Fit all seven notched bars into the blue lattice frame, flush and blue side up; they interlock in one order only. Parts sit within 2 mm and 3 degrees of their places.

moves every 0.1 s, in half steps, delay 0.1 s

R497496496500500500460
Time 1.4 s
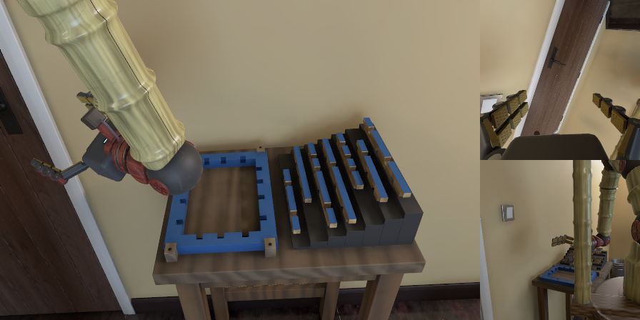C538 R411590392416507553453538420132e435487335

R496498495499498497460
R491504495500494491460
R484512491499488481500
R479520488499482469500
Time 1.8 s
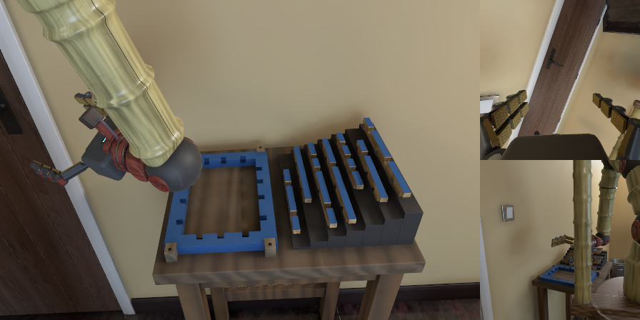C538 R410591392414511551457540419132e434486335

R478528483498474458460
R481536476500466447460
R493538476502462439460
R508534477507460435460
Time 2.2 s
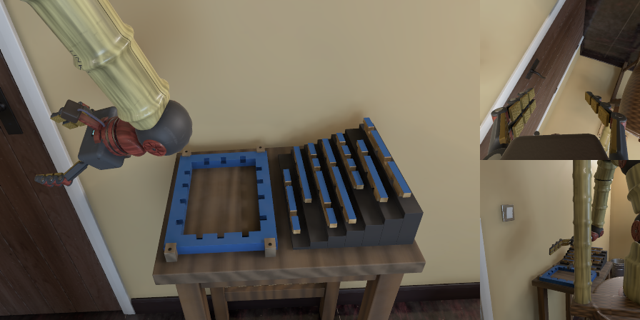C538 R407599388415544530496549413098e423476337

R524526481509460434460
R536520488511458435460
R549510498513458436460
R557500509515458437460
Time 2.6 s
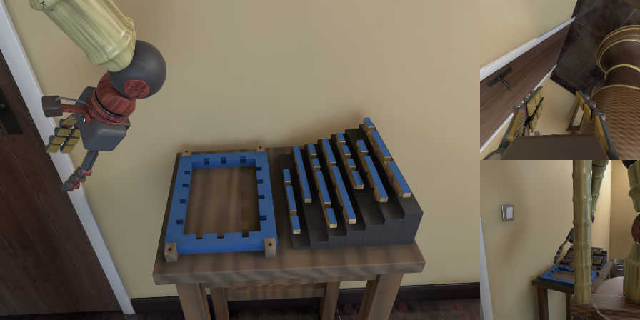C538 R414604386439578512545547424062e410465335

R563486519515458440461
R564474529517458441500
R565460539521460443500
R561450546521460445500
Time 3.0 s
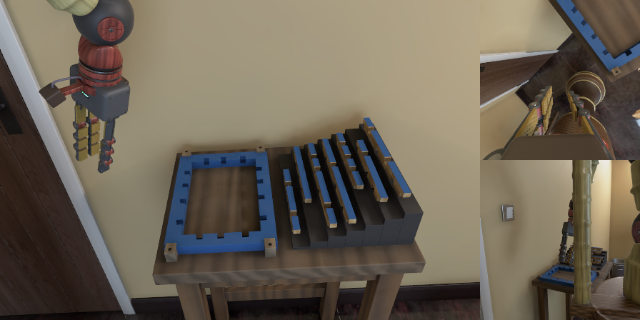C538 R426601391470595509578530445030e400458332

R556440552521460445500
R549430560522462448500
R540422564522464453500
R532420561521464454500
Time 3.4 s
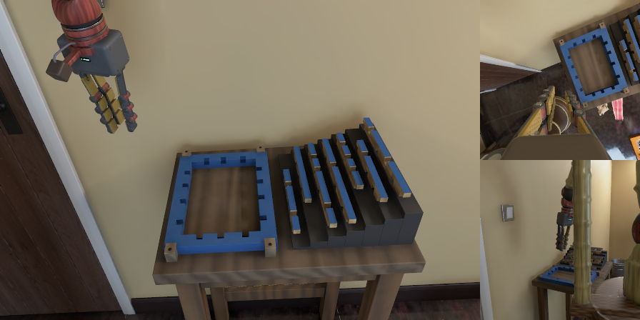C538 R438588403503598521596502473023e388452326

R522426556518468460500
R513434546515476469500
R508448534512482479500
R504466521510488487500
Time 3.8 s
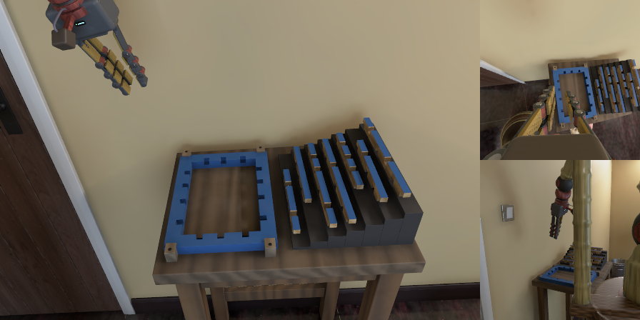C538 R443573415523591535597479493023e381448320

R501480507507494492500
hold
R497496498500500500500
hold
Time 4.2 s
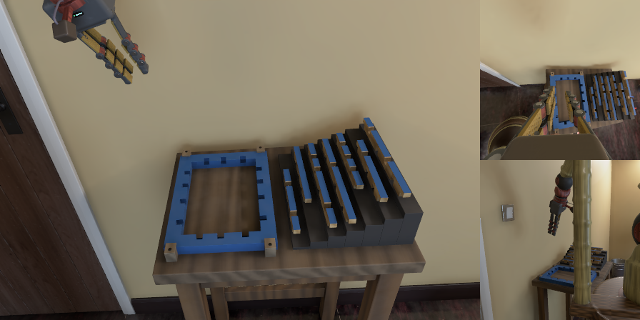C538 R443570417525589539597474497023e379447318

hold
hold
hold
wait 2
R499496497
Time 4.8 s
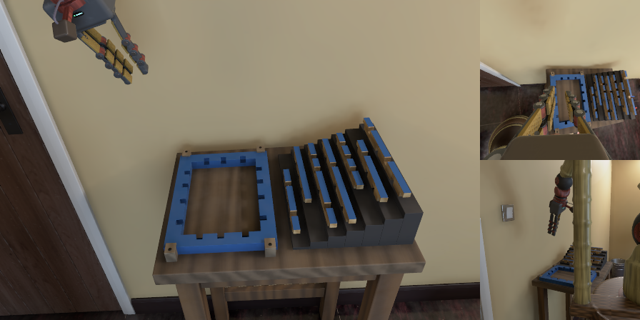C538 R443570417525589539597474496023e379447319

R498494495
hold
hold
hold
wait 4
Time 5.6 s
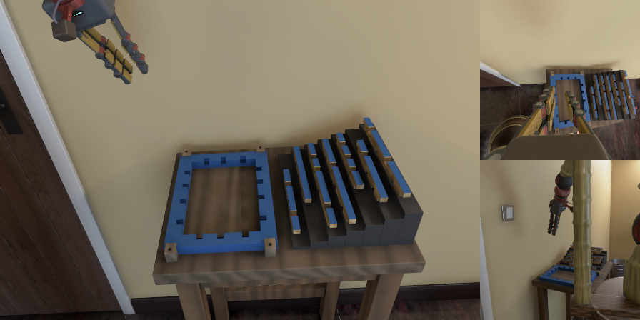C538 R443570417525589539597474496023e379447318

B502499500
B506498500
R500496496 B513496500
B520494500
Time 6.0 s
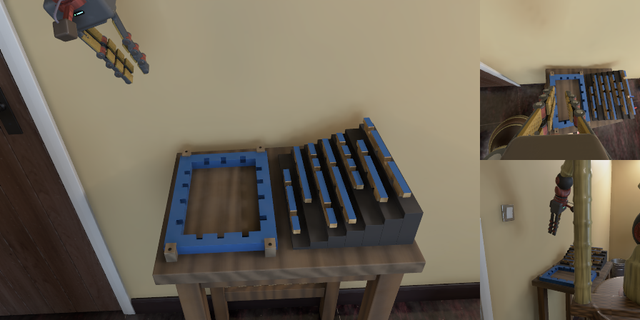C538 R445570417525589539597474496023e382447318

B527491500
B533490500
B537488500
B539487500
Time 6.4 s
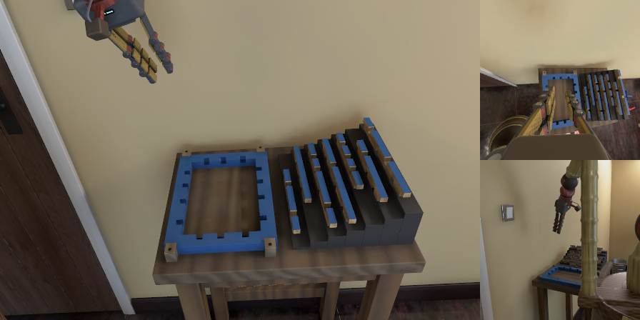C538 R460570416525589539597474496023e396447318

B541487500
B542487500
B541487500
B539488500
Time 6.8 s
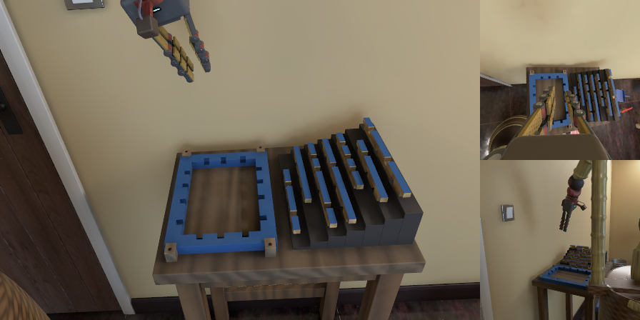C538 R478570415525589539597474497023e414447316

B536489499
B531490499
B525492500
B519494500
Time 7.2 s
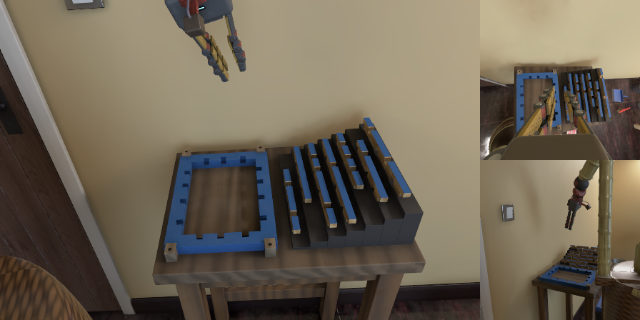C538 R492570414525589539597475496023e425447316

B512496500
hold
hold
hold
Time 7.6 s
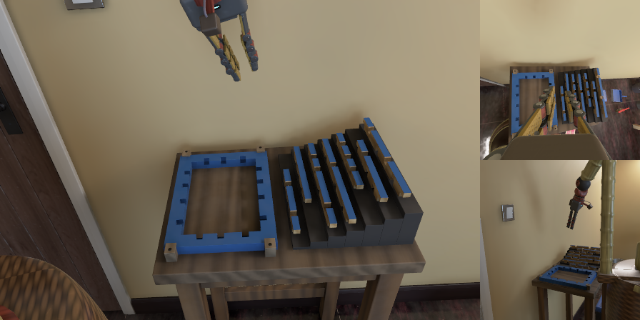C538 R496570414525589539597474496023e431446315

R499500497 B500500500
R504510497e507516508
R505522496e505528507
R500534496e503540506
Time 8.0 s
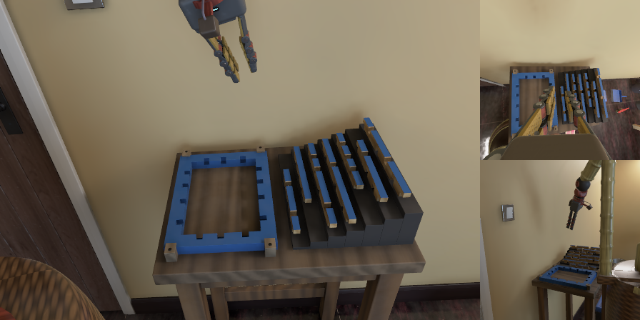C538 R496573414525589539597474496023e431449316

R497540496e505544507
R495548497e508548511
R497546498e508546511
R499538497e505544507
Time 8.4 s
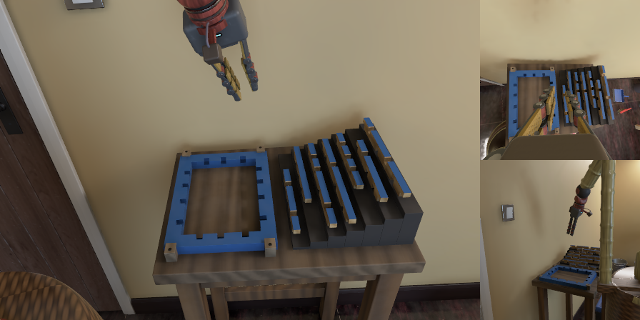C538 R496583414525589539597474496023e432458316

R499534497e504544505
R497536496e504544505
R497540496e505544507
R499538497e505544507
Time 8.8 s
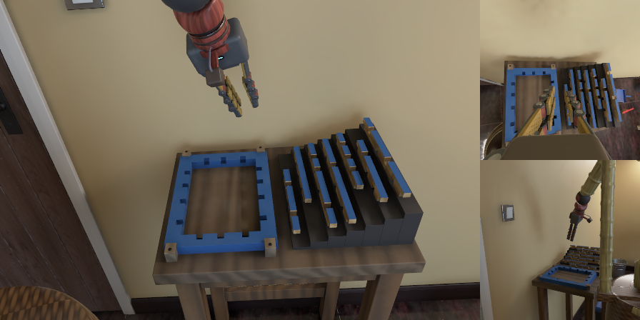C538 R496591414525589539597474496023e432465316

R499538497e505544507
R499536497e503544506
R497538496e503544506
R497536496e503544506
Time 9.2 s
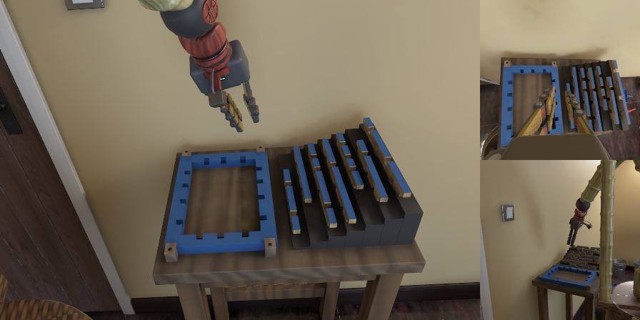C538 R496600414525589539597474496023e432474316

R499536497e503544506
R499536497e503544506
R499532497e503542504
R499520497e500536500
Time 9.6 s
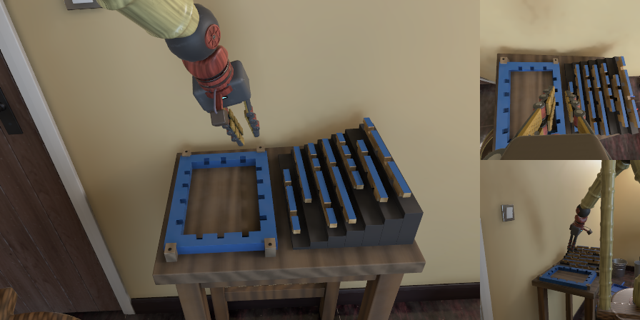C538 R496609414525589539597474496023e432483316

R498506499e501522503
hold
hold
R497500496
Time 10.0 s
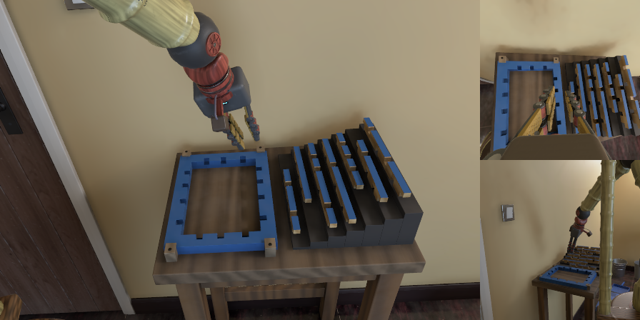C538 R496610414525589539597474496023e431487315

hold
hold
R499496497
R499494497
R506492497
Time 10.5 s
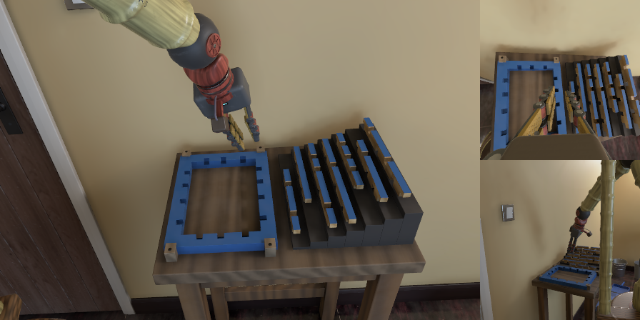C538 R496611414525589539597474496023e431487315

R517492498503500499500
R536494502505500496500
R553496504506500494500
R576496508508500490500
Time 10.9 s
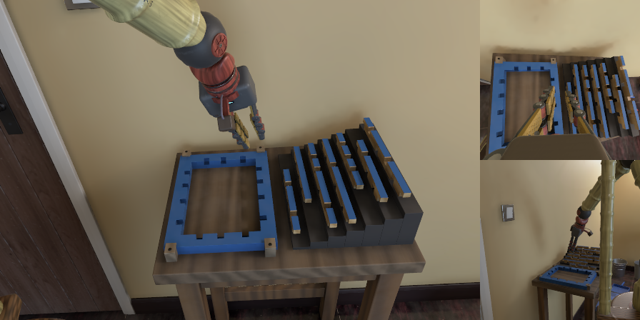C538 R500610414526588540596473496023e433488316

R595494507510500487500
R604498507507502488500
R608502508501502489500
R610512509489502499500
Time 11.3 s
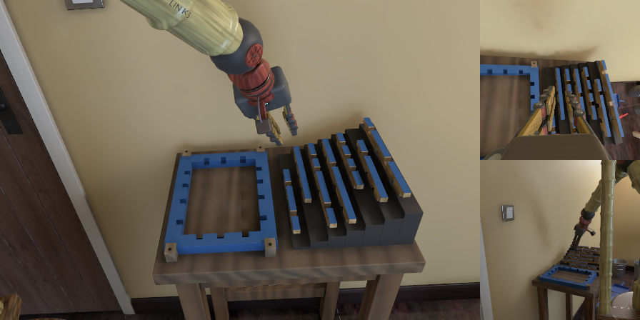C538 R519610416532584544594467494023e440491320

R608518508479502509500
R597522506469502519500
R581524502462502527500
R564522499460502530500
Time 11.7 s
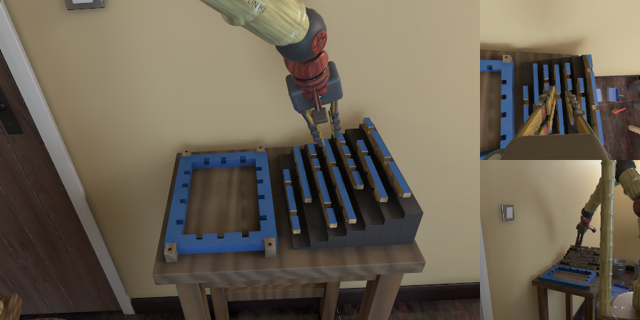C538 R544615419524593528597475499023e462504335

R548522499463502530500
R535522499468502528500
R518522496478502520500
R505520496490500510500
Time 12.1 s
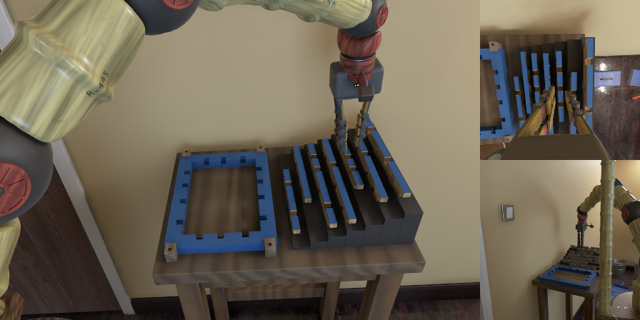C538 R553620419504600505600496502023e476520346

R497510496
R497504498
hold
R498500499
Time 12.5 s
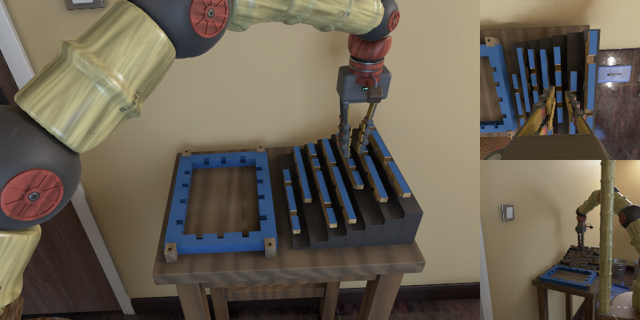C538 R554624419499600500600501502023e479525349

hold
hold
hold
hold
hold
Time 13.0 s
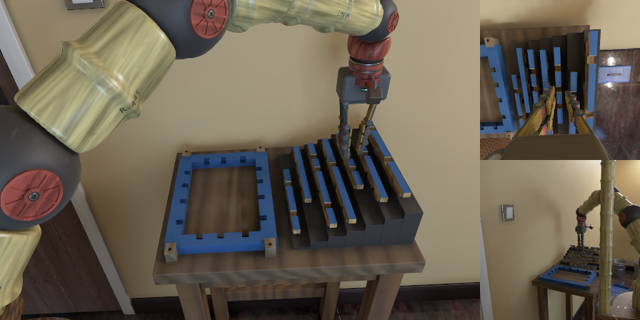C538 R554624419500600500600500502023e479525349

hold
R497494496
Re503542506
hold
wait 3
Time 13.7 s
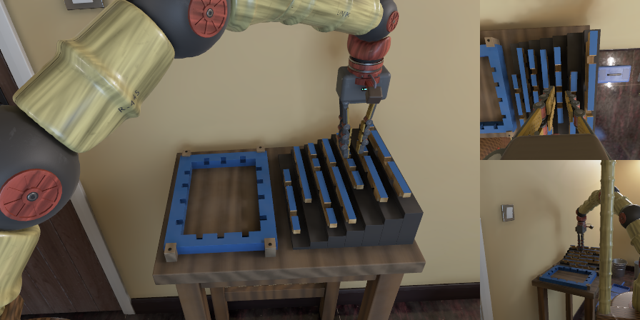C538 R554624419500600500600500502023e479525349

hold
R495504497
R493514496
R494522494
R497526496501498498500
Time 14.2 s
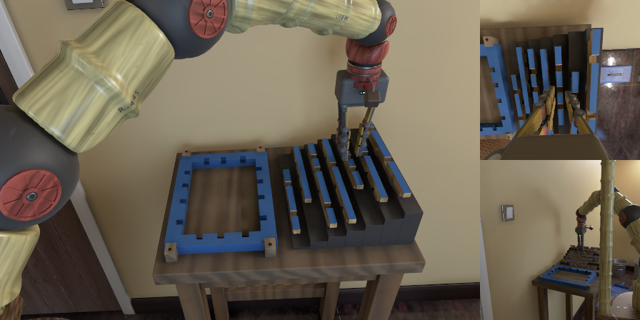C538 R554626419500600500600500502023e479525349

R499524497
R497518496
R497510496
R497504496
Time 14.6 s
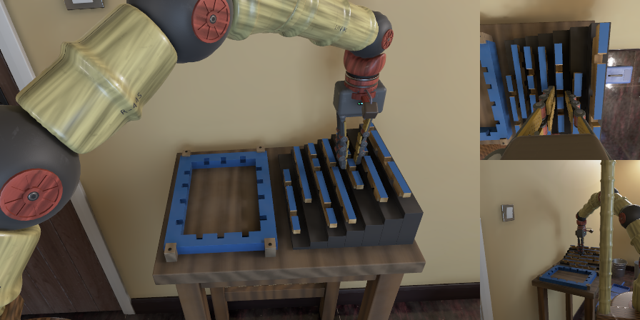C538 R554632419500600500600500503023e480527350

hold
hold
R498496499500500500485
hold
hold
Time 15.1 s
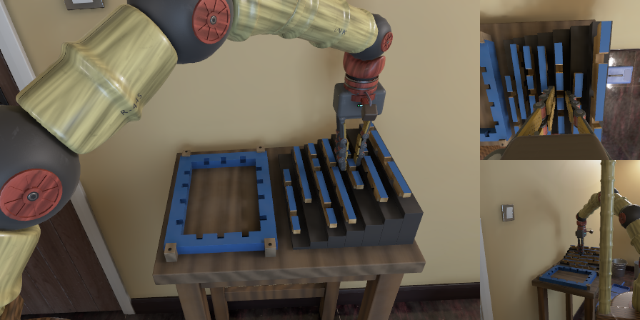C538 R554632419500600501600500503023e480527350

R497496496
hold
hold
hold
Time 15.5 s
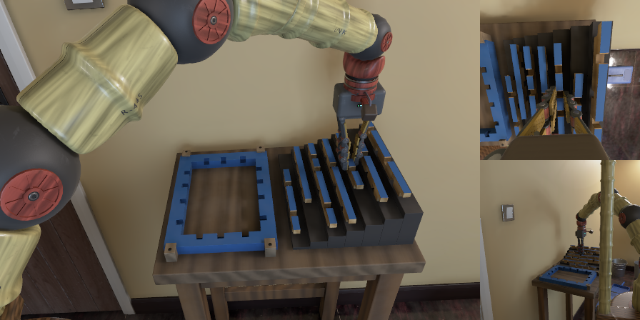C538 R554633419500600500600500503014e480527350

hold
hold
hold
R499482497
R499468497
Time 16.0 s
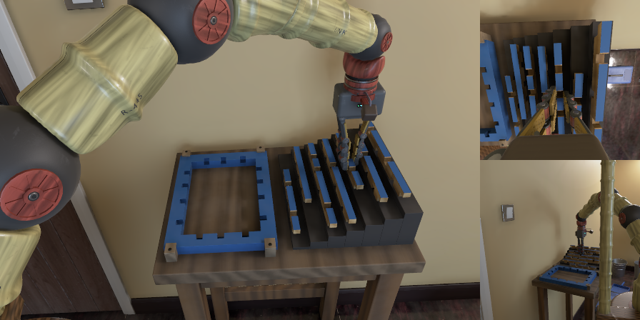C538 R554633419500600500600500503013e480527350

R497450498504504497500
R490444497509510491500
R478454495520522484500
R461472492532532479500
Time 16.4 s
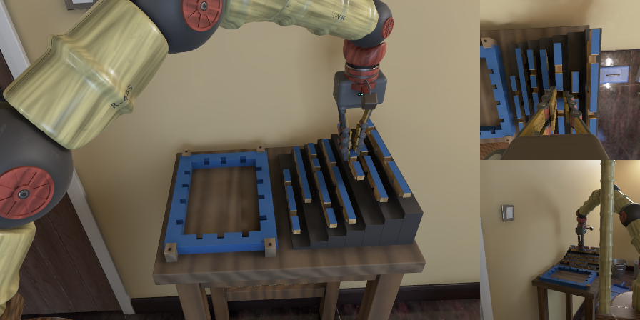C538 R553625419503600503600497499013e477521347

R440488489540542481500
R421492486545550486500
R404498483543552497500
R394500480540552506500
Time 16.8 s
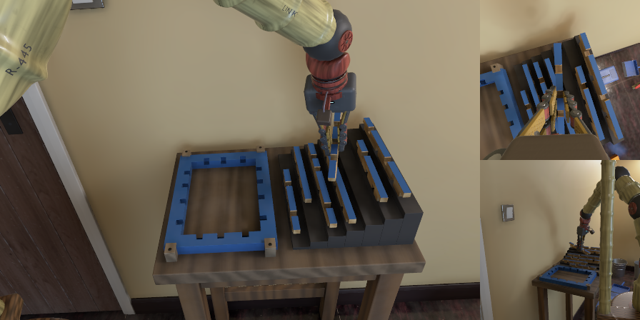C538 R539621417523593529592489462013e456500331

R392506481531550518500
R391510478523550529500
R391518478512550536500
R391526478503550540500
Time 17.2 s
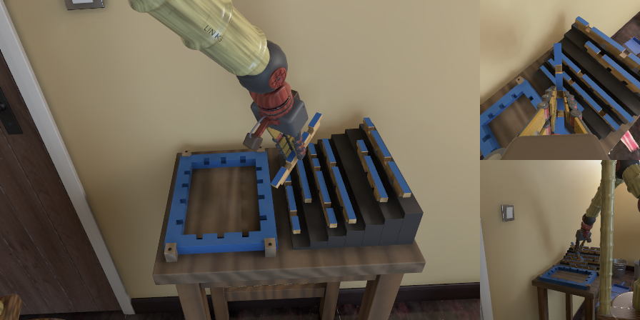C538 R516623413524589539570512430013e444494324

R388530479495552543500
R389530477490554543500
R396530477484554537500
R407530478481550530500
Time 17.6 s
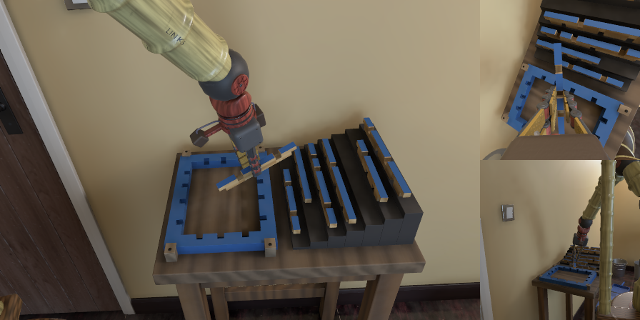C538 R493630408511595529532524408013e439493325

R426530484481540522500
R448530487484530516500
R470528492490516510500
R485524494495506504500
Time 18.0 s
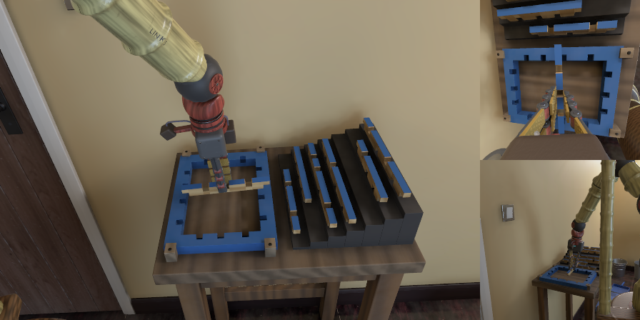C538 R479637406503599515503515401006e438495331

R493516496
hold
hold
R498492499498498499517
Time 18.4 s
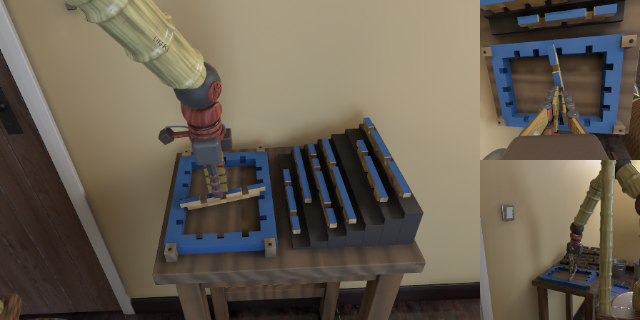C538 R478640406502599514502514401005e439495332

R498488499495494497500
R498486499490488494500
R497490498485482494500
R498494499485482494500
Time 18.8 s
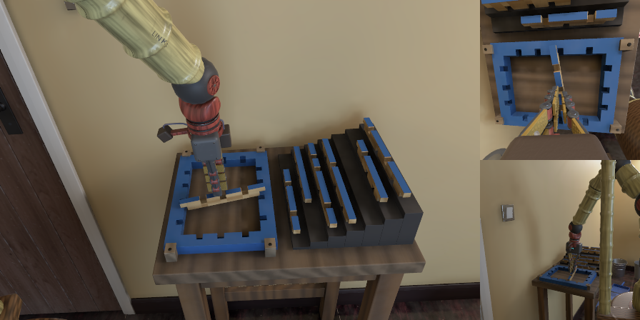C538 R477639406504599510507510401005e438495333

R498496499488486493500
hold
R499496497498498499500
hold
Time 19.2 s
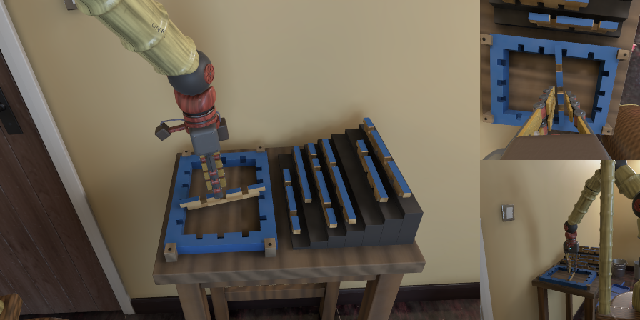C538 R477638406507600502517501401022e437496336

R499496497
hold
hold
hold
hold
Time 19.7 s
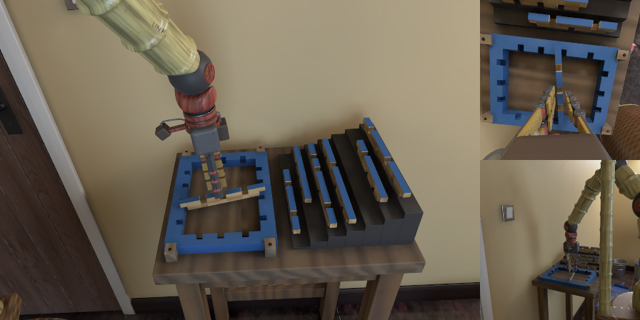C538 R477638406507600502517501401022e438496336

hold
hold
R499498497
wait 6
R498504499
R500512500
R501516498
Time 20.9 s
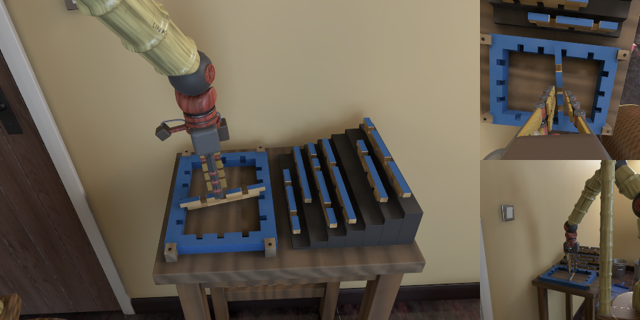C538 R477639406507600502517501401022e438497336

R501516498
R499512497
R499508497
hold
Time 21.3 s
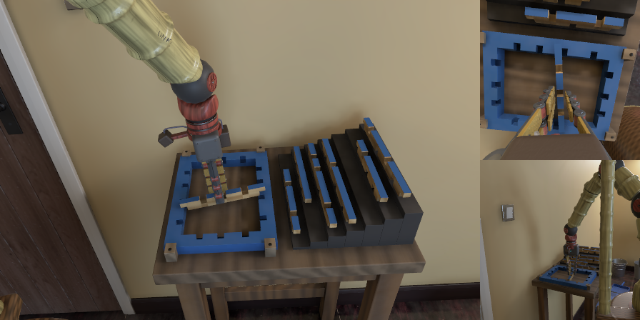C538 R478643406507600502517500401022e439498339

hold
R498496499500500500485
hold
hold
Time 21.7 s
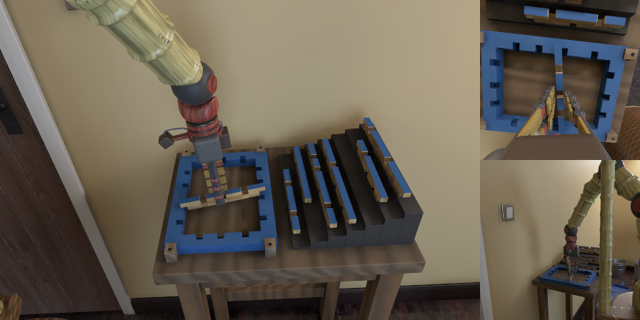C538 R478644406507600502517500401022e439499339

hold
hold
hold
hold
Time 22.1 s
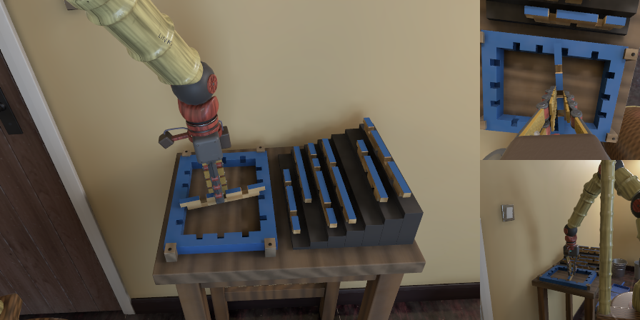C538 R478644406507600502517500401014e439499339

hold
hold
hold
R497490496502500501500
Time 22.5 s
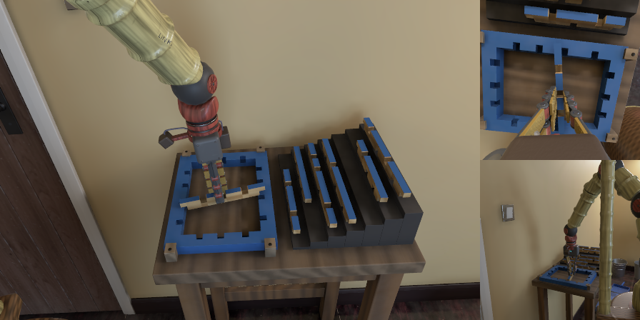C538 R478644406507600502517500401013e439499339

R497482496503502502500
R497480496508508502500
R498482495513514505500
R498488495515516506500
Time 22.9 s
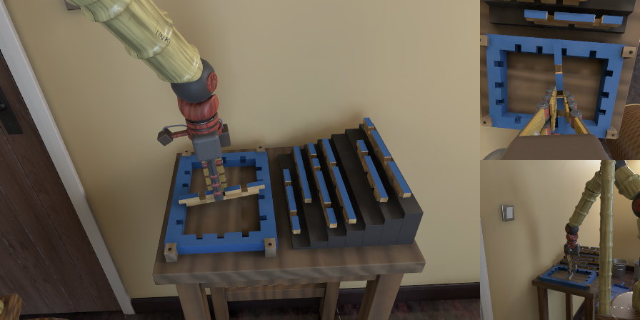C538 R477641406505600505513505401013e439497337

R499494497515516506500
R498498499510512503500
R498498499506506501500
hold
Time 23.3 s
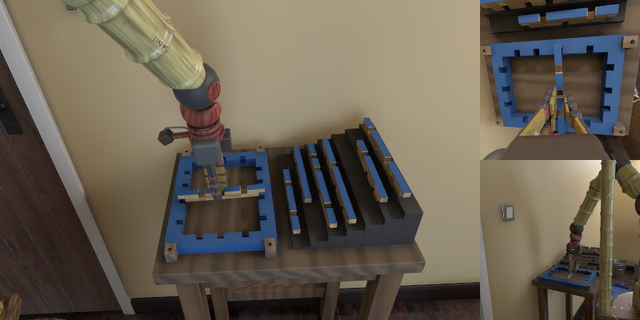C538 R478641406503599514503514401013e439496333

hold
hold
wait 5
R499502497
R499506497
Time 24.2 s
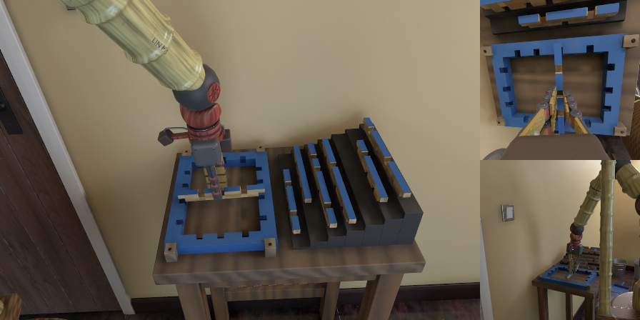C538 R478641406503599514502514401013e439496333

R497506496
R495502497
R495504497501500503500
R498508499
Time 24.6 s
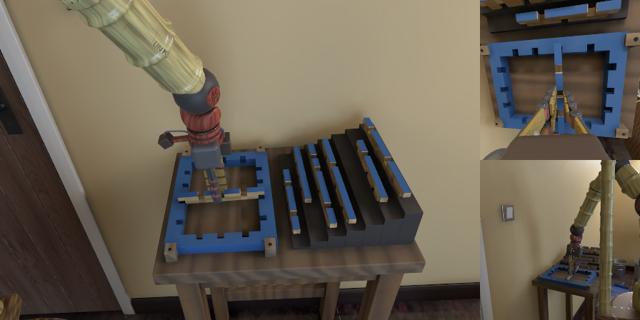C538 R477643406503599515502515401013e439496333

R502510501500500504500
R501508503
R499504502
R498500499
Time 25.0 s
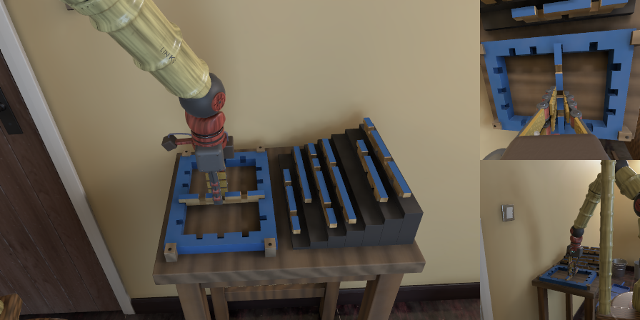C538 R478645406500599514502514401013e441498335

R498498495
R499498493
R498500492
R499500493499500502500
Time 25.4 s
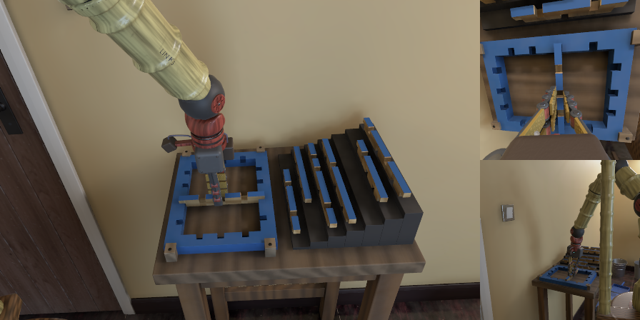C538 R477646406500599515502515401013e441498335

R498504499492500502500
R499506502486500501500
R499506502482500499500
R500504500485500498500
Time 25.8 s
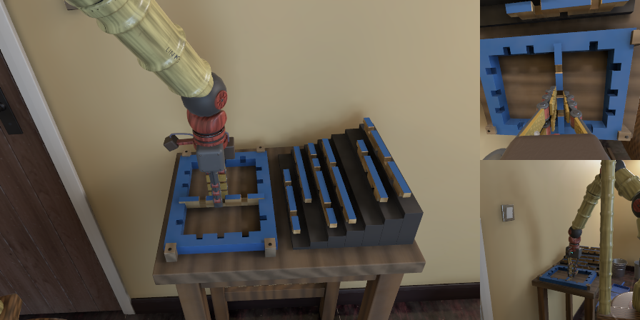C538 R477647406499600507502507400013e442500338

R498502499489500499500
R499502497
hold
hold
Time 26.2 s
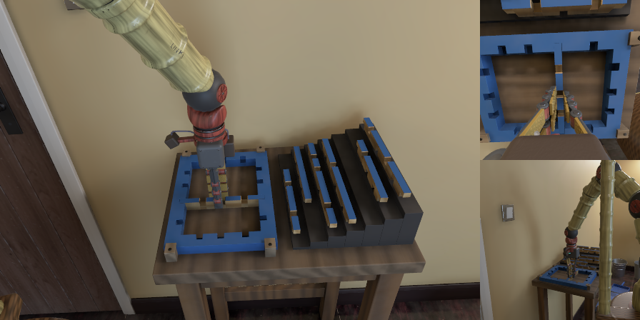C538 R477648406500600501502501400013e443502342

R499498497500500500510
R499498497500500500507
hold
hold
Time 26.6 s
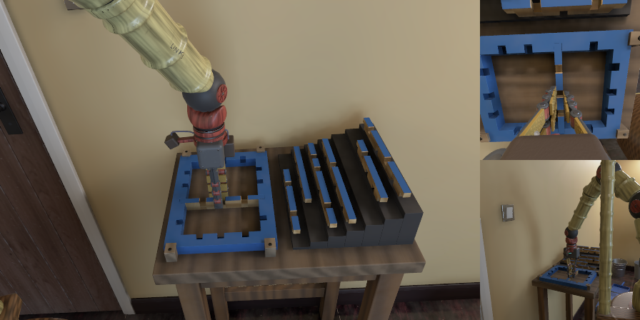C538 R477648406500600501502501400014e443502342

R498496499
hold
hold
hold
R499484497
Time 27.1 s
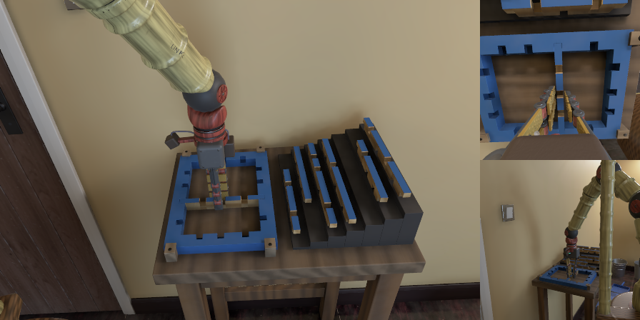C538 R477648406500600501502501400020e443502342

R499470497
R505456498501496498500
R513454498504490497500
R529462502507480495500
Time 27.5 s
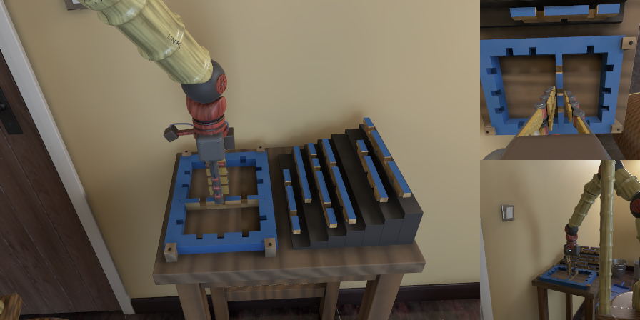C538 R479641407501600502505502400020e441498338

R541474505512466491500
R558480507516454484500
R569478508520446477500
R575476510521442471500
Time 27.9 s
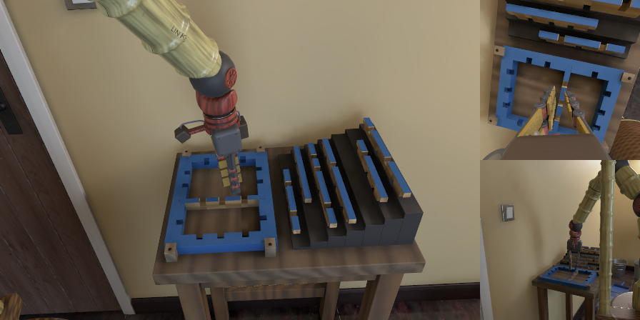C538 R489637408508599512532509406020e442497334

R577478511519442465500
R577480509514444462500
R579480510507446463500
R579478510495446468500
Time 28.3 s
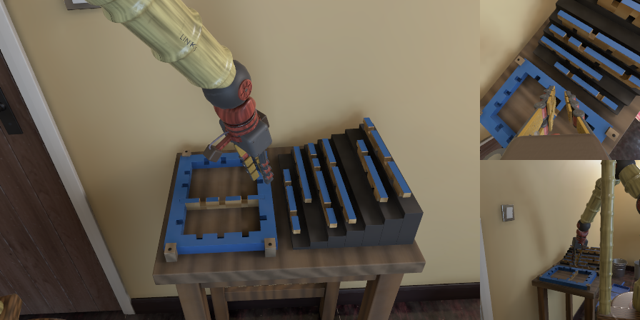C538 R508633411524592532573505432020e445496329

R577480509484446475500
R577484509473444487500
R577490506465444497500
R571494505462446506500
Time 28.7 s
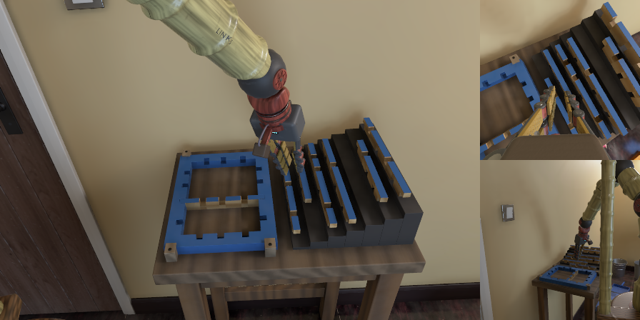C538 R523630413523594527592488463020e450498331

R560496504462450515500
R546496500466462520500
R531498499471474518500
R515498497484486512500
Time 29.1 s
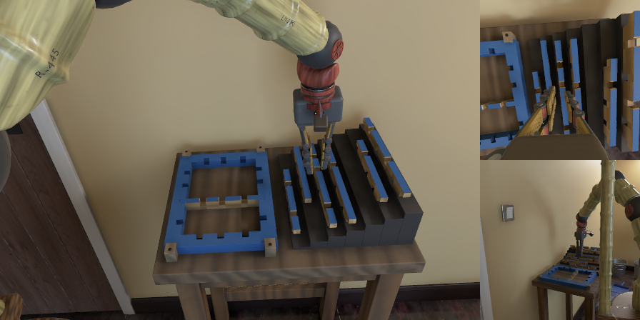C538 R535630414505600506600495498020e465509341

R505500498493494505500
hold
R497500496
hold
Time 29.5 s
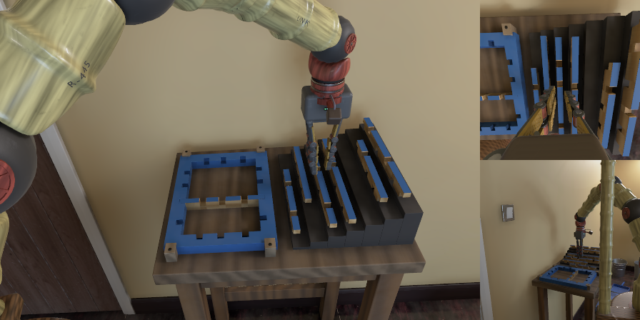C538 R536631414501600500600499503020e469514345

hold
hold
hold
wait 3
R498504499
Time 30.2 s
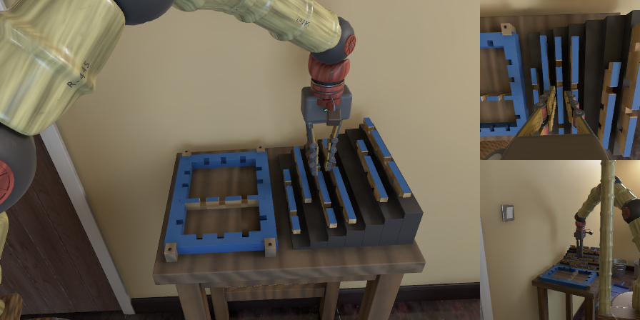C538 R536631414501600501600499503020e469514345

R497512498501500503500
R497520498
R499524497
R499522497
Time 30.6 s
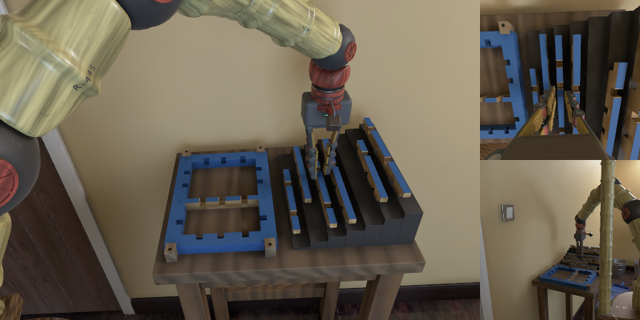C538 R536636414499600501600501503020e471517347

R499516497
R499508497
R497504496
hold
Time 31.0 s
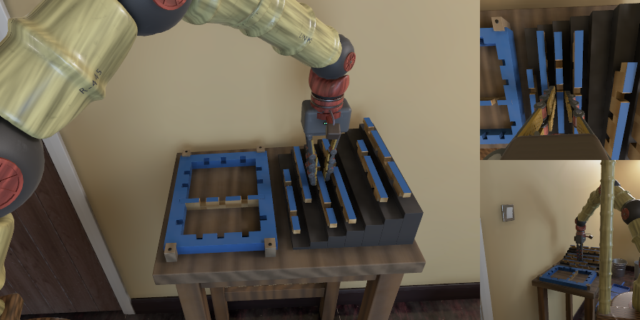C538 R536639414499600501600500503020e471518347

hold
R498496499501502498487
hold
R499496497500500500500
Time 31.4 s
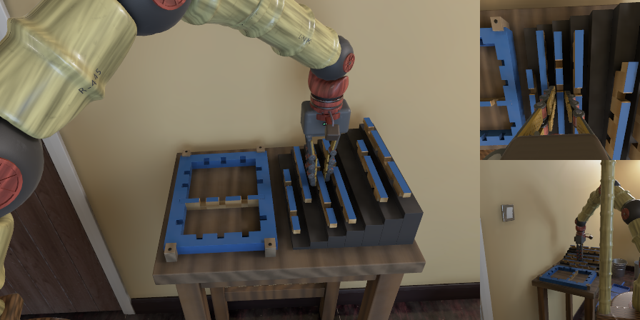C538 R536639414500600501600500502020e471518347

R499496497
hold
hold
hold
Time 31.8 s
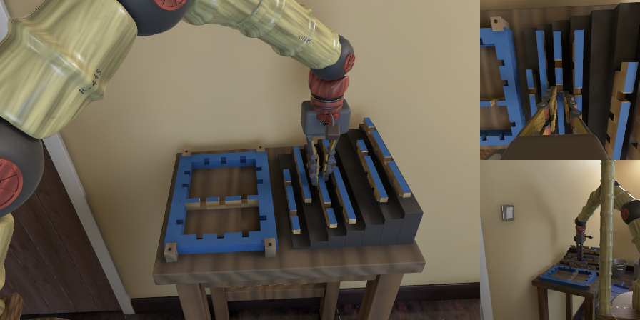C538 R536639414500600501600500502013e471518347

hold
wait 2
R497484496
R495468497501500498500
R488450498510500490500
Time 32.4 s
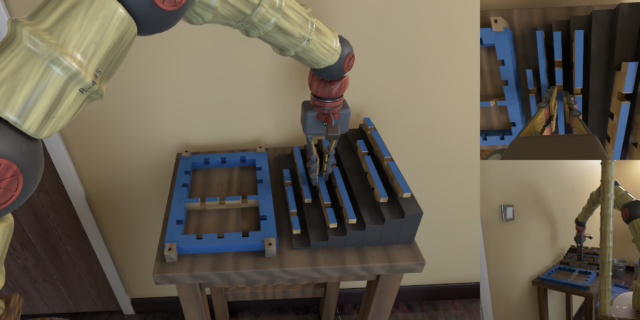C538 R536638414500600501600500502013e470516346

R473442499521500479500
R450452500526500473500
R427472500527500472500
R399490501521502479500
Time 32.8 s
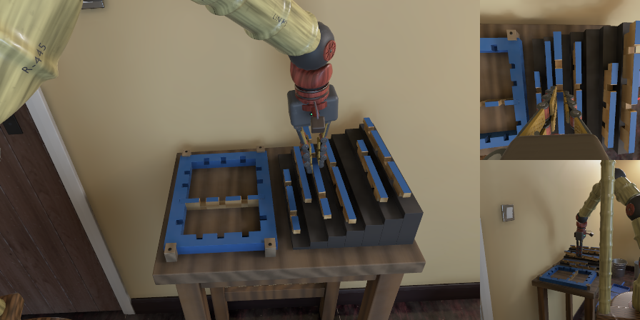C538 R529628414515598516599484501013e455502336

R380496502511502488500
R369500500498500499500
R368508499487500507500
R376516497478502511500
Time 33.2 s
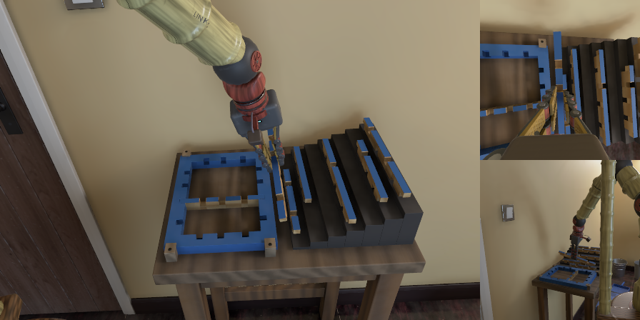C538 R507628415524595522597476499013e443496332

R390524496474502513500
R413530495474500513500
R438532495478500511500
R465530497487500507500
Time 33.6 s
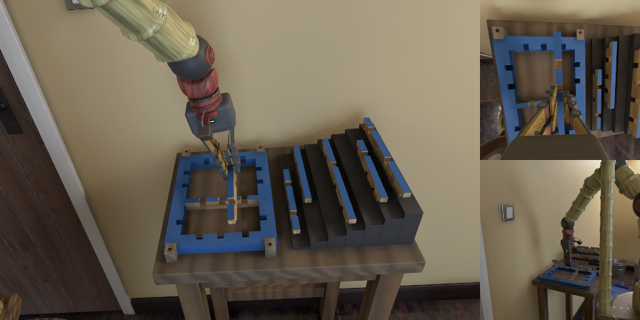C538 R483633415517598506599483501013e437497337

R483526497495500504500
R493516496498500503500
R497508496
hold
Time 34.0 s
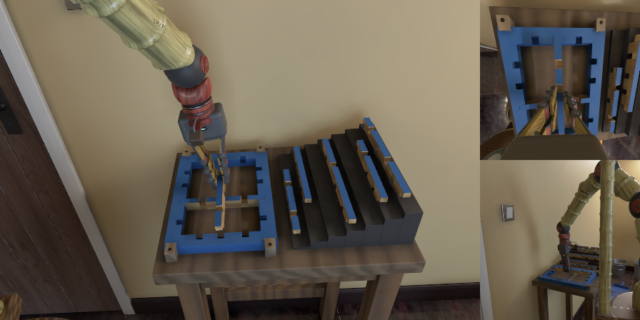C538 R478640415513599499599487502013e437501343

hold
hold
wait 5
R498504499
R497512498501500498500
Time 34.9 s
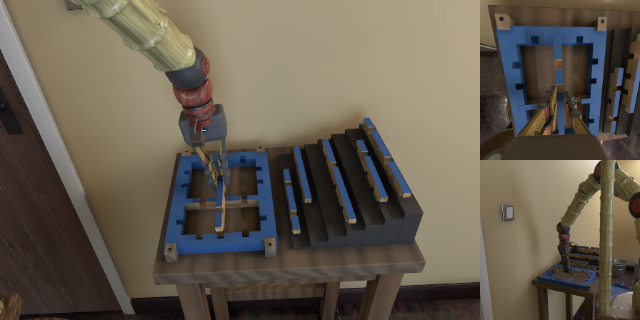C538 R478640415513599499599487502013e437501343

R498510499
R497502501
R500502500
R501508498
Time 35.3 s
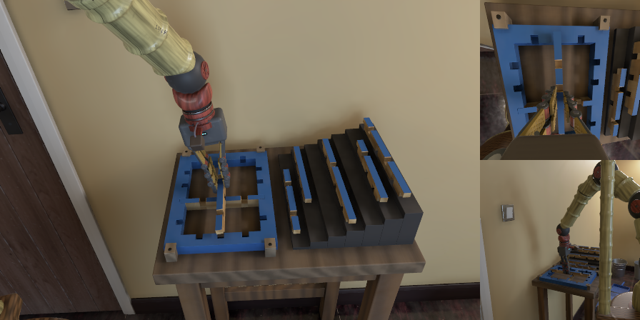C538 R478643415514599499599486502013e437502344

R502508497503500499500
R502506497
R502502497
R499502497502500501500
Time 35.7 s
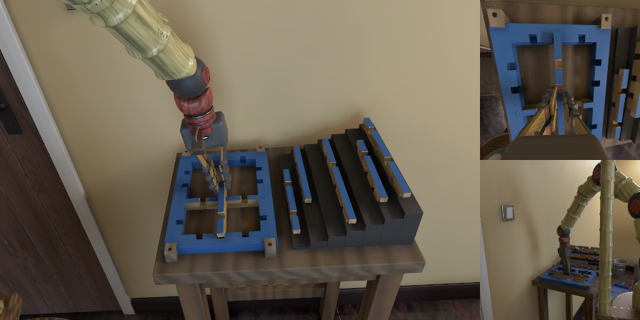C538 R479645415514599501599486502013e438503345

R497502498
R493500496
R492500498
R493502496
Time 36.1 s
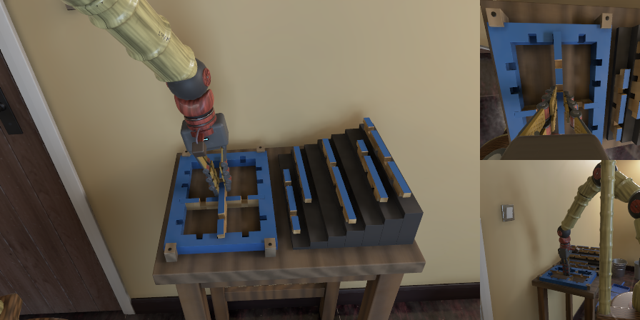C538 R479646415514599501599486502013e438503345

R499504497499500506500
R505506496498500515500
R505508496499500518500
R502506497500500516500
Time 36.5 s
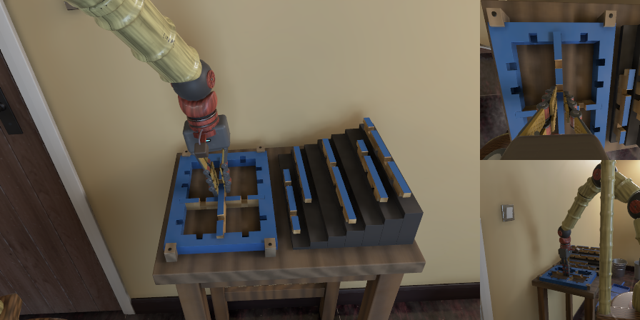C538 R479647415508600501600492502013e440504346

R501502498501500510500
R499500497
hold
hold
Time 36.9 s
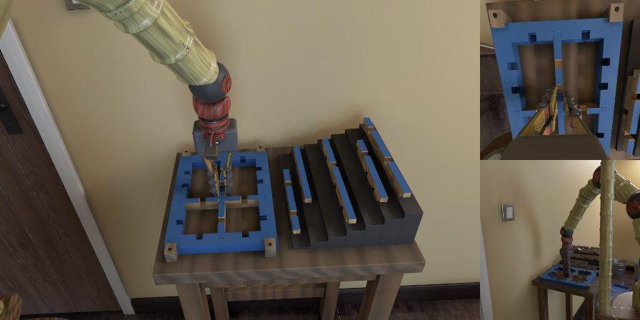C538 R479648415500600501600500501013e444505347

R499496497
hold
R499496497500500500500
hold
R499496497500500500510
R498496499500500500507
hold
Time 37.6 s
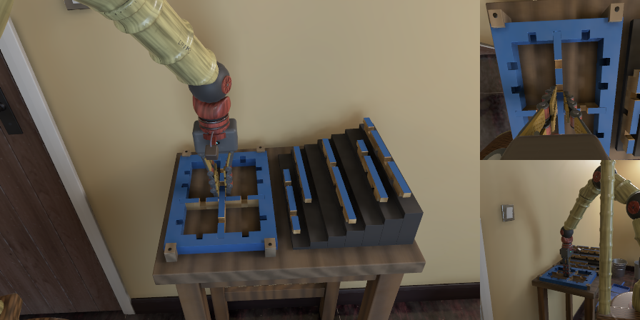C538 R479648415500600501600500501013e444505347

hold
R499496497
hold
hold
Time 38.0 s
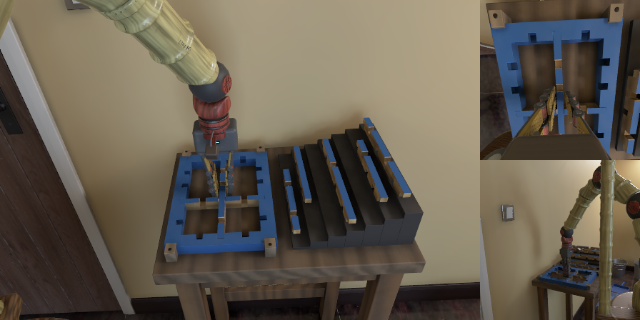C538 R479648415500600501600500501020e444505347

hold
R499486497
R499472497
R500460496501504498500
R503458495501510498500
R509470491503524499500
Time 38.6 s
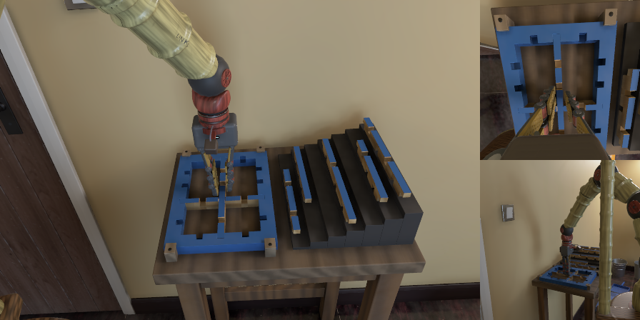C538 R479644415500600501600500500020e443503344

R517486491504540500500
R523494488507554499500
R527494485508564498500
R529492482514568496500
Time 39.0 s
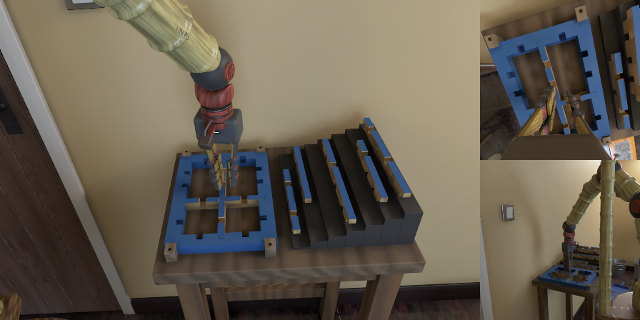C538 R483640414501600504596500473020e443501341

R530492483515570497500
R530492483517570498500
R529492484520568497500
R529492484522568498500
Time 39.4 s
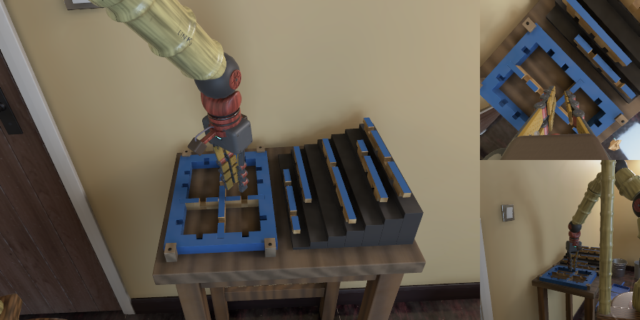C538 R490639410507599512571504429020e443499336

R529492484522568501500
R530492483523568504500
R529492484523568504500
R530494483521566507500
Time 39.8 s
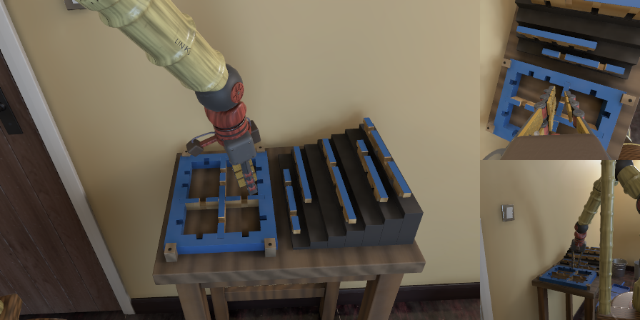C538 R497638407515596523528518406020e443497330

R529492484519566511500
R530494483516566513500
R530494483512566516500
R529494482507566520500
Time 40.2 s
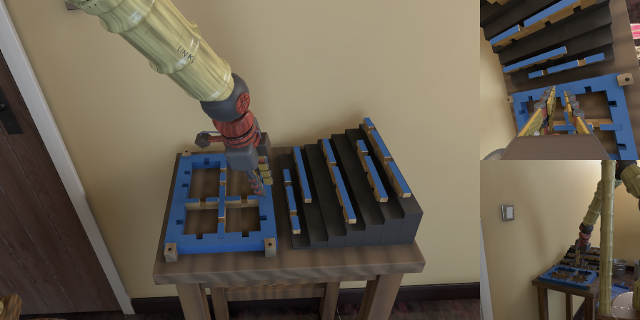C538 R504638404521594527472532409020e444496327

R529492482504566521500
R530492483501568523500
R529494482496568523500
R530496480494568524500
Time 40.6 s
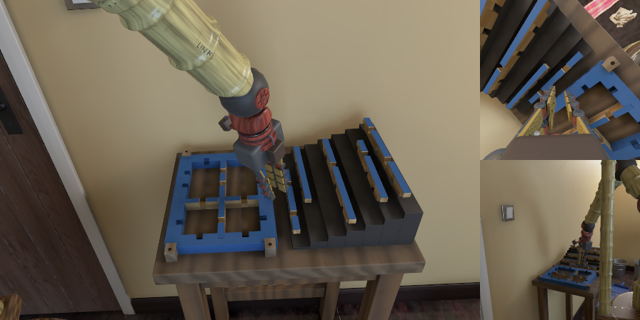C538 R511637400516597519428525436020e449498329

R529496482491568525500
R526496482490566522500
R523498483488560518500
R517496486489546512500
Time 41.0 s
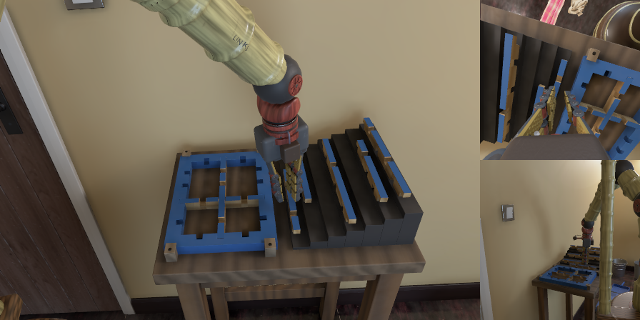C538 R517637397506600507403507477020e457502333

R512496491491532509500
R506498494494518506500
R502500497
R499502497
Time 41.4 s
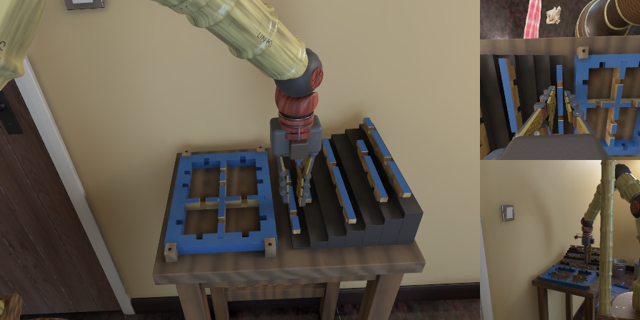C538 R519637395500600500400500497020e459504335

R499500497
hold
hold
hold
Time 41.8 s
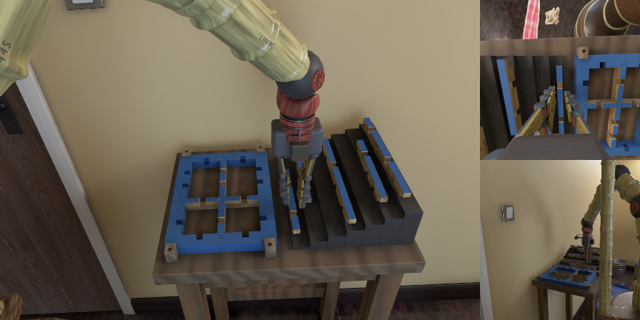C538 R519638395500600500400500497020e460505335

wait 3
R497504498500502500500
R497514498
R497522498
R499524497501500498500
R499522497
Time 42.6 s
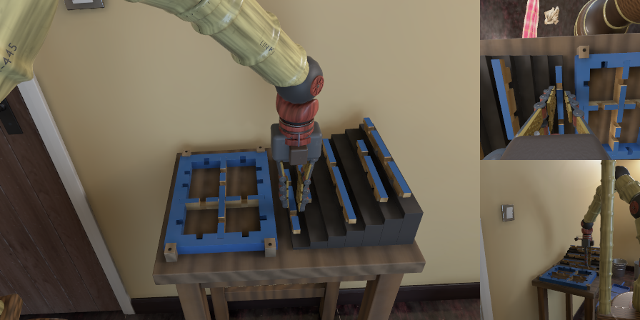C538 R519641395500600500400500498020e461506336

R499518497
R499512497
R499506497
hold
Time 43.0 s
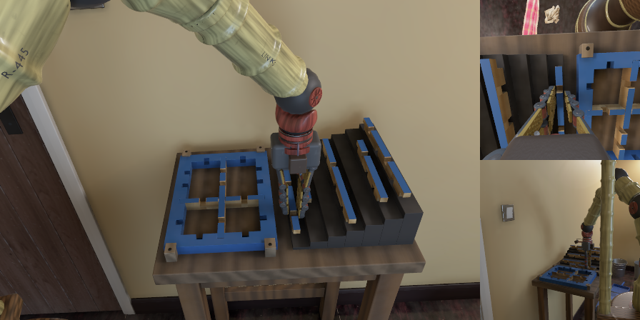C538 R519646395500600500400500498020e462508338

hold
R497496498502500501487
hold
R499496497500500500500
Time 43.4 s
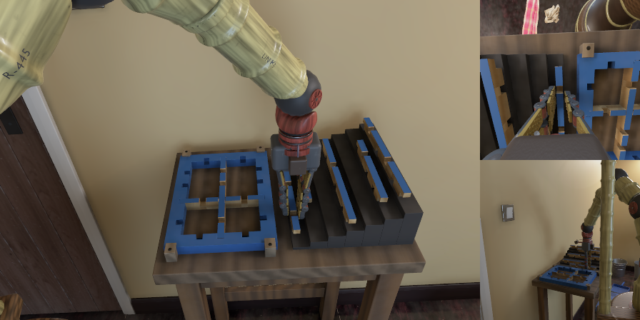C538 R519646395500600501400500498020e462508337

hold
hold
hold
hold
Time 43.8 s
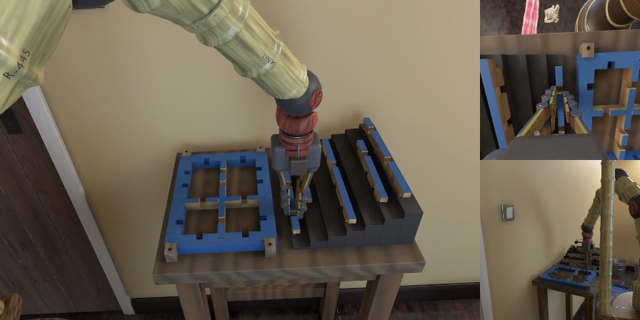C538 R519646395500600501400500498014e462508337

hold
hold
hold
R499484497
R498470499
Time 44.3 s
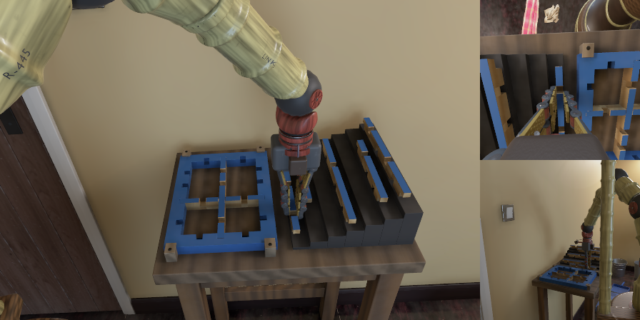C538 R519646395500600501400500498013e462508337

R498456499504496497500
R495454502507490492500
R491460509515478481500
R483472518523468471500
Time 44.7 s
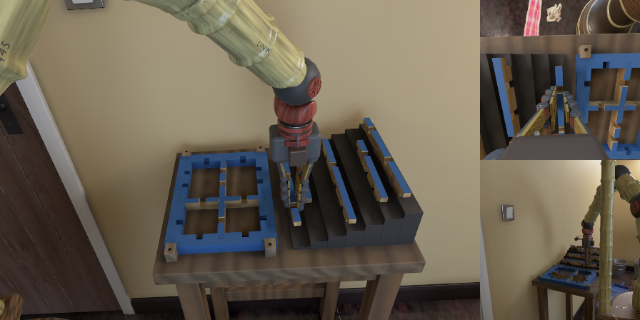C538 R519639396502600503400503495013e459504334

R473476528524456465500
R465476538522446464500
R459478546517442466500
R457480549511444472500
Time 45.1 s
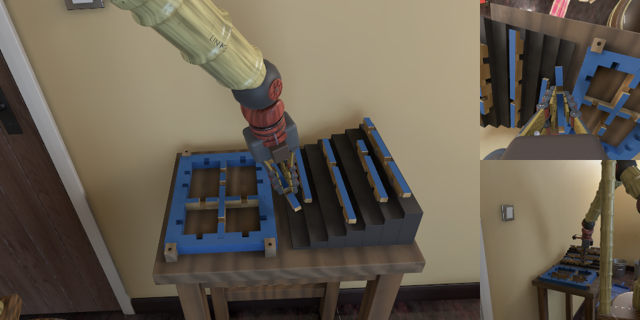C538 R513633403524594526413532463013e445496326

R456480551503444479500
R454480550494444485500
R451482551486442492500
R450488548480442498500
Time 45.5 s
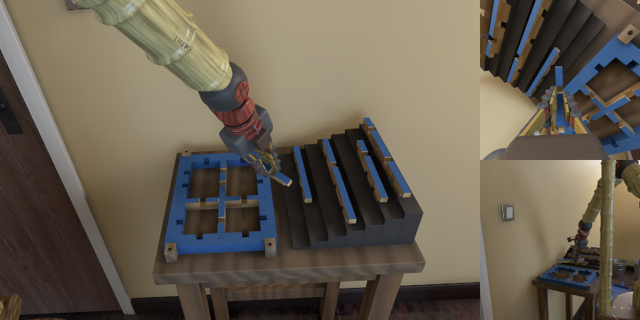C538 R504630414524590535441543432013e441496328

R452494549477442503500
R453496547476442507500
R455498544475444509500
R460500539479448509500
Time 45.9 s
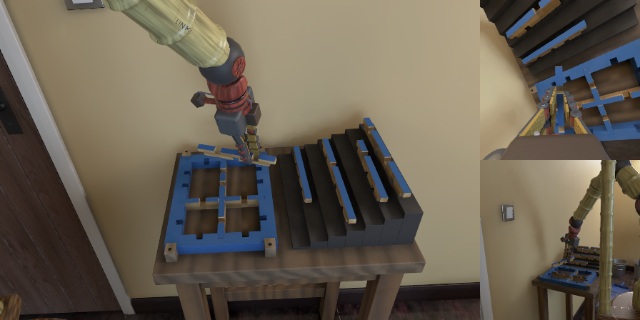C538 R495629424511595528471530409013e442498334

R468512528483460509500
R478524520488472509500
R486536508492484507500
R495540502
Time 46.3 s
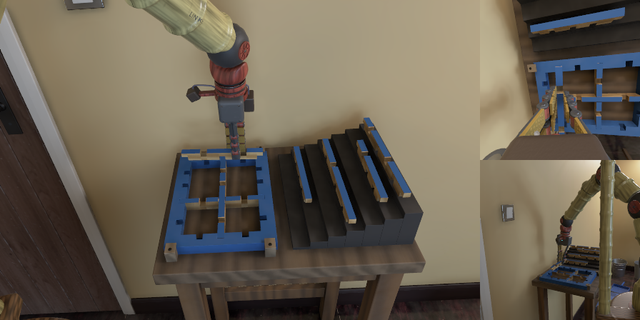C538 R488634432497599515500515401013e446505346

R498532499
R499518497
R499506497
hold
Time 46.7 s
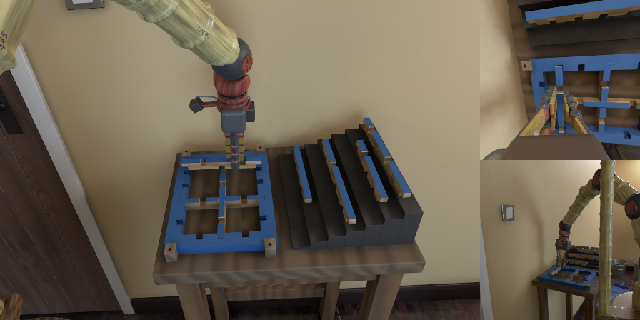C538 R487640432496599514501514401013e448508348

hold
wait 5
R497504496
R497512498
R499510497
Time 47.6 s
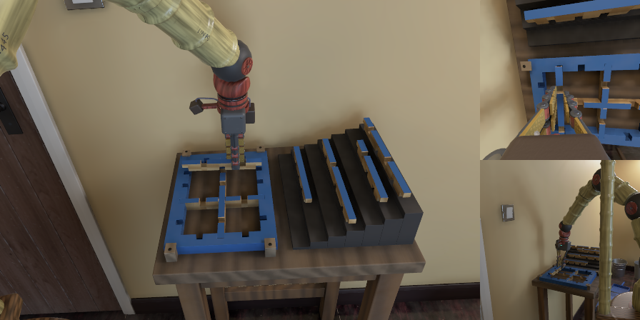C538 R488641432496599514501514401013e448508348

R503502499501500498500
R501502498
R498506499499500497500
R497506501500500496500
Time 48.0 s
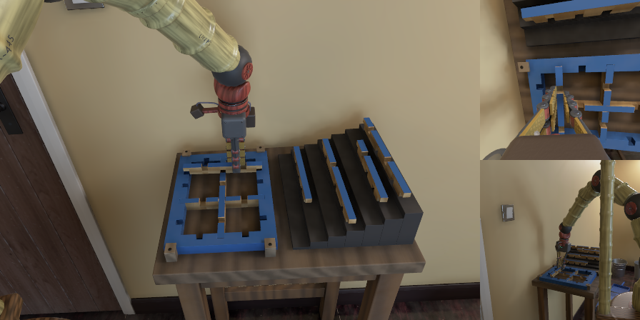C538 R488643432497599514501514401013e448509350

R496510503
R496510503
R498510503500498500500
R498512499
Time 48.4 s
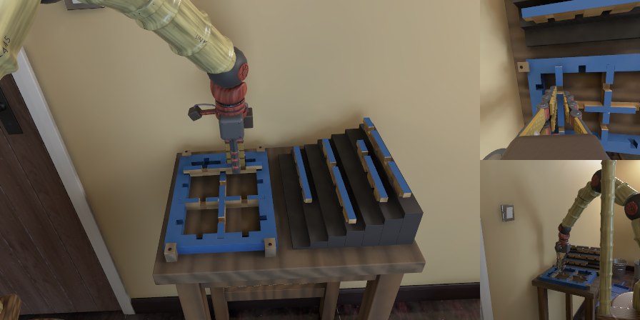C538 R488644432500599514502514401013e448509350

R497512496
R498512495
R498514495500500500500
R497518498494500499500
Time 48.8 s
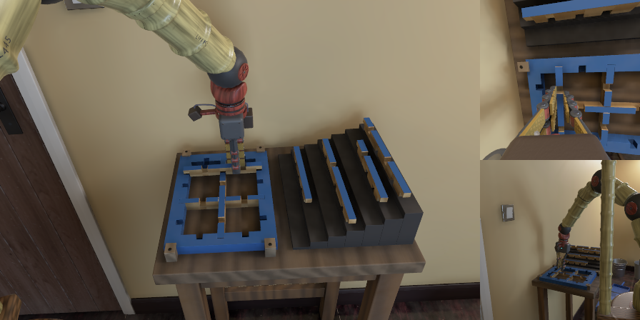C538 R488644432500599514502514401013e448510350

R498520503487500499500
R498522503484500500500
R498516499486500501500
R499504497491500500500
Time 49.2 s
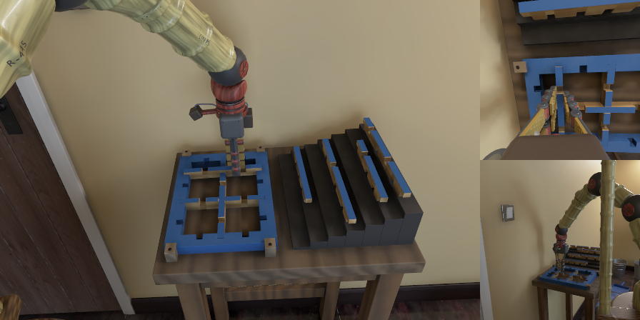C538 R487647433499600505502505400013e449513355

R499500497497500498500
hold
hold
R499498497499500497510
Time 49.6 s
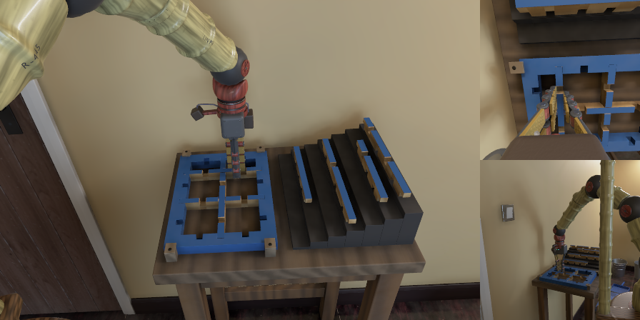C538 R487648433499600501502501400013e449515357

R499498497499500497507
hold
hold
hold
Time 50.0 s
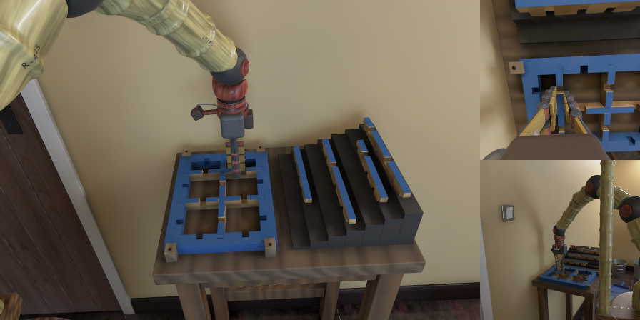C538 R487648433499600500502500400013e449515357

hold
R497496498
hold
hold
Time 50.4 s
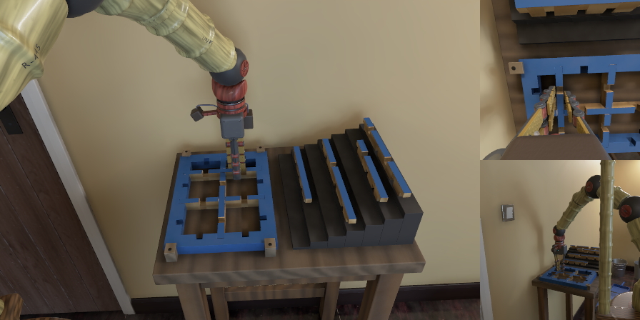C538 R488649433500600500502500400020e449515357

hold
R499482497
R500468496
R507454495503504499500
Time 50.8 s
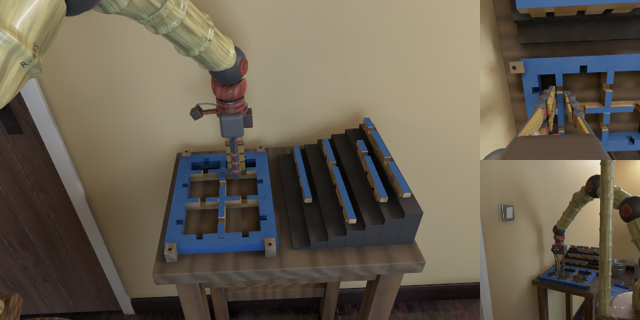C538 R488647433500600500502500400020e448515357

R518448492505510498500
R541448488509522496500
R561452486516534493500
R581454481524546490500
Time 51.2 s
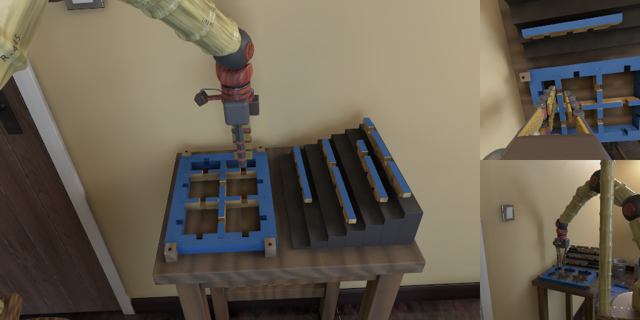C538 R494637431503600505490506401020e448509351

R598454477530554487500
R607454473536556485500
R610454474537558486500
R610454475535558490500
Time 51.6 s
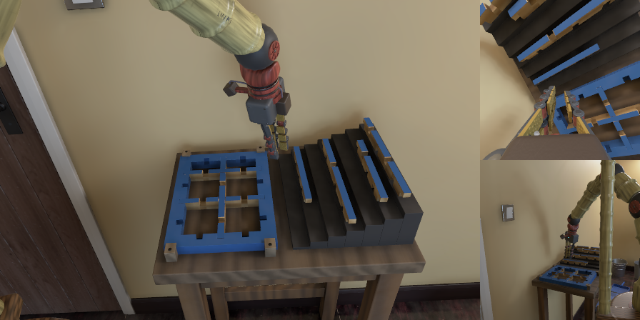C538 R515628427517595524455530416020e450503340

R610454475531556494500
R613454474524556502500
R613456474516556509500
R612468471503556520500
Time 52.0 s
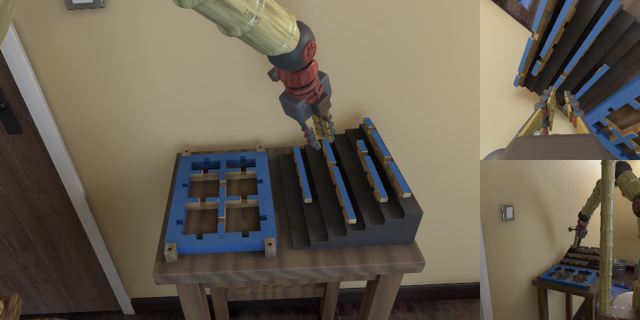C538 R540619421530589533426544449020e455502333

R608480471492556530500
R594492475486550533500
R576496478482544533500
R562496479480538532500
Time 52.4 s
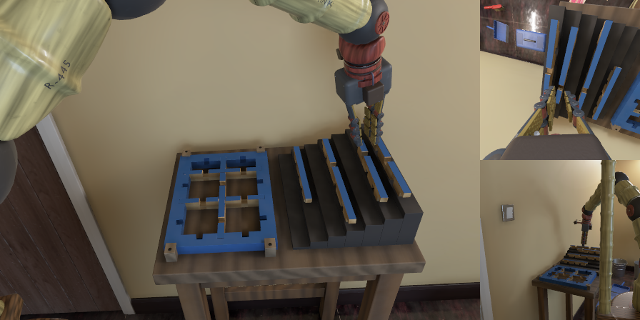C538 R563616416516598515403518483020e475515340

R549494482479530529500
R531498485483520523500
R514500492490510513500
R500500496
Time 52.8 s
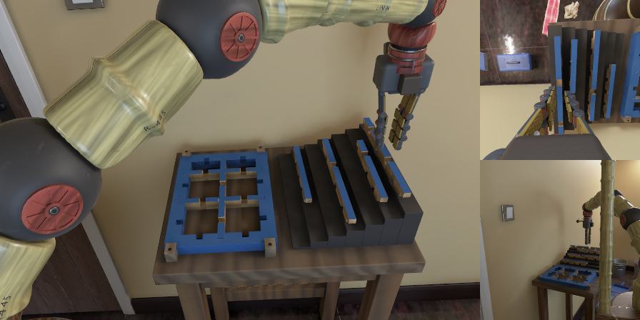C538 R571616413501600502400501498020e487530346

R497498496
hold
hold
R498500499
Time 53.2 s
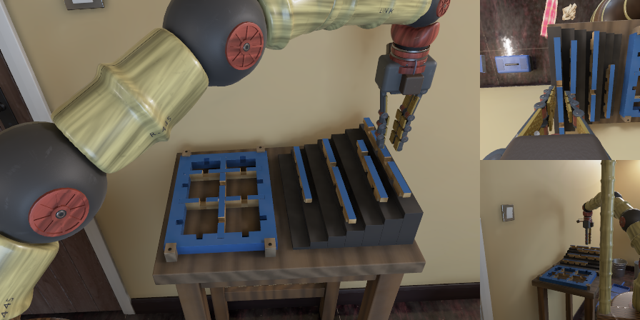C538 R571617413500600501400500498020e489533347

hold
hold
hold
hold
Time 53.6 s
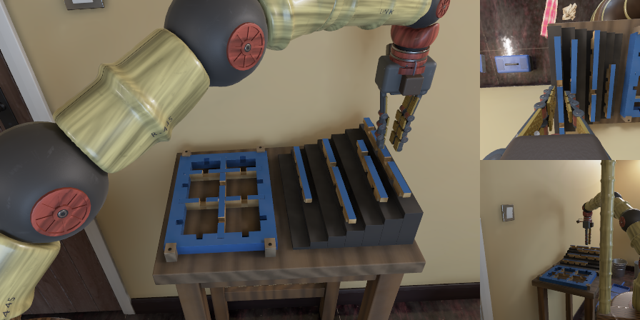C538 R571617413500600501400500498020e488533347

R496496495
hold
hold
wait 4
R497504496498500499500
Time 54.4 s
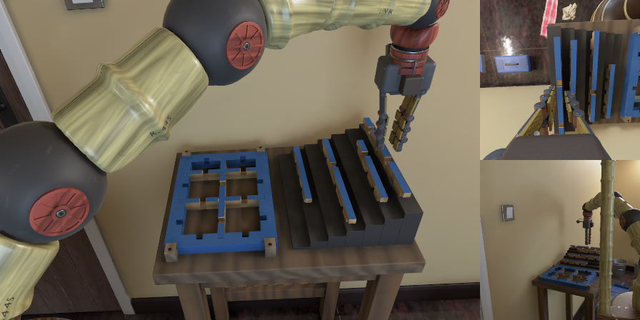C538 R571617413500600501400500498020e488532347

R499512497
R499522497
R499526497500498500500
R497526496
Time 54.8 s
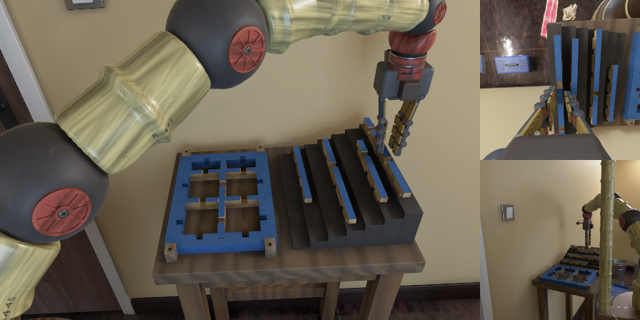C538 R571622413500600500400500498020e489534348

R497520496500500500500
R497510496
R497504496
hold
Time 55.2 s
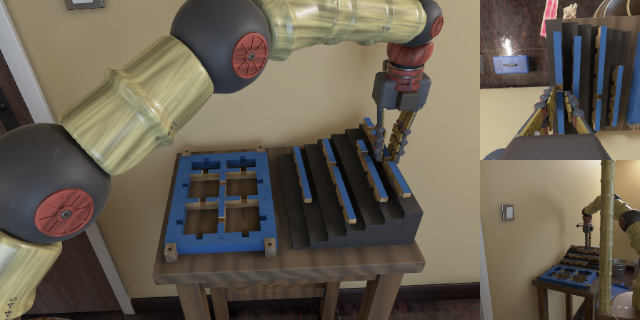C538 R571625413500600500400500498020e489536348

hold
R497496496500500500487
hold
hold
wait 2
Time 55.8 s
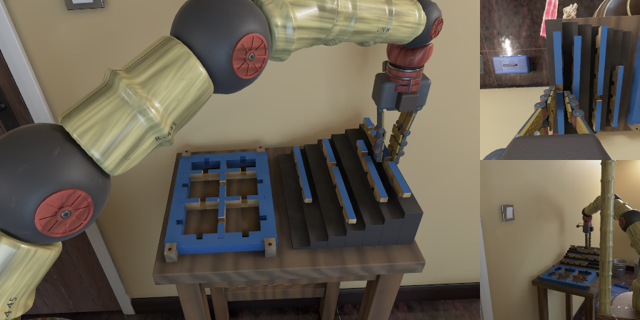C538 R571626413500600500400500498018e489536348

hold
hold
hold
hold
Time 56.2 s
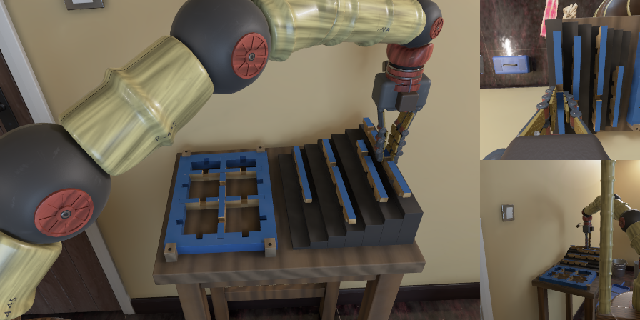C538 R571626413500600500400500498013e489536348

hold
R497484498
R497472498
R497462498504496497500
R495462497505490496500
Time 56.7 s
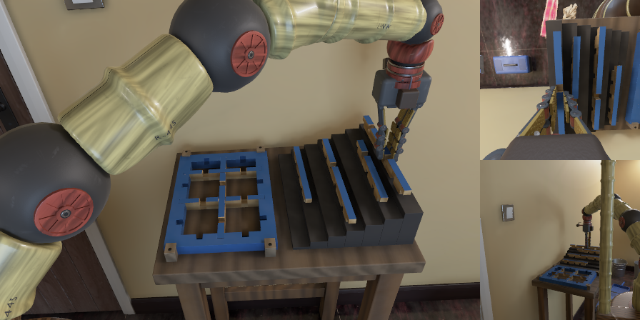C538 R571623413500600500400500498013e489535348

R486472497508476490500
R476486498511462484500
R464494498514450476500
R454494500513442473500
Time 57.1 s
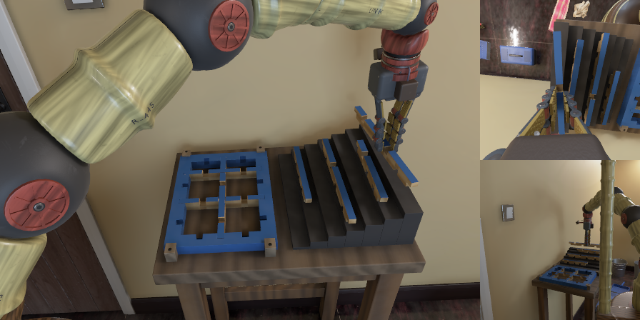C538 R569619413507600506402508481013e483525344

R445496499510438469500
R441496499506438469500
R440496501501440469500
R440498501499440469500
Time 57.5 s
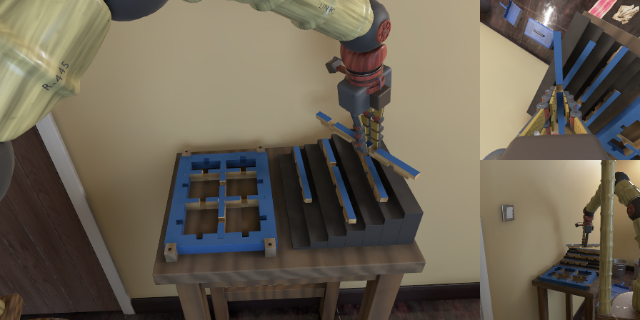C538 R558618414523595520424531443013e469509336

R440502501495440472500
R439504498490442474500
R439508498484444475500
R439514498481444480500
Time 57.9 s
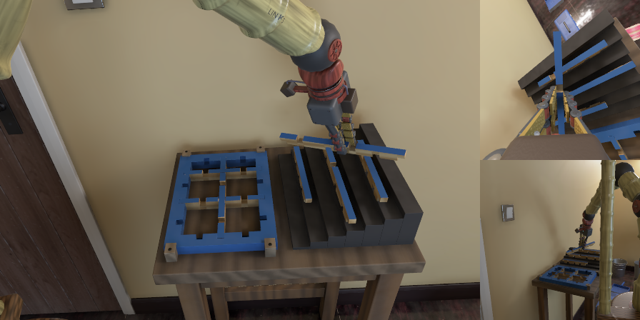C538 R544620414534589530469540414013e455501330

R438516500477444485500
R441516499474444485500
R439516498472444489500
R437516497470444492500
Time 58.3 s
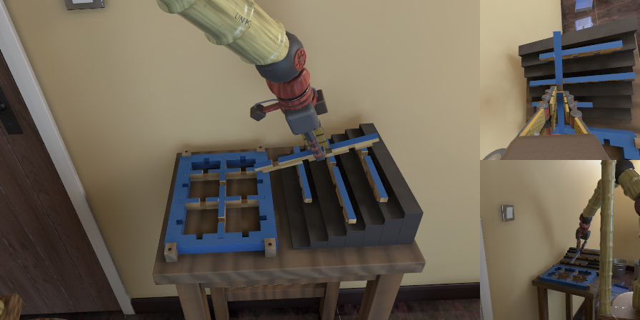C538 R533623415533590528507528404013e451500330

R437516497468442496500
R439516498467442498500
R439516498467440498500
R439516498468440500500
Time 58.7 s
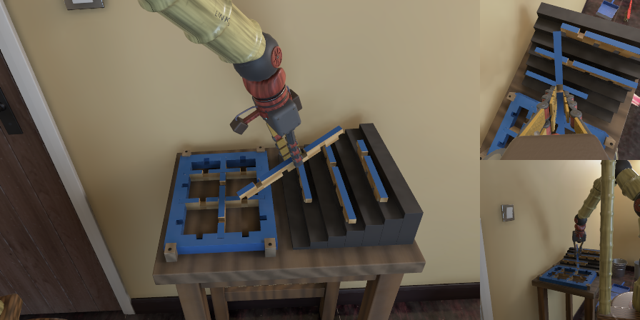C538 R518628415526595518553502415013e448500334

R439514498469440503500
R439516498472438505500
R437516497475438504500
R440516496477438503500
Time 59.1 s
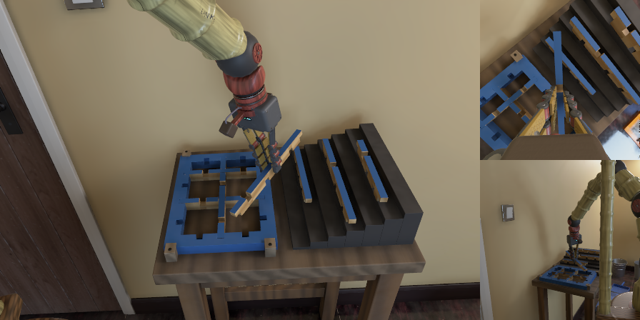C538 R507632415520598508582488444013e446501338

R444514498482440504500
R451516498485444503500
R460516498489456503500
R471516498491470504500
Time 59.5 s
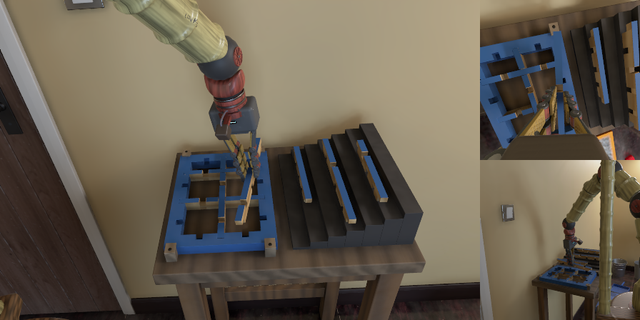C538 R494636415516599501598484491013e443502342

R483514497495484504500
R492512498499494502500
R497506496
R499502497
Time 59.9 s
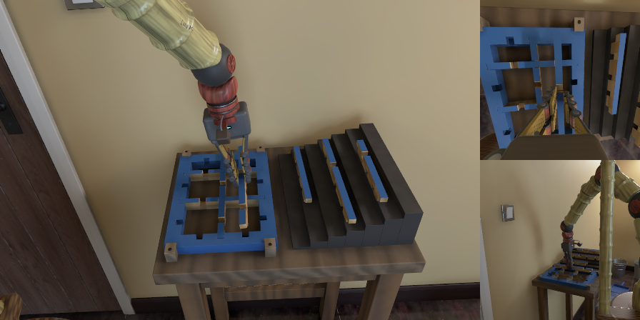C538 R491640415514599500599486502013e443503343

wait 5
R499496497
hold
hold
hold
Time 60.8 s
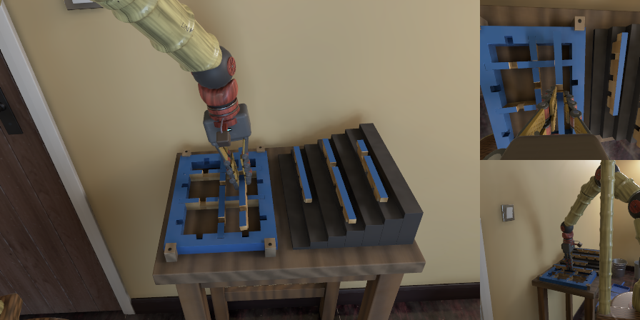C538 R491641415514599500599486502013e443503344

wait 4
R499504497
R499510497
R498508499
R499502502501498498500
R500504500
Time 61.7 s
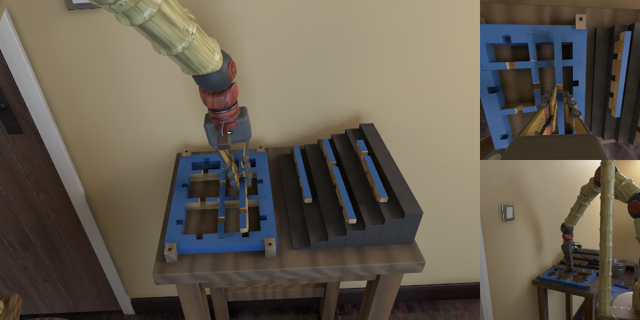C538 R491643415514599500599486502013e444504345

R500508496
R502510497500500500500
R504510497
R502504497502500501500
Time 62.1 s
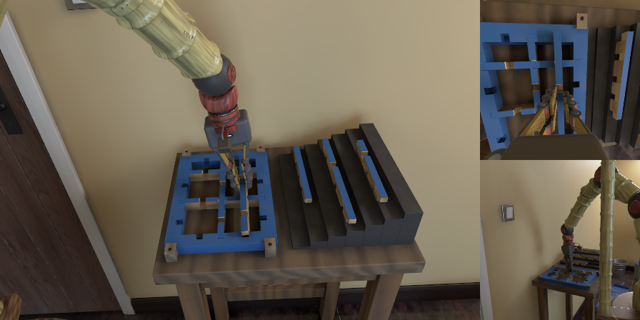C538 R492645415514599501599486502013e444505345

R499500497
R495498497
R492498498
R492500498503500499500
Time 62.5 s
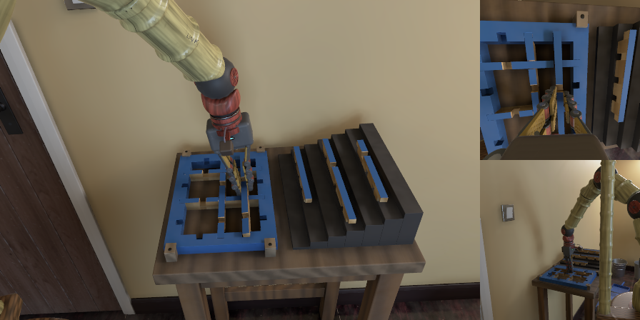C538 R492646415514599501599486502013e445506346

R495500497502500501500
R499502497501500507500
R504506497499500513500
R504508497499500518500
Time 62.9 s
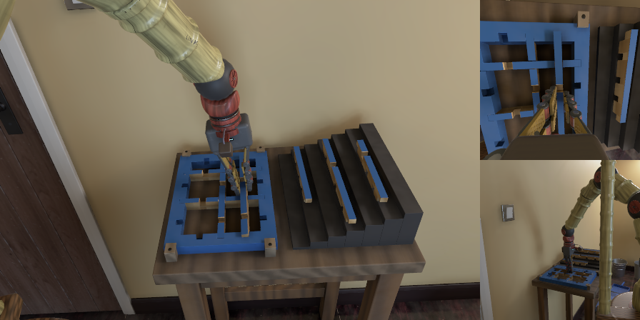C538 R492646415512599502599488502013e445506346

R501506498500500516500
R499502497501500510500
R499500497502500505500
hold
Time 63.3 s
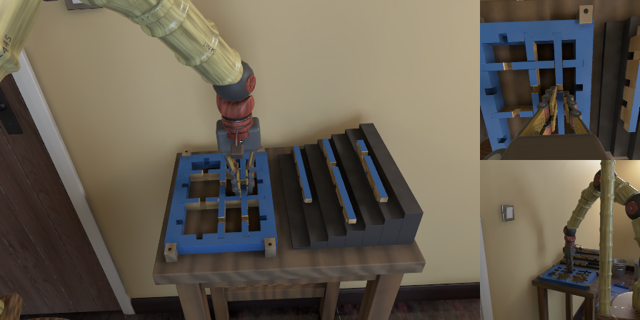C538 R492648415501600501600499502013e450508347

hold
R499498497501500498510
R499498497501500498507
hold
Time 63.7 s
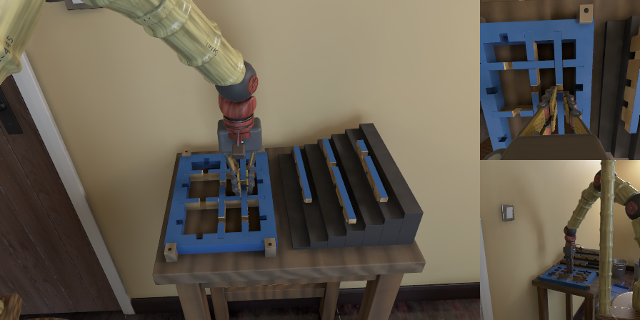C538 R492649415500600501600500502013e450508347

hold
hold
hold
hold
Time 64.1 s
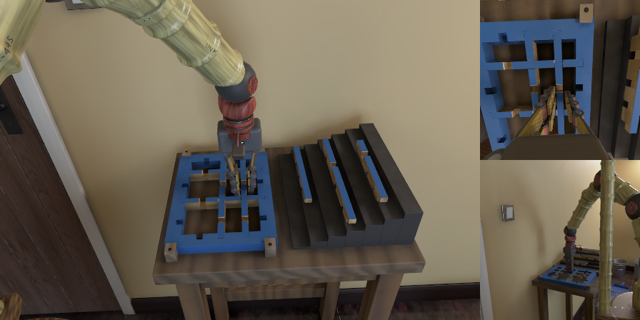C538 R492649415500600501600500502020e450509347

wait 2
R498484499
R498470499
R501454498
R505446496
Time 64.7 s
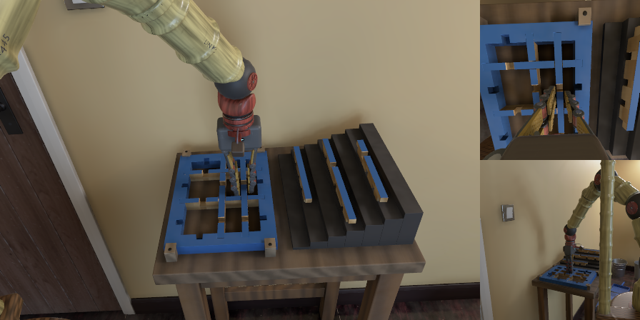C538 R492645415501600501600499502020e449506345

R522446498506500497500
R542452498511502492500
R566454500518502487500
R587454500525500480500
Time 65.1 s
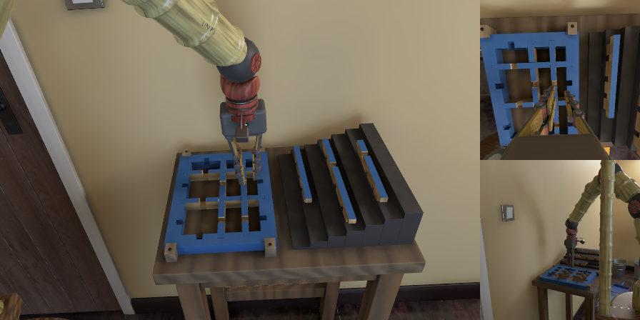C538 R499635415504600507600495501020e448502339

R603456500528500474500
R614454502529502473500
R618454502524502474500
R620456503514502478500
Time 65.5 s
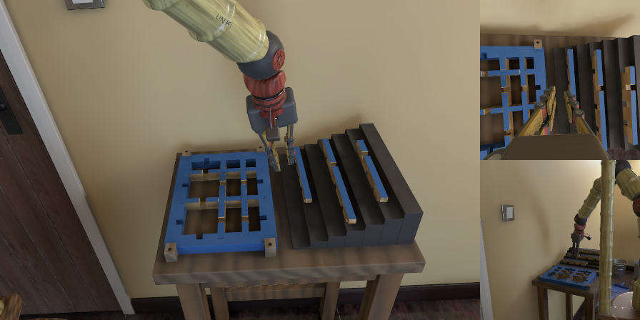C538 R518627416519595525598481498020e450499332

R621462501501502489500
R617474499490504501500
R602486497481504514500
R584494497474502522500
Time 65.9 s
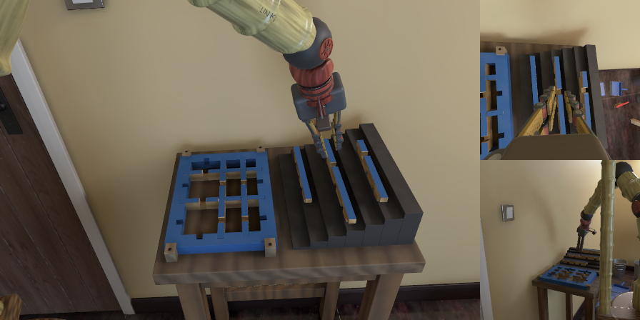C538 R547620416525594525597475496020e464506336

R568496497472502526500
R552496497473502528500
R532498495477500524500
R515500494486500513500
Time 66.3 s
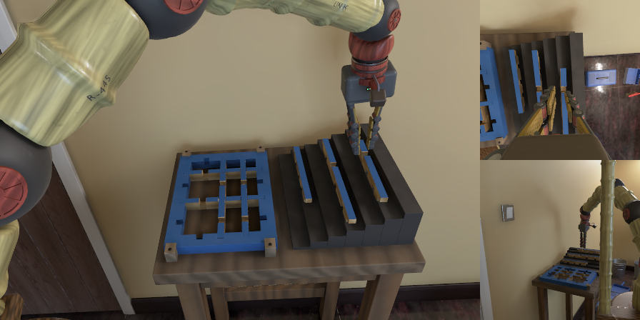C538 R561620416505600505600495499020e481524346

R500500496495500504500
R497496498
R497498496500500500500
hold
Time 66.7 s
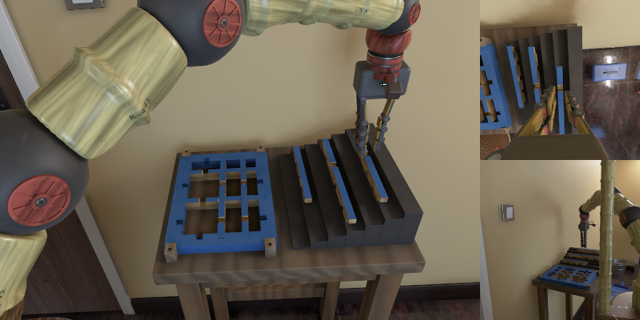C538 R562620416501600501600499499020e483527348

hold
hold
hold
hold
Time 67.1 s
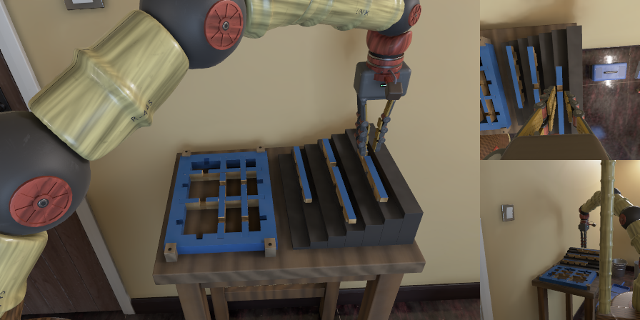C538 R562621416500600500600500499020e483528348

R497496498
R497496498
hold
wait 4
R497504496
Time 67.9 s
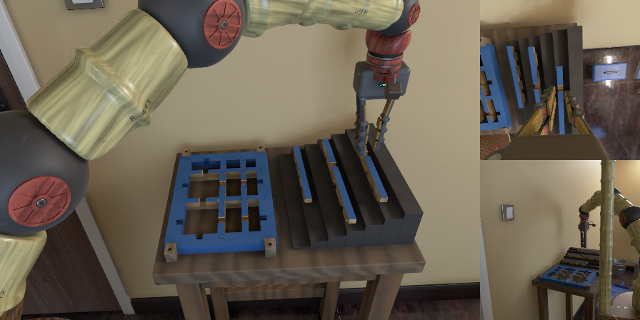C538 R562621416500600500600500499020e483527348

R499512497
R499522497
R499524497
R497522496
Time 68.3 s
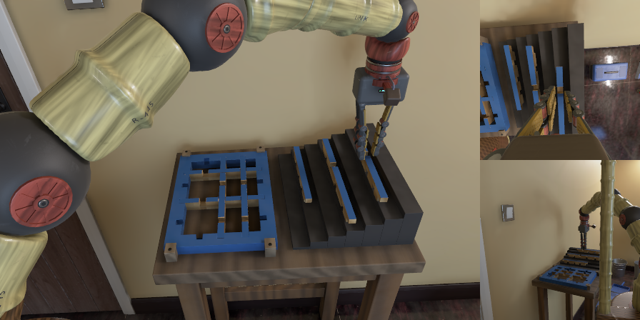C538 R562625416500600500600500499020e483529348

R497516496
R497510496
R499506497
hold
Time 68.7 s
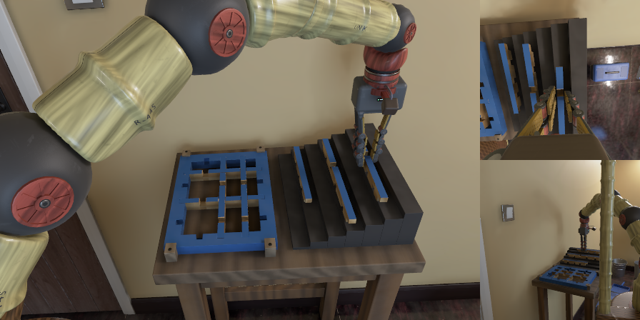C538 R562628416500600500600500499020e484530349

hold
R497496496500500500487
hold
hold
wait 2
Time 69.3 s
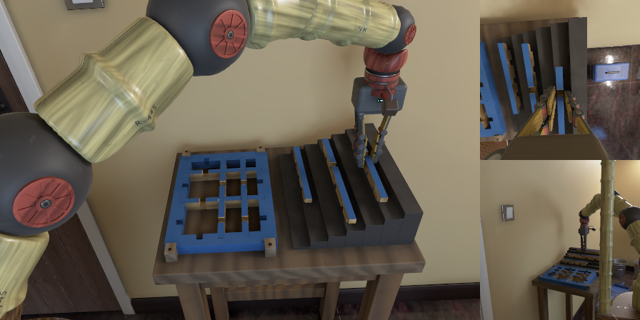C538 R562629416500600500600500499019e484530349

hold
hold
hold
hold
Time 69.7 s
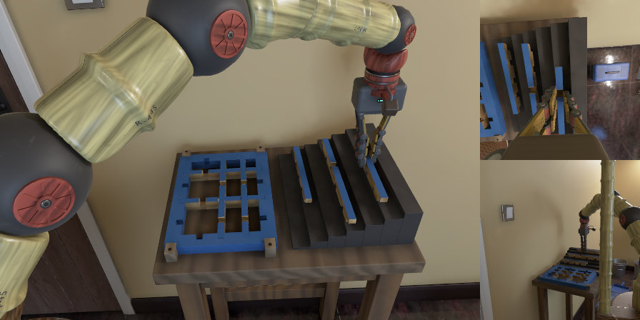C538 R562629416500600500600500499013e484530349

hold
R497482498
R497468498503500499500
R489450496510496490500
R478444490516490479500
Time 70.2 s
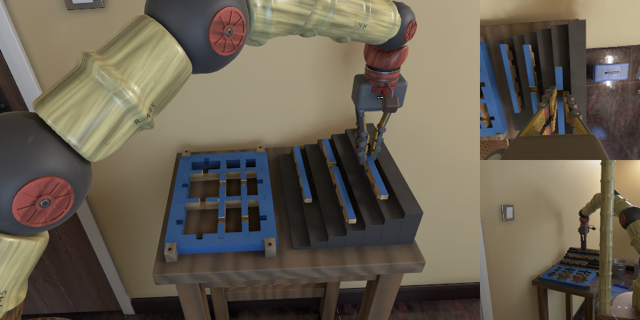C538 R562625416501600502600499499013e481525347

R459452487521482471500
R445472483520474468500
R431488480517466466500
R416494474513458464500
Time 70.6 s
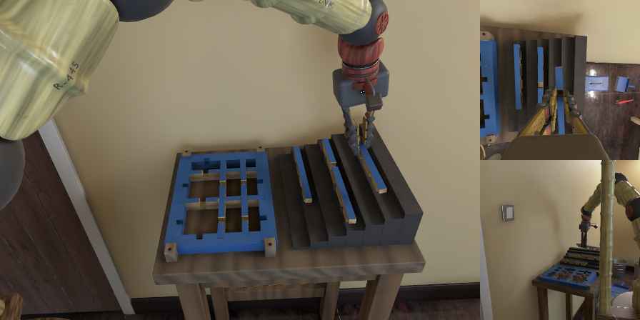C538 R555618414519597516597479510013e468509337

R400496470509452464500
R389496465502448467500
R381498463497446473500
R379508462487446482500
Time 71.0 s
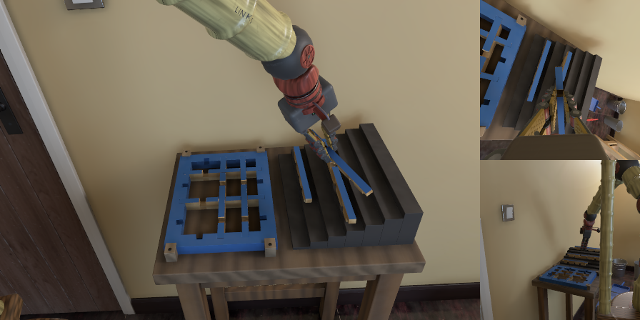C538 R535617408536588532580453539013e449496324

R379518462479446488500
R379528462474444497500
R376534463470444504500
R375536462468442508500
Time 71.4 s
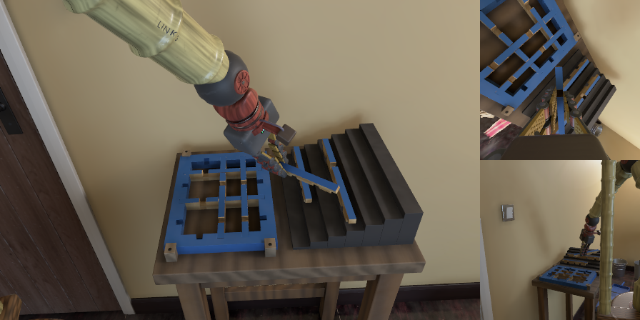C538 R508621400532588535552453572013e436490315

R379536462469442510500
R387536464472444514500
R403536469473448515500
R424536476479460513500
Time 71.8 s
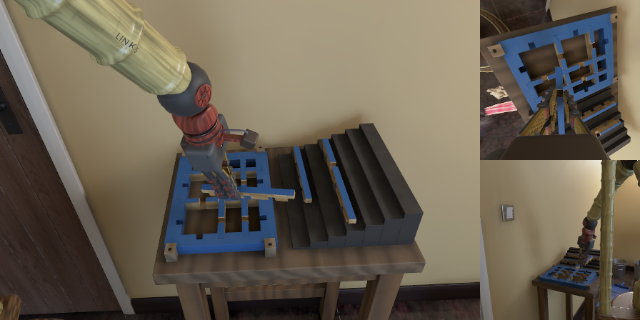C538 R483630392514596524518473595013e431489314

R447534484485474510500
R471532491492486507500
R489526496
R497516498
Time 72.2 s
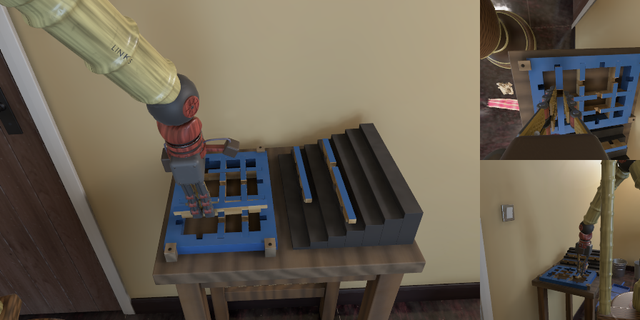C538 R471638389504599515498485599013e432491318

R499506497
R499500497
hold
hold
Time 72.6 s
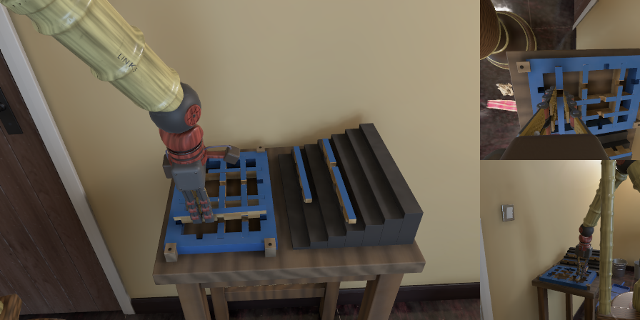C538 R471641389503599515498485599013e433492320

hold
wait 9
R501504498
R501508498499500502500
R498508499
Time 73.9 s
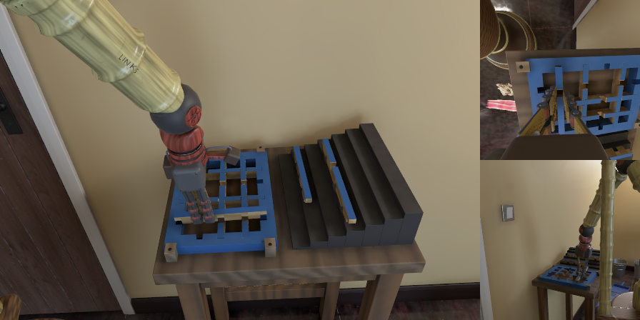C538 R471642389503599514498486599013e433492321

R496502500
R497504498
R498506499502500501500
R502508501501500503500
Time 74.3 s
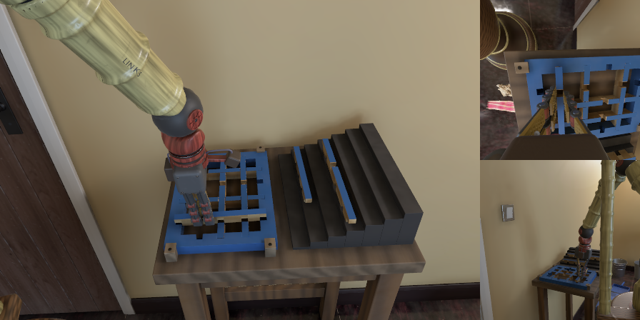C538 R471644389502599514498486599013e434493323

R501506503501500503500
R499504502501500503500
R499502497
R498500495
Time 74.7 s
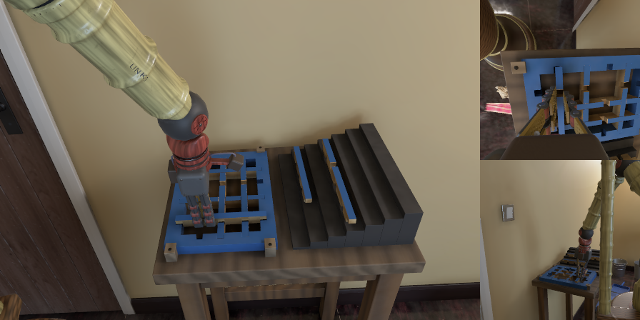C538 R471645390500599515498485599013e436494324

R498500492
R499502490
hold
R498504499493500501500
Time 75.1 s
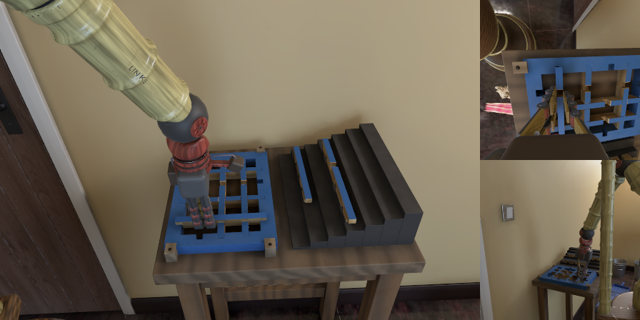C538 R471646389500599515498485599013e436494324

R498506503486500501500
R498508503482500499500
R500504500483500497500
R500502500489500499500
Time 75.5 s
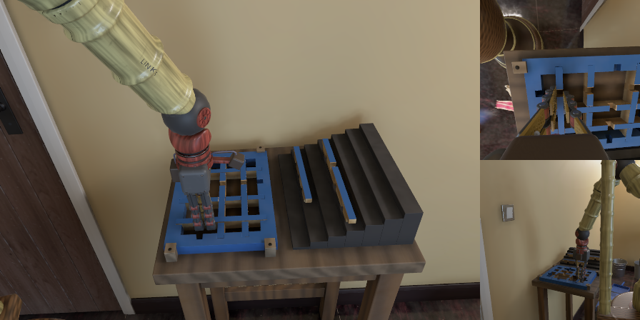C538 R471648390500600504498496600013e437496329

R499500497
R499500497
hold
hold
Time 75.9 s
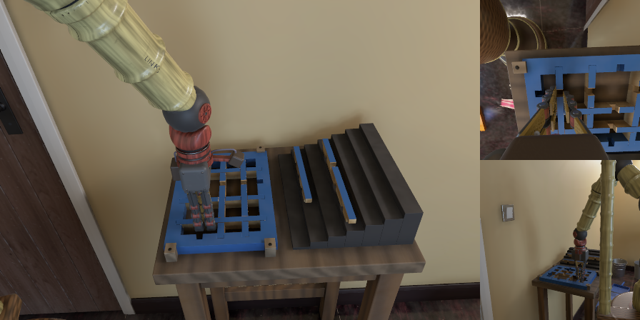C538 R471648390500600501498499600013e438497331

R499500497498500499510
R499500497500500500507
hold
hold
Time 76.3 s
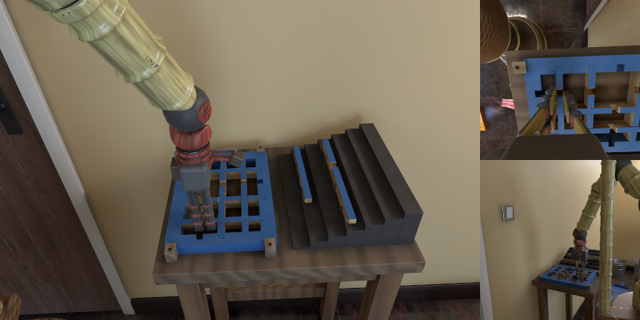C538 R471648390500600501498499600013e438497331

hold
hold
hold
hold
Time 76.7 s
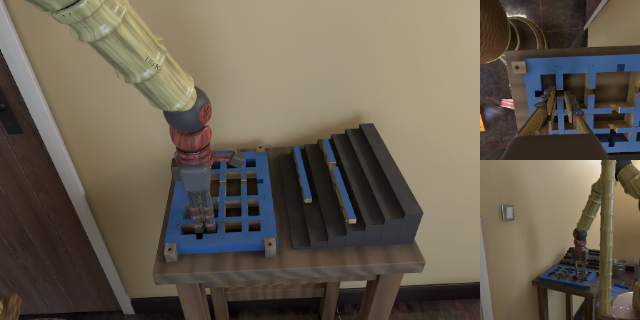C538 R471649390499600501498499600020e438497331

hold
hold
R498482499
R501468498500502500500
R507456499501504498500
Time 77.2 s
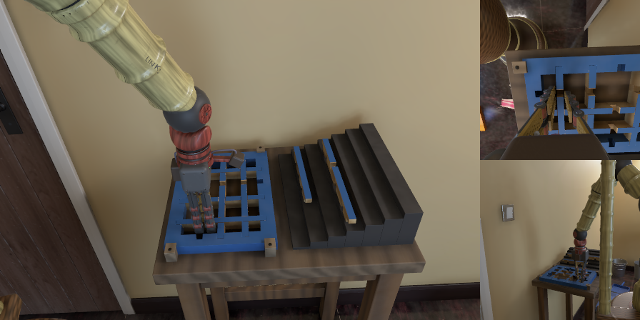C538 R471648390499600501498499600020e438497331

R515454502504510497500
R535458511509522496500
R553468516514534492500
R572474522521546491500
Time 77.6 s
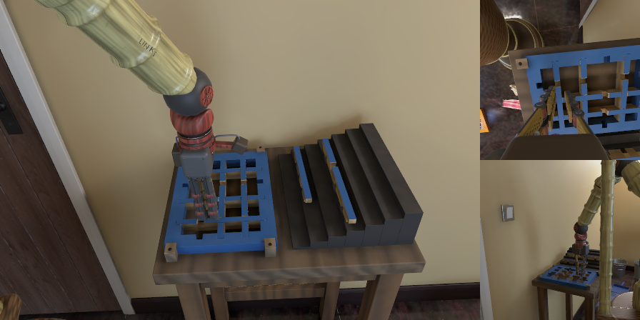C538 R475639391502600504507496600020e436494326

R586474530527554488500
R595472530532558488500
R597472531535558487500
R597470531535556490500
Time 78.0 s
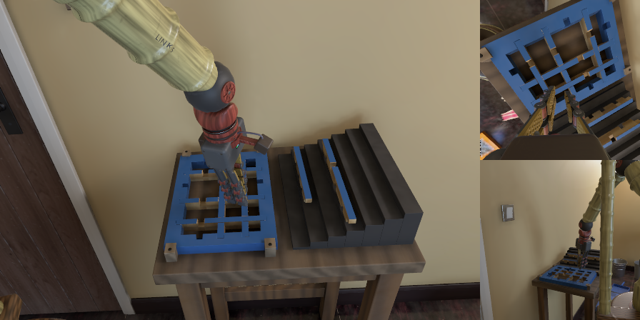C538 R496633398515596522546474585020e440493322

R597470531531556494500
R600472530523556504500
R600474530515556511500
R598480529504556521500
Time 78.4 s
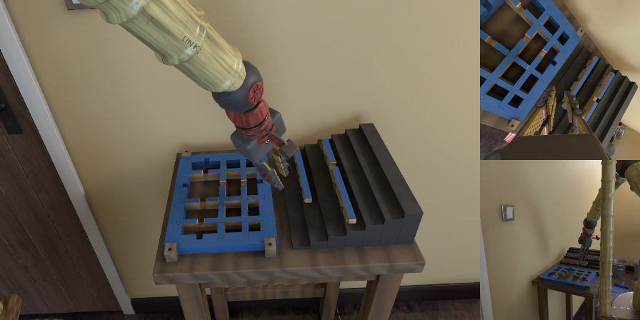C538 R514629404526591531572460557020e444495323

R595488528493556528500
R588492524484554532500
R578494520479550534500
R558496514478540531500
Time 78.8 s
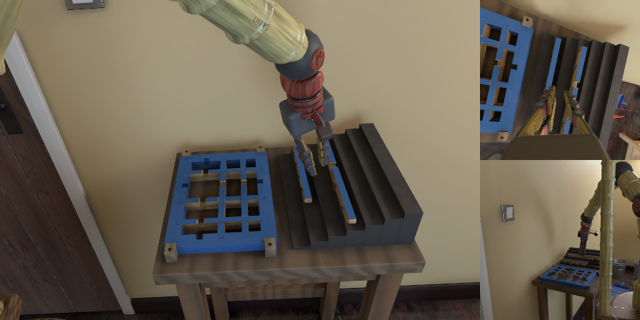C538 R535626410517597518595479523020e459504334

R539496508479530525500
R520498502487516516500
R507500499494506506500
hold
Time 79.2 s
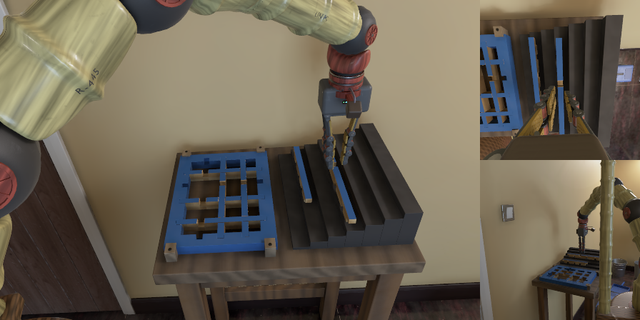C538 R545627413500600501600500502020e473518345

R497498498
hold
hold
hold
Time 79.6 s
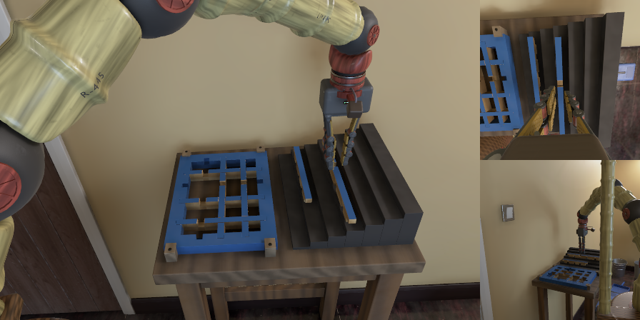C538 R545627413500600501600500501020e473518345

hold
hold
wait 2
R499504497
R499514497
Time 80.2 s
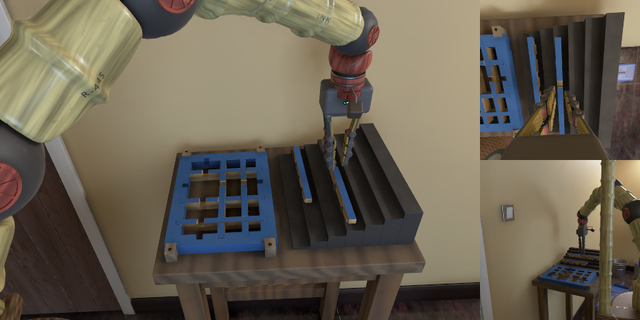C538 R545628413500600501600500502020e474518345

R497522496
R497526498500498500500
R497524498
R499518497
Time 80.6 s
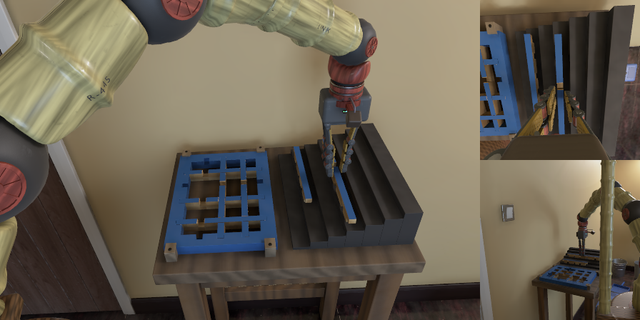C538 R545633413500600500600500502020e474520346

R499508497
R499504497
Re509502509
hold
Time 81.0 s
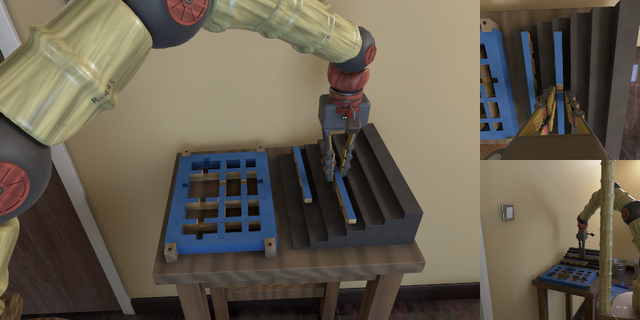C538 R545636413500600501600500502020e475521347

hold
R497498496500500500487
R497496496
hold
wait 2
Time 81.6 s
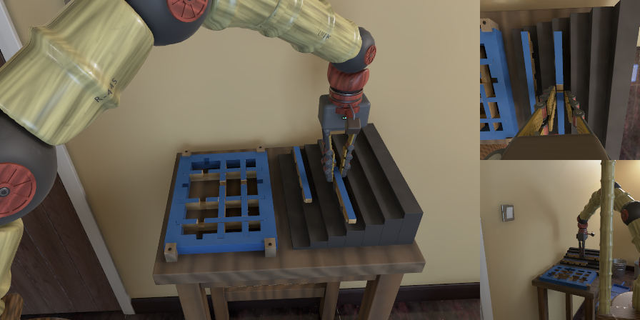C538 R545636413500600501600500502020e475520347

hold
hold
hold
hold
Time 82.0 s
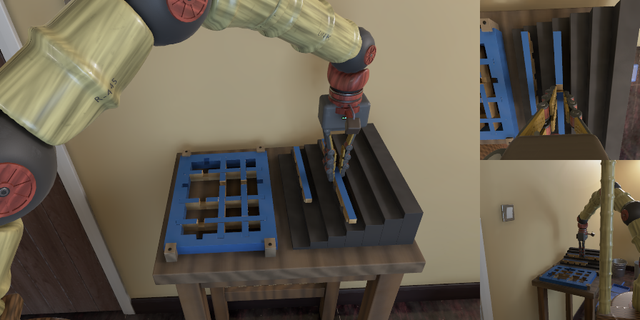C538 R545636413500600501600500502013e475520347

hold
R499484497
R497468498502500497500
R488450498510500490500
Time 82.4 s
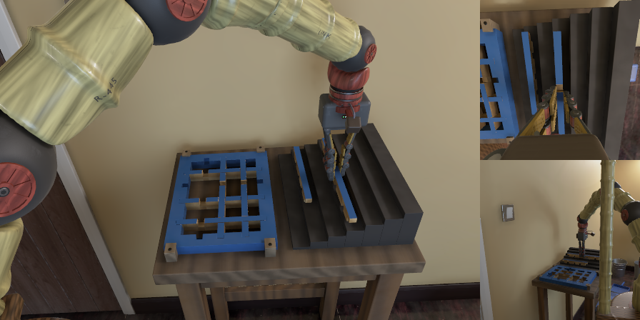C538 R545634413500600501600500502013e475520347

R474444497521500479500
R454452500528500470500
R433470501532502467500
R409488502530502471500
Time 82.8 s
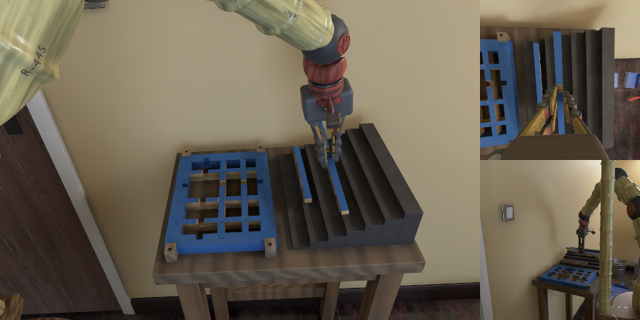C538 R538625414517597517598482501013e464507338

R393494502524500477500
R384498502517500486500
R380500502509500496500
R378508501497500505500
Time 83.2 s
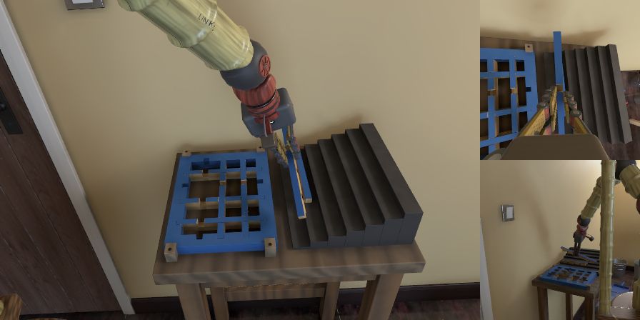C538 R512625415532589532595468495013e442495327

R377514498489500512500
R377522498480500516500
R379526499473502519500
R386530499470502517500
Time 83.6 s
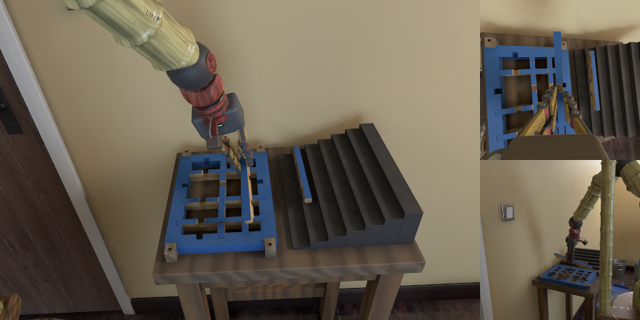C538 R489629415525594522597475498013e435494328

R398530498471500516500
R421528497474500513500
R445528497479500509500
R469526499487500507500
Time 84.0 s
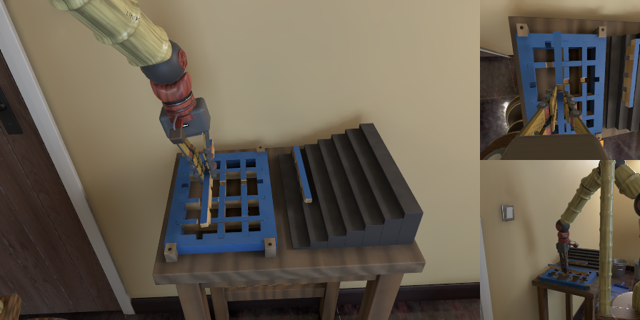C538 R469636415516599501599484502013e431498339

R485522498
R494512499499500502500
R497506496
hold
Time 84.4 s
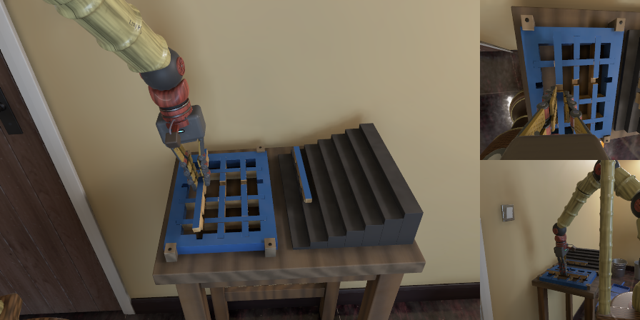C538 R467640415514599499599486502013e432500342

hold
hold
R498496499
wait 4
R499502497
R499508497
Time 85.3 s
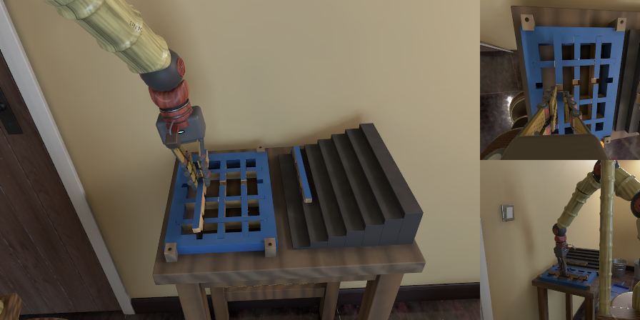C538 R467641415514599499599486502013e432500342

R498508499
R499504502
R500504500
R501506498502500501500
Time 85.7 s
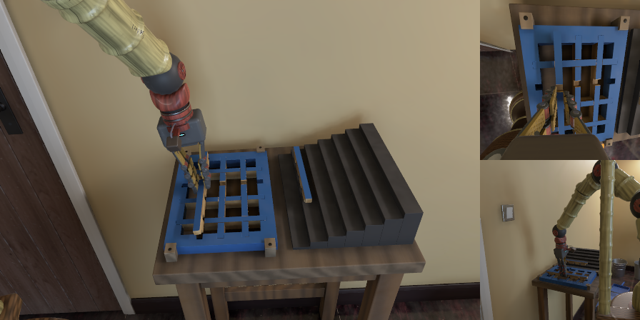C538 R467643415514599499599486502013e432501343

R502508497
R504508497503500499500
R502506497
R499502497
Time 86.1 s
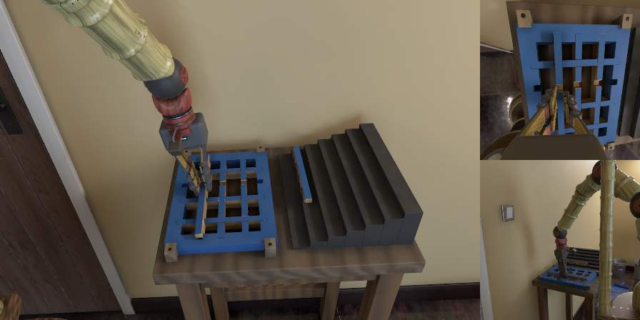C538 R468645415514599500599486502013e433502344

R497500498
R492500498
R492502498
R494502499501500503500
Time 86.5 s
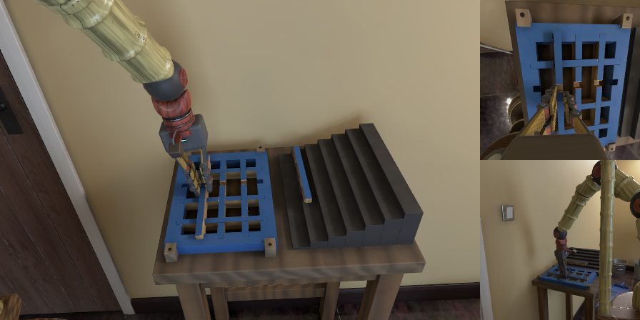C538 R467646415514599500599486502013e433502344

R499504497500500509500
R504504497499500513500
R504506497500500516500
R501506498500500516500
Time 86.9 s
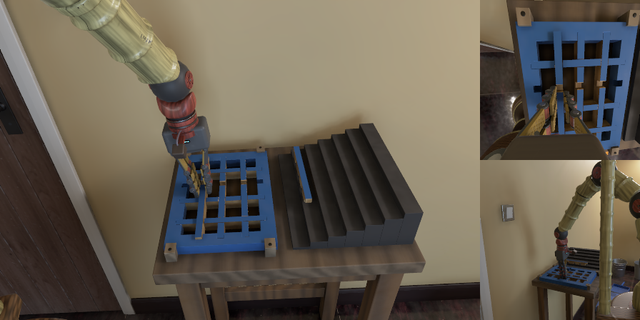C538 R467647415508600500600492502013e435503345

R499504497500500512500
R499502497
hold
hold
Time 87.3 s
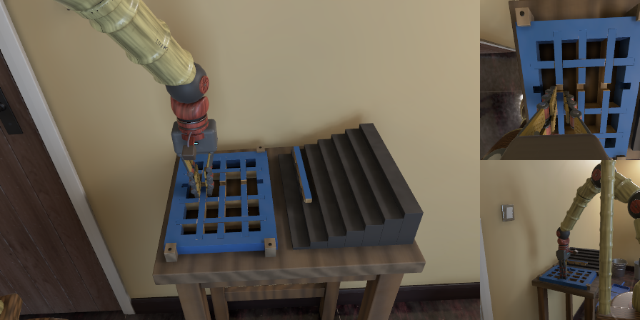C538 R468648415499600500600501502013e438504346

R499496497500500500500
hold
hold
hold
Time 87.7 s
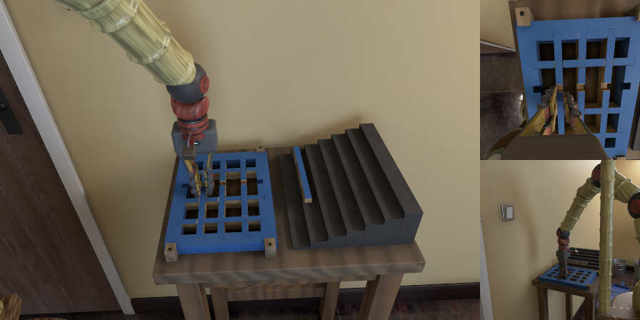C538 R468648415499600500600501502013e438504346

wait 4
R499496497500500500510
R499496497500500500507
hold
hold
hold
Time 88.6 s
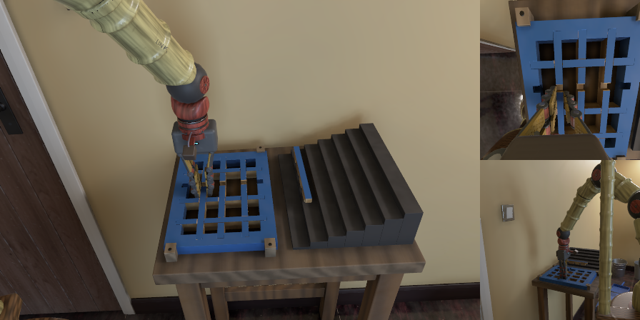C538 R468648415499600500600501502020e438504346

hold
hold
hold
R497486498
R498474499
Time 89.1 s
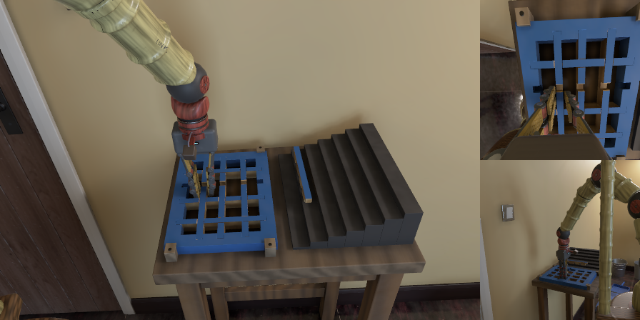C538 R468648415499600500600501502020e438504346

R501460498503500499500
R506454497504500497500
R523460499509500496500
R543474501516500493500
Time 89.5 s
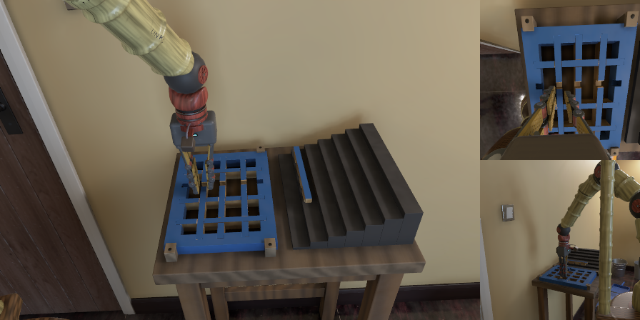C538 R469640415501600502600499502020e437500341

R570482502523500488500
R589480504531500481500
R607478505533500477500
R618478506529500477500
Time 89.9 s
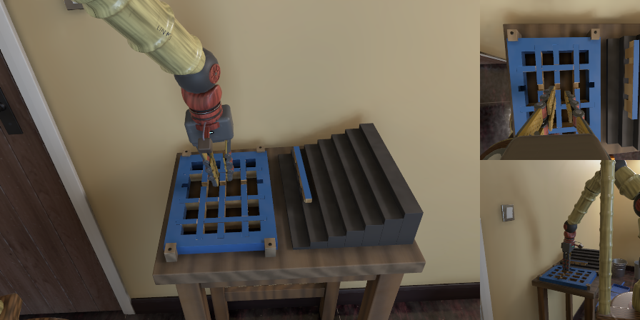C538 R483637416509598517600491501020e439498335

R624482507515500481500
R622486506501500489500
R613490503485500503500
R600494501471502516500
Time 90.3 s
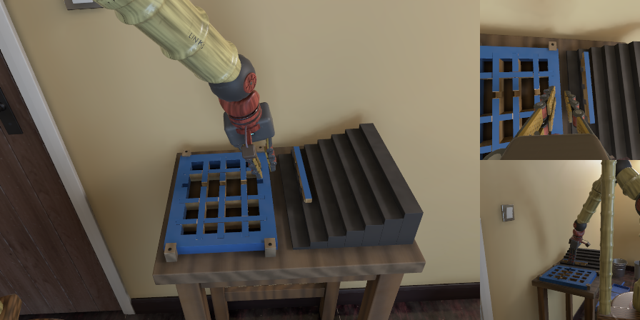C538 R508634418520594529598479500020e447500333

R579496498464502523500
R557498497465500526500
R530498496476500519500
R509500496489500508500
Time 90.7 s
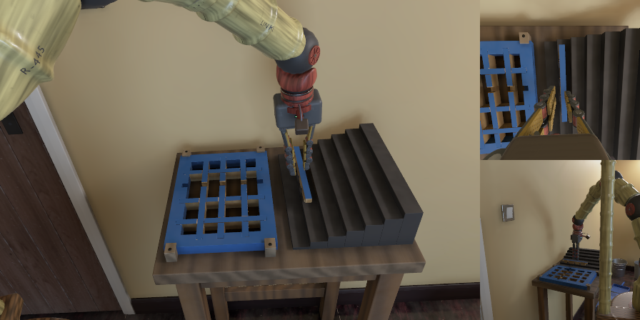C538 R526634418504600506600496503020e462511344

R497498496497500501500
R496498495
R497500496500500500500
hold
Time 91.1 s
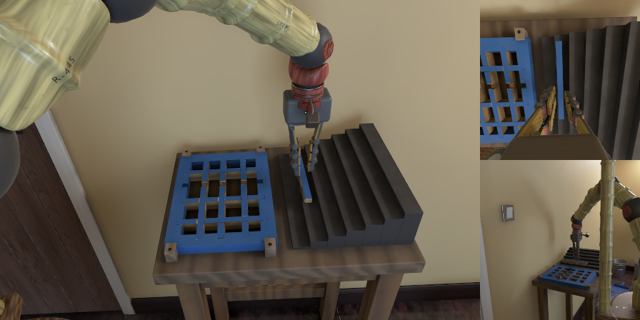C538 R527634418500600501600500503020e465514347

R500498500
hold
hold
hold
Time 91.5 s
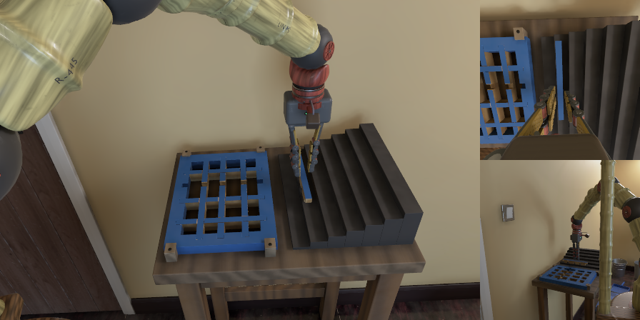C538 R527635418500600501600500503020e465515347

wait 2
R499502497
R499506497
R499512497
R498516499
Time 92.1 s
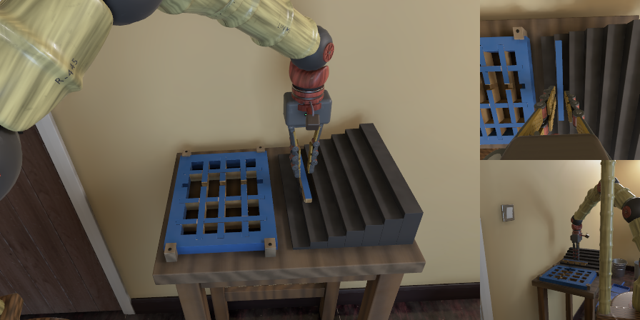C538 R527636418500600501600500503020e466515347

R497516498
R497512498
R499506497
R499502497
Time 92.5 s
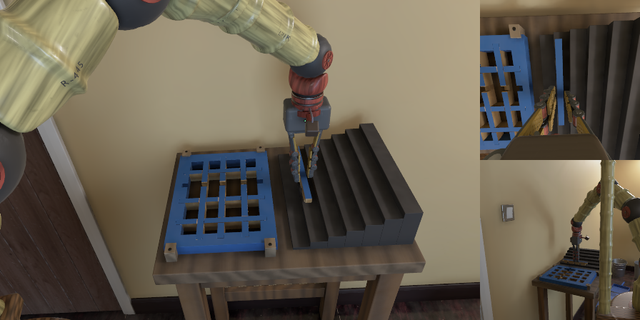C538 R527640418500600501600500503020e467517349

hold
R497496496500500500487
R497496496
hold
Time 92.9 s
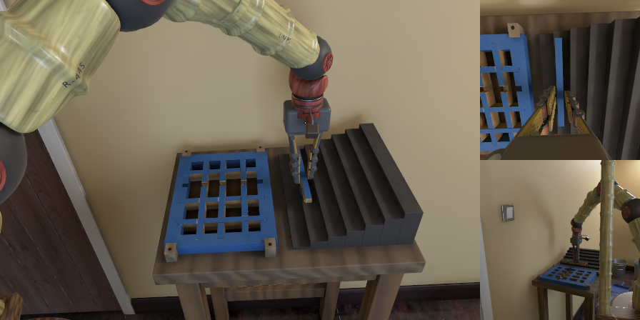C538 R527640418500600501600500503020e467517349

hold
hold
hold
hold
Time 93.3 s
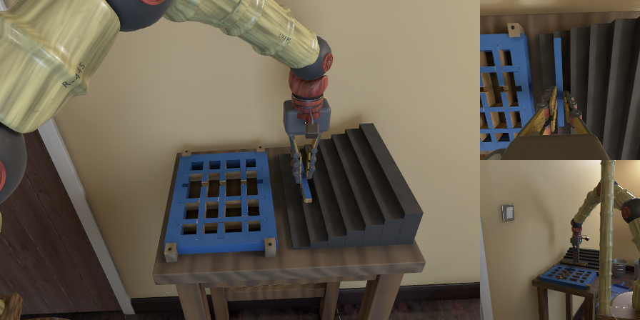C538 R527641418500600501600500503013e467517349

hold
hold
hold
R499484497
R497470498501502498500
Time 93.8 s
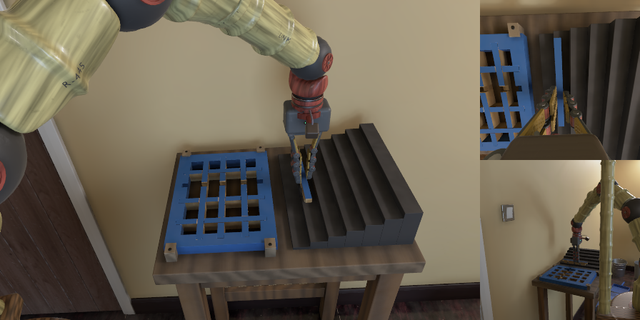C538 R527640418500600501600500503013e466517348

R492456498508504493500
R485454498519510486500
R473462499530522483500
R461474501537532484500
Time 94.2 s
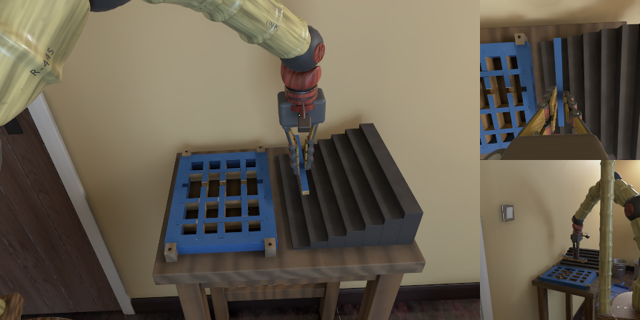C538 R525632418509599513599491493013e459507341

R447484500540542490500
R437484502539550499500
R431486500536552509500
R428484501530552517500
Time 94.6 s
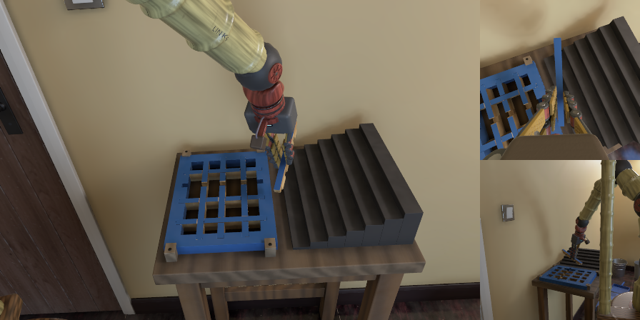C538 R514629419520592533592493462013e449500333

R428486501520552525500
R427486500512552532500
R428490499506552535500
R429492497498552536500
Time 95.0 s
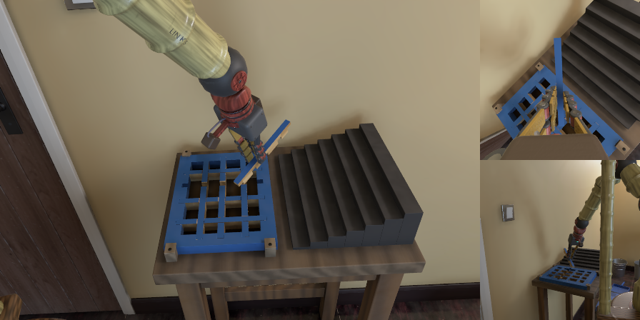C538 R499627419517591538570516430013e441495328

R427494496491554536500
R429494497486556533500
R433498497484554528500
R442502497483550523500
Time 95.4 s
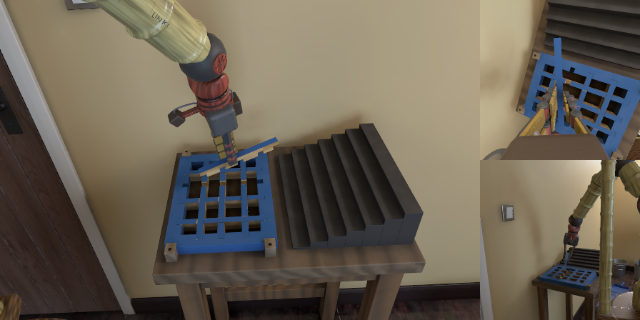C538 R483627419508596526531523408013e437493329

R454512497484540516500
R467524498487528511500
R481536496494516506500
R490542497498506503500
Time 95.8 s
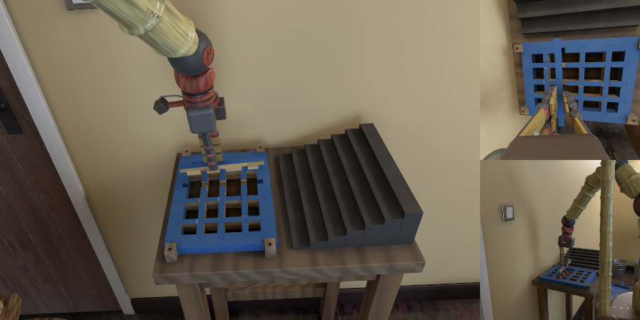C538 R475631419503599515503515401013e436495334

R497534496
R499518497
R499506497
hold
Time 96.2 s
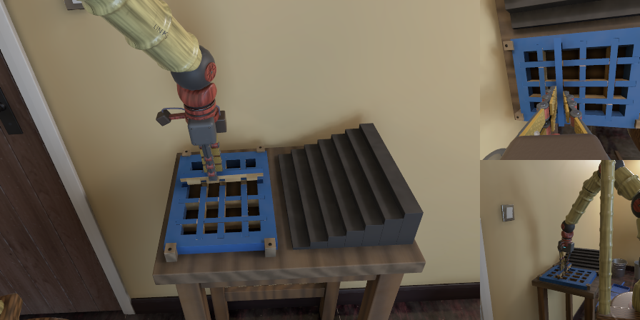C538 R474638419502599514502514401013e438498338

hold
hold
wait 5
R499504497
R499510497499500497500
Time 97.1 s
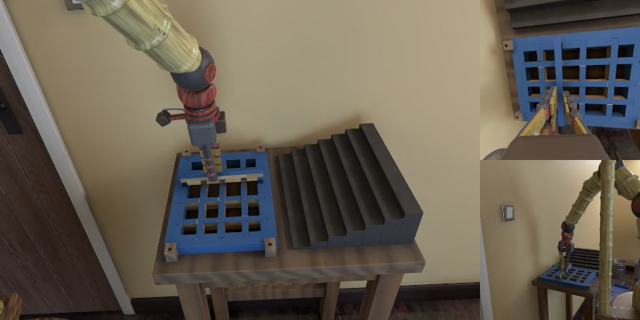C538 R474638419502599514502514401013e438498339

R497508498
R494502499
R497504498502500501500
R498506499501500503500
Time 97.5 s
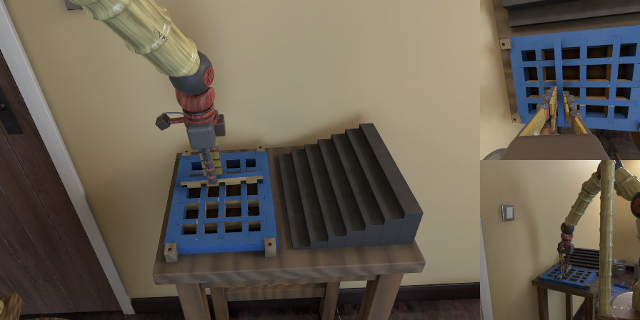C538 R474641419503599514502514401013e438499340

R502508501
R501508503501500503500
R501508503
R499506502
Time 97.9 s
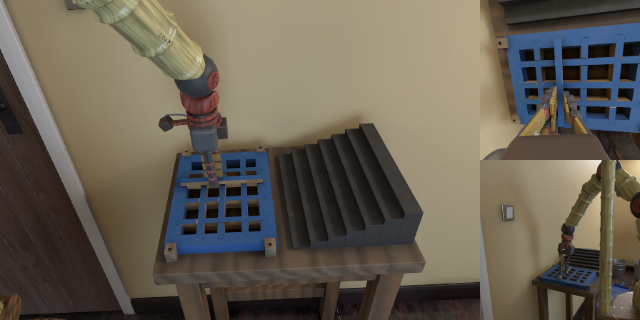C538 R474642419500599514502514401013e440500341

R498506499500500500500
R498502495
R500500491
R499500490
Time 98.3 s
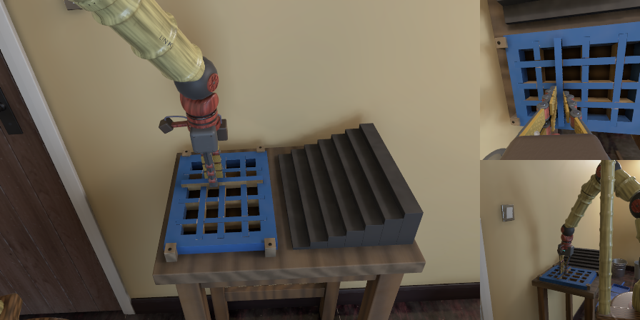C538 R474643419500599514502514401013e440501341

R499502497493500501500
R498504503486500501500
R498504503482500499500
R499498502485500498500
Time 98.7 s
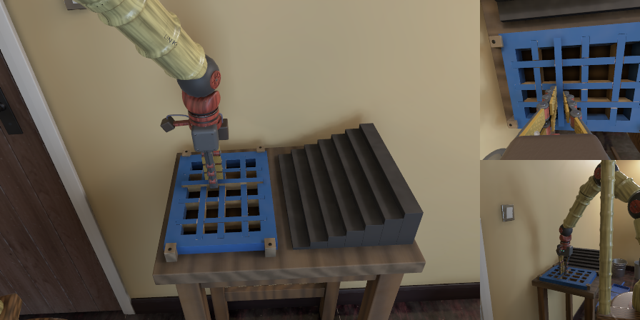C538 R474645420499600507502507400013e441502344

R498494499491500500500
hold
hold
hold
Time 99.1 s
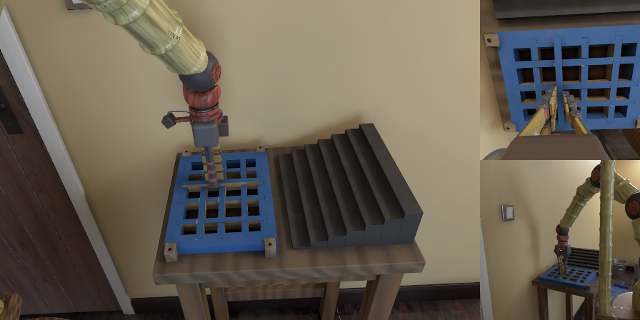C538 R474644420500600501502501400013e441504347

R499496497500500500510
R499498497498500499507
hold
hold
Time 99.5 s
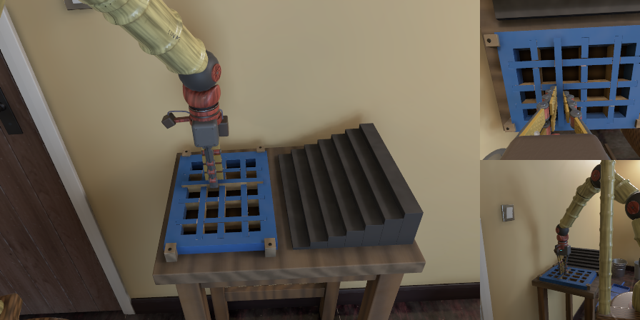C538 R474645420500600501502501400013e441504348

hold
hold
hold
hold
R498486499
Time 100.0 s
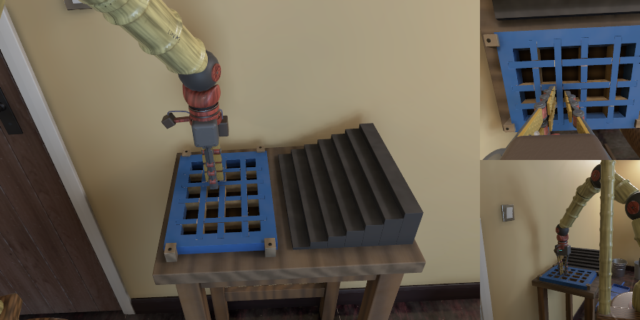C538 R474644420500600501502501400020e441504348

R499478497
R508478490
R515486481
R521492479
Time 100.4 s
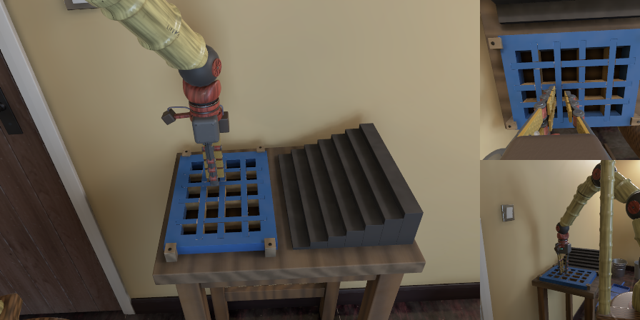C538 R475641419500600501502501400020e440503346

R520498481
R514506487
R506512494
R499512497
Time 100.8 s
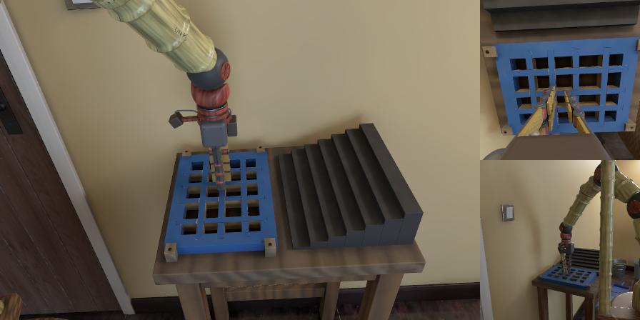C538 R479642416500600501501501400020e442503345

R499508497
R499502497
hold
hold
hold
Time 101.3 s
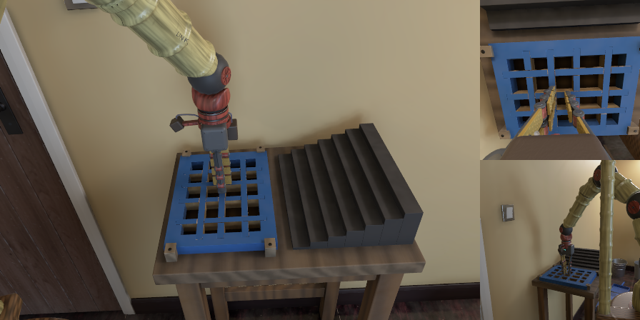C538 R479644416500600501502501400020e443504346

R499488497503500499500
R499472497504500497540
R498444499507500495500
R497420498513500493500
R497402498522500489500
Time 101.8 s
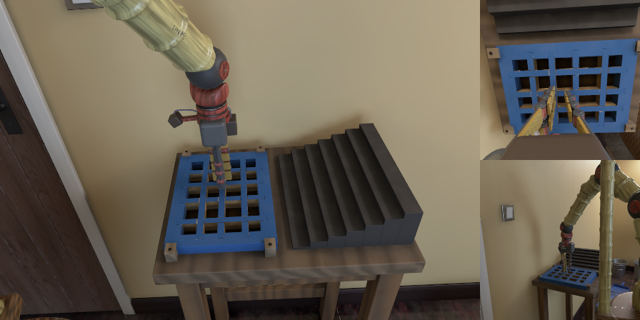C538 R479637416502600505502505400022e439498338

R498392499528500486500
R498386499533500482500
R500388500537500479500
R499398502538500480500
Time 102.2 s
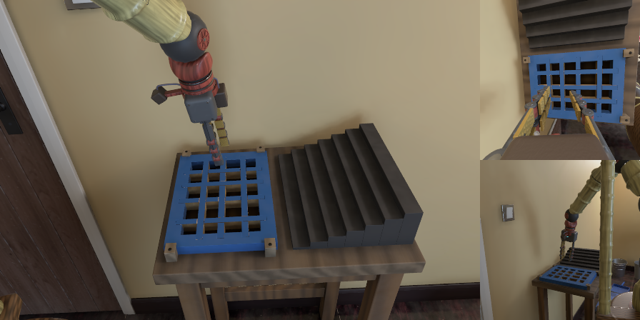C538 R479617416512597523503523403048e431489323

R499412502535500483500
R500436500526500487500
R500460500516498493500
R500482500506498497500
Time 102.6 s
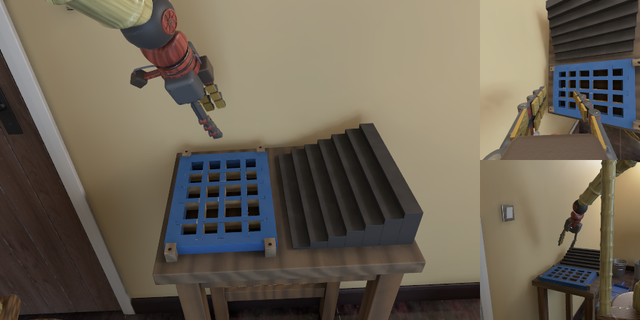C538 R479599417524585546507546411060e422484305

hold
hold
hold
hold
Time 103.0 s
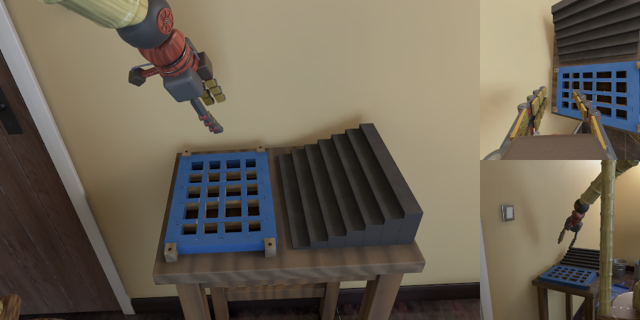C538 R480597417525584549509548413060e421483304

hold
hold
hold
hold
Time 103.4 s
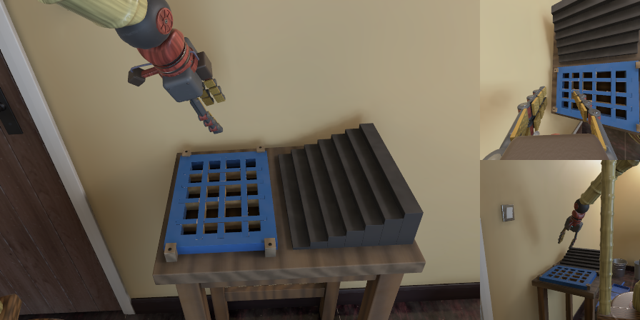C538 R480597417525584549509548413060e421483303

hold
hold
hold
hold
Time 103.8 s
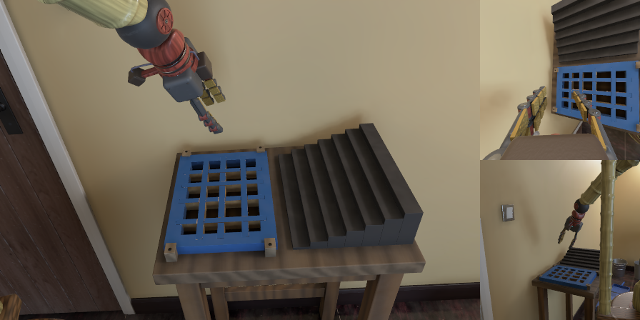C538 R480597417525584549509548413060e421483303

hold
hold
hold
hold
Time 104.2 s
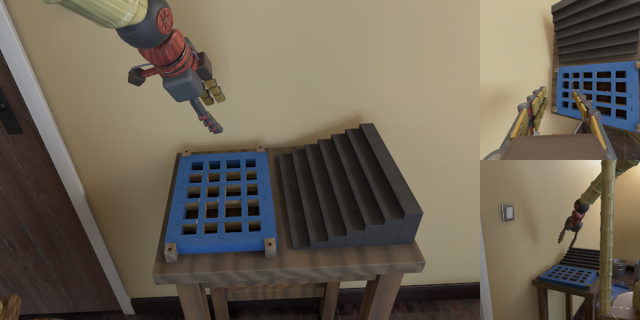C538 R480597417525584549509548413060e421483303

done
